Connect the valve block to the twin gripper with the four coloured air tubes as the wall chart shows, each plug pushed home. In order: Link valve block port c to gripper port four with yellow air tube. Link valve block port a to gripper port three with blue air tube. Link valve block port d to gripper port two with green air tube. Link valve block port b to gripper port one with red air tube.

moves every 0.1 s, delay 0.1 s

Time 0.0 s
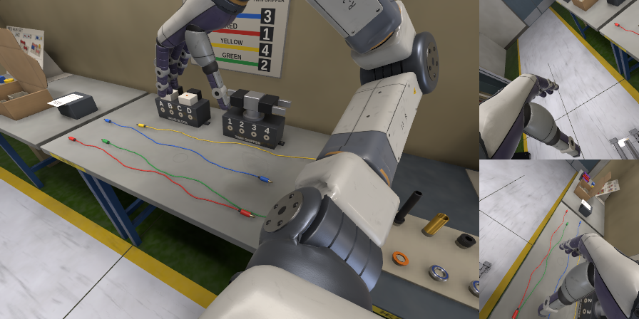C539 R478534333500600500411500546096t515488623i521606624m504606625r487607622l472604602e567530346 L393531287500600500589500454096t515512623i521394624m504394625r487393622l472396602e395512200 E437540

hold
B500500498
B502500493
B504500486
B506500479
B508500472
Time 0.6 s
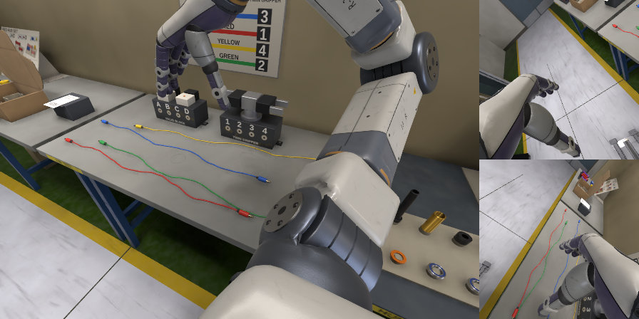C539 R478534333500600500411500546096t515488623i521606624m504606625r487607622l472604602e566530347 L393531287500600500589500454096t515512623i521394624m504394625r487393622l472396602e395512200 E437540

B510500465
B512501458
B514502452
B516502446
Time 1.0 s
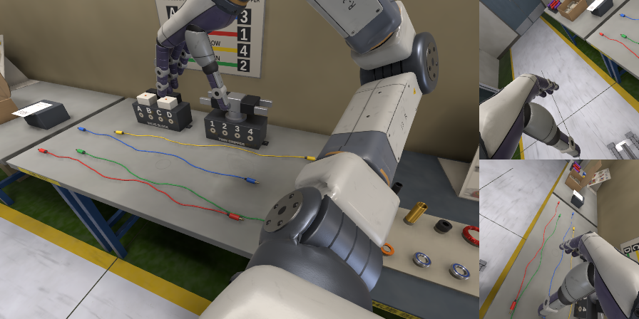C539 R478534333500600500411500546096t515488623i521606624m504606625r487607622l472604602e567530346 L393531287500600500589500454096t515512623i521394624m504394625r487393622l472396602e395512200 E437540

B518502440
B520504435
B523506430
B524507426
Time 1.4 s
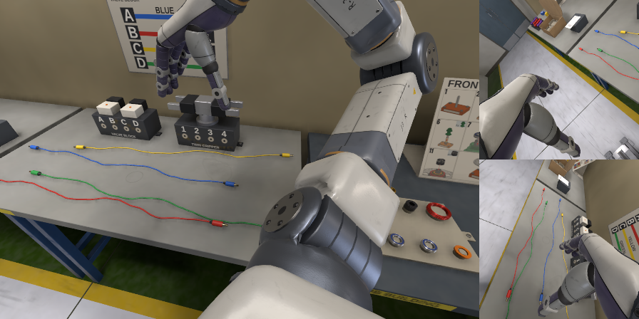C539 R478535333500600500411500546096t515488623i521606624m504606625r487607622l472604602e567530346 L393531287500600500589500454096t515512623i521394624m504394625r487393622l472396602e395512200 E437540

B526508421
B527511419
B528514416
B528515413
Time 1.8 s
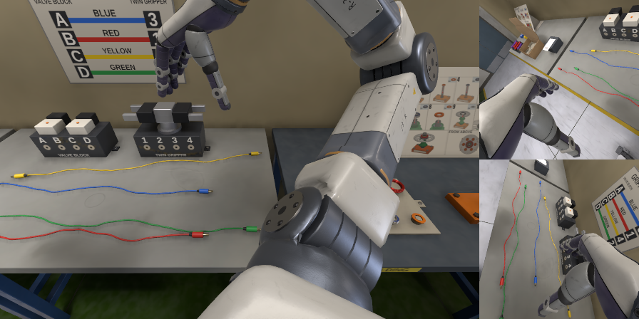C539 R478535333500600500411500546096t515488623i521606624m504606625r487607622l472604602e567530346 L393531287500600500589500454096t515512623i521394624m504394625r487393622l472396602e395512200 E437540

B527517412
B527520410
B526521411
B525523411
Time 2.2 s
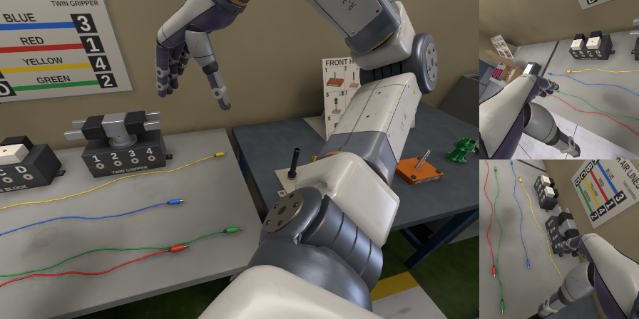C539 R478535333500600500411500546096t515488623i521606624m504606625r487607622l472604602e567530346 L393531287500600500589500454096t515512623i521394624m504394625r487393622l472396602e395512200 E437540

B523525411
B521526412
B518525414
B516525416
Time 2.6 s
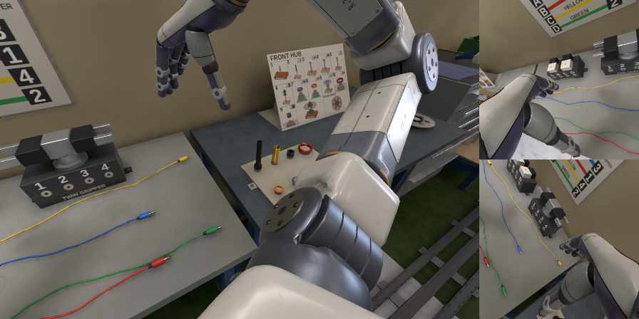C539 R478535333500600500411500546096t515488623i521606624m504606625r487607622l472604602e569530344 L393531287500600500589500454096t515512623i521394624m504394625r487393622l472396602e393512203 E437540

B514525420
B511524423
B509523427
B507521432
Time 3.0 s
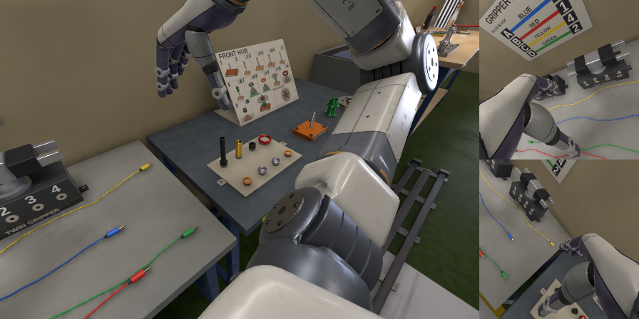C539 R478535333500600500411500546096t515488623i521606624m504606625r487607622l472604602e567530346 L393531287500600500589500454096t515512623i521394624m504394625r487393622l472396602e395512200 E437540

B506520438
B504518442
B503516448
B502513454
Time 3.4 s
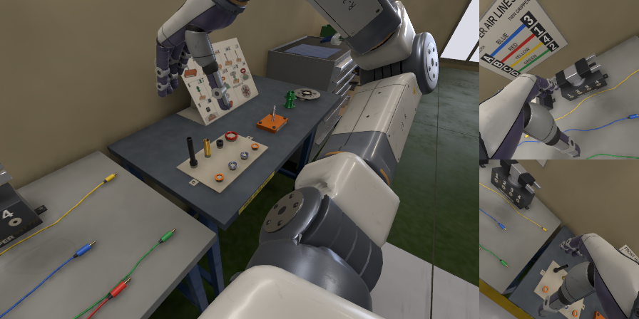C539 R478535333500600500411500546096t515488623i521606624m504606625r487607622l472604602e567530346 L393531287500600500589500454096t515512623i521394624m504394625r487393622l472396602e395512200 E437540

B501511461
B500509467
B501507474
B501505481
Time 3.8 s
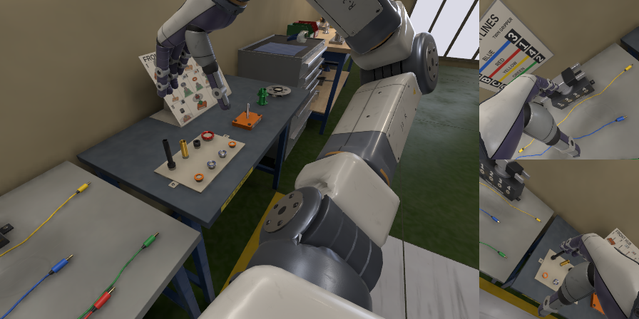C539 R478534333500600500411500546096t515488623i521606624m504606625r487607622l472604602e567530346 L393531287500600500589500454096t515512623i521394624m504394625r487393622l472396602e395512200 E437540

B500503489
hold
hold
hold
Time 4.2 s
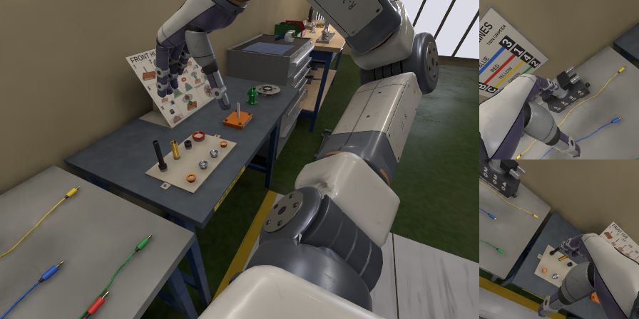C539 R478534333500600500411500546096t515488623i521606624m504606625r487607622l472604602e567530346 L393531287500600500589500454096t515512623i521394624m504394625r487393622l472396602e395512200 E437540

hold
E502500
E516500
E541500
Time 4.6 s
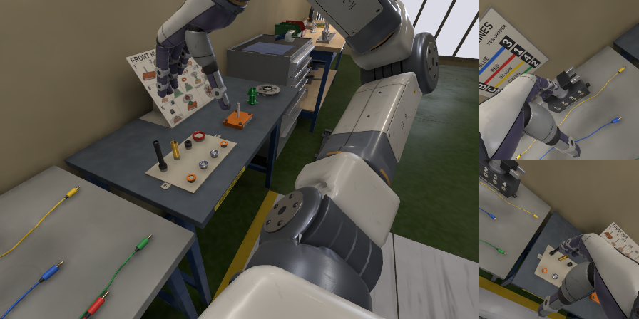C539 R478534333500600500411500546096t515488623i521606624m504606625r487607622l472604602e567530346 L393531287500600500589500454096t515512623i521394624m504394625r487393622l472396602e395512200 E437540

E573500
E605500
E632500
E652500
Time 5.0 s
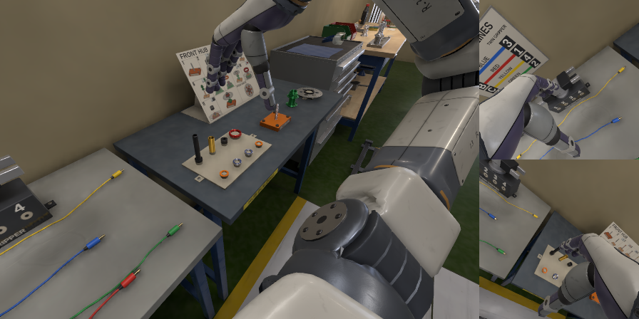C539 R503534334500600500425500566096t515488623i521606624m504606625r487607622l472604602e592530326 L410531310500600500576500435096t515512623i521394624m504394625r487393622l472396602e391512224 E450540

E664500
E666500
E658500
E641500
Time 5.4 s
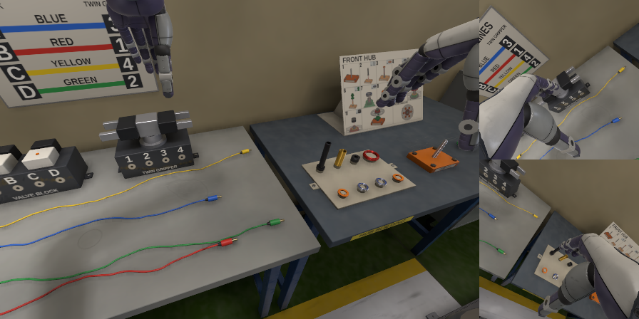C539 R565534308500600500480500598096t515488623i521606624m504606625r487607622l472604602e631530249 L476531346500600500521500402096t515512623i521394624m504394625r487393622l472396602e409512289 E488540

E616500
E584500
E549500
hold
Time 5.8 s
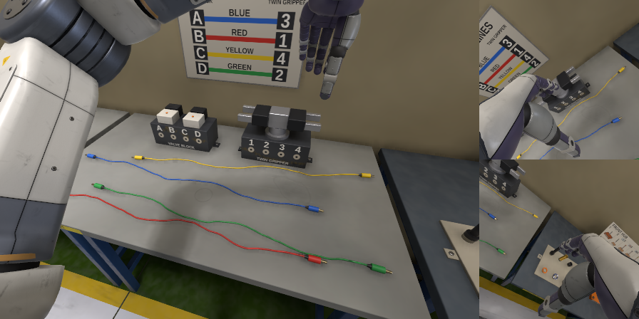C539 R596534263500600500532500595096t515488623i521606624m504606625r487607622l472604602e622530177 L538531340500600500468500405096t515512623i521394624m504394625r487393622l472396602e452512325 E518540

hold
hold
hold
hold
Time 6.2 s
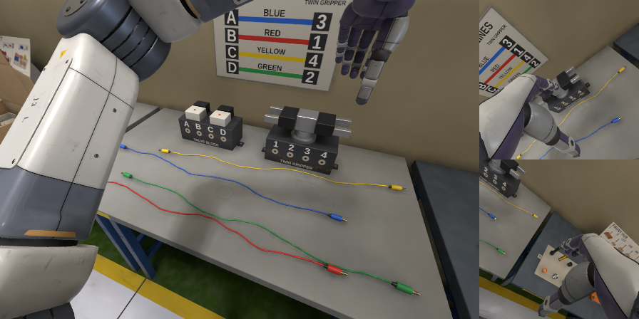C539 R598534254500600500540500592096t515488623i521606624m504606625r487607622l472604602e618530167 L547531336500600500460500408096t515512623i521394624m504394625r487393622l472396602e460512328 E523540

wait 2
Li499500500m500508500r500503501
Li497500500m500530494r500525500l501510505
Li495500500m501552474r501555484l504540505
Li495500500m502550454r502557458l507562483
Lm502528458r502535448l506550456
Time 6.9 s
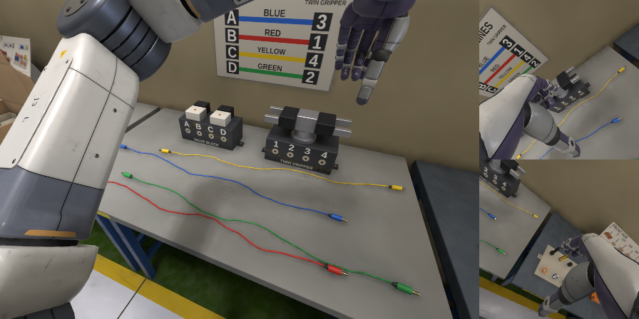C539 R598534254500600500540500592096t515488623i521606624m504606625r487607622l472604602e618530167 L547531336500600500460500408080t515512623i517395624m505440608r488438613l475426609e460512328 E523540

Lm501508477r501511464l503522457
Lm500501493r501501485l500501478
Lm500500498l500499494
Ll501500498
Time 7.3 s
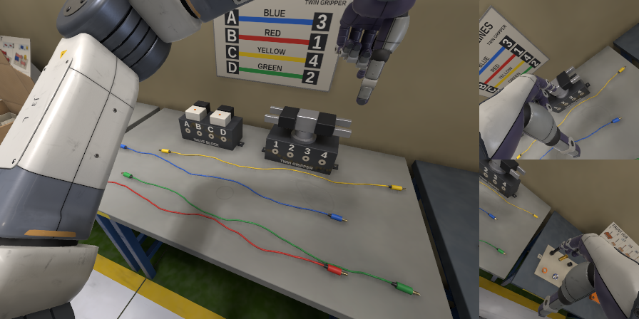C539 R598534254500600500540500592096t515488623i521606624m504606625r487607622l472604602e618530167 L547531336500600500460500408072t515512623i515395624m506456575r490460567l478461563e460512328 E523540

Lr500500499l501500498
hold
Ll500500498
Ri499500500m500495500r500499500
Ri497500500m500471496r500482501l500495503 Ll500500499
Ri495500500m501447477r501452490l503467506
Rm502449460r502439461l507440489
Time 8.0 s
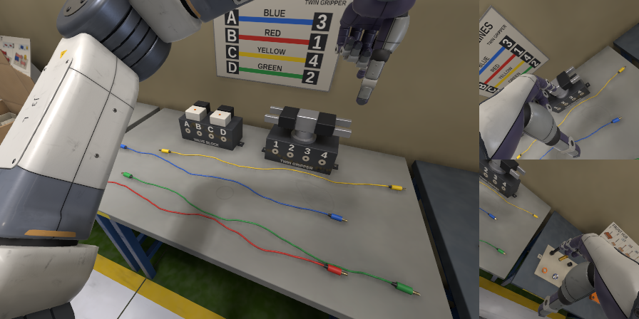C539 R598534254500600500540500592096t515488623i520606624m504595625r487601622l472603603e618530167 L547531336500600500460500408072t515512623i515395624m506456574r490460566l479462560e460512328 E523540

Ri497500500m502471457r502458450l507444459
Rm501491473l502473455
Rm500499490r501498482l501496474
Rm500499497l500501491
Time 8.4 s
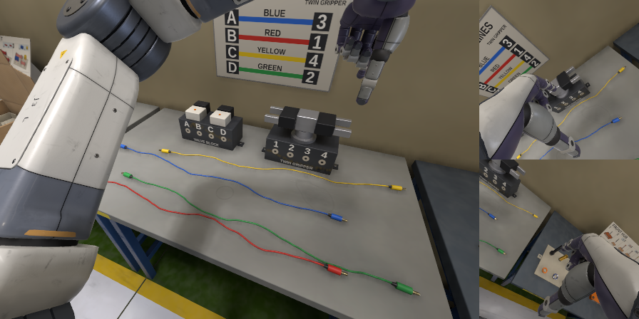C539 R598534254500600500540500592072t515488623i516605624m506545581r489540578l479538578e618530167 L547531336500600500460500408072t515512623i515395624m506456574r490460566l479461560e460512328 E523540

Rr500500498l501500498
Rr500500498l501500498
hold
Rl500500498
R499501501500500501500
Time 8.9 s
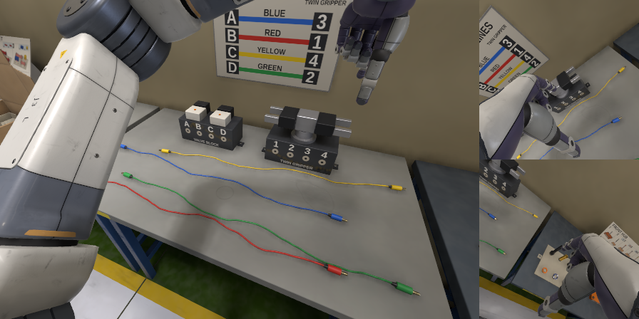C539 R598534254500600500540500592071t515488623i515605624m506543575r490540567l479538561e618530167 L547531336500600500460500408072t515512623i515395624m506456574r490460566l479461560e460512328 E523540

R498502502501500503500l500501499
R496504505501499506500e502504501
R493506508502499510500e503506501
R490508511502499514500e504507502
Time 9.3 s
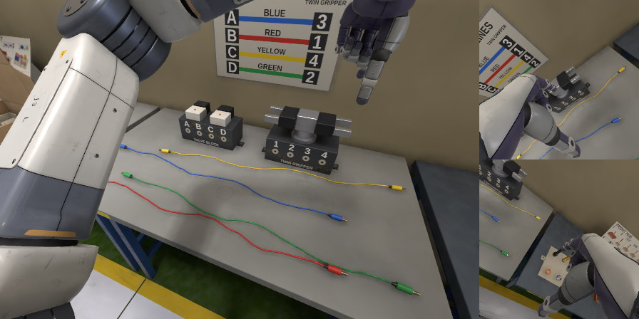C539 R597535256495600501539501592071t515488623i515605624m506543575r490540566l479539560e618530168 L547531336500600500460500408072t515512623i515395624m506456574r490460566l479461560e460512328 E523540

R486508513503499518500e506510503
R483509516504499522500e507513504
R481508518504499526500e508516504
R478507519503499530500e509517507
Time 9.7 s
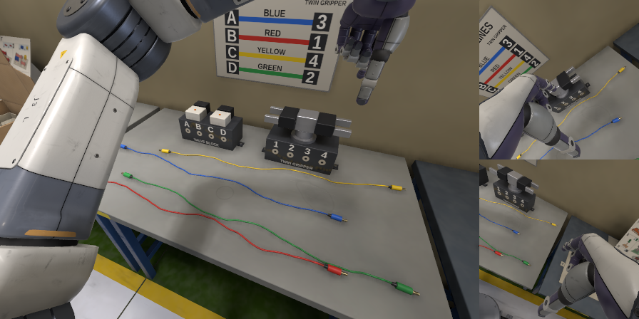C539 R590539261470595505537507593071t515488623i515605624m506543575r490540566l479539560e620534169 L547531336500600500460500408072t515512623i515395624m506456574r490460566l479461560e460512328 E523540

R477503521503500534500e509518509
R475500523502502538500e510520510
R476496525501503541500e510521512
R478492527499504544500
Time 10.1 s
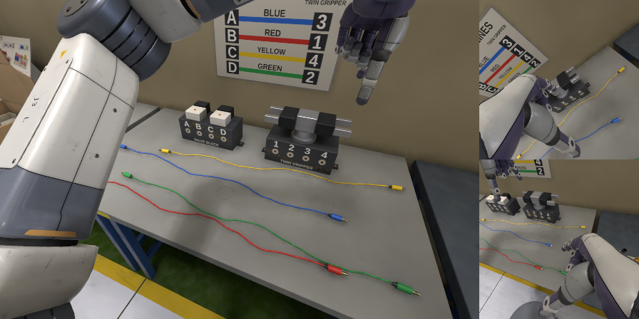C539 R581539269435576508532518593071t515488623i515605624m506543575r490540566l479539560e623540172 L547531336500600500460500408072t515512623i515395624m506456574r490460566l479461560e460512328 E523540

R481489529496505547500
R486486532493506550500
R493485535490507553500
R500485540487509556500
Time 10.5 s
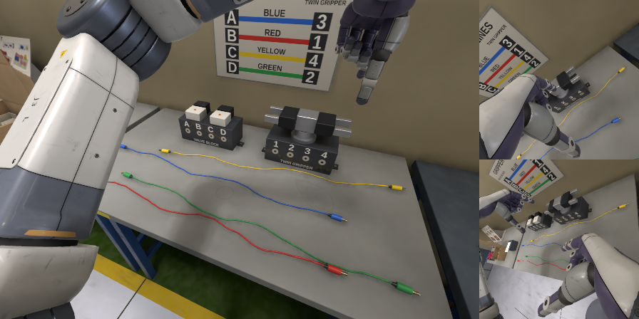C539 R572533280404525511521538590071t515488623i515605624m506543575r490540566l479539560e628549178 L547531336500600500460500408072t515512623i515395624m506456574r490460566l479461560e460512328 E523540

R509487546482511558500e509523523 Le501500500
R519491553477512560500e509522527
R528496562472513564500e508520533
R534506569468513567500e508518537
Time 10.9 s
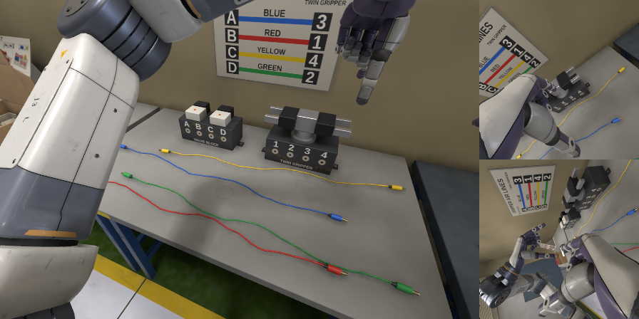C539 R575525297415456527492562578071t515488623i515605624m506543575r490540566l479539560e631558187 L547531336500600500460500408072t515512623i515395624m506456574r490460566l479461560e460512328 E523540

R536516572465513566500
R535526571464512564500
R529535567465511561500
R522543561466512559500
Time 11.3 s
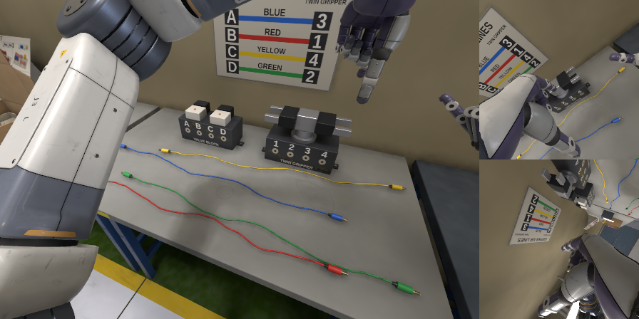C539 R593530329488429569438560551071t515488623i515605624m506543575r490540566l479539560e634564203 L547531336500600500460500408072t515512623i515395624m506456574r490460566l479461560e460511328 E523540

R515549556466513556500e499494546
R509553547468515551500e497487545
R504555539470517547500e496485542
R501557530472520544500e494482541
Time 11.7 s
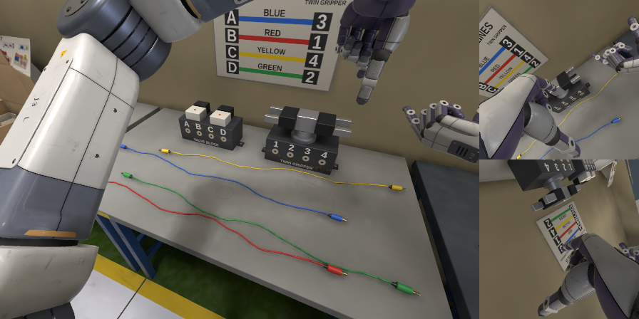C539 R601552351541477588415524546071t515488623i515605624m506543575r490540566l479539560e634564221 L547531336500600500460500408072t515512623i515395624m506456574r490460566l479461560e460512328 E523540

R500554522474522539500e492479540
R501550514476525534500e490476538 Le500500500
R503546507479528530500e489475535 Le500499500
R505540500483530525500e488473531
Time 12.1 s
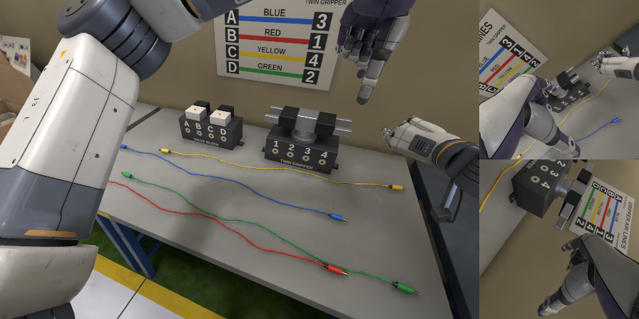C539 R602573358562526574423502564071t515488623i515605624m506543575r490540566l479539560e631556236 L547531336500600500460500408072t515512623i515395624m506456574r490460566l479461560e460512328 E523540

R508533495486531520500e487472528
R511525491489531516500e486472525
R513518488492531512500e485473523
R515512486495530509500e485474520
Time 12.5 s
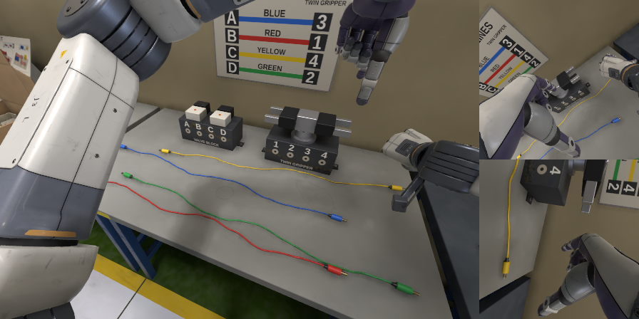C539 R606589355573560533460498591071t515488623i515605624m506543575r490540566l479539560e626546247 L547531336500600500460500408072t515512623i515395624m506456574r490460566l479461560e460512328 E523540

R516506485497529505500e485476518
R516502485499527503500e486478515
R514499486501524501500e487480512
R513496488502521500500e488482510
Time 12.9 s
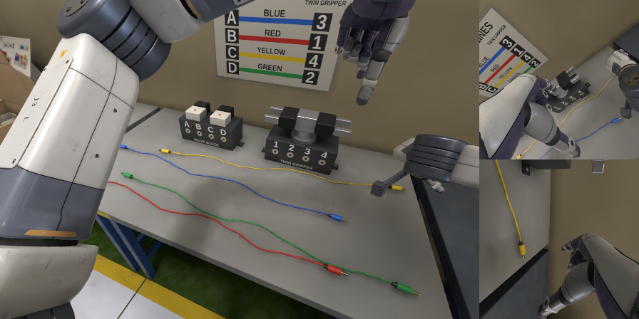C539 R613592348575566503497499600071t515488623i515605624m506543575r490540566l479539560e621537254 L547531336500600500460500408072t515512623i515395624m506456574r490460566l479461560e460512328 E523540

R512495489502518499500e490486508
R510494491502515498500e491487506
R508495492502511498500e493490505
R505496495502507499500e495492503
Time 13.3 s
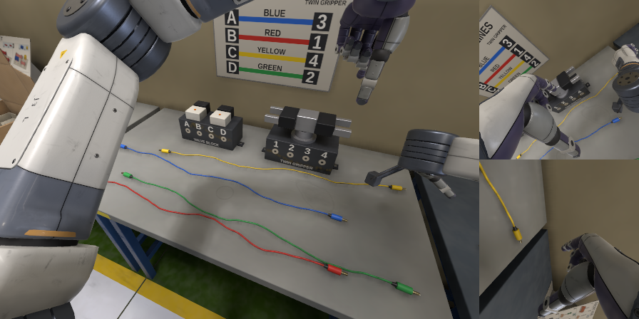C539 R617589343575565488520496598071t515488623i515605624m506543575r490540566l479539560e617531257 L547531336500600500460500408072t515512623i515395624m506456574r490460566l479461560e460511328 E523540

R503498497501504500500
hold
hold
hold
hold
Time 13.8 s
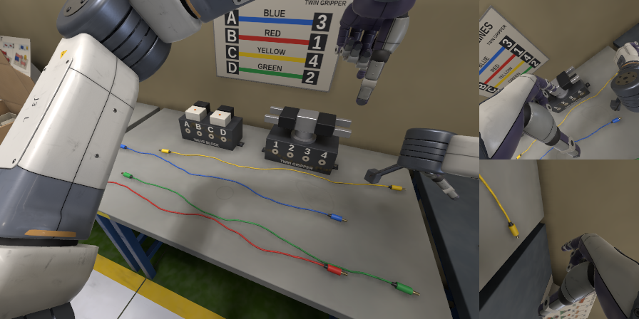C539 R618589342575565485525495597071t515488623i515605624m506543575r490540566l479539560e616529258 L547531336500600500460500408072t515512623i515395624m506456574r490460566l479461560e460512328 E523540

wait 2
R499501501t500510501i500485501 L496503502500500501500t500490502i500516502
R499502502t500512501i500484501 L491507505501500502500t500488502i500517502
R498503503t500514501i500486501 L482513511502499504500t500486501i500514501
R498504504t500512500i500487500 L473518516502499505500t500490500i500511500
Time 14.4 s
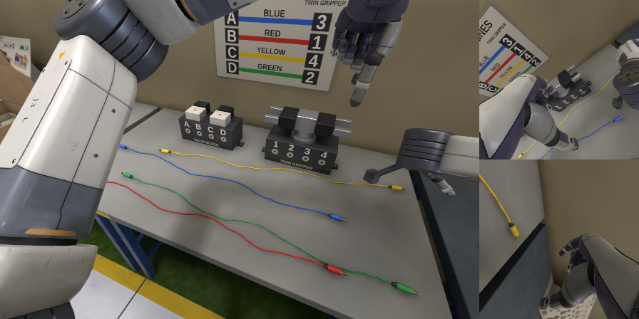C539 R618589342575565485524495597056t515496624i515592625m506543575r490540566l479539560e616529259 L545532337499600500460500408057t515504625i515408626m506456574r490460566l479461560e458512329 E523540

R498505504t500513500i500487500 L465524521503498507500t500491499i500510499
R498505505t500512500i500489500 L460528524503498508500t500491500i500510500
R497506505t500511500i500488500 L457531526503498510500t500490500i500512500e466513507
R496507506t500510500i500495500 L456530526503498510500t500489500i500510500
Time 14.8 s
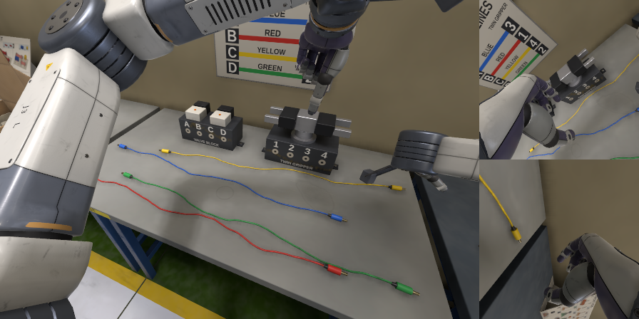C539 R617591344575565485525495597031t515514625i515575626m506543575r490540566l479539560e615530260 L530542346489599504463500407035t515490625i515423625m506456574r490460566l479461560e449517332 E523540

R496508507t500509500i500495500 L456530526504498510500t500491500i500506500
R496509508500500499500t500501499i500495499 L456531525504498509500t500491500i500503500
R496510508t501509498i502485497m500500498r500501498l500500498 L457531525504498509500t500498499i500506499
R495511508t500502500i500497500m500501500r500501500l500499500 L457531526504498509500t501489497i502514496m500500498r500500498l500499498
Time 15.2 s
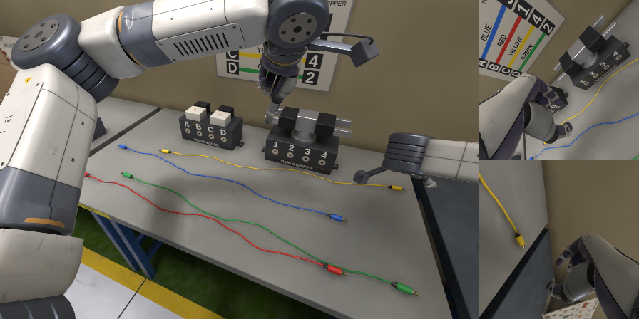C539 R615594346575564484525495597018t515522624i515567625m506543574r490540566l479539559e613532263 L513554356476597509465500406019t515478625i515431626m506456574r490460566l479461560e436523334 E523540

R495510509t501512498i501491498m500500498r500500498l500500499 L457531526504498510500t500497499i500503499m500501500r499500500l500499500e469513497
R495510509t499499501i498507501m500500501r500500501l500500501 L457531525503499510500t500490498i501506498m500500498r500500499l500499498
R495511509i499507501 L456531525503498510500t499502501i499495502m500500501r500500501l500500501
R495511510 L456531526504498509500i499493502
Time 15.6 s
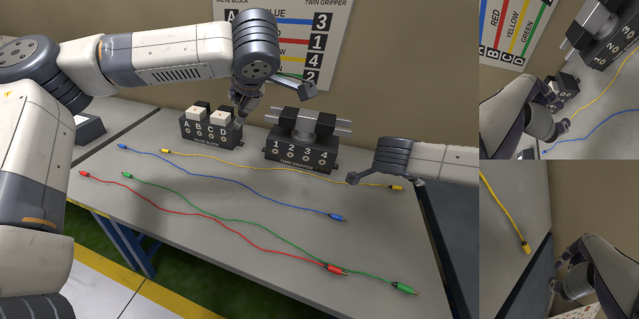C539 R614598349575564484525495597007t516530623i516561624m506543573r490540565l479539559e611535267 L498564365465593513467501406009t516472623i516439623m506457573r490460565l478460559e423529334 E523540

R495511510 L456531526504498509500
R495511509 L456532526504498509500t500502501
R496509508e492504509 L456532526504498510500e476514492
R496509508 L457531525504498510500
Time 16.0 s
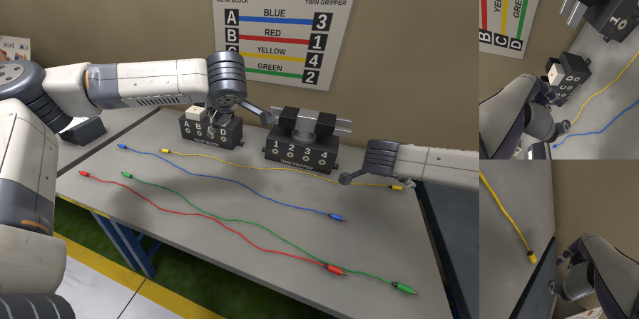C539 R612602353575564484524495597016t515525624i515568625m506543574r490540566l478539560e608538271 L478578377453587516470501405015t515475624i515432625m506457574r490460566l478461560e412536332 E523540

R496508508 L457530526504499509500
R496508506 L457531526504499509500
R497507506 L459530524504498510500
R497506505 L462529523505498511500e491510496
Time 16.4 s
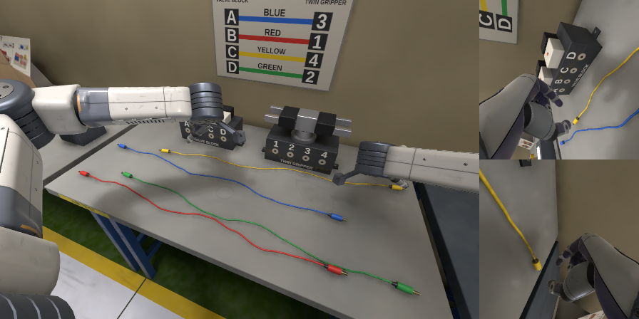C539 R610605356575564484525495597016t515525624i515568625m506543574r490540566l478539560e605540274 L461590387442579519471502404015t515475624i515432625m506457574r490460566l478461560e404542329 E523540

R498506505 L461529523504498510500
R498505504 L459530525504498508500
R498504503 L458530524503499506500
R498502503 L461528523503499506500
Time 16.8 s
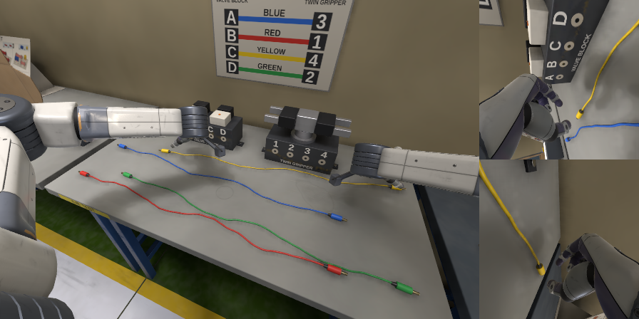C539 R609608358575564484524495597016t515525624i515568625m506543574r490540566l478539560e604542276 L445601397432570521474504404015t515475624i515432625m506457574r490460566l478461560e399547327 E523540

R499502502 L469521518502499505500
R500502502 L479515512502499504500
L490507506e500500500
L496503502501500501500
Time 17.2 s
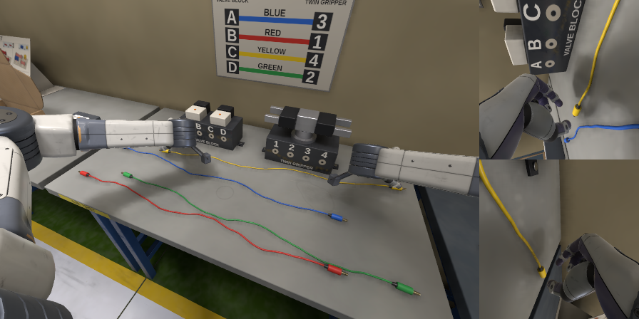C539 R609608359575564484524495597016t515525624i515568625m506543574r490540566l478539560e603542276 L434608403427565522475505403015t515475624i515432625m506457574r490460566l478461560e397551325 E523540

hold
hold
hold
R503509499 L500508501
R505517498 L499517502
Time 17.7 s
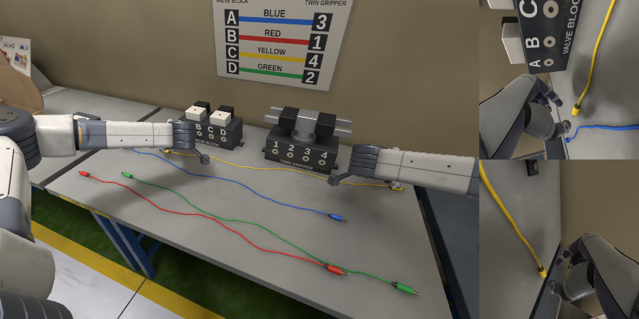C539 R609609359575564484524495597016t515525624i515568625m506543574r490540566l478539560e603543277 L433609403427564523475505403015t515475624i515432625m506457574r490460566l478461560e397551325 E523540

R506522498 L498522502
R505519500 L498519502
R503513500 L499512500
hold
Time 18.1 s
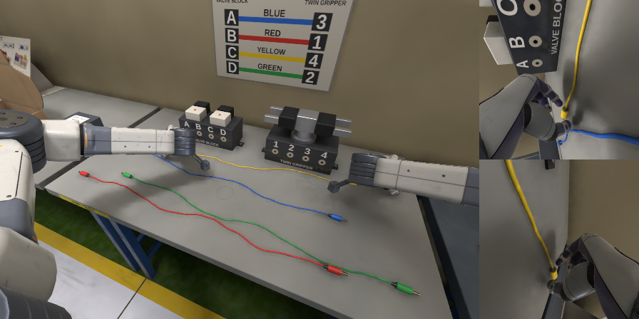C539 R611616358575564484525495597016t515525624i515568625m506543574r490540566l478539560e603547277 L433616404427564522475505403015t515475624i515432625m506457574r490460566l478461560e398553326 E523540

Rt503500500
Lt504502500
Rt504499500
Rt503504500i500495500 Lt503496500i500505500
R501501500 Lt503496501
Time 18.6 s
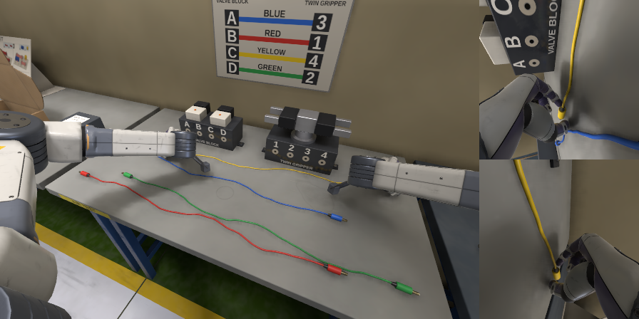C539 R611616359576564484524495597015t512526624i515568625m506543574r490540566l478539560e604548277 L433617404427564523475505403014t512474624i515432625m506457574r490460566l478461560e398554327 E523540

Ri500495500 L500501501i500506500
Rt502504500i500495500 Lt503495500i501506500
Rt502504500i500495500 Lt503494500i501506500
Ri500494500 Lt503494500i501506500
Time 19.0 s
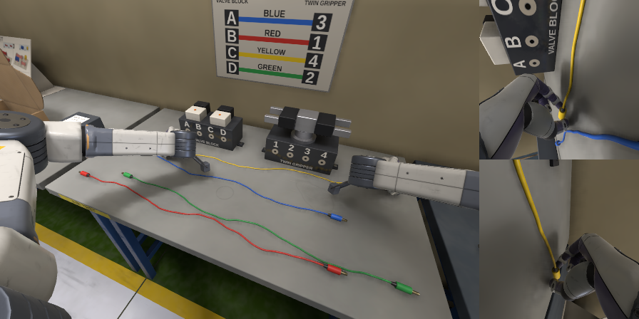C539 R611616359575564484524495597009t513529624i515562626m506543574r490540566l478539560e604548277 L433616404427564523475505403007t513470625i515439626m506457574r490460566l478461560e398554327 E523540

R498499499500499500500t502504501i501494500 L501499499500502500500t502495500i501507500
R495493497499496500500t502504501i501493500e503490496 L503494498500505500500
R490487494499492500500t502502500i501495499e507483491 L506486497500510500500t502494498i501507497l501500499
R485479491500490500500t501505498i501494498m500500499r500500499 L509477496500514501500t501489496i501510495m500500497r500500497l501500497
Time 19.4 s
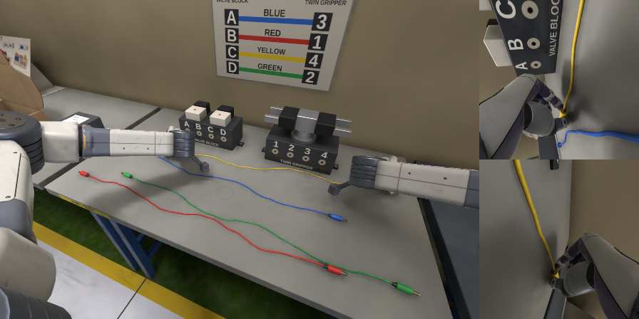C539 R610615358576564487521495598004t514532625i516558627m506543574r490540566l478539560e604546276 L434615404428564526471505405003t514467625i516442627m506457574r490460566l478461560e397553326 E523540

R482480489500489500500t500508497i501492497m500500497r500500497l501500497 L511475495500517501500t501492497i501506497
R483484491500488500500t500507498i501494498 L510481495500519500500m500500497r500500497l500500497
R482488492499486500500t500507498m500500497r500500497 L508487497499520500500t500494498i501507498m500500497r500500497l500500498
R479488490499484500500m500500497r500500497l500500498 L507490497499520501500t500493498m500500497l500500498e483497483
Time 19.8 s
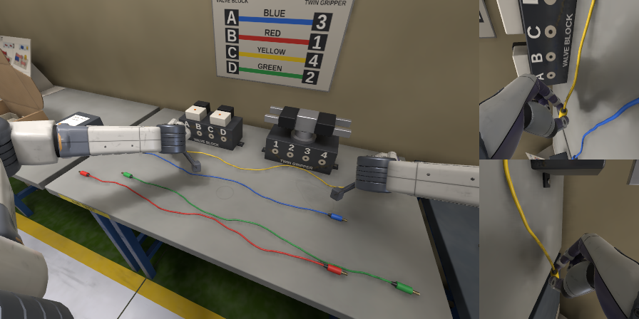C539 R604608355577563499506495600003t514532624i516556626m506543572r490540563l479539557e608539272 L438607403435564542450505414002t514466624i516442626m506456571r490460562l479461556e390551321 E523540

R475487488499483500500m500500497r500500497l500500498 L509488497500520501500m500500497r500499497l500499498
R474487486499482500500m500500497l500501498 L509488496500520500500t501492498i501508498m500500497
R472487488499482500500m500500497r500501498 L510488496500520500500t501491498i501509497m500500497r500499498l500499498
R471487490499482500500t501507498m500501498l500501499e505487488 L511490497499520500500t501492498i501508497r500499498
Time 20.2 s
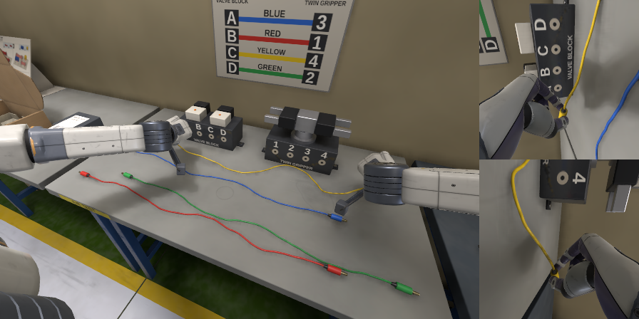C539 R594603351576563516482497598003t514532624i516557626m506544568r490540560l479540555e612535266 L442603402448563557428503430002t514467624i516442626m506456567r490459559l478460554e384551314 E523540

R471489493499483500500t501506499e503488491 L512492496499520500500t501490497i501509497m500499498l500499498
R471492496499483500500r499501499e502490493 L512493497499521500500t502489497i502510497m500499498r500499498
R471494499499483500500e501494496 L513495496500520500500t502488496i502511496m500499498
R471496503499482500500t501507498e500496498 L514496497500520501500t501487496i502513496r499499499
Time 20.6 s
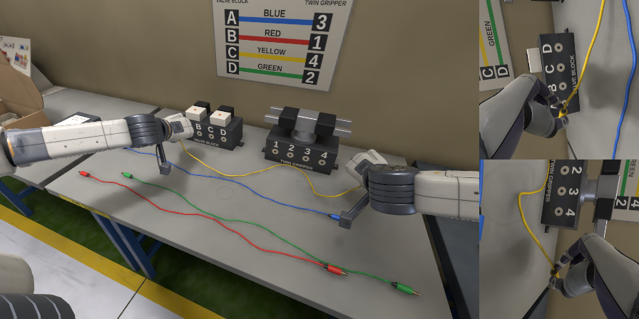C539 R582599349570563532460498592003t514532625i516557626m506545566r490541559l478541554e614530262 L447599401465564569412502453003t514466624i516443626m506455564r490458557l478459552e379551308 E523540

R471498506500482500500e499498500 L516498496500520501500t502486496i502513495m500500499l500500499
R471500510500482500500 L516498497500520500500
R470501512499482500500 L517500496499521500500
R469501513499482500500 L516501497499521500500
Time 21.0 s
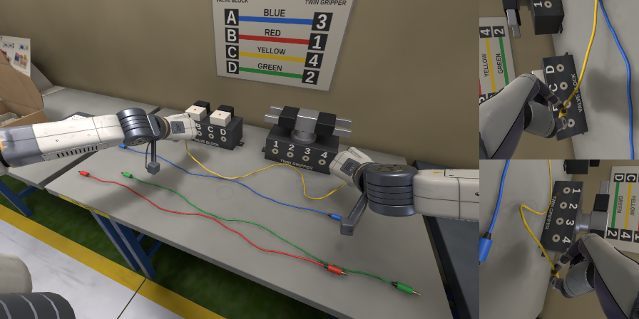C539 R570598353561563548439498579003t514532624i516557626m506545566r490542559l478541554e613529262 L454598400484563576403502477002t514466624i516443625m507455563r489457556l478458551e377551306 E523540

R472502512499482500500 L516502497500521501500
R477502511499482500500t501507498i501493497m500500499l500500499 L514502498500520501500e503501505
R482504511500483500500t501509498i501491497m500500498r500501499 L514504500500520501500t501489496i501511496e505503507
R485508513500484500500t501510497i501490497r500501498l500501498 L515508503499520500500t501490497i501510497
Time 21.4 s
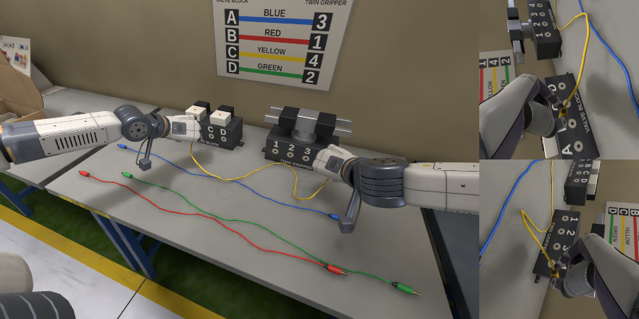C539 R560599358548564560422500562003t514532624i516556626m506545566r490542559l478541553e611530265 L460599399504564577400500505002t514466624i516443625m507455563r489457556l478459551e378551307 E523540

R490513515499485500500t501512496i502489496m500500498r500501498 L514512508500520500500t501491497i501508497
R498516517499486500500t500507498i501493498 L512516512500519500500t501493498i501506498m500500501l501500501
R504517515500488500500i501494498l501500500 L508517513500517500500r500500501
R505514511500490500500t501508498i501493498 L505513511500513500500m500501502l501500502
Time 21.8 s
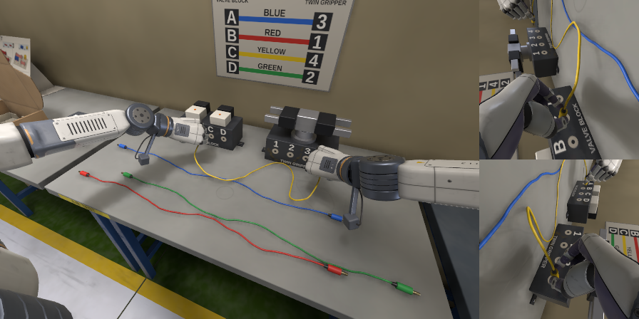C539 R556604364536564568411501546003t514532624i516556626m506545564r490543557l478542552e610532267 L466604402523564573405500530003t514467624i516442626m507455564r489457556l478459551e383553313 E523540

R504508506500494500500t501507498i501494498 L503508507500508500500r500501502
Rt501506498m500500501r500500501
R500501500500499501500m500500502r500499501l500499501
Rr500499501
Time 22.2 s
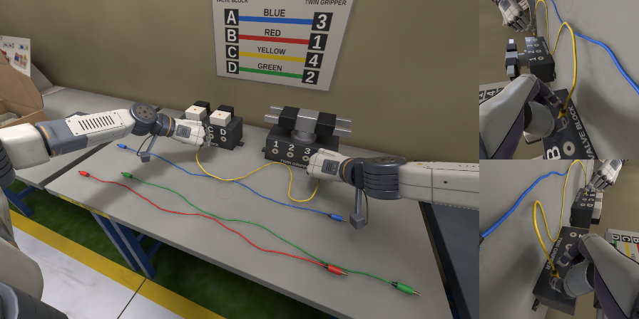C539 R557607366531564570408501539003t514532624i516557626m506545564r490543557l478541552e610535268 L467607404530564570408500539003t514466624i516442626m507456565r490458559l478459553e387556317 E523540

hold
hold
R500499502499500500500 L501499502498500501500
R501498503498500501500 L502499503497500502500
R501498505 L504499505497500502500
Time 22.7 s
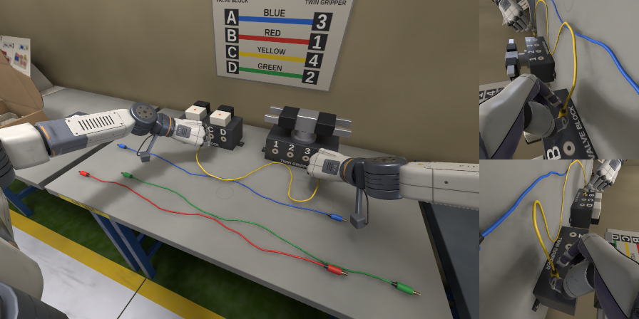C539 R557607367530565570408500539003t514532624i516556626m506545566r490542558l478541553e610535268 L467607404530565570408500539003t514466624i516442626m507456565r490458559l478459553e387556317 E523540

R502499504 L503500505
R501499503 L502500504
hold
L500500500
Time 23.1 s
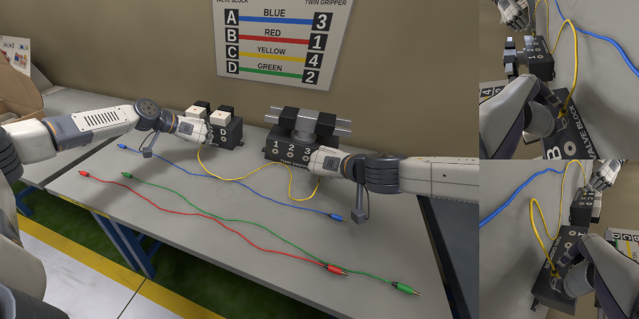C539 R558606368529566569408500539003t514532624i516556626m506545566r490542558l478541553e608533269 L469607406529567568408500539003t514466624i516442626m507456565r490458559l478459553e389555319 E523540

hold
hold
R501500502 L501500502
R501500503 L502500503
R501501504 L502500504
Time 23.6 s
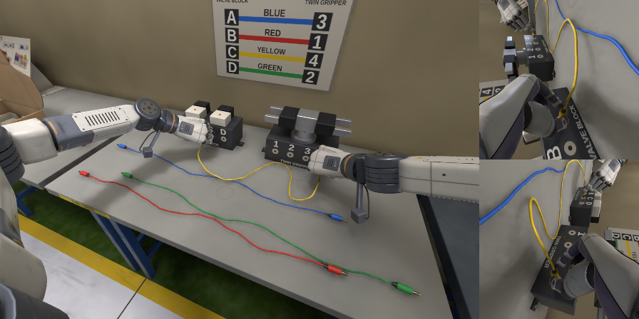C539 R558606369529566569408500539003t514532624i516556626m506545566r490542558l478541553e608533269 L469606407529567568408500539003t514466624i516442626m507456565r490458559l478459553e389555320 E523540

R501501504 L502500504
L501500503
hold
Rt501508498i501493498 Li501507498m500500501l500501500
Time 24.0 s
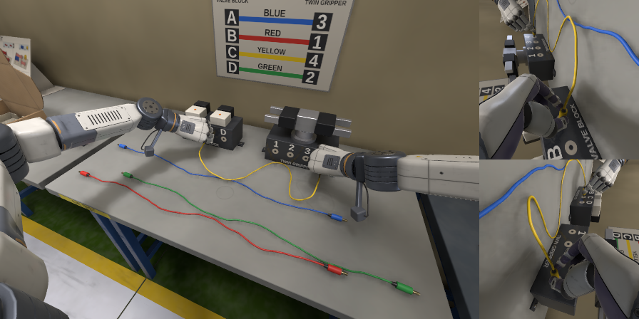C539 R558606370529566569408500539003t514532624i516556626m506545566r490542558l478541553e608533270 L469606408529567568408500539003t514466624i516442626m507456565r490458559l478459553e391556321 E523540

Rt501507499i501495498
Ri501494498 Lt500492498i501508498
R501500502t501512497i502489496 L501501502t501486496i502514495l501500500
R502500503499499500500t502519493i503482492 L501501503501501499500t502479492i504521491m500500499r500500499
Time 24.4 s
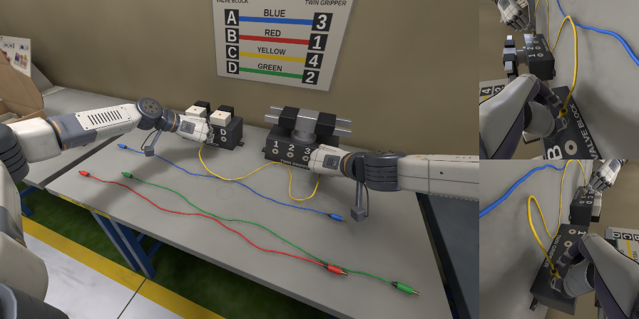C539 R558606370529566569408500539003t515532624i516557626m506545566r490542558l478541553e608533270 L469606408529567568408500539002t514466624i516442626m507456566r490458559l478460553e391556321 E523540

R503501505t502525490i504476489m500500499r500501499l501501499 L501501505501502499500t503473489i505526488m500499498r500499498l500499499
R503501505500498500500t503527488i505473487m500500498 L501501506502502499500t503470487i505528486
R503502506t503528488i505472486r500501498l500501499 L502502506m500499498r500499498l500499498
R505502506m500500498 L502502507501501500500i505528486
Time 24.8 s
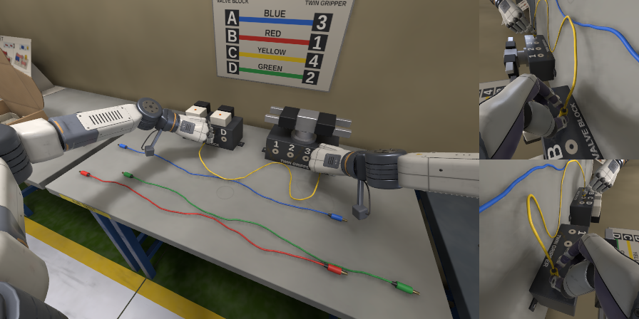C539 R559606371528566569407500537001t515534624i516556625m506545564r490543557l479541552e607532270 L470606409531566569409500541001t514465624i517443626m507455564r490457557l478459552e391556322 E523540

R505502507500499500500l500500499 L502502506
R504501507 L502501507
R504502508 L503502508
R505503508 L503502509
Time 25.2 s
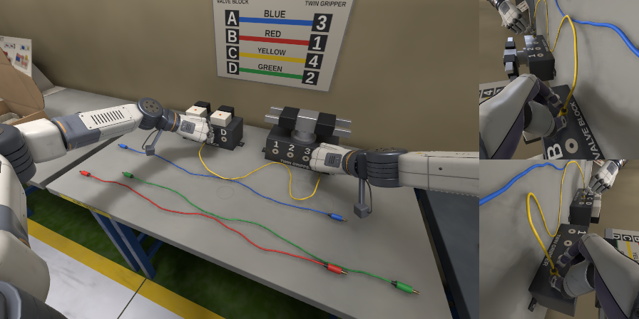C539 R559606372527566570407500536001t515534624i516556625m506545563r490543556l478542551e607532271 L470607410531566569409500542001t514465624i516443625m507455563r490457556l478458551e392557323 E523540

R506503509 L503502510
R507503510 L504503511
R507503511 L504503511
Rt500527488 L503503511
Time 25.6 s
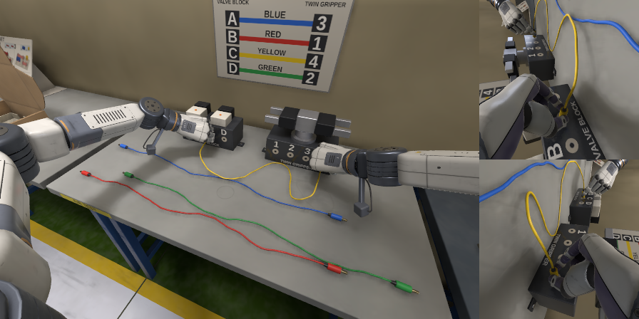C539 R560606373526566570407500536001t516534624i516556625m506545563r490543556l478542551e607532272 L471607411531566568409500542001t514465624i516443626m507455563r490457556l478458551e394557324 E523540

R506504510500501499500
R505504507
hold
hold
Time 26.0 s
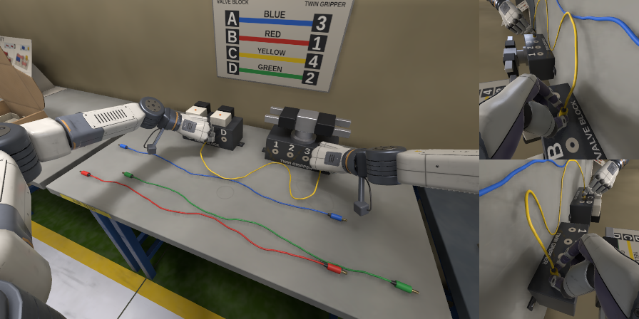C539 R560606374527566570407500536001t516534624i516556625m506545563r490543556l478542551e606532273 L471607412532566568409500542001t514465624i516443626m507455563r490457556l478458551e394557324 E523540

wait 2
R504503504 L501502505
R502503502 L500502502
R501502500 L500502500
R500502499 L500501499
R500502498 L500501498
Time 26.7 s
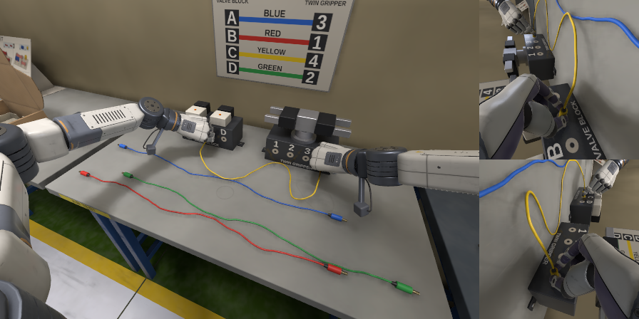C539 R560606372527566570407500536001t515534624i516556625m506545563r490543556l478542551e606532271 L470607411531566569409500542001t513465624i516443626m507455563r490457556l478458551e393557323 E523540

L499501498t504475490i505526488
Lt503483494i503518493m500500499r500499499
Lt503482494i504520492
Lt503479492i504523490
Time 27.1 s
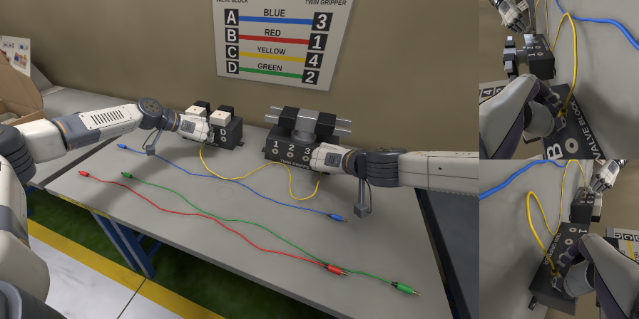C539 R560607372528566570407500536001t513535623i516556626m506545563r490543556l478542551e606532270 L470607410531565569409500541001t513465624i516442626m507455563r490457556l478458551e392557322 E523540

L500501498t504476491i503526488
Lt505474489i500528486
Lt507473488i504529485
Lt507480493i504521491
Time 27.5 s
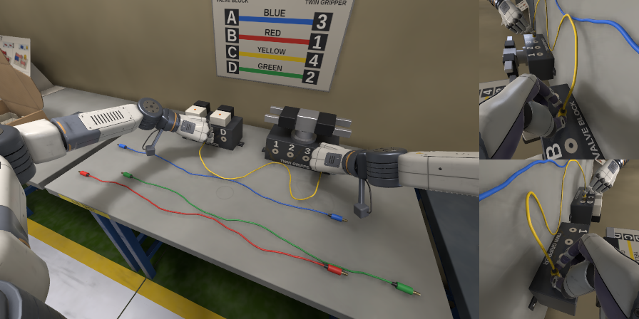C539 R560607372528566570407500536001t513535623i516556626m506545563r490543556l478542551e607532270 L470607410531566569409500541001t511464624i516443626m507455562r490456555l478458551e392557322 E523540

Rt501514495i503485494 Lt504490497i502511496
Rt500499500i500499500 Lt500499500i500501500
Rt500498500i500502500 Lt500502500i500498500
Rt500496500i499504500 Lt500504500i499496500
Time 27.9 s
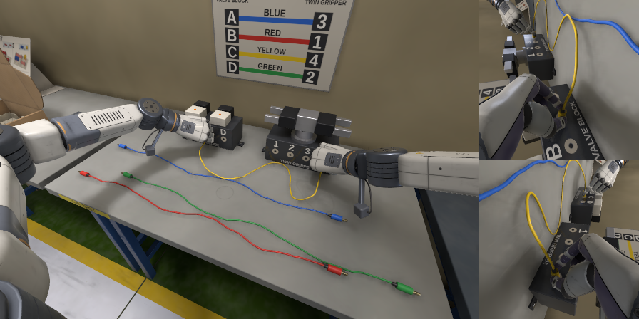C539 R560607372528566570407500536002t513534623i516557626m506545563r490543556l478542551e607532270 L470607410531566569409500541002t511465624i516442626m507455562r490456555l478458551e392557322 E523540

Rt501491500i499511499m500500502r500499502l500499501 Lt502510500i499489499m500500502r500501502l500501501
Rt502491500i499511499m500500504r500497503l501497503 Lt504510500m500503504r500503504l501503503
Rt502496501i500507500m500499504r500498506l501498505 Lt504505500i500494499m500501505r500502506l500501504
R499499500i500501500m500499507r500499504 Li500499500m500502508r500501503l501501503
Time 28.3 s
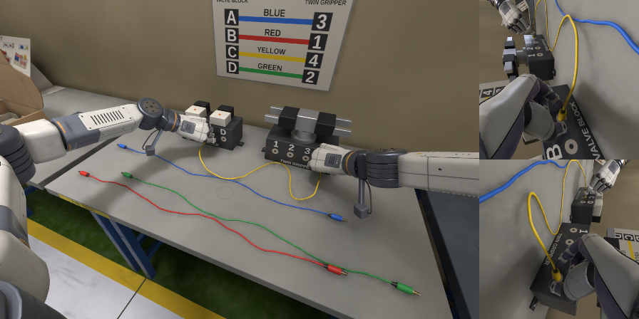C539 R560607371528566570407501536013t513527624i515565625m506545564r490542557l478541551e606532270 L470607410531566569409500542013t511473624i515434625m507455563r490457557l478459551e392557322 E523540

R498496496500502500500m500500504l500500502 L498496496500498500500t501499500m500500506r500500502l501500505
R495489490500506500500m500501504r500500502l500500502 L496490489500495500500m499500505r500500502
R492482482501511500500m500500502r500500502e503488492 L490482483501490499500l500500504
R489477476501516500500m500500502r500500502 L483477479501486499500m500500502r500500502l500500502
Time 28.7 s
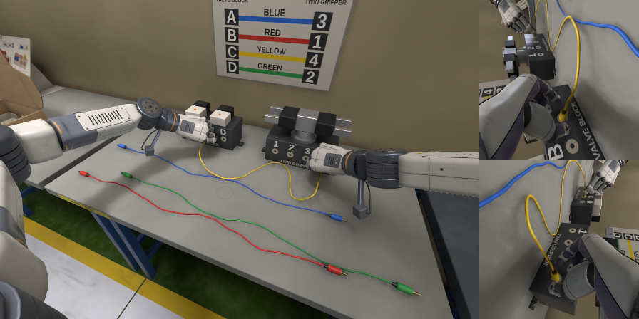C539 R559606370530566569408501539017t515525625i515569625m507544571r490540562l478539556e607531269 L469605408529566569408500539016t514475624i515431625m507457572r490459562l479461558e390556320 E523540

R490479477501519500500m500500502r500500502l501500502 L479479483501483499500r500500502
R493486482501520500500r500500502 L479486490500482499500m500499501r500500502
R496493488501520499500m500500501r500500502l500500502 L479493498500481499500
R498496490500521500500l500500501 L475495503500480499500r500501501
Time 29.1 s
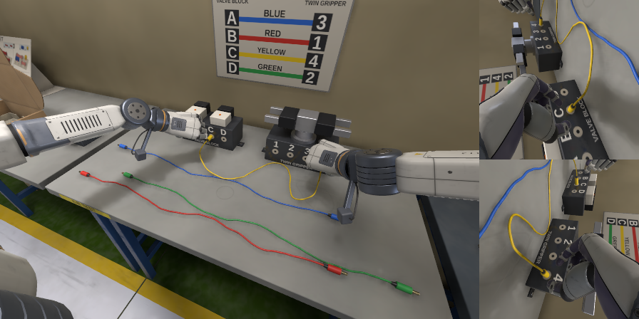C539 R556598362545565561420499559016t515525625i515569625m507544573r490540565l479539559e607526268 L462598402515564575402500519016t514475624i515431625m506457574r490459565l478461560e381553311 E523540

R498496490500521500500 L469495504500480499500r500501501
R498497488501521500500e482494513 L464496504500480499500
R498498488501521499500 L463498504500479500500
R499500488501521499500 L465499505501479500500
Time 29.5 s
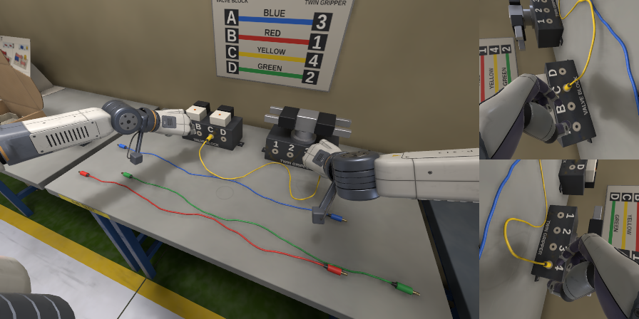C539 R556596357560565547439499579016t515525625i515569625m507544574r490540566l479539560e602525272 L449596403495564576400502493017t514475624i515431625m506456574r490460566l479461560e376553304 E523540

R499501488501521499500 L467500506501480499500
R499502488501521499500e484509515 L468501505500480499500
R499501488501521500500e488514514 L467502505500480499500
R500503487500521500500 L464503506500479500500
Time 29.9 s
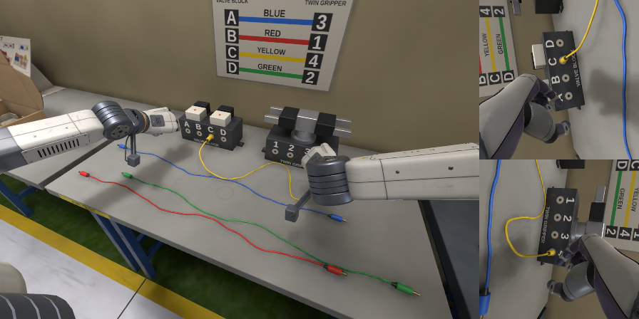C539 R556596351571564530463498593016t515525625i515569625m507544574r490540566l479539560e594526277 L436596405476564573406503466017t514475624i515431625m506456574r490460566l479461560e373554300 E523540

R500504487500521500500 L461503506501479500500
R499504487500521499500 L459504506501479500500
R500504488501521499500 L461505506501480499500
R500505489501520499500e479505512 L467504506500480499500
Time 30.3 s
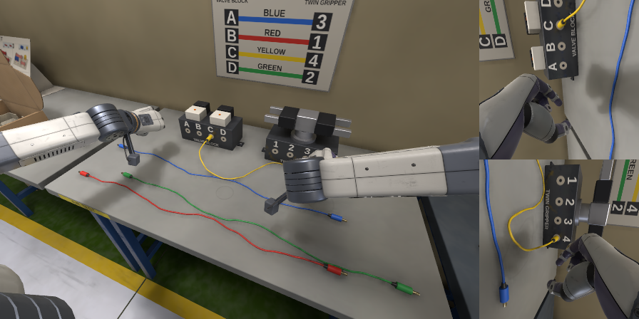C539 R556598345576564509491497600016t515525625i515569625m507544574r490540566l479539560e589530283 L420597407457564564419503441017t514475624i515431625m506456574r490460566l479461560e372555298 E523540

R501508488501520500500e478503511 L469506506500480500500
R501511487501521500500 L466509506500481500500
R501515486501521500500 L462516506500482500500
R500520487500520499500 L463522506501482500500
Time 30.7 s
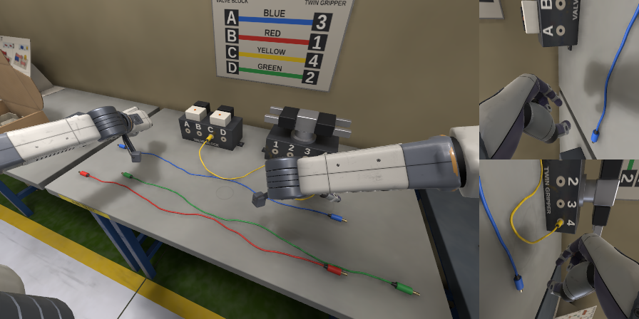C539 R556600340576564489518496598016t515525625i515569625m507544574r490540566l479539560e581532287 L406600409442564550437504422017t514475624i515431625m506456574r490460566l479461560e373555299 E523540

R501521490500516499500 L470523506501484500500
R501517494500512500500 L479518504500488500500
R501510496501508500500 L488510502500493500500
R500504498
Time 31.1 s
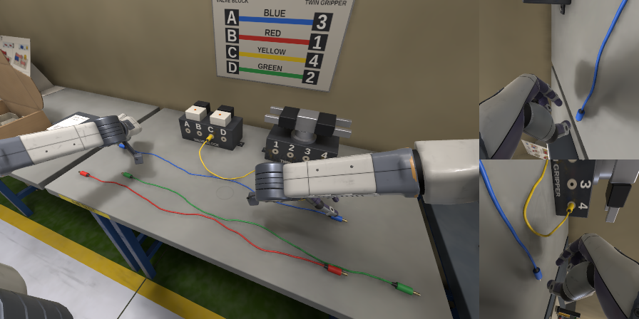C539 R556607335572564473538495592016t515525625i515569625m507544574r490540566l479539560e578540290 L395607411434564539454505412017t514475624i515431625m506456574r490460566l479461560e375556302 E523540

hold
R500500500 L500500500
hold
R500502500 L500502500
R502509500 L498509501500499500500
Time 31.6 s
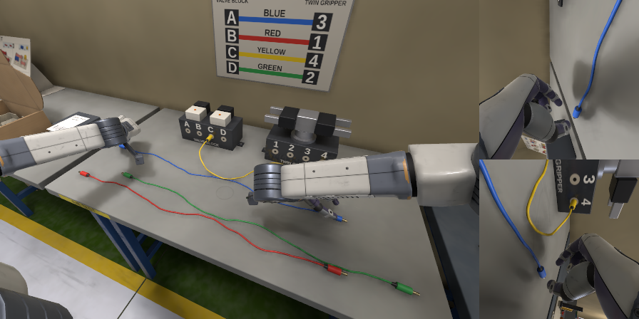C539 R556609334571564470543494590016t515525625i515569625m507544574r490540566l479539560e577542291 L392609411432564536457505410017t514475624i515431625m506456574r490460566l479461560e375556303 E523540

R504517499 L496517502
R505521499 L496521503
R504519499 L497519502
R502512499 L498512501
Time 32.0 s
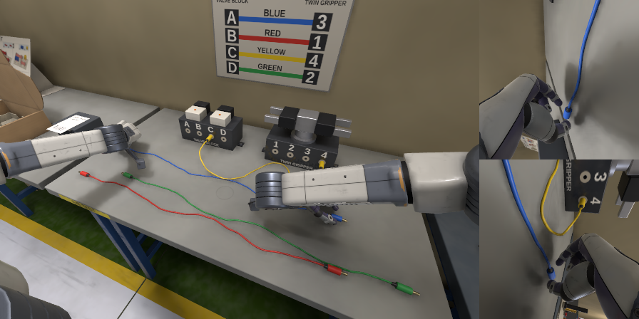C539 R558615334571564470543494590016t515525625i515569625m507544574r490540566l479539560e577545291 L391615412432564535458505409017t514475624i515431625m506456574r490460566l479461560e376556304 E523540

hold
Lt502500501
Rt504499500 L499502500t503500501
Rt505499500
Rt504504500i500496500 Lt503495500i500505500
Lt502495500
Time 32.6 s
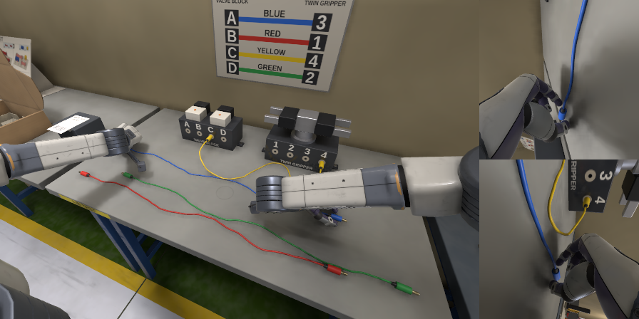C539 R558617334571564470543494590015t512526624i515568625m507544574r490540566l479539560e577547292 L391616412432564536458505410016t513474624i515431625m506456574r490460566l479461560e376557305 E523540

Rt503504501i500495500 Lt502495500i500505500
Rt503505500i500495500 Lt502495500i500505500
Rt503505500i500495500 Lt502495500i500505500
Rt504506500i501494500 Lt503495500i501506500
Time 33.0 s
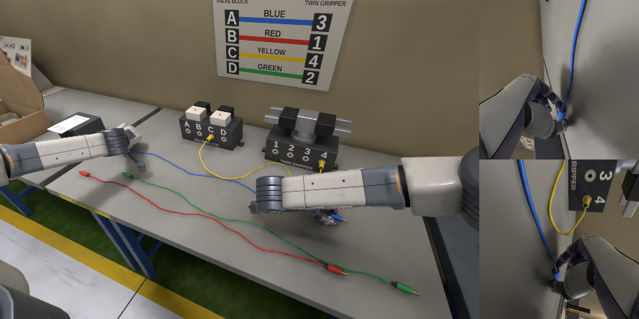C539 R558617334571564470543494590011t512528624i515565626m507544574r490540566l479539560e577547292 L391617412432564535458505409009t512470624i515436626m506456574r490460566l479461560e377557305 E523540

Rt503505500i501493500 Lt503495500i501506500
Rt503505500i501492499 Lt502495500i501507500
Rt502506500i501491499 Lt502497499i501505498
Rt502503500i501491499 Lt502493497i501509496m500500499r500500499l500500499
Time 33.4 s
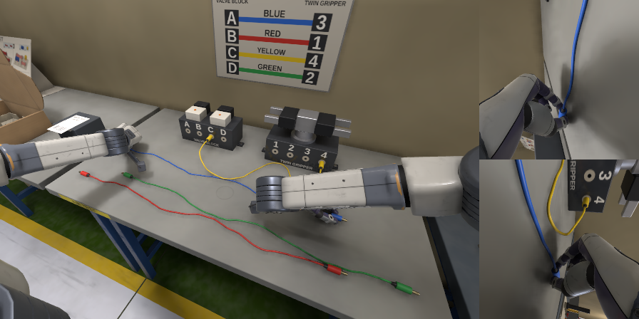C539 R558616334571564470543494590004t513533624i515561627m507544574r490540566l479539560e577547292 L391616412432564536458505410003t513466625i515440627m506456574r490460566l479461560e377557305 E523540

R500503500499500501500t503505498i502492497 Lt503488496i502513495m500500497r500500497l501500497
Rt503510496i502487495m500500498r500500497l500501498 Lt503486495i502513495
Rt503514495i503483493m500500497l501500497 Lm500500497r500500497l501500497
Rm500500497r500500497l501500497 Lm500500497r500500497
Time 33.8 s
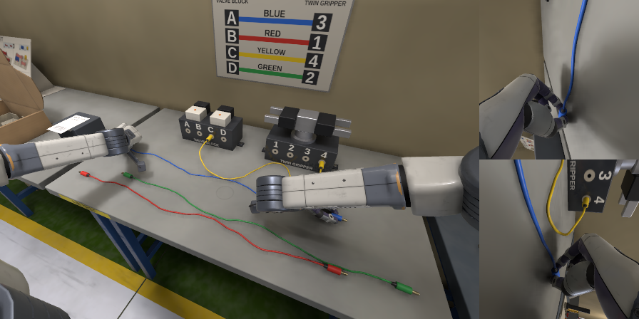C539 R558616334571564470543494590002t513535624i515560626m507544573r490540565l479539559e577547292 L391616412432564536458506410002t513465624i516442626m506456572r490460563l479461557e376557305 E523540

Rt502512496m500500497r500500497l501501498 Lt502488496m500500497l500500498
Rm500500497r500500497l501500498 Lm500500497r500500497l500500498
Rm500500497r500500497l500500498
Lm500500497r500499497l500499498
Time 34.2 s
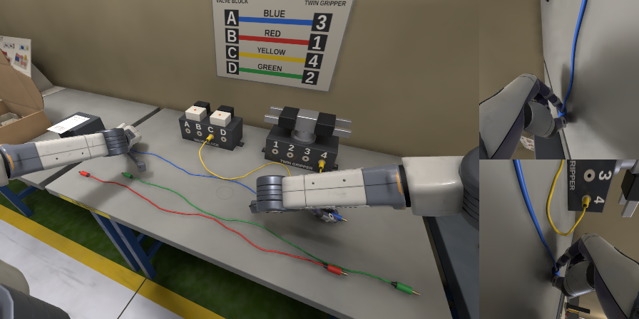C539 R558616334571564470543494590001t513536624i515559626m507544569r490540561l479540556e577547292 L391616412432564536458506410001t514465624i516442625m506456568r490460560l479460555e376557305 E523540

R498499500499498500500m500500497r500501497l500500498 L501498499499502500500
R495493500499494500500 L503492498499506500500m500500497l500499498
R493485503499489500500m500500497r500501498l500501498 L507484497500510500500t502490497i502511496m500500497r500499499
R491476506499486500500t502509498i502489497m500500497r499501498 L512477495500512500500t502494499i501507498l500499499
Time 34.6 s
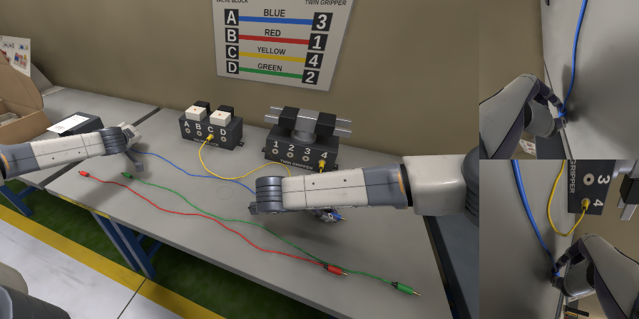C539 R557615334573563473538495592001t513535624i516558626m507544566r490541558l479540553e577546291 L392615411434564538453505412002t514465624i516442625m506456565r490459557l478459552e376556303 E523540

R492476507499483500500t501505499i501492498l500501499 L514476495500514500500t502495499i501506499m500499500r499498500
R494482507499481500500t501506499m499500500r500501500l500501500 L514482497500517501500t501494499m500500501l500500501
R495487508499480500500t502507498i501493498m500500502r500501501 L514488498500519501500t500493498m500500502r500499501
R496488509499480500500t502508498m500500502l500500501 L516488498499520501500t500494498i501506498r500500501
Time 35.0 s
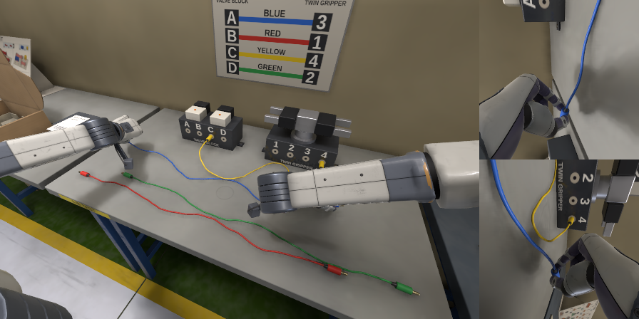C539 R554607338577563490516496599003t513533625i516558626m506544564r490542557l478541552e580538289 L397607410442564551437504423002t515466624i516442626m506455564r490458557l478459552e372556298 E523540

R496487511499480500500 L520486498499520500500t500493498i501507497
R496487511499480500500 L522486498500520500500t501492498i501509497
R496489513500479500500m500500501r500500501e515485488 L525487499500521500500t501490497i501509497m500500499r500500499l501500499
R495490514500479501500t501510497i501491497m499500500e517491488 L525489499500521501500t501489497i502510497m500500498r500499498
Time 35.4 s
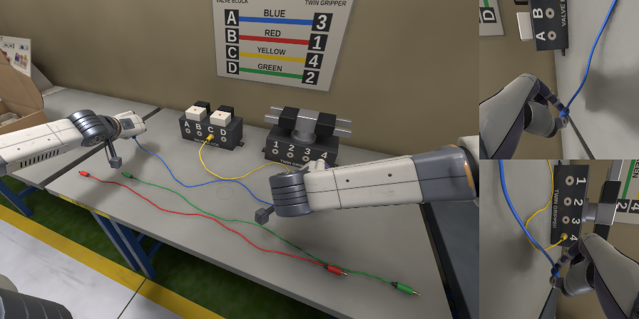C539 R553602343577563510489497599002t514534625i516558626m507544565r490542558l478541553e585533285 L406602410457564564418503442002t514465624i516442625m506455565r490458558l478459552e370557294 E523540

R494492515499479501500t501511497i501490497m500500499r500500499l501500499e521502489 L526490499500521501500t501488496i502512496l500499499
R494494515499479500500t501509497i501491497m500500498e523507489 L526494498500520501500
R494496516499479500500t502511497i502490497r500501498l500501499 L528496498500520500500m500500499
R494498517499479500500t502512497i502488496l500501499 L529498498500520500500t501490497i501510496
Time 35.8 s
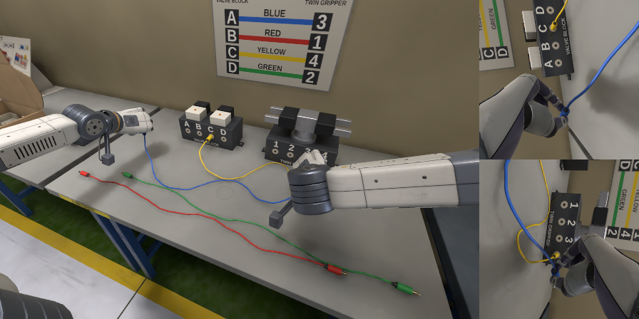C539 R550599349571563531462498592002t513534624i516558626m506545564r490542557l479541552e593531281 L416598410476563573406502467001t514465624i516443626m507455563r490457556l478458551e370556294 E523540

R493498518500480500500t502513496i502487495m500501499 L531499497499521501500t501491498i501509497
R492501519500479500500t502514496i502486495 L532501497499521501500t501495499i501505499
R492502519499479500500t502514495 L533502498499521501500m500500501r500501501l501501501e509495516
R494502518499479500500e507501495 L530503499500520501500i501505498m500500502e510494517
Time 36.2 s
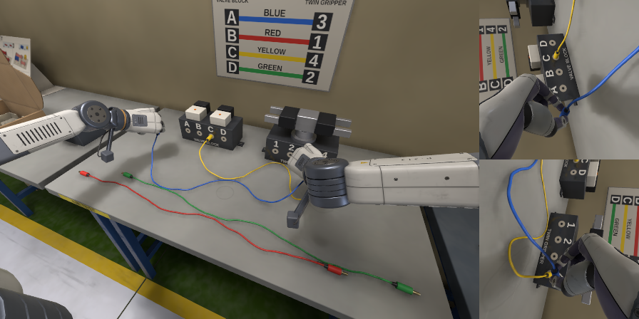C539 R547598356562563547441499581002t513534624i516558626m506545563r490543556l478542551e598532278 L427598409493564577400501490002t514465624i516442626m507455563r490457556l478458551e372556298 E523540

R495503517499479501500 L527504500500520501500i501506498r500501501l501501501e512495518
R496507518499480501500 L523506502500519500500m500500502r500500501l500500501e513498520
R500511520499480501500 L520510507499518500500l500500501e517499524
R504517521500481500500 L515517514499517500500
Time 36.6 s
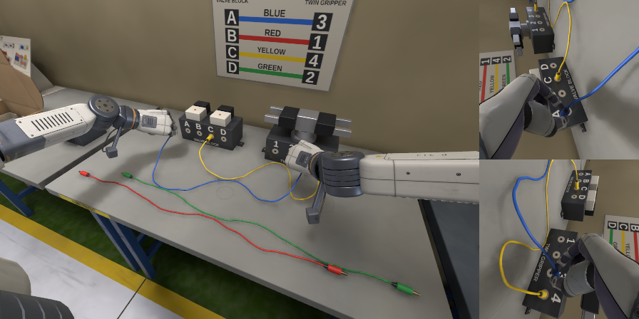C539 R544600365545564562419500559002t513535624i516558626m506546563r490543556l478542551e601532275 L440600409515564575402500520002t514465624i516442626m507455565r490458558l478459553e377554305 E523540

R506518518500483500500 L510518516500515501500
R506516513500487500500 L506516513500512500500
R504509508500492500500t502511497i502488496 L503509507500507500500
Rt501507498i501492497
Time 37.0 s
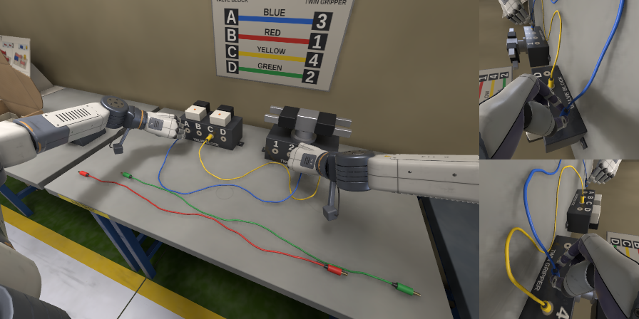C539 R545606371533564570409501542002t513535624i516558626m506546563r490543556l478542551e603536275 L444606413528565571407500536002t514465624i516442626m507455566r490458558l478459553e385555315 E523540

Rt501506499i501493498m500499501r500500501l500499501 L500500500
Rt501507498m500499502r500499501
Rr500499501l501499502
Rr500499501
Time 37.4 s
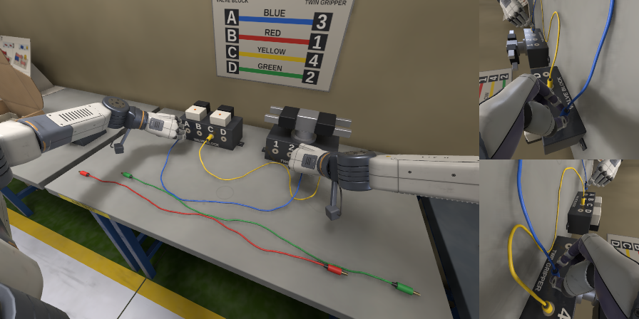C539 R546607372530564571408501539002t513534624i516558626m507545565r490542557l478541552e603537275 L445607414530565570408500539002t514465624i516442626m507455566r490458558l478459553e386556317 E523540

R501500501499500501500e500499500 L501499501498500501500e501503501
R501499501499501501500e497495501 L501498502496499502500e503503503
R502499502e496495502 L502498503495498502500
R501499502499501500500e496496502 L502499503495498502500
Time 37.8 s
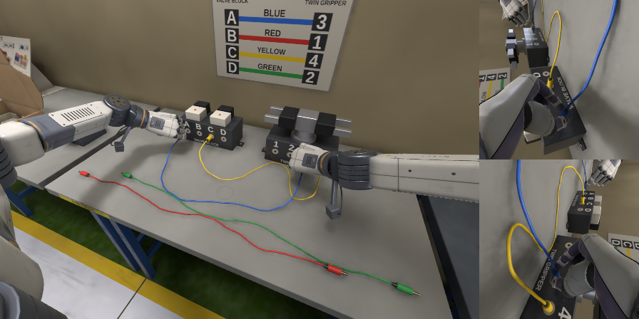C539 R546607372530565570408500540002t513534624i516558626m507544565r490542558l479541553e603536275 L445606415528567568407500538002t514465624i516442626m507455566r490458558l478459553e387556317 E523540

R501500503 L502499503496499502500
Re498499501 L502499504e505503505
R501500502
hold
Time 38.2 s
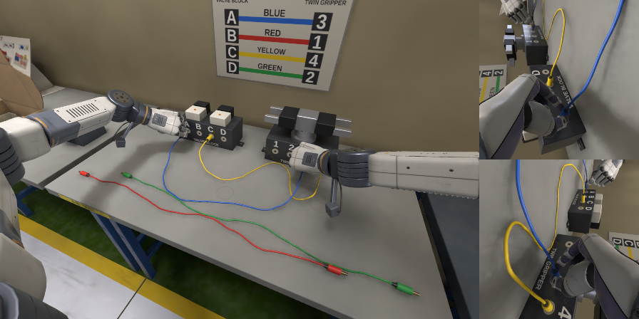C539 R547607373531565569408501540002t513534624i516558626m507545565r490542558l479541553e602535276 L445606416526571566407500537002t514465624i516442626m507455566r490458558l478459553e389556319 E523540

hold
hold
hold
R500500501 L501500502
R501500503 L502500504
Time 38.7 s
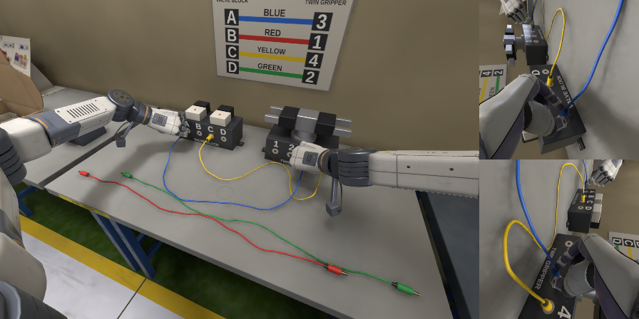C539 R547606373531565569408501540002t513534624i516558626m507545565r490542558l479541553e601535276 L445606416526571566407500537002t514465624i516442626m507455566r490458558l478459553e389557319 E523540

R501500504 L502500505
R502500504 L502500504
R501500503 L502500503
hold
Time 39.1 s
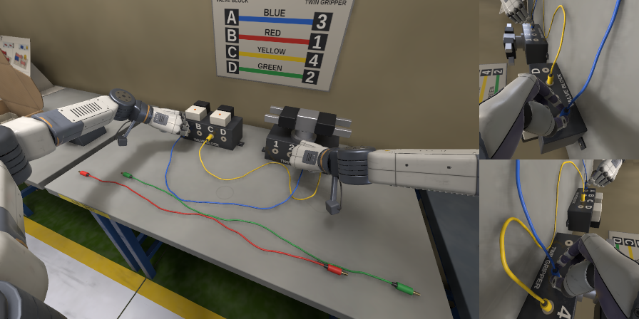C539 R547606375531565569408501540002t513534624i516558626m507545565r490542558l479541553e601535276 L446606417526571566407500537002t514465624i516442626m507455566r490458558l478459553e391557321 E523540

Lt500494498
Rt501508498i502491497 Lt500492498i501507498
R501501501t501510497i502490496r500501499l500501499 Lt500491497i501509497m500500499r500500499l500500499
Rt501512497i502488496m500500499 L500500502500499500500t500489496i501511496m500500498r500499498
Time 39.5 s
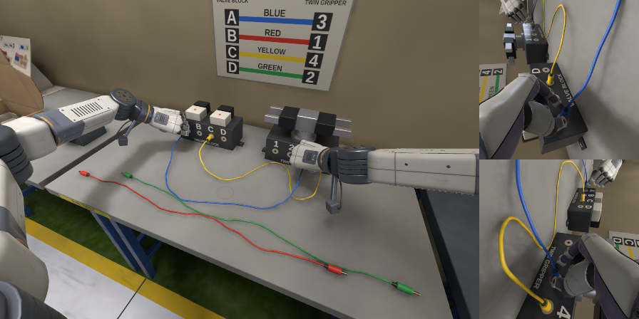C539 R547606375531565569408501540002t514534624i516558626m507545565r490542558l479541553e601535277 L446606418526571566407500537001t514465624i516442626m507455566r490458558l478459553e391557321 E523540

Rt501511497i501490497m500500498r500501498l500501499 L501500503t501488496i502512496l500499499
Rt501507498i501493498m500500499r500500499 L501501504500499500500m500500498l500499499
Rt501507498 L502501504500499500500t501488496i502512496
Rm500500501r500499501l500499501 L502501505
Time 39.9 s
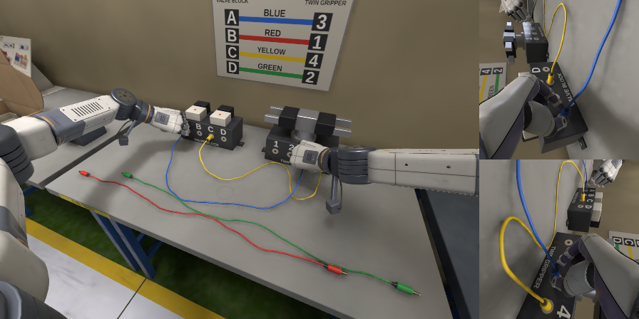C539 R547606375531565569409501540002t514534624i516558626m507545564r490543557l478542552e601535277 L447606418525571566407500536001t514465624i517443626m507455564r490457557l478458552e391557321 E523540

Rm500500502 L502501505
L502501505
Rr500500501 L501501504
hold
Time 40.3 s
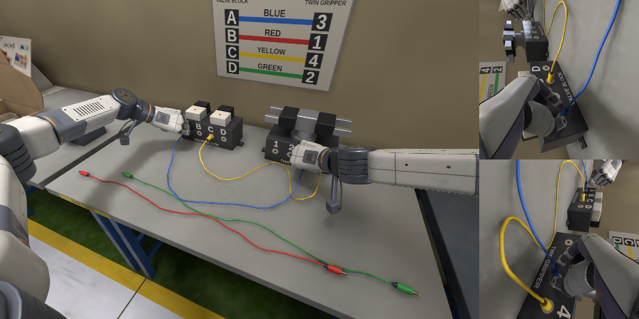C539 R547606375531565569409501540002t514534624i516558626m507545565r490542558l478541553e601535277 L447606419525571566406500535000t514464624i516443626m507455563r490457556l478458551e392557322 E523540

hold
hold
L500501502t500494498i501506498
L500501501t499500500i500501500
Lt500502500i500498500
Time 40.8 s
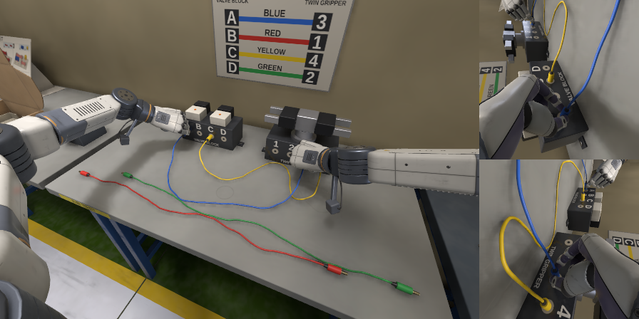C539 R547606375531565569409501540002t514534624i516558626m507545566r490542558l478541553e601535277 L447606419525571566406500535001t514465624i516442626m507455563r490457556l478458551e392557322 E523540

L500501501t500504500i499496500
L499502500503501499500t500504500i499496500
L498504499505502498500e495508495
Rt501509498i501492498 L497504497506503498500i500497500m500501504r500502503l501502502e493511492
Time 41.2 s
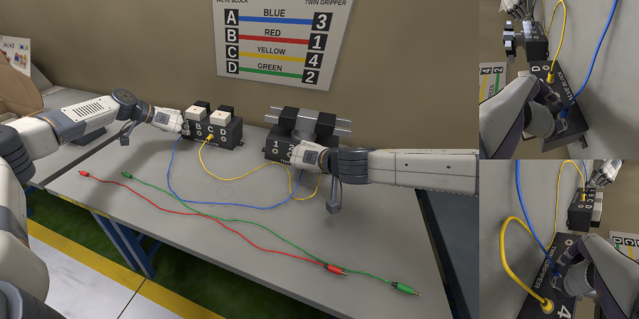C539 R547607375531565569408501540002t514534624i516558626m507545566r490542558l478541553e601535276 L447606419526569567407500536007t514469624i516438626m507455563r490457556l478458551e391557322 E523540

Rt501510497i501490497m500500499r499500499 L497503497505503498500t501501500r500501503l500501503
Rt501509497i501491497r499501498l501501499 Lm500502505r500503504l501502505
Rt500507498i500492498r500500499 L500501499m500500506r500501505l500500504
Ll500500502
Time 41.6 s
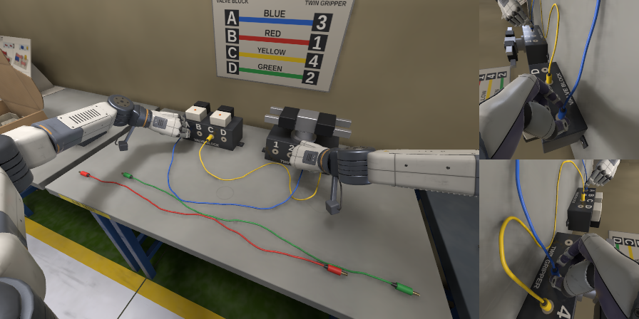C539 R548607375531565569409501540002t514534624i516558626m507545565r490542557l478541552e601535277 L446607418529565570408500539009t515470624i516436626m507457568r490460561l478460555e390561320 E523540

Rt500508498r500500501l500499501 Li499500500m499499504r500500504l500500502
Rt501509498i502491497
Rt501511497i502489496m500500499r500501499l500500499 Lt500496501i500506500m500500502r500500502l501501503
Rt501513496i502488495 Lm500500502
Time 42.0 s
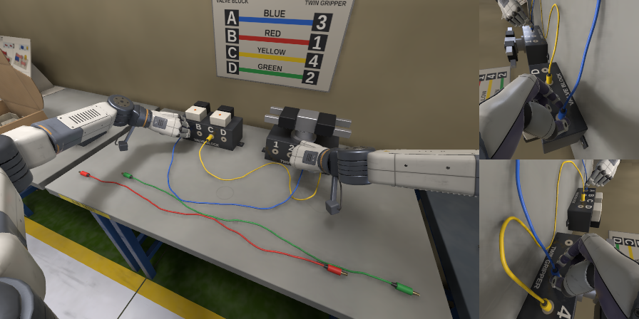C539 R547607375531565569408501540002t514534624i516558626m507545565r490542558l478541553e601535277 L446607418529565570408500539009t515470624i515436626m506456573r490460565l478460558e389561319 E523540

Rt501514495i502487495 Lt500495500i501507499
Rt501515495i502486495m500500499r500500499 Lt500494499i500502499
Rt502512496i502488496 Lt500497499i500504499
Rt501510497i501489497 Lt501487496i502514496m500500498r500500499l500500499
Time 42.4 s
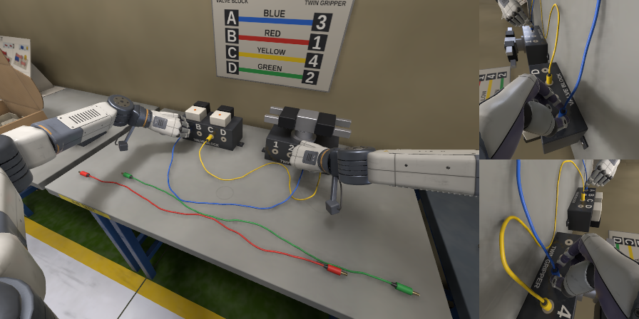C539 R547607375531565569409501540001t513535624i516558626m507545564r490543556l478541551e601535277 L446607418529565570408500539003t515466625i515440626m506456575r490460566l479461560e389561319 E523540

Rt502511496i502488496 Lt503478491i505525490m500500497r500500497l500500497
Rt501511497i502489497 Lt504471487i506531485m500500497l501500497
Rt501512497i502488496 Lm500500497r500500497
Rt501511497i501489496 Lm500500497r500500497l501499497
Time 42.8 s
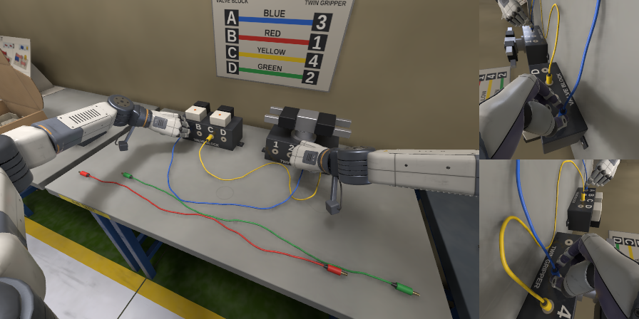C539 R547607375531565569409501540002t514535624i517558626m507545563r490543556l478541551e601535277 L446607418529565570408500539000t515464624i516442626m506456571r490460563l479461557e389561319 E523540

Rt501512496i501488495 Lm500500497
Rt502514495i502487495 Lm500500497r500500497l500500498
Ri503486495 Lm500500497r500500497l500500498
Rt501510497i502490497
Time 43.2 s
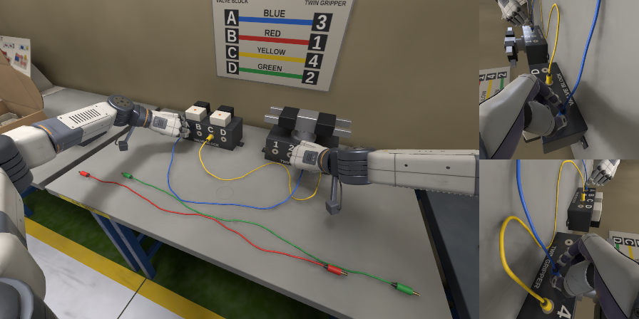C539 R547607375531565569409501540001t514535624i516558626m507545563r490543556l478541551e601535277 L446607418529565570408500539000t515464624i516442626m506456568r491460560l479460554e389561319 E523540

Rt501506498i501493498 Lm500500497r499499498l500499498
Ri500493498m500500501r500500501l500500501
Rm500500502
Rr500499502l501500502 Lm500499498r500499499l500499499
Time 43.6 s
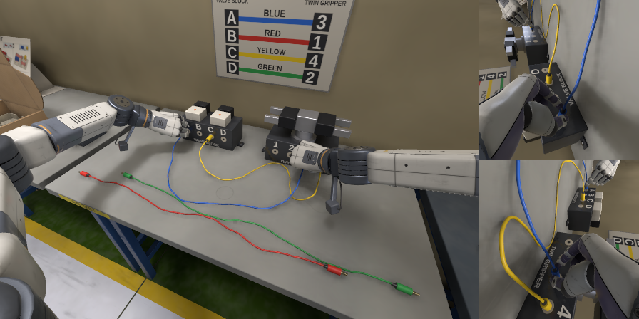C539 R547607375531565569409501540002t514534624i516558626m507545563r490543556l478541551e601535277 L446607418529565570408500539000t515464624i516442626m506456565r490459558l479459552e389561319 E523540

hold
hold
R501500502t501511497i502489497 L501500501r500499499e501505501
R502501503501499500500t501515496i502485495r499501499l500500499 L501500503e502506501
R503501504501498499500t502516495i503484494m500500499r499501498 L501500504499501500500e505505504
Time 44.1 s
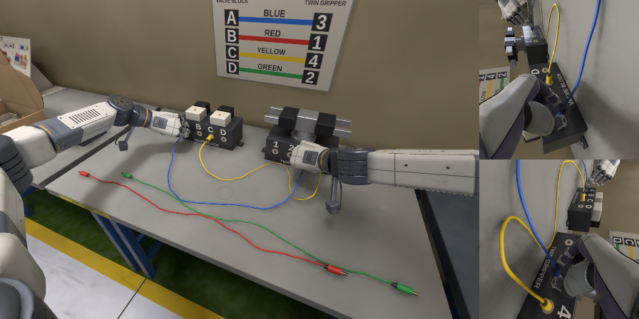C539 R547607375531565569408500540002t514534624i516558626m507545565r490542558l479541553e601535277 L446607418529565570408500539001t515464624i516442626m506455563r490458556l478458551e389561320 E523540

R504502505501497499500t502519493i503481492m500500498l500500498 L501499506e506502505
R504501506t502522492i503478491 L502500507499500500500e506503504
R504502506501499500500t502525490i503476489 L502501508
R503502506t503527488i501473487r500501499 L502501508
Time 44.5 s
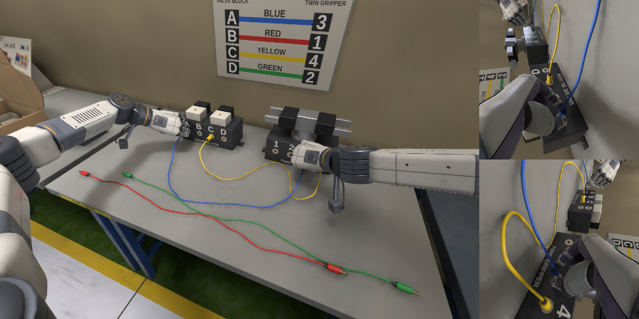C539 R548607376529564571407501538001t514535624i520557626m507545563r490543557l478541551e601535277 L446607419530566569408500540001t516464624i516442626m506455563r490458556l478458551e391563321 E523540

R503503507t504529487i499471485 L502502509
R504502509 L503502511
R505502510 L503502511
R506502510
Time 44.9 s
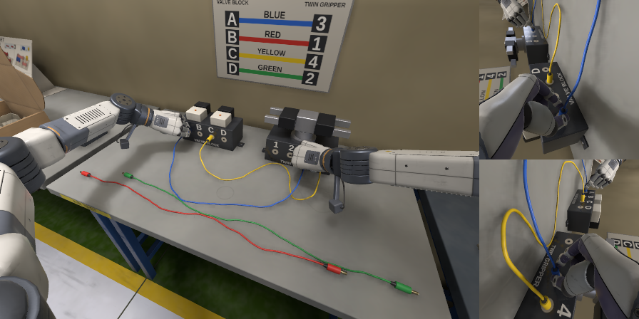C539 R549607377529564571407500537000t513536624i517558626m507545563r490543556l478541551e601537278 L447607420530566569408500540000t517464624i516442626m506455563r490458556l478458551e392564323 E523540

R506503511
hold
R507502510 L502502508
hold
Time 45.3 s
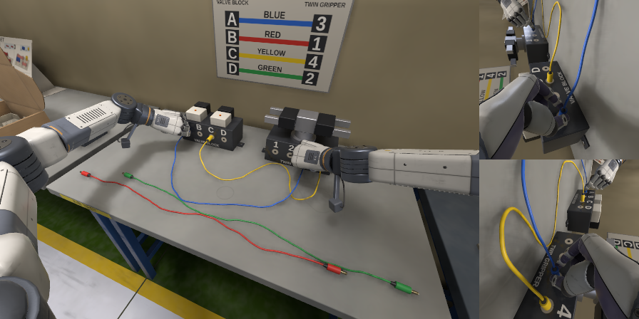C539 R549607378528564571407500537000t514536624i516557626m507545563r490543556l478541551e601536278 L447607421530566569408500540000t517464624i516441626m506455563r490458556l478458551e393564323 E523540

hold
R505503509499501500500
R505502508498501500500 L501502507
R505501508498501501500 L500502505
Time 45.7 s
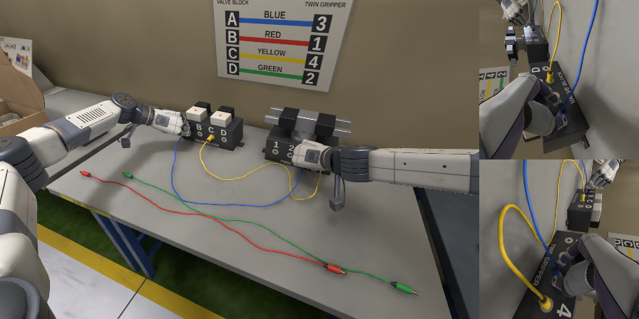C539 R549607378528564571407500537000t514536624i516558626m507545563r490543556l478541551e600536278 L447607421530566569408500540000t517464624i516441626m506455563r490458556l478458551e393564323 E523540

L500502502
R505502508499502500500 L499501500
L499501499
R506502507500501499500 L499501499
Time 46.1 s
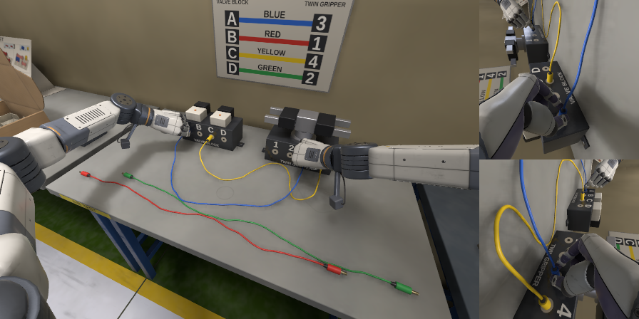C539 R549607378528566570407500537000t514536624i516557626m507545563r490543556l478541551e599534279 L447607420530566569408500540001t516464624i516442626m506455563r490458556l478458551e392564322 E523540

L499501498
hold
hold
hold
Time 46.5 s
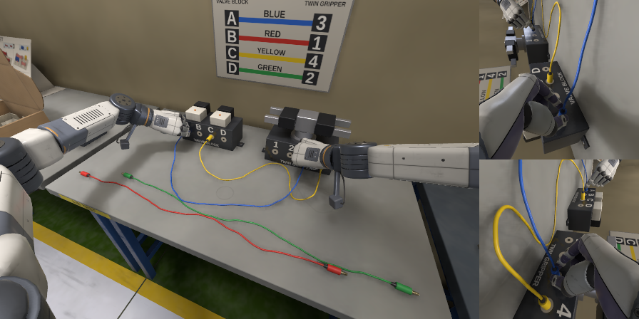C539 R549607378528567569407500538000t514536624i516557626m507545563r490543556l478541551e598533278 L447607420530565569408500539001t515464624i516442626m506455563r490458556l478458551e391564321 E523540

hold
Lt505472487r500499500
R504502504
R503501502
R502501500
R501501499
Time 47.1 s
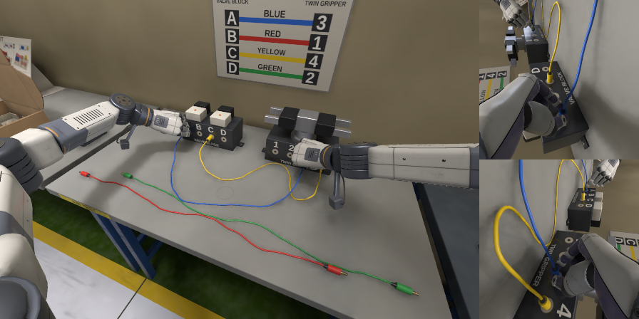C539 R549607378528567569407500538000t514536624i516557626m507545563r490543556l478541551e599533278 L447607419530566569408500539001t515464624i516442626m506455563r490457556l478458551e391564321 E523540

R500501499
R500500499
R500500499
hold
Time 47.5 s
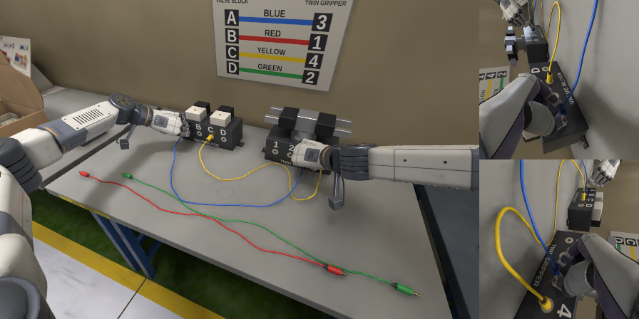C539 R549607377529566569408501538000t513536624i516558626m507545563r490543556l478541551e599534277 L447607419530566569408500539001t515464624i516442626m506455563r490457556l478458551e391563320 E523540

hold
Rt503515495i503484494 Lt503485495i503516494
Rt501500500i500499500 Lt500499500i500501500
Rt500498500i500502500 Lt500502500i500498500
Rt500496500i499503500 Lt500504500i499496500
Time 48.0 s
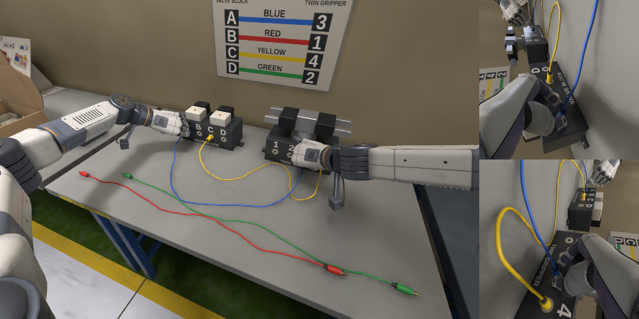C539 R549607377529566569408501538002t513534624i516559626m507545563r490543556l478541551e599534277 L447607419530566569408500539003t515465624i516440626m506455563r490457556l478458551e391563320 E523540

Rt501490500i499510499m500500502r500499502l500499501 Lt500510500i499491499m500500502r500501502l500501501
Ri499510498m500499505r500498506l501497503 Li499491499m500499504r500500504l500502504
Rt502495500i500506499m500499504r500499504l501498505 Lt500506500i499495499m500501504r500501504l500501503
Ri500501500m500499507r500497504 Lt500501500m500502507l501501505
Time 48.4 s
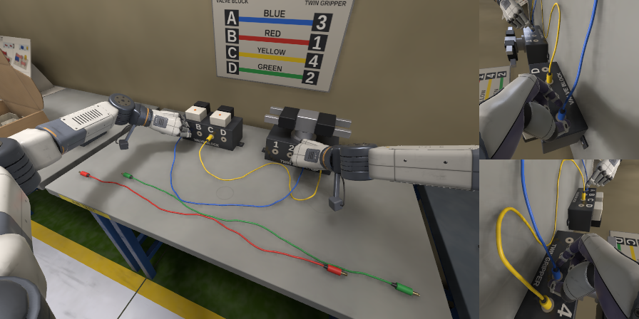C539 R549607377529566569408501538016t514525624i515569625m507544567r490542560l479539553e599534277 L446607419530566569408500539017t515474624i515431625m506455566r490458559l478460554e391563320 E523540

R498497496500502500500m499500506r500498504l500500502 L499496497500498500500i500501500r500503504
R495490490500505500500m499500505r500499504l500500502 L497491491500495500500m500499504r500502504l501501504
R493483481501509500500r500501503 L493484482500492500500m500500502r500501504l500500502
R493477472501513500500l501500502 L490478475500489500500m500500502l500500502
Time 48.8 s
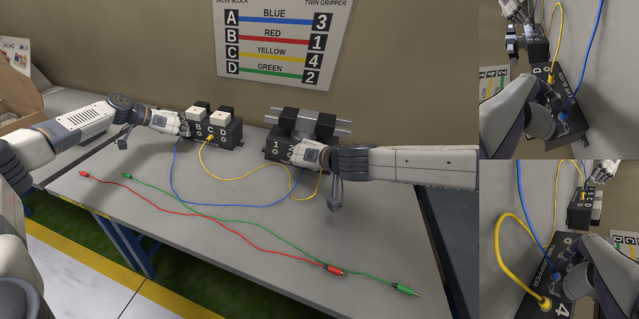C539 R548605374532566568409501542016t515525624i515569625m506543573r490540565l478539557e599533276 L445605417527566570406500535016t515475624i515431625m507456572r490460564l479461558e388562318 E523540

R496480469501515500500r500500501 L489479474500486500500l500500501
R499485474501517500500l500500502 L491485479501483499500m500500502r500500501
R504493478500519500500e497493499 L492492483501482499500
R507496478500520500500 L492495486500482499500
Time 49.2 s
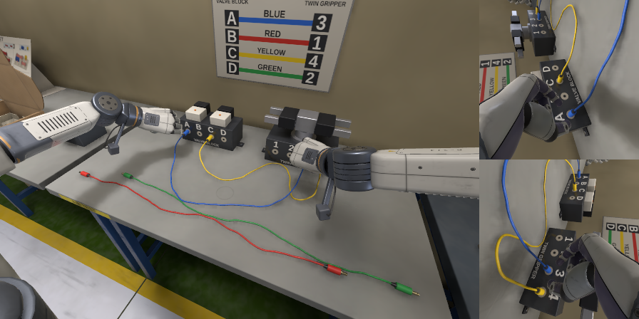C539 R547598364545565561420499560016t515525624i515569625m506543573r490540566l479539559e603530273 L441598408512565575401500516016t515475624i515431625m507457574r490460566l479461560e378558307 E523540

R509497472500520499500 L491496485500483499500
R512496467501520499500 L490496483500482499500
R514496464501520499500 L489497481500482499500
R514498464501520500500e498493498 L488498481500482499500
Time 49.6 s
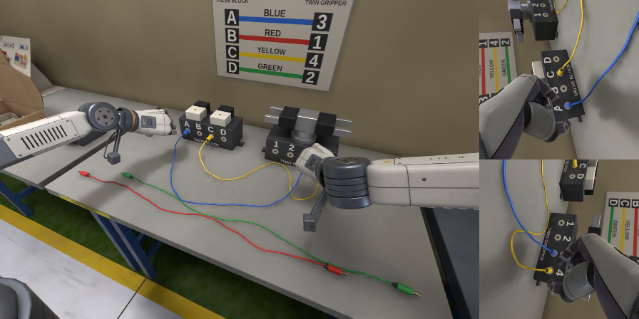C539 R551596352560565547438499579016t515525624i515569625m506543573r490540566l478539560e602528273 L437596402495565576400501492016t515474624i515431625m507457574r490460566l479461560e372556298 E523540

R513500466500520500500 L487500482501482500500
R512501469500520499500 L487501483501482500500
R511501471500520499500 L488501483500482499500
R512503470500520499500 L488501483500482499500
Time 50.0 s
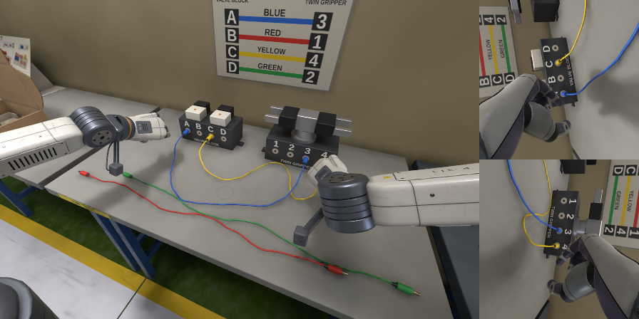C539 R557596338570564531461498592016t515525624i515569625m506543573r490540566l478539560e602526272 L431596395477564573405502469016t515474624i515431625m507457574r490460566l479461560e369555291 E523540

R513504467500520500500 L488502483500482499500
R515504464501520500500e495501504 L487503482501481500500
R515504463501520499500 L487504482501481500500
R515504463500520499500e495500504 L487504483501481500500
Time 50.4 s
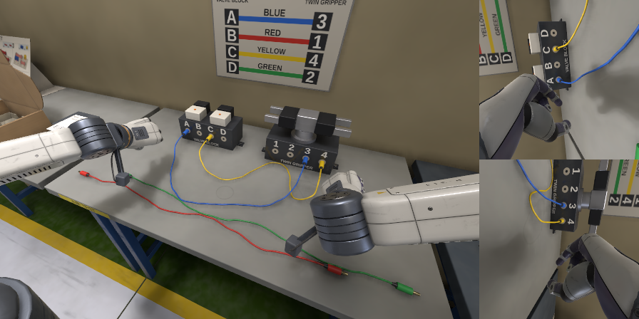C539 R562597324576564513487496599016t515525624i515569625m506543573r490540566l478539560e600526274 L425597388461564566415503447016t515474624i515431625m507457574r490460566l479461560e367555286 E523540

R514505466500520499500e491496505 L487504484500482499500
R513504471500520500500e487490504 L488505485500482499500e500504500
R512507472500520500500e483485505 L487508484500482500500
R514511467500519500500e484484503 L486512481501482500500
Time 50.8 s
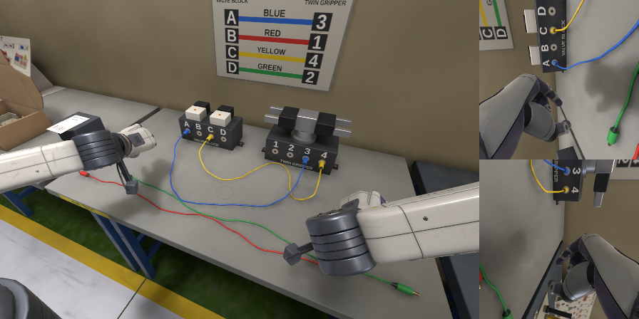C539 R568598311577564493513495599016t515525624i515569625m506543573r490540566l478539560e597525275 L420599381447564555431504428016t515474624i515431625m507457574r490460566l479461560e366555284 E523540

R516517464500519500500e490494504 L485517480500482500500
R515521465500518500500e497510506 L486520483500483500500
R512521473500516500500e501518508 L490519488500486500500
R509518481499512499500 L494516492500490500500
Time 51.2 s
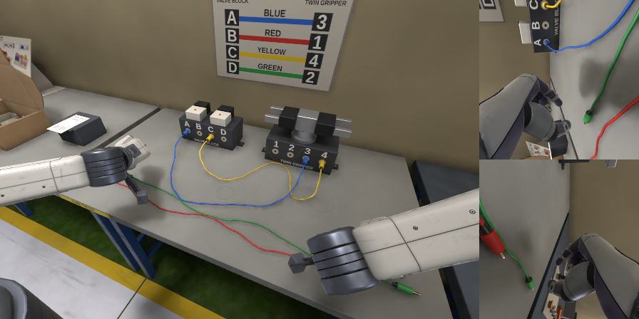C539 R573605297573564475536495593016t515525624i515569625m506543573r490540566l478539560e594523277 L414605374435564542449505414016t515474624i515431625m507457574r490460566l479461560e366556285 E523540

R505510490500507500500 L497509495500494500500
R502505495500503500500
R500501498
L500500500
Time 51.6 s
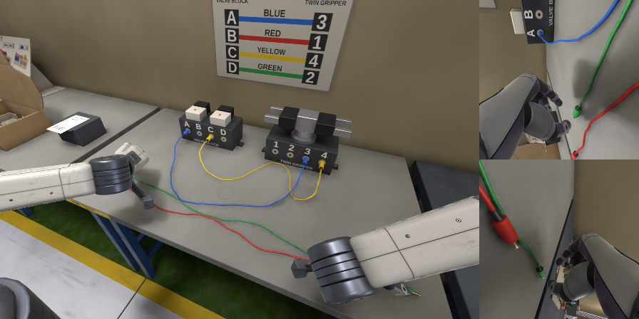C539 R575609292570564469544494589016t515525624i515569625m506543573r490540566l478539560e595527278 L412609372433564537456505410016t515474624i515431625m507457574r490460566l479461560e367556287 E523540

hold
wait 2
R502509500 L498509501
R504518499 L496518503
R504522499 L496523503
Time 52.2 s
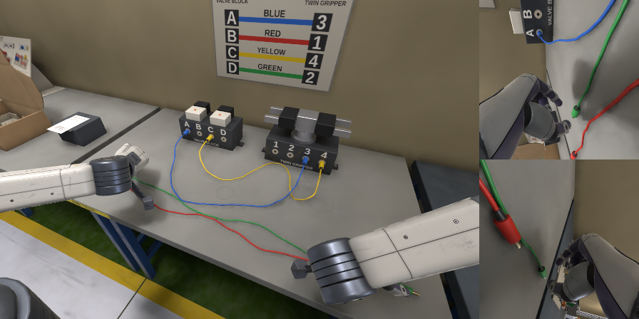C539 R575611292570564469544495589016t515525624i515569625m506543573r490540566l478539560e595528279 L412611372433564537456505410016t515474624i515431625m507457574r490460566l479461560e367556288 E523540

R503519499 L496519502
R502511499 L498511501
R501505499 L499505500
Lt502501500
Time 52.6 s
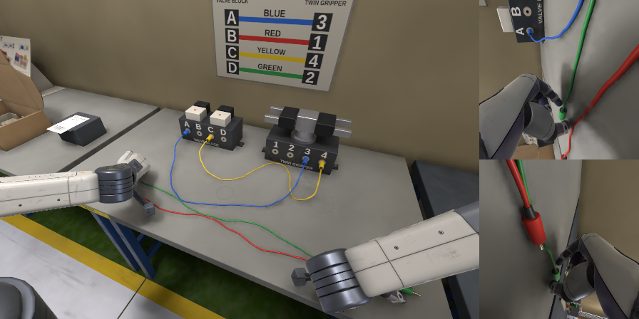C539 R576617292570564469544495589015t512526624i515569625m506543573r490540566l478539560e595533281 L411616373433564537456505410015t513474624i515431625m507457574r490460566l479461560e368557289 E523540

Rt504499501 Lt503501500
Rt504498501i500499500 Lt504501500
Rt503503501i500495500 Lt503496500i500505500
Rt503504501
Rt503505500i500494500 Li500505500
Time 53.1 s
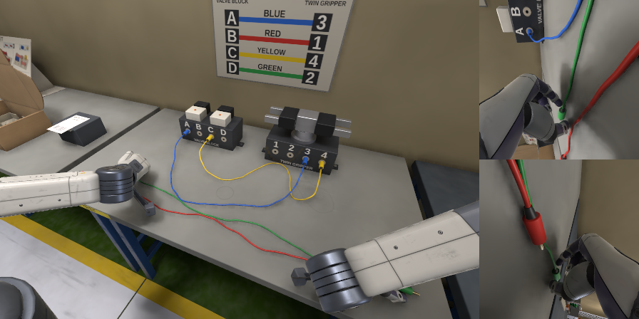C539 R576617292570564469544495589014t512526624i515569626m506543573r490540566l478539560e595534281 L411617373433564537456505410015t512474624i515432625m507457574r490460566l479461560e368557290 E523540

Rt503506500i500494500 Lt503496500i501505500
Rt504507500i501494500 Lt503496500i501506500
Rt503506500i501492500 Li501506500
Rt503506500i501491499 Lt502496500i501507499
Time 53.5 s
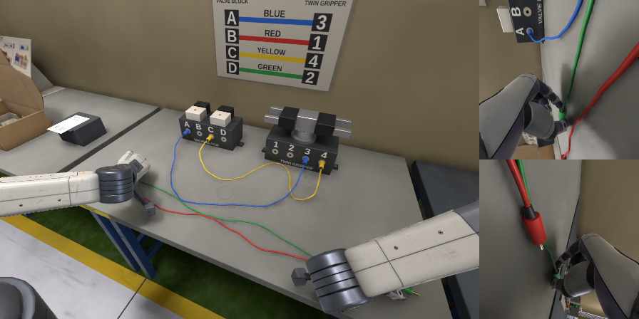C539 R576616292571564469544494589006t512532625i515564626m506543574r490540566l478539560e594534281 L411617373433564537456505411008t513470624i515437626m507457575r490460566l479461560e368557289 E523540

Rt503506500i502490499 Lt502496500i501508499
Rt502506500i501489499 L499502500t502496500i501508499
Rt502504498i501491497 Lt502496500
Rt503509496i502487495m500500498r500500498l501501498 Lt502497499i501507498m500500499
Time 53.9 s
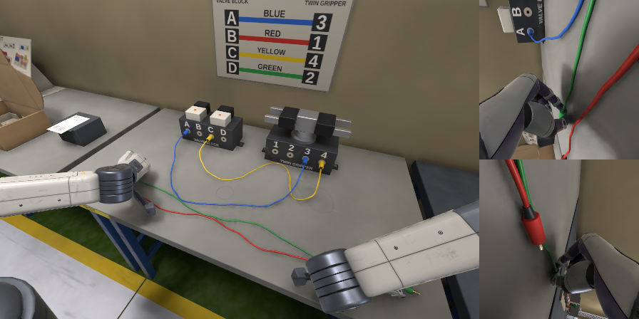C539 R576616292571564469544494589001t513536625i515561627m506543574r490540566l478539560e594533281 L411616373433564537456506411003t513467624i515441627m507457575r490460566l479461560e368557289 E523540

Rt503514495i503483494m501500497r500500497 Lt502492498i502511496m500500497r500500498l500500498
Ri503482494r500500497l501500497 Lt503488496i503515494r500500497l501500497
Rm500500497r500500497l501500497 Lm500500497r500500497
Rm500500497r500500497 Lt503486496m500500497r500500497l501499497
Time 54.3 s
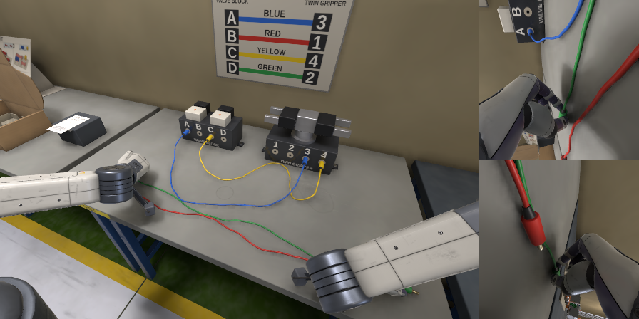C539 R576616292571564469544494589000t513537624i515560627m507543571r490540563l479539557e594533281 L411616373433564537456506411002t514466624i516443626m507457572r490460564l479461557e368557289 E523540

Rm500500497r500500497l500500498 Lt502487496i502515495m500500497r500500497
Rm500500497r500500497l500500498 Lm500500497r500500497l500500498
Lm500500497r500500497l500500498
R499499500499498501500m500500497r500501497l500501498 L500499499499502500500
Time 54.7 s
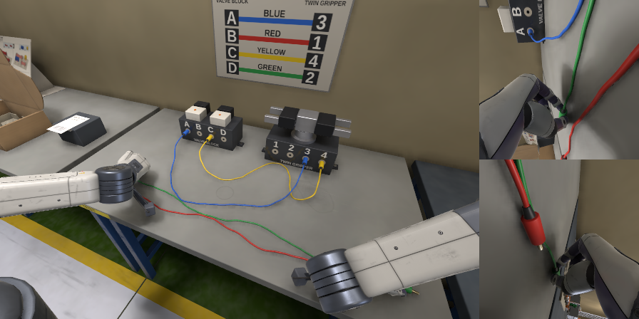C539 R576616292571564469544494589000t513537624i515560627m507544567r490540559l479540554e594533281 L411616373433564537456506411002t514466624i516443626m507456568r491460560l479460555e368557289 E523540

R497493500499494501500 L502493498499505500500m500500497r500499498l500499498
R493485504499490500500m500500497l500501498 L507485497500508500500
R488478509499488500500t502509497i502488496m500501498r500501499 L512477498500511500500t502491498i502510497m500500497r499499498l500499498
R486478513499486500500t502506498i502491497r500502499l500501499e492476495 L515478499500513500500t501495499i501507498m500499498r499499499
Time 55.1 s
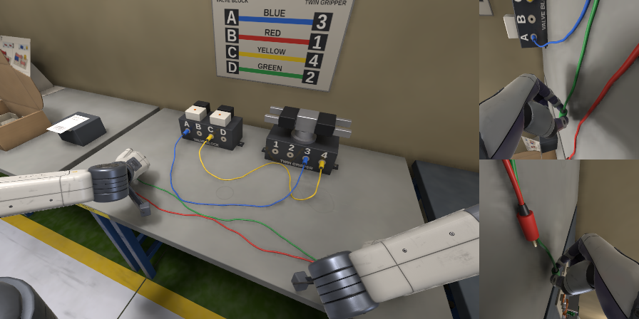C539 R575613293573563475536495593001t513536624i516559627m507544564r490541557l478541552e594531279 L413613372436564542449505414002t514466624i516443626m507456565r491459558l479459552e367556286 E523540

R487484516499484500500t502507498m500500501r499502500l500500501 L514484502500515501500t501494499m500499500r499498500l500499500
R488488520500482500500i501492498m500500502r499501501 L516489505500517501500l500500501
R485489526500480500500r500500502 L520489508500518501500t502492498m500500502r500499501
R483487531500479500500t501509497l501500501 L525487509500519500500
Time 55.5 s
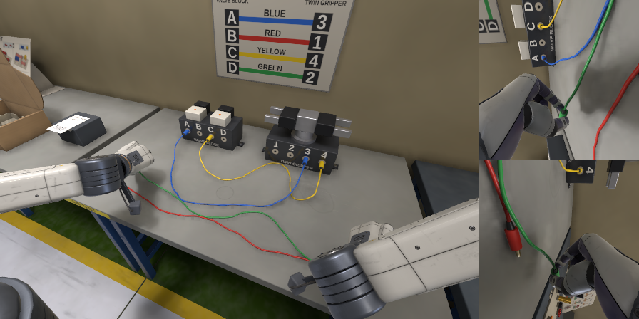C539 R570606301577563491515496599002t514534625i516559626m507544565r490542557l478541552e592523278 L419607374445563554432504427003t514467625i516443626m507455564r490458557l478459552e365555282 E523540

R482487533499479500500t501511497i501490497e505492492 L528486510500519500500t501491497i501508497
R481487535499480500500t501512497i502489496m500500499r500500499l500500499e510498492 L529486511499519500500t501492498i501507498
R480487538499480500500t501513496i502487495m500500498r500501498l500501499 L531487512499519501500t501491497i502509497m500500499
R479489540500480500500t502514495i502486495l500501499 L533489513500519501500t502490497i502510497r500500499
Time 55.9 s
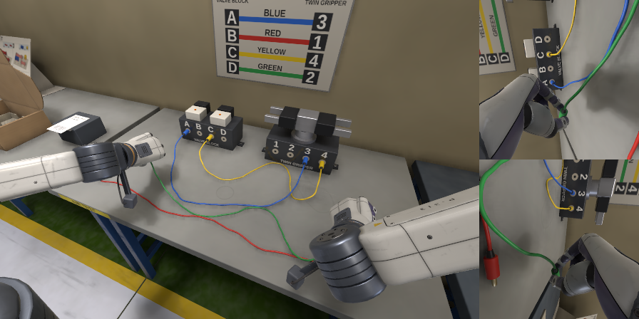C539 R562601315577563511487497599002t513535625i516558626m507545565r490542558l478541552e593519275 L430601378460564566416503446003t514467624i516442626m507455566r490458558l478459552e366555283 E523540

R478491541500479500500t502515495i502485495 L533492512500519500500t502489497i502512496m500500498l500500499
R477495541500479500500l500500499 L533495512500519500500t502488496i502513495r500499498l500499499
R476498542499479501500e498499501 L533497512500519500500t502486496i502514495
R474501544499480501500e500510506 L536499512500519500500
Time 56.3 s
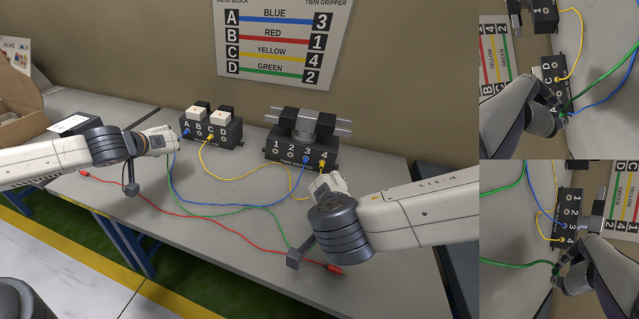C539 R555598329572563529464498593001t513535624i516558626m507545563r490543557l478542551e594518274 L442598382475564573406502466002t514467624i516443626m507455564r490457557l478459552e368555289 E523540

R473501548499480501500e504519508 L539501513500519500500m500500499
R472503549500479500500e507529510 L541502514500519501500t501489497i501512496
R473502550500479501500e506530510 L542501515500519501500t501493498i501508498
R474502546500480501500e506533510 L538501513500519501500i501506498m500500501r500501501l501501500
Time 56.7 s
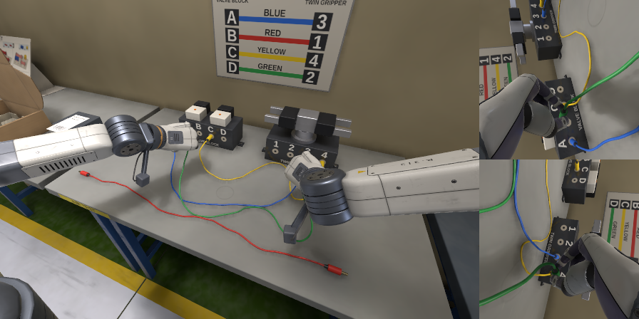C539 R543598350561563549438500578001t513535624i516558626m507545563r490543556l478542551e594523277 L460598388496564577400501494003t514467624i516443626m507455563r490457556l478458551e373557299 E523540

R478501541500480501500e503526508 L532502511500519501500t501492498i501508497l501501501
R483504535500481500500 L526504511500518501500m500500502e516500522
R488507531500483500500 L523507513500516500500t501493498i501507498r500500501e517500522
R494513527499485501500 L519511515500514500500
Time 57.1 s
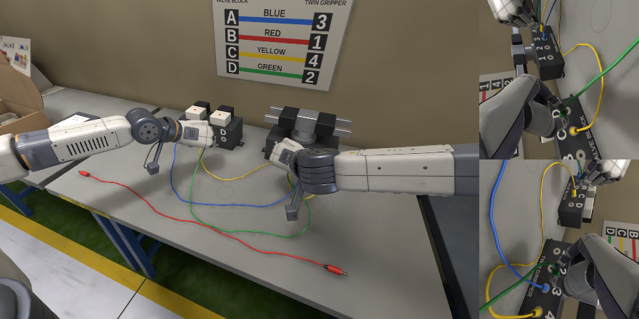C539 R534599367547563562420500560001t513535624i516558626m507545563r490543556l478542551e594533280 L473600393514564576402500518003t514467624i516443626m507455564r490458557l478459552e380558309 E523540

R501519524499485501500 L513517517500514500500m499500501l500500501
R505519518499486501500 L508517515500512500500r500500501
R506515512500489501500 L505514512500510500500
R504509506500493501500t503512496i502487495r499500499 L503508506500507500500
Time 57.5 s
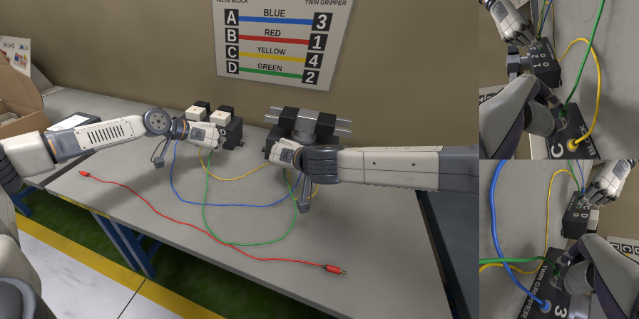C539 R534605375534564569410501544001t513535624i516558626m507545563r490543556l478542551e594537282 L478605398527564572406500535003t514467624i516442626m506455565r490458558l478459553e386561316 E523540

R503505502500496500500t503508498i502491497
Rt502507498i501493498m500500501r500500501l501500501 L500501500
Rt502509498r500499502
Rm500500502l501499502
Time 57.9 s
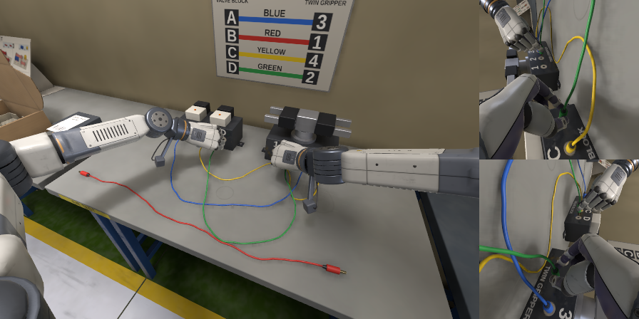C539 R535607377530564571408501539002t514535625i516559626m507545564r490543557l478542551e595538282 L479607400530564570408500539003t514466624i516442626m506455565r490458559l478459553e388563318 E523540

Rt501508498
hold
R501499501 L501499502499500501500
R501498502 L502499503497499502500
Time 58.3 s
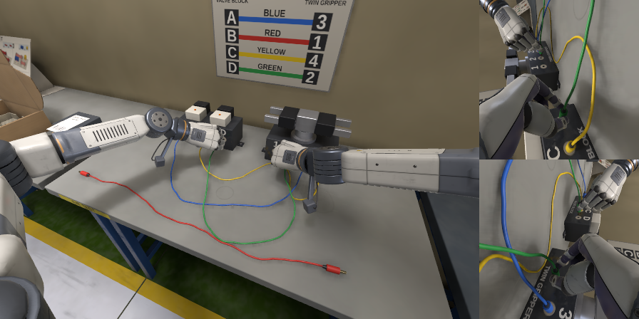C539 R535607377530564570408500539002t514535625i515559626m507545565r490542558l479541553e595538282 L479607400530564570408500539003t514466624i516442626m506455565r490458559l478459553e388563318 E523540

R502498503499500500500 L503499505
R502499503 L503500504
hold
L500499501
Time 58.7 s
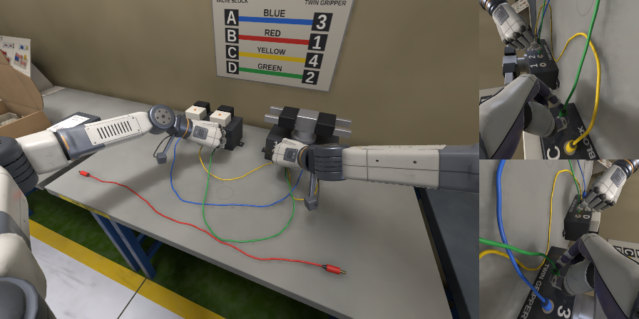C539 R535607378530565570408501539002t514535625i515559626m507545565r490542558l479541553e594537282 L480607401528567569408500538003t514466624i516442626m506455565r490458559l478459553e390562320 E523540

hold
hold
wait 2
R501500502 L501501502
R502500503 L502501503
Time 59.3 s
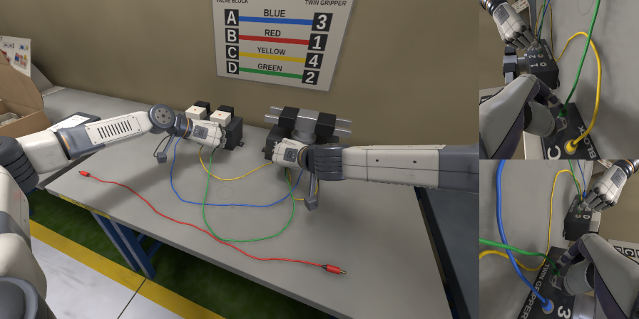C539 R535607378530565570408501539002t514535625i515559626m507545565r490542558l479541553e594537282 L480607401528567569408500538003t514466624i516442626m506455565r490458559l478459553e390562320 E523540

R502500504 L503500505
R502500504 L502500504
R501500503 L501500503
hold
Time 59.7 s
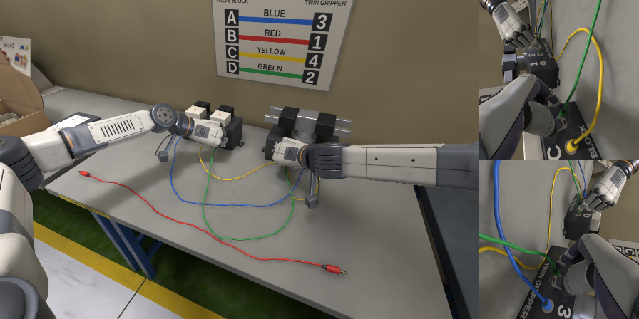C539 R536607379530565570408501539002t514535625i516559626m507545565r490542558l479541553e593536282 L481607403528567569408500538003t514466624i516442626m506455565r490458559l478459553e392563321 E523540

Rt501509497i502490497
Rt500511497i502489497m500500499 Lt501492498i501509497
Rt500512496i502487496r500501499l500501499 Lt501491498i501510497m500500499r500500499l501500499
R501501502t501519493i503481492 L501500502t501485495i502516494
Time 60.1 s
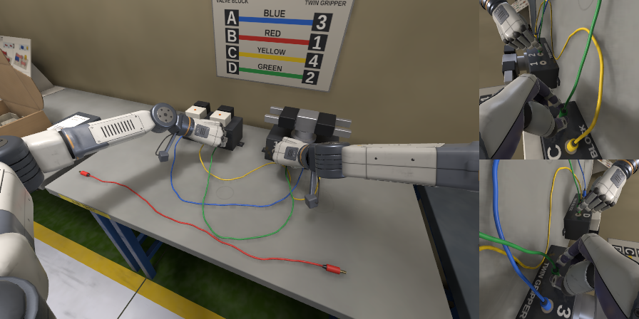C539 R536607379530565570408501539001t514535625i516559626m507545565r490542558l479541553e593536283 L481607403528567569408500538003t514466624i516442626m506455565r490458559l478459553e392563322 E523540

R502501503501500500500t503528488i505472487r500500499 L501501503t503476490i505524489
R502502504501499500500t504531486i505470485m500500499r500500499 L502501505501500499500t504470487i506529486r500499499
R503502505502499499500 L502501505i506529485m500500499r500499498l500499499
R504502506502499499500m500500499l500500499 L502501506
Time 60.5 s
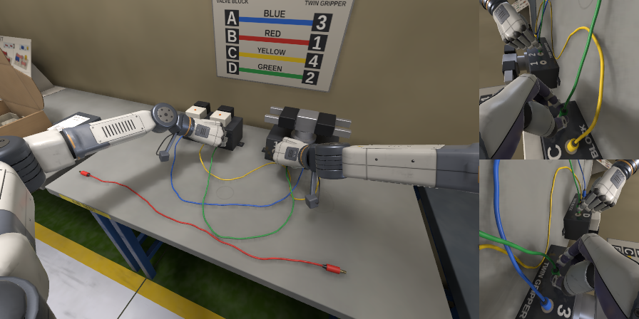C539 R536607380530564571408500538000t513536624i516558626m507545564r490543557l478542552e593537283 L481607404529566569408500538001t514465624i516443626m506455565r490457557l479459552e392563322 E523540

R504502507i505470485 L502502507501500500500m500500499
R503502506 L502503507
R504501507 L501502507
R504502508 L502502508
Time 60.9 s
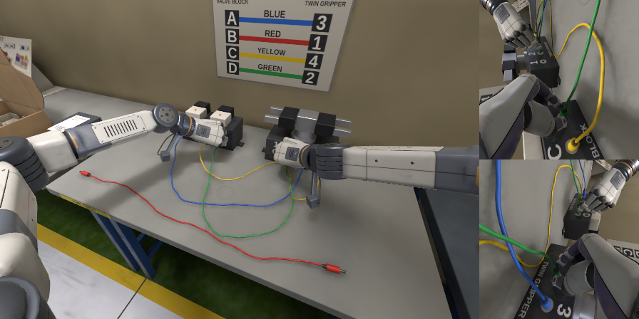C539 R537607381529563572407500538000t513536624i516558626m507545563r490543557l478542551e594539283 L482607405529565570408500539001t515466624i516444626m506455564r490457556l478458551e393564323 E523540

R505502509 L502502509
R506502510 L502502510
R506502511 L503502511
R506503511 L503503511
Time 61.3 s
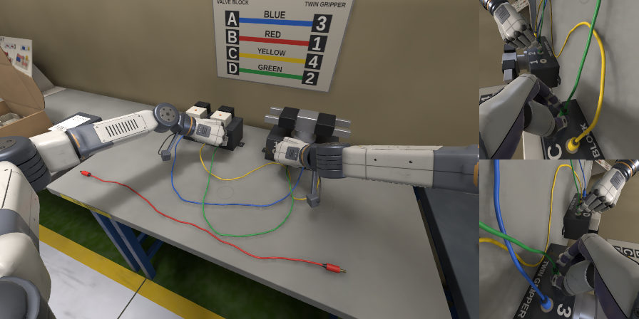C539 R537607382529563572407500537000t514536624i516558626m507545563r490543557l478542551e594539284 L482607406529566570408500539001t515466624i516444626m506455564r490457556l478458551e394564324 E523540

Lt501471487i505528486m500500499
R507503510
hold
hold
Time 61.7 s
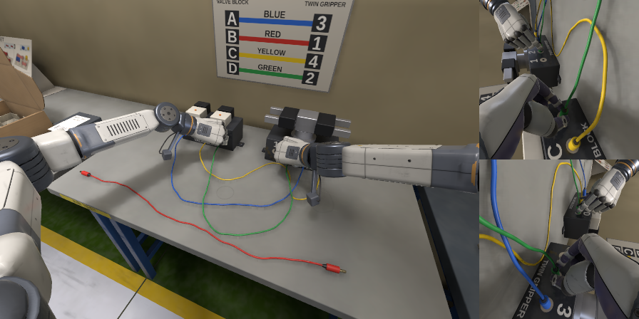C539 R538607383529563572407500537000t514536624i516558626m507545563r490543557l478542551e593539284 L482607407529565570408500539001t515465624i517444626m506455563r490457556l478458551e395564324 E523540

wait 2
R504502504 L500503505
R502502502 L500502502
R501502500500500500500 L499502500
R500501499 L499502499
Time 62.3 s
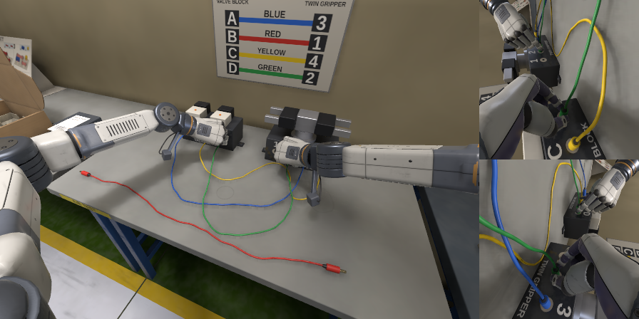C539 R537607382529563572407500537000t514536624i516558626m507545563r490543557l478542551e593539283 L482607406529565570408500539001t515465624i517443626m506455563r490457556l478458551e394564324 E523540

R500501498 L499502498
R499501498 L499501498
Rt504527488i505472487m500501499r500501499 L499501498
Rt505529486i506469485
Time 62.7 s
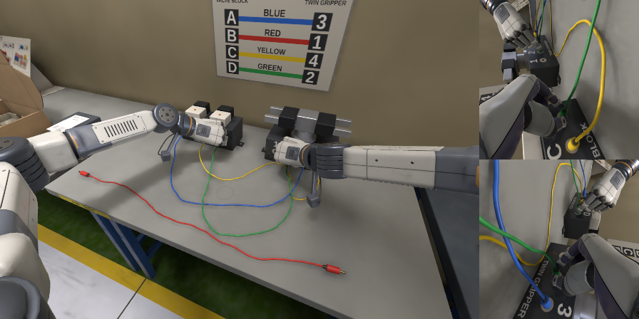C539 R537607381529563572407500537000t513536624i516558626m507545563r490543557l478542551e594539282 L482607405529565570408500538001t513465624i517443626m506455563r490457556l478458551e393564322 E523540

Rt505530486
hold
Rt505529487
Rt503515495i503483494 Lt501485495i502515494
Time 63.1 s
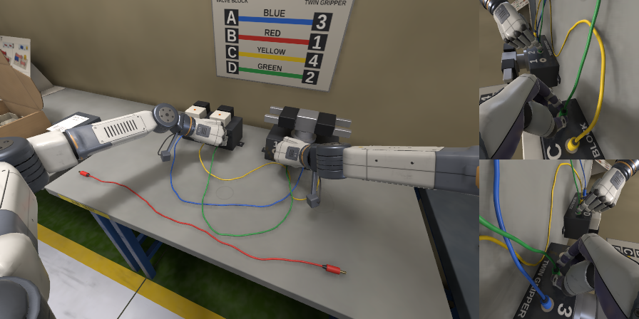C539 R537607381529563572407500537000t512537624i516559626m507546563r490544556l478542551e594539282 L482607405529565570408500538001t513465624i517443626m506455563r490457556l478458551e393564322 E523540

Rt501500500i501500500 Lt501500500i500501500
Rt500498500i500502500 Lt500502500i500498500
Rt500496500i499504500 Lt500504500i500496500
Rt501491500i499509499m500500502r500499502l500499501 Lt501509500i500489499m500500502r500501502l500501501
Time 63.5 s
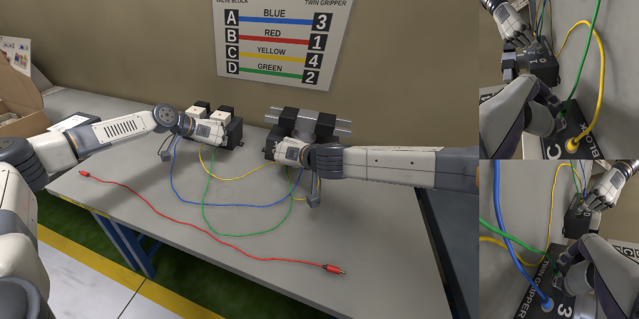C539 R537607381529563572407500537003t512535624i516561627m507546563r490544556l478542551e594539282 L482607405529565570408500538004t513467624i516441626m506455563r490457556l478458551e393564322 E523540

Rt502489500i499509499m500498506r500498506l501497503 Lt502509500i499490499m500503504r500502504l500500503
Rt502494500i499505499m500499504r500499504l501498505 Lt502505500i499494499m500501507r500501503l500501504
Ri500501500m499499508r500497504 Lt501500500i499499500m500500506r500501506
Rm499500503r500498504 Lm500500503l501503504
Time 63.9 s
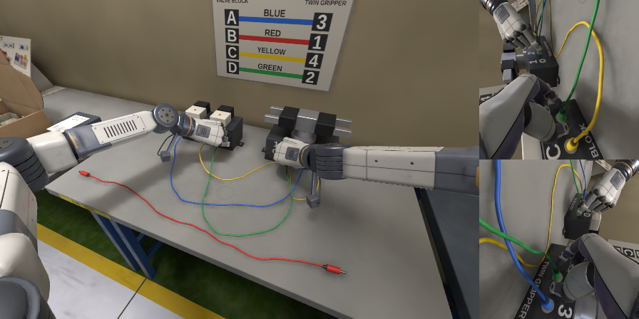C539 R537607381529563572407500537017t514525624i515569625m507544567r490542560l478539554e594539282 L482607405529565570408500538017t514476624i515431625m506457567r490459560l478459554e393564322 E523540

Ri500499500m500500502r500499505l500501503 Lm500500502r500501505l501502503
R499496496500502500500m500500502 L499496496500498500500m500500502l501501503
R496489490500505500500l500500502 L496489489500494500500m500500502l500500502
R493482480501509500500m500500502 L490481481500491500500m500500502e480481484
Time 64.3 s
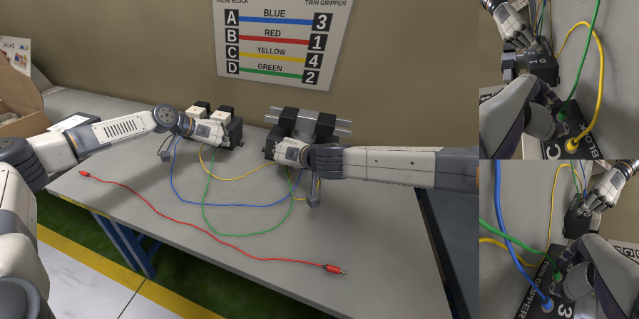C539 R537607380530563572407500538016t514525624i515569626m506544571r490540565l478540558e594539282 L481607404528565570407500538016t515475624i515431625m506457571r490460565l479461558e392564322 E523540

R491477472501512500500m500500502l501500501 L482477475501488499500m500500502
R492480469501515500500l501500501e501488496 L476479477501485499500
R495486473500517500500e495488500 L473487483500482499500m500499502
R498492476500519501500e492492503 L470493489500480499500m500499501
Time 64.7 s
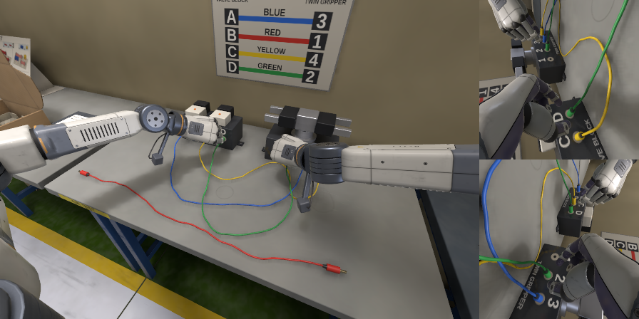C539 R534599371540562567414500551016t514525624i515569626m506543574r490540566l479540559e596535280 L475599397517564575403500523015t515475624i515431625m506457573r490460566l479461559e383557314 E523540

R501496475500520501500 L465496490500479499500
R502495471501520500500 L458495489500479499500
R503495466501520500500 L451495488500479499500
R503496464500520500500 L448497488500479500500
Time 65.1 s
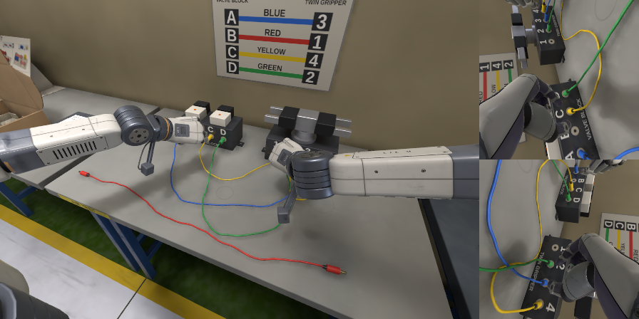C539 R535597362553563557428498569016t514525624i515569626m506543574r490540566l479540559e593533281 L463597393500564577400501499016t515475624i515431625m506457574r490460566l479461559e376556303 E523540

R503499464500520500500e488493505 L450499489500479500500
R504500467500520500500 L452501490500479500500
R504502469500520500500 L453502490500479499500
R503503469500520500500 L450503489501479499500
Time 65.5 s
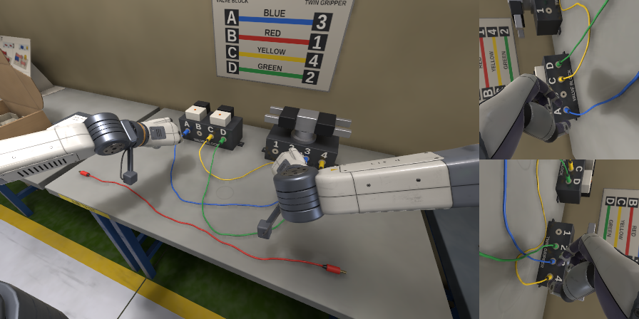C539 R537596346567562540451497587016t514525624i515569626m506543574r490540566l479540559e589531283 L441596388477564573405502469016t515475624i515431625m506457574r490460566l479461559e369556291 E523540

R503504466500520500500 L447504488501479499500
R504504463500520500500 L444504487500480500500
R505504461500520500500e483503508 L443504488500480500500e491503469
R505505464500520500500e480495507 L447504489500480500500e494505474
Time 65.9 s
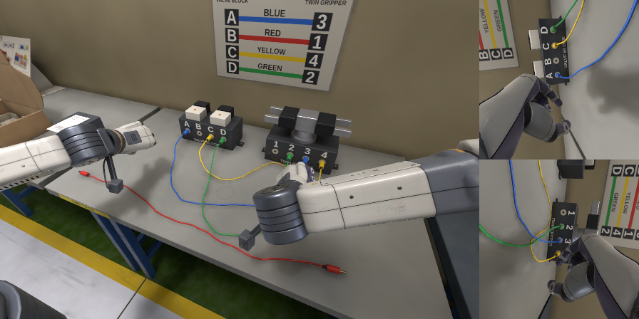C539 R538597332575563522475496597016t514525624i515569626m506543574r490540566l479540559e584533286 L419597383458564565418504444016t515475624i515431625m506457574r490460566l479461559e364556279 E523540

R504505469500520500500e477490506 L454504491500479500500
R504507470500520500500e480496506 L457506491500480500500
R505510467500519500500e483501506 L456510491501482500500
R505516464500518500500e481500506 L453515490501483500500
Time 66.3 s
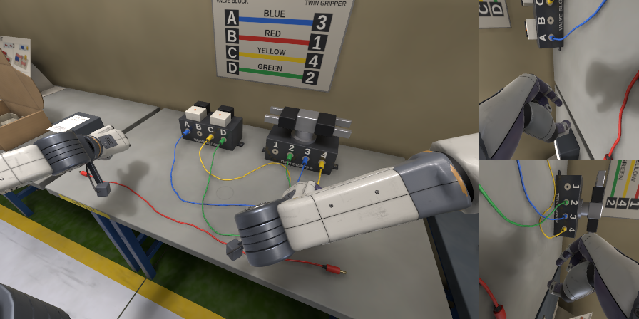C539 R540598320577563505498495600016t514525624i515569626m506543574r490540566l479540559e577531289 L402599380445564553433504426016t515475624i515431625m506457574r490460566l479461559e363558271 E523540

R505522465500518501500e477497505 L454521491500484499500
R504522472500515501500e479498504 L461522492500486499500
R503519480499512500500e484501504 L471518495500489500500
R501511489499507500500 L484510497500492500500
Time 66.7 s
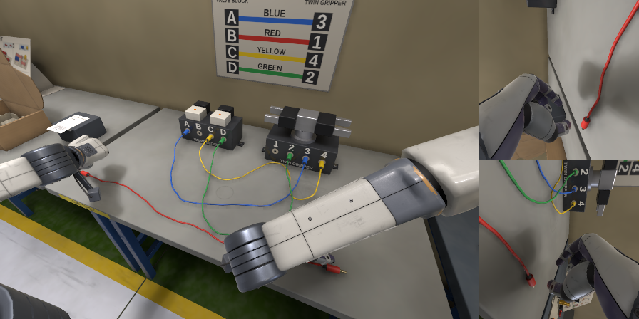C539 R542605305576564486523494597016t514525624i515569626m506543574r490540566l479540559e570530291 L382606375434564539453505412016t515475624i515431625m506457574r490460566l479461559e362559265 E523540

R501505495 L494505499
L499501500
R500501500500501500500
hold
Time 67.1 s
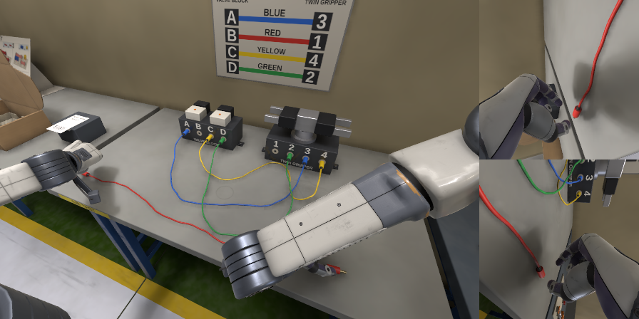C539 R542608302575564481529495595016t514525624i515569626m506543574r490540566l479540559e567531291 L377608374431564534460505409016t515475624i515431625m506457574r490460566l479461559e362559265 E523540

hold
R502509500 L498509501
R504517500e502515504 L497517502
R504522499e503519505 L496522502
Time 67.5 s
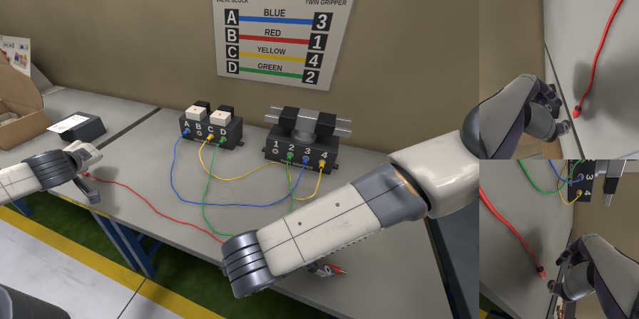C539 R543609302575564480530494595016t514525624i515569626m506543574r490540566l479540559e567532292 L377609374431564534460505409016t515475624i515431625m506457574r490460566l479461559e362559265 E523540

R504519500e503518504 L497519502
R502513499 L498512501
L499505500
Rt503500501 Lt502500500
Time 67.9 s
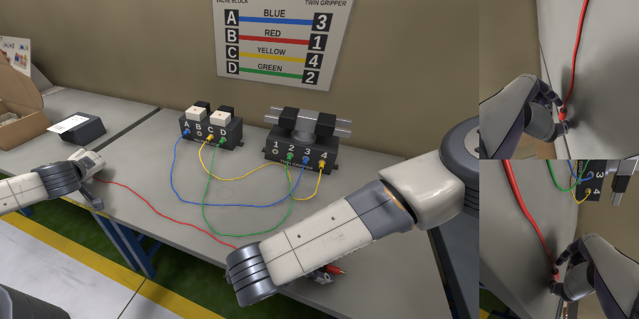C539 R544617301575563480530495595015t512526624i515569626m506543574r490540566l479540559e568539293 L376617375431564534460505409016t513474624i515431625m506457574r490460566l479461559e362560267 E523540

Rt504499501 L499502500t503501501
Rt505499501
Rt503505500i500494500 Lt503496501i500505500
Lt503495500
R501501500t503506500i500494500 Lt502494500i500505500
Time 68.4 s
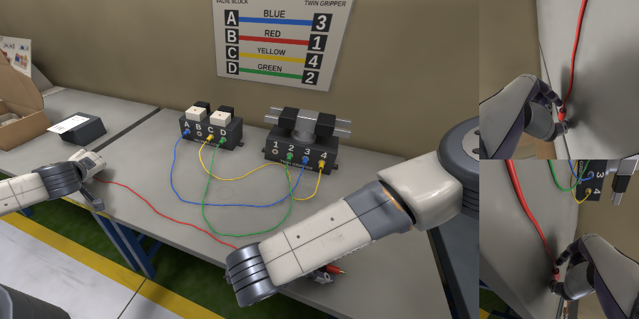C539 R544617301575563480530495595014t512527624i515568626m506543574r490540566l479540559e568539293 L376617375431564534460505409014t512473625i515432625m506457574r490460566l479461559e362559268 E523540

Rt503505500i501493500 Lt503493500i501505500
R500501501t503505500i501493500 Li501505500
Rt503505500i501492499 Lt503494500i501506500
Rt502505500i501491499 Lt502494500i500507500
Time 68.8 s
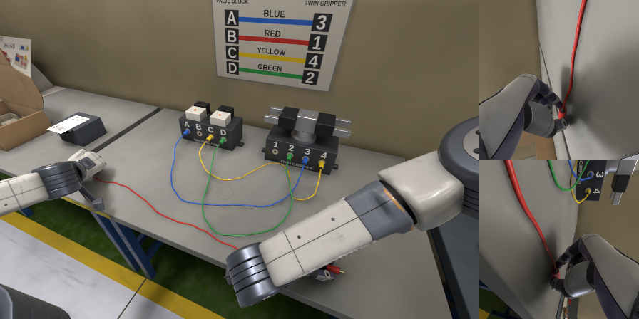C539 R544616301575563480530494595005t513532624i515562627m506543574r490540566l479540559e568539293 L376617375431564534460505409005t513467625i515438626m506457574r490460566l479461559e362560268 E523540

Rt502505500i501491499 Lt502494500i501507500
Rt502504499i501493498 Lt502495498i501506498
Rt503509497i502488496m500500498r500500498l500500498 Lt503490496i502511495m500500498r500500498l500499498
Rt503514495i503484493m500500497r500500497 Lt504486495i503515494m500500497r500500497l501500497
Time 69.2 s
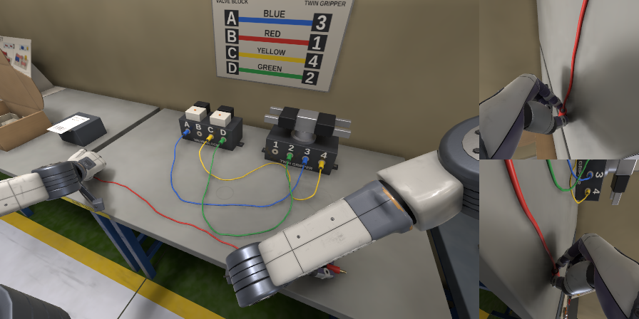C539 R544616302575563480530494595002t513534625i515560627m506543574r490540566l479540559e568539293 L376617375431564534459505409002t513465625i515440627m506457574r490460566l479461559e362560268 E523540

Rm500500497r500500497l501500497 Lt503486495m500500497l501500497
Rt503514496i503482494m500500497r500500497 Lm500500497r500500497l501500498
Rm500500497r500500497l501500498 Lm500500497r500500497l500500498
Rm500500497r500500497l500500498 Lm500500497l500500498
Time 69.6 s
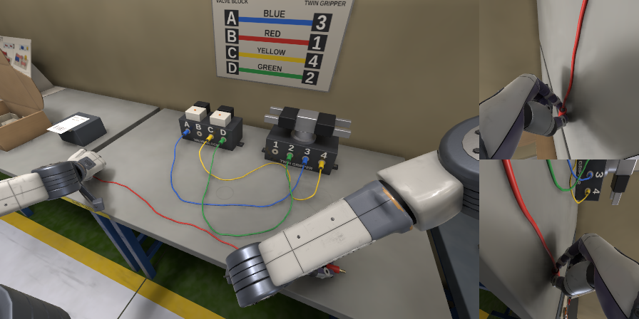C539 R544616302575563480530494595001t513536624i516559626m506544571r490540563l479540556e568539293 L376617375431564534460506409000t514464624i516440626m506456571r491460563l479461556e362560268 E523540

Lm500500497r500500497l500500498
R499498500499498501500i503483494m500500497r500500497l500500498 L501498499499502500500
R496492500499494501500 L503492497499505500500m500500497r499499497l500499498
R493484503499491500500m500500497r500501498l500501498 L508484497500509501500
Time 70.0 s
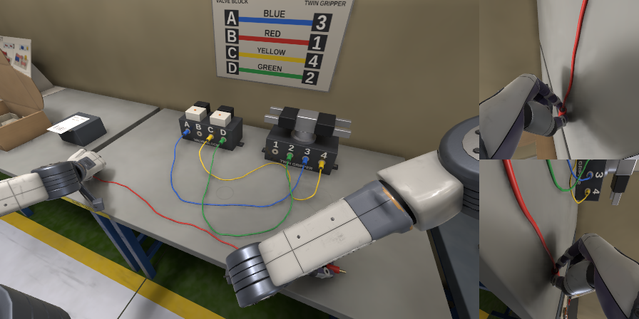C539 R544616301575564481529494595001t514535625i516558627m506544567r490540560l479540554e568539293 L376616375432564535459505409000t514464624i516440626m507456567r491460559l479461554e362559267 E523540

R490478508500488500500t502510497i502488496m500500497r500501498e504487496 L514477499500512501500t502491498i501511497m500500497
R490478514499486500500t501507498i501491497m500501498r500501499l500501499e509490495 L519478502500515500500t501495499i500507498m500499498r500498499l500499499
R492483519499484500500m500501500r499502500l500501500e513494495 L521483506499518500500m500499500r500498500l500499500
R493487523499482500500t501509498m500500501l500500501e516498495 L524487509500520501500t502493498m500500501
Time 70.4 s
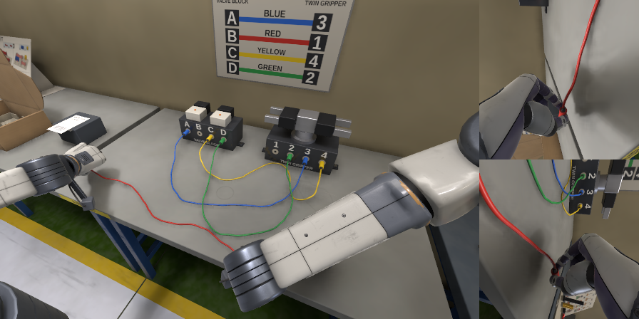C539 R541609305577564491515495599002t514534625i516558626m507544564r490541557l478541552e570534292 L381609375437564544446505416002t514465625i516441626m507456564r490459557l479459552e362558263 E523540

R492487528500480500500t502510497e520502495 L528487512500521501500m500500502r500500501l500500501
R491485534500479500500t502511497i502490497 L534486514500521500500t501493498
R491485537500479500500t502512496i502489496l500500499 L537485516500521500500m500500501
R491486539499480500500t502513496i502487496m500501499r500501499l500501499 L539486517500521501500
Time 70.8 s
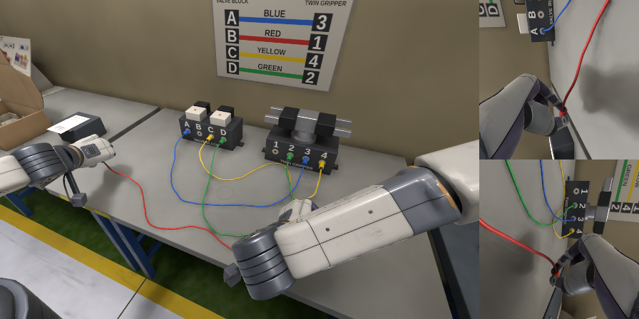C539 R538604314577563508493496600002t514534625i516558626m507544565r490542558l478541553e576533289 L390605379449563558427504431002t514465625i516441626m507455565r490458558l478459552e362553264 E523540

R489488541499480500500t502514495i502486495 L540487517500521501500
R488491542500480500500t502516495i502484495m500500498r500501499 L541491517500521500500e505495526
R488494542500479500500t502515495m500500499r500500499l501500499 L541494517500521500500t500492497i501508497
R487497544500479500500 L544497518500521501500t500492498
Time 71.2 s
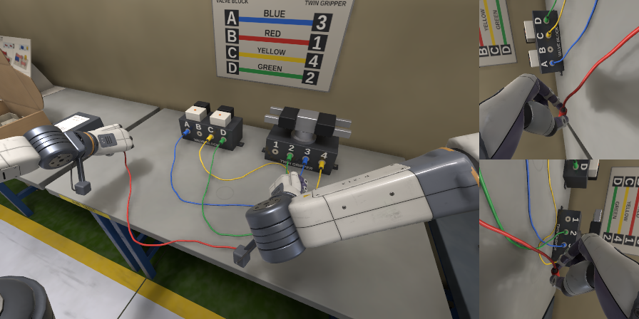C539 R533599332572563529464498593002t514535624i516558626m507545563r490543557l478542552e580528286 L408599386468563571410503457002t514465625i516441626m507456566r490458558l478459553e363549273 E523540

R486500548499479500500i503484494e507501497 L548500518499521501500
R485502551499479501500e504504499 L552501520499521501500t501493498i501507498
R484502553499479501500e500507502 L554501521500522500500
R484502550499479501500e500509503 L552501520500522501500
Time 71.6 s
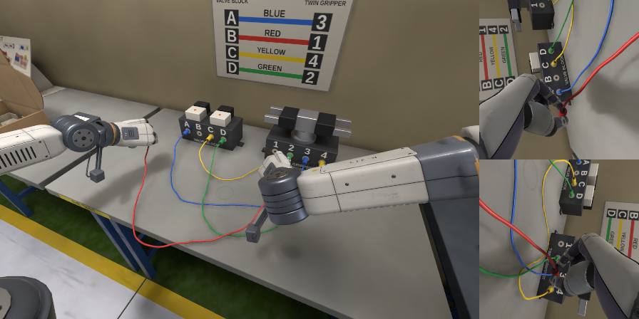C539 R528598351562563547440499580002t514535624i516558626m507545563r490543556l478542551e583528285 L427598394488564576401501484002t513465625i516441625m507456566r490458558l478459553e367553286 E523540

R486503545500480500500e500509503 L547502518500521501500
R490504539500481500500e500510503 L540503517500520501500t501492498
R494506533500483501500e501510503 L532506516500518500500t502491497i502509497
R498511528499485501500 L524511516500516500500t501493498i501507498
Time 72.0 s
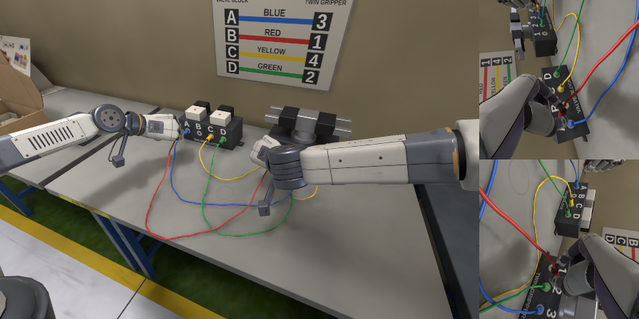C539 R522598369548563561421501562002t514535624i516558626m507545563r490543556l478542551e582531286 L447599401510564576401500512002t513465624i516441626m507456566r490458558l478459553e374559301 E523540

R503518524499485501500 L516516518500515500500
R506519519499487501500 L510518517500514501500
R506516514500489501500 L506516515500511501500
R504510508500493500500t502513496i501487495 L503510509500507501500
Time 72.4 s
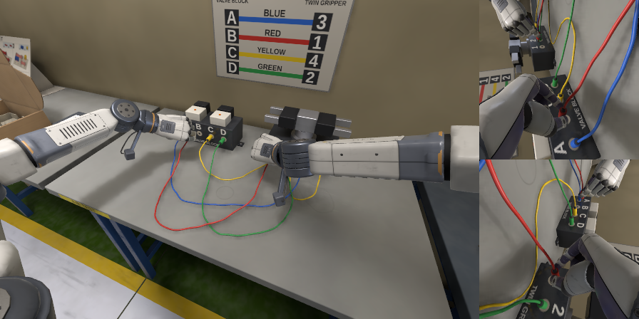C539 R522604379535564568411501545002t514535624i516558626m507545563r490543556l478542551e583536287 L455604407525564572405500533002t513465624i516441626m507455566r490458558l478459553e382564312 E523540

Rt502509498i501491497
Rt502508498i501492498m500500501r500500501l500500501 L499501500500501500500
Rm500499502l500499502
Rr500499502
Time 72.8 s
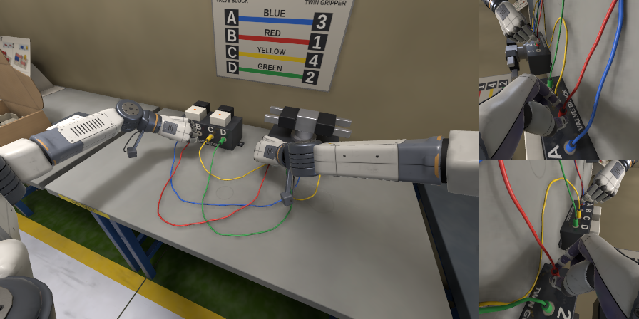C539 R523607381531564570408501539002t514534625i516558626m507545563r490543556l478542551e583538288 L456607409529564571408500539002t513465624i516441626m507455566r490458558l478459553e385566315 E523540

hold
hold
R501499501 L501499501499500500500
R501499502499500501500 L501499503498500501500
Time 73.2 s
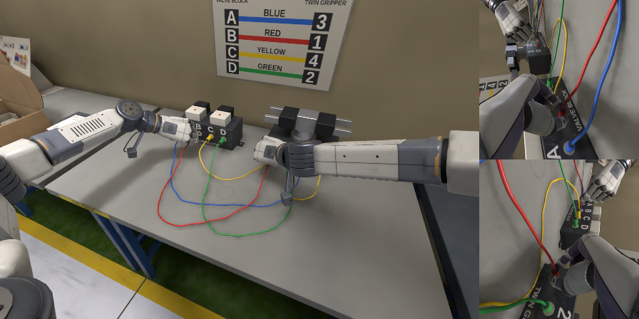C539 R523607381531564570408501539002t514534625i516558627m507544565r490542558l478541553e583538288 L456607409530565570408500539002t513465624i516441626m507455566r490458558l478459553e385566315 E523540

R501499504 L502499505
R501499503 L502500505
L501500504
hold
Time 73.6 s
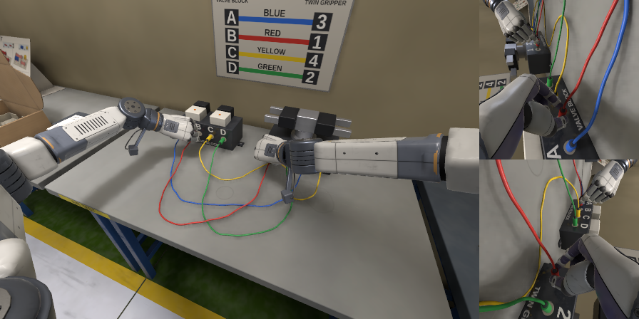C539 R523606382530565570408500539002t514534625i516558627m507544565r490542558l478541553e583537288 L457607411529566569408500539002t513465624i516441626m507455566r490458558l478459553e387566316 E523540

hold
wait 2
R501501502 L501500501
R501501504 L502500503
R502501505t500508498m500500501l501500501 L502500504
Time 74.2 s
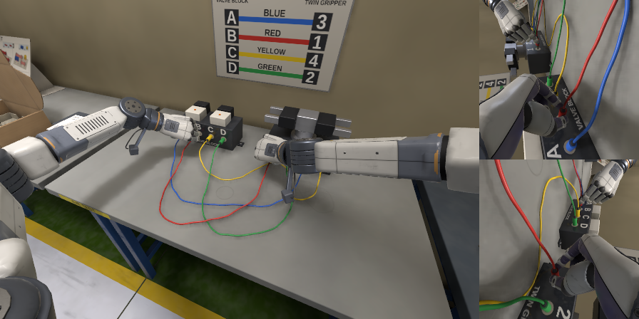C539 R524606383530565570408500539002t514534625i516558627m507544565r490542558l478541553e583537288 L457607411529566569408500539002t513465624i516441626m507455566r490458558l478459553e387567317 E523540

R501500504 L502500505
R501499503
R501499502t500509497i502491497
Rt500511497i502489497l500500499 Lt501491498i501508498
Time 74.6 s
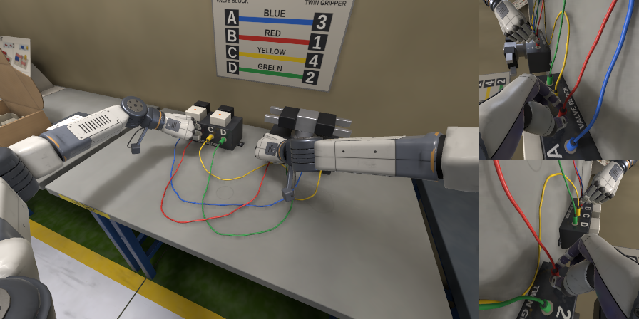C539 R524606384530565570408500539002t514534625i516558627m507544566r490542559l479541553e582537288 L458607413529566569408500539002t514465624i516441626m507455566r490458558l478459553e389567318 E523540

Rt500512496i502488496m500500499r500501499l500501499 Lt501493498i501507498
Rt501513496i502487495m500501498r500501498l500501498 Lt500492498
Rt501514496i502486495 Lt501491497i502509497m500500499
R501501502500499500500t502522492i504478491 L501501502t501485495i502515495
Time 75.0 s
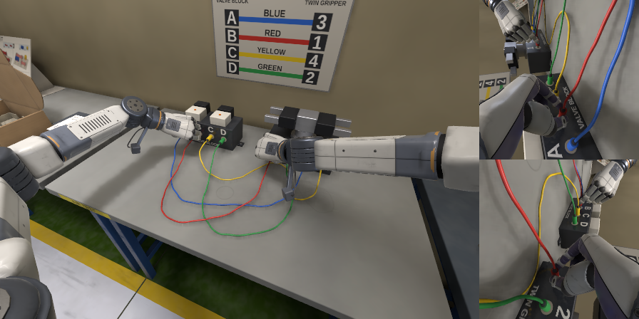C539 R524606384530565570408500539002t514534625i516558626m507544565r490543558l478541552e582537288 L458607413529566569408500539002t514465624i516441626m507455566r490458558l478459553e389567318 E523540

R502501503500498500500t503531486i505470485 L501501503501500500500t502477491i504522491
R503502504501497499500i506469485 L502502504502500499500i504523490m500500499r500499499l501500499
R504502504502497499500t503531486m500500499r500500499 L502502505t503474490i504525489r500499498
R504503505i506469484 L502502505501501499500t503472488i503527487m500500498l500499499
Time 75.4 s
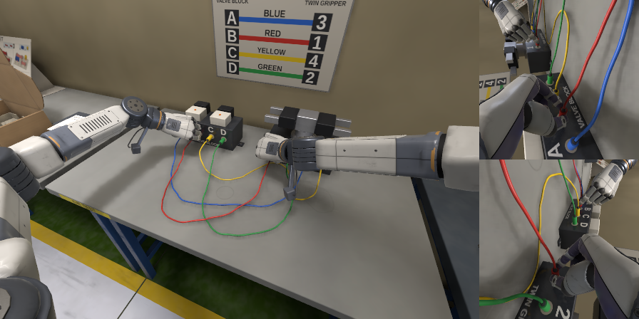C539 R524606385529565571407500537001t514535624i516557626m507545564r490543557l478542551e582537288 L458607414529565570408500539001t514464624i518442626m507455565r490458558l478459552e389567319 E523540

R505503506501498500500 L503502506t504470487i504528486
R504502507 L503503507501500500500
R504502507 L503502507t505471487
R504502508 L503501508
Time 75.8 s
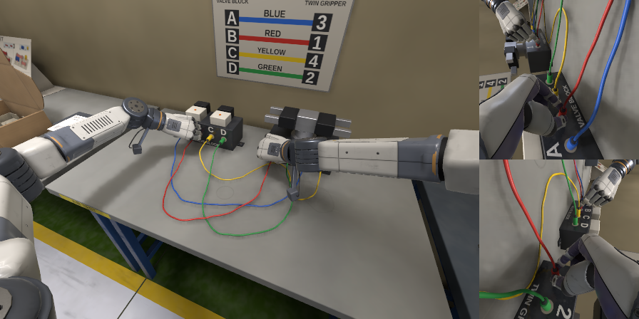C539 R525607386527564572406500535001t514536624i516557626m507545563r490543556l478542551e583538288 L458607415530564571408500539000t513464624i516442625m507455563r490457556l478458551e390568319 E523540

R505503509 L503502509
R506503510 L503502510
R506503510 L503502511
R506503510
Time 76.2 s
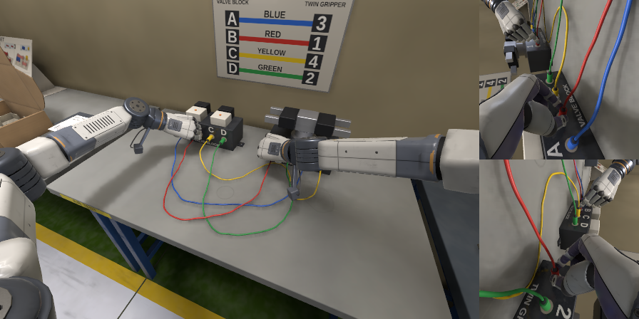C539 R525607387527564572406500534001t514536624i516557626m507545563r490543556l478542551e583538289 L459607416530564571408500539000t514464624i516442625m507455563r490457556l478458551e391568321 E523540

R506503510 L503503510
hold
Rt504530487
hold
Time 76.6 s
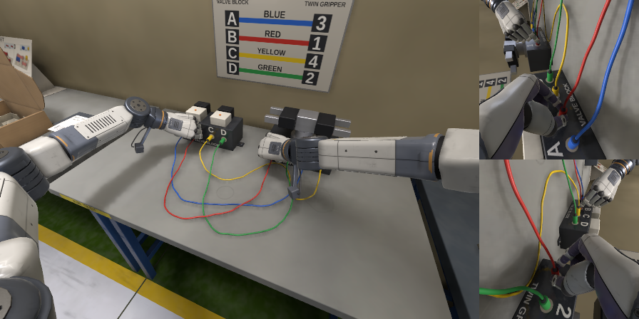C539 R526607388527564572406500534001t514536624i516557626m507545563r490543556l478542551e582538289 L459607417530564571408500539000t514464624i516442625m507455563r490457556l478458551e392569321 E523540

hold
R505503508
R505503509
R505503509499501500500 L501502505
L500502502
R504503506 L500502500
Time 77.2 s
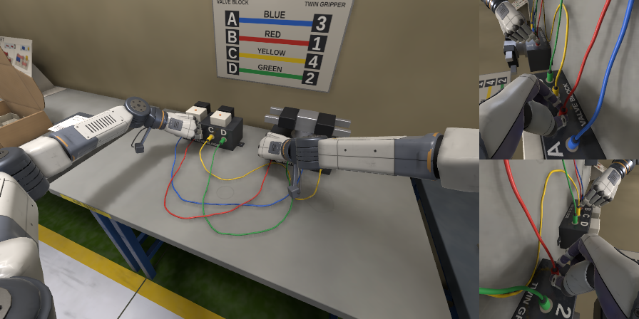C539 R526607388527564572406500534001t515535624i516557626m507545563r490543556l478542551e582538290 L459607417530564571408500539000t514464624i516442625m507455563r490457556l478458551e392569321 E523540

R503502503 L500502498
R501502501 L500502498t503474489i505526488m500499500l500500499
R500502499 L499501498t502477491i504522490
R500502498 L499501498t503475490i505525489
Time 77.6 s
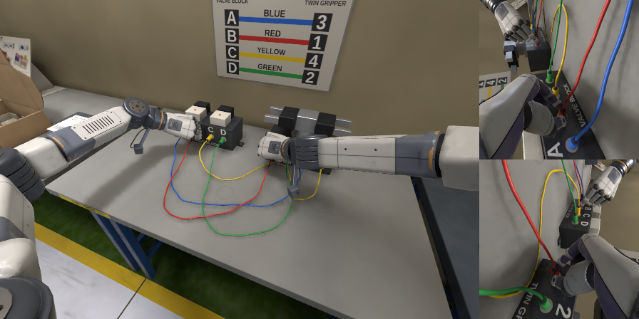C539 R525607387527564572406500535001t515535624i516557626m507545563r490543556l478542551e582537288 L459607415530563571408500539000t513464624i516442625m507455563r490457556l478458551e390568319 E523540

R499501498 Lt504472488i505527487
R499501498 Lt505471487i505529486
hold
hold
Rt503516495i503483494 Lt503484495i503515495
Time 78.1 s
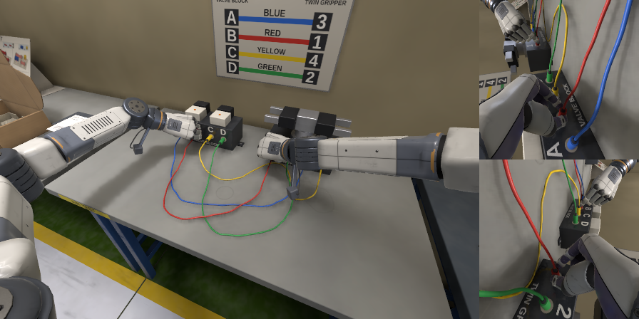C539 R525607386527564572406500535001t513535624i516557626m507545563r490543556l478542551e582537288 L458607415530563571408500539001t512464624i516442626m507455563r490457556l478458550e390568319 E523540

Rt501500500i500499500 Lt500499500i500500499
Rt500498500i500502500 Lt500502500i500498500
Rt500496500i499504500 Lt500504500i499496500
Rt501491500i499510499m500500502r500499502l500499501 Lt501510500i499491500m500500502r500501502l500501501
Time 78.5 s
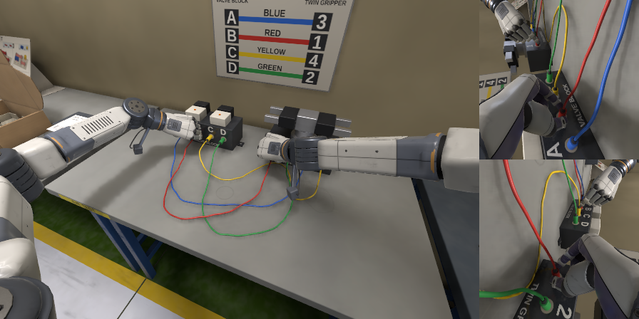C539 R525607386527564572406500535005t513533625i516560627m507545563r490543556l478542551e582538288 L458607415530564571408500539005t512466625i516439626m507455563r490457556l478458550e390568319 E523540

Rt502490500i499510499m500499506r500497503l500498504 Lt502510500m500502507r500500504l501502505
Rt502495500i500506499m500499504r500498506l500499503 Lt502506500m500501504r500501504l501501504
Rm500498505r500499504l501499505 Lt502501500i500499500m499501506r500503504l501501505
Rm500499504 Lm499500505r500502504l500501504
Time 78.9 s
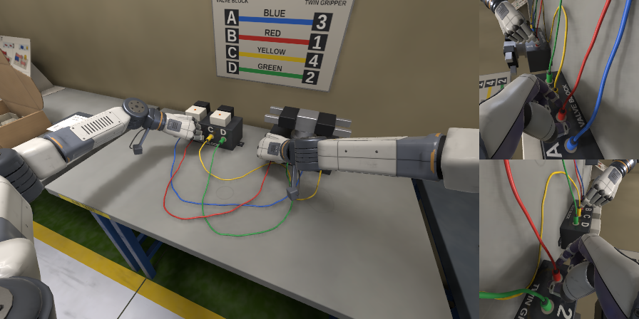C539 R525607386527564572406500535017t515524625i515569625m507544568r490540561l478540555e582538288 L458607414530564571408500539017t514476624i515431626m507456568r490458560l478460555e390568318 E523540

Rm500499504r500500502l501499504 Lm500500505r500502503l500501504
R499496497i500499500r500500502l500500502 L499496496r500500502l500500502
R496491491m499500502r500500502l500500502 L496490490m500500502r500500502l501500501
R493483483r500500502 L493482482
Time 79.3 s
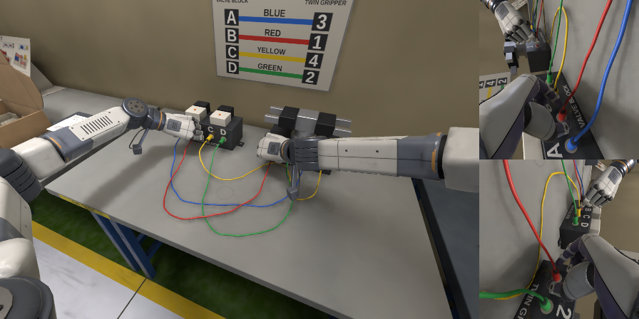C539 R525606385527564572406500535016t515525625i515569625m507543572r490540564l479539559e582537288 L458607413530564571408500539016t515475625i515431626m507456573r490460564l478461559e389568318 E523540

R490476475m500501502r500500502 L490476475r500500502
R488472471 L488473471
R487472468m500501501 L487472469
R487474468 L487473468
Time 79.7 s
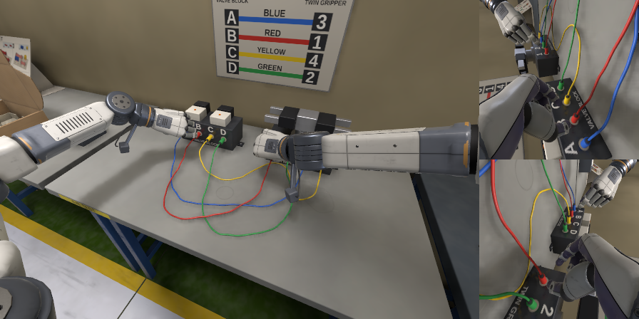C539 R521597376527564572406500535016t515525625i515568625m507543574r490540566l479539560e586531285 L454597404530564571408500539016t515475625i515431626m506457574r490460566l479461559e382564311 E523540

R487474468 L487473468
R487475469 L487474468
R487475470 L487475469
R489479474 L489479474
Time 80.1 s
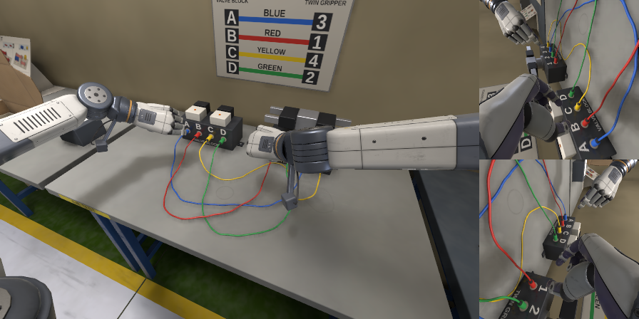C539 R516588365527564572406500535016t515525625i515568625m506544574r490540566l479539560e588522280 L449588393530564571408499539016t515475625i515431626m506457574r490460566l479461559e374558300 E523540

R492485481 L492485481
R495492489 L496491489
R498496496
hold
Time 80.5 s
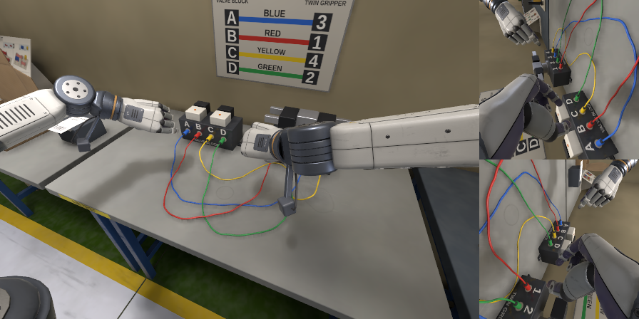C539 R513582357527564572406500535016t515525625i515568625m506544574r490540566l479539560e588517277 L446582385530563571408500539016t515475625i515431626m506457574r490460566l479461559e370554293 E523540

hold
hold
hold
hold
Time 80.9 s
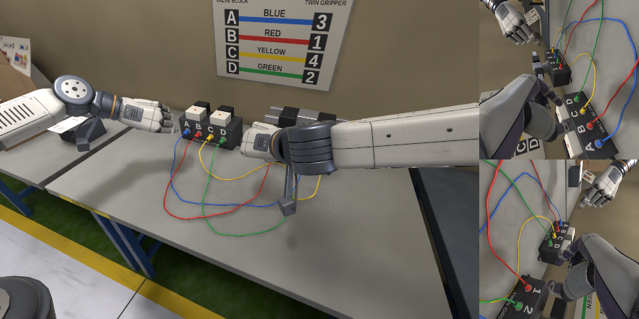C539 R513581356527564572406500535016t515525625i515568625m506544574r490540566l479539560e588516277 L446581385530564571408500539016t515475625i515431626m506457574r490460566l479461559e369554293 E523540

hold
hold
hold
hold
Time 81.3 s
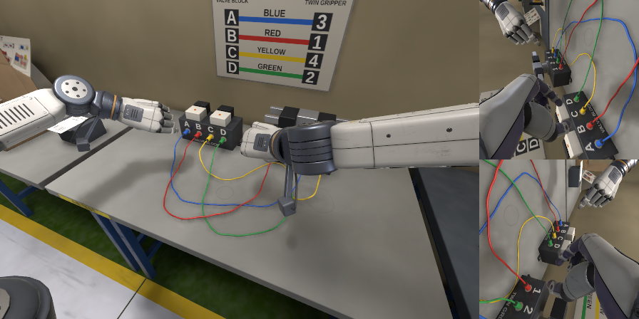C539 R513581356527564572406500535016t515525625i515568625m506544574r490540566l479539560e588516277 L446581385530564571408500539016t515475625i515431626m506457574r490460566l479461559e369554293 E523540

done
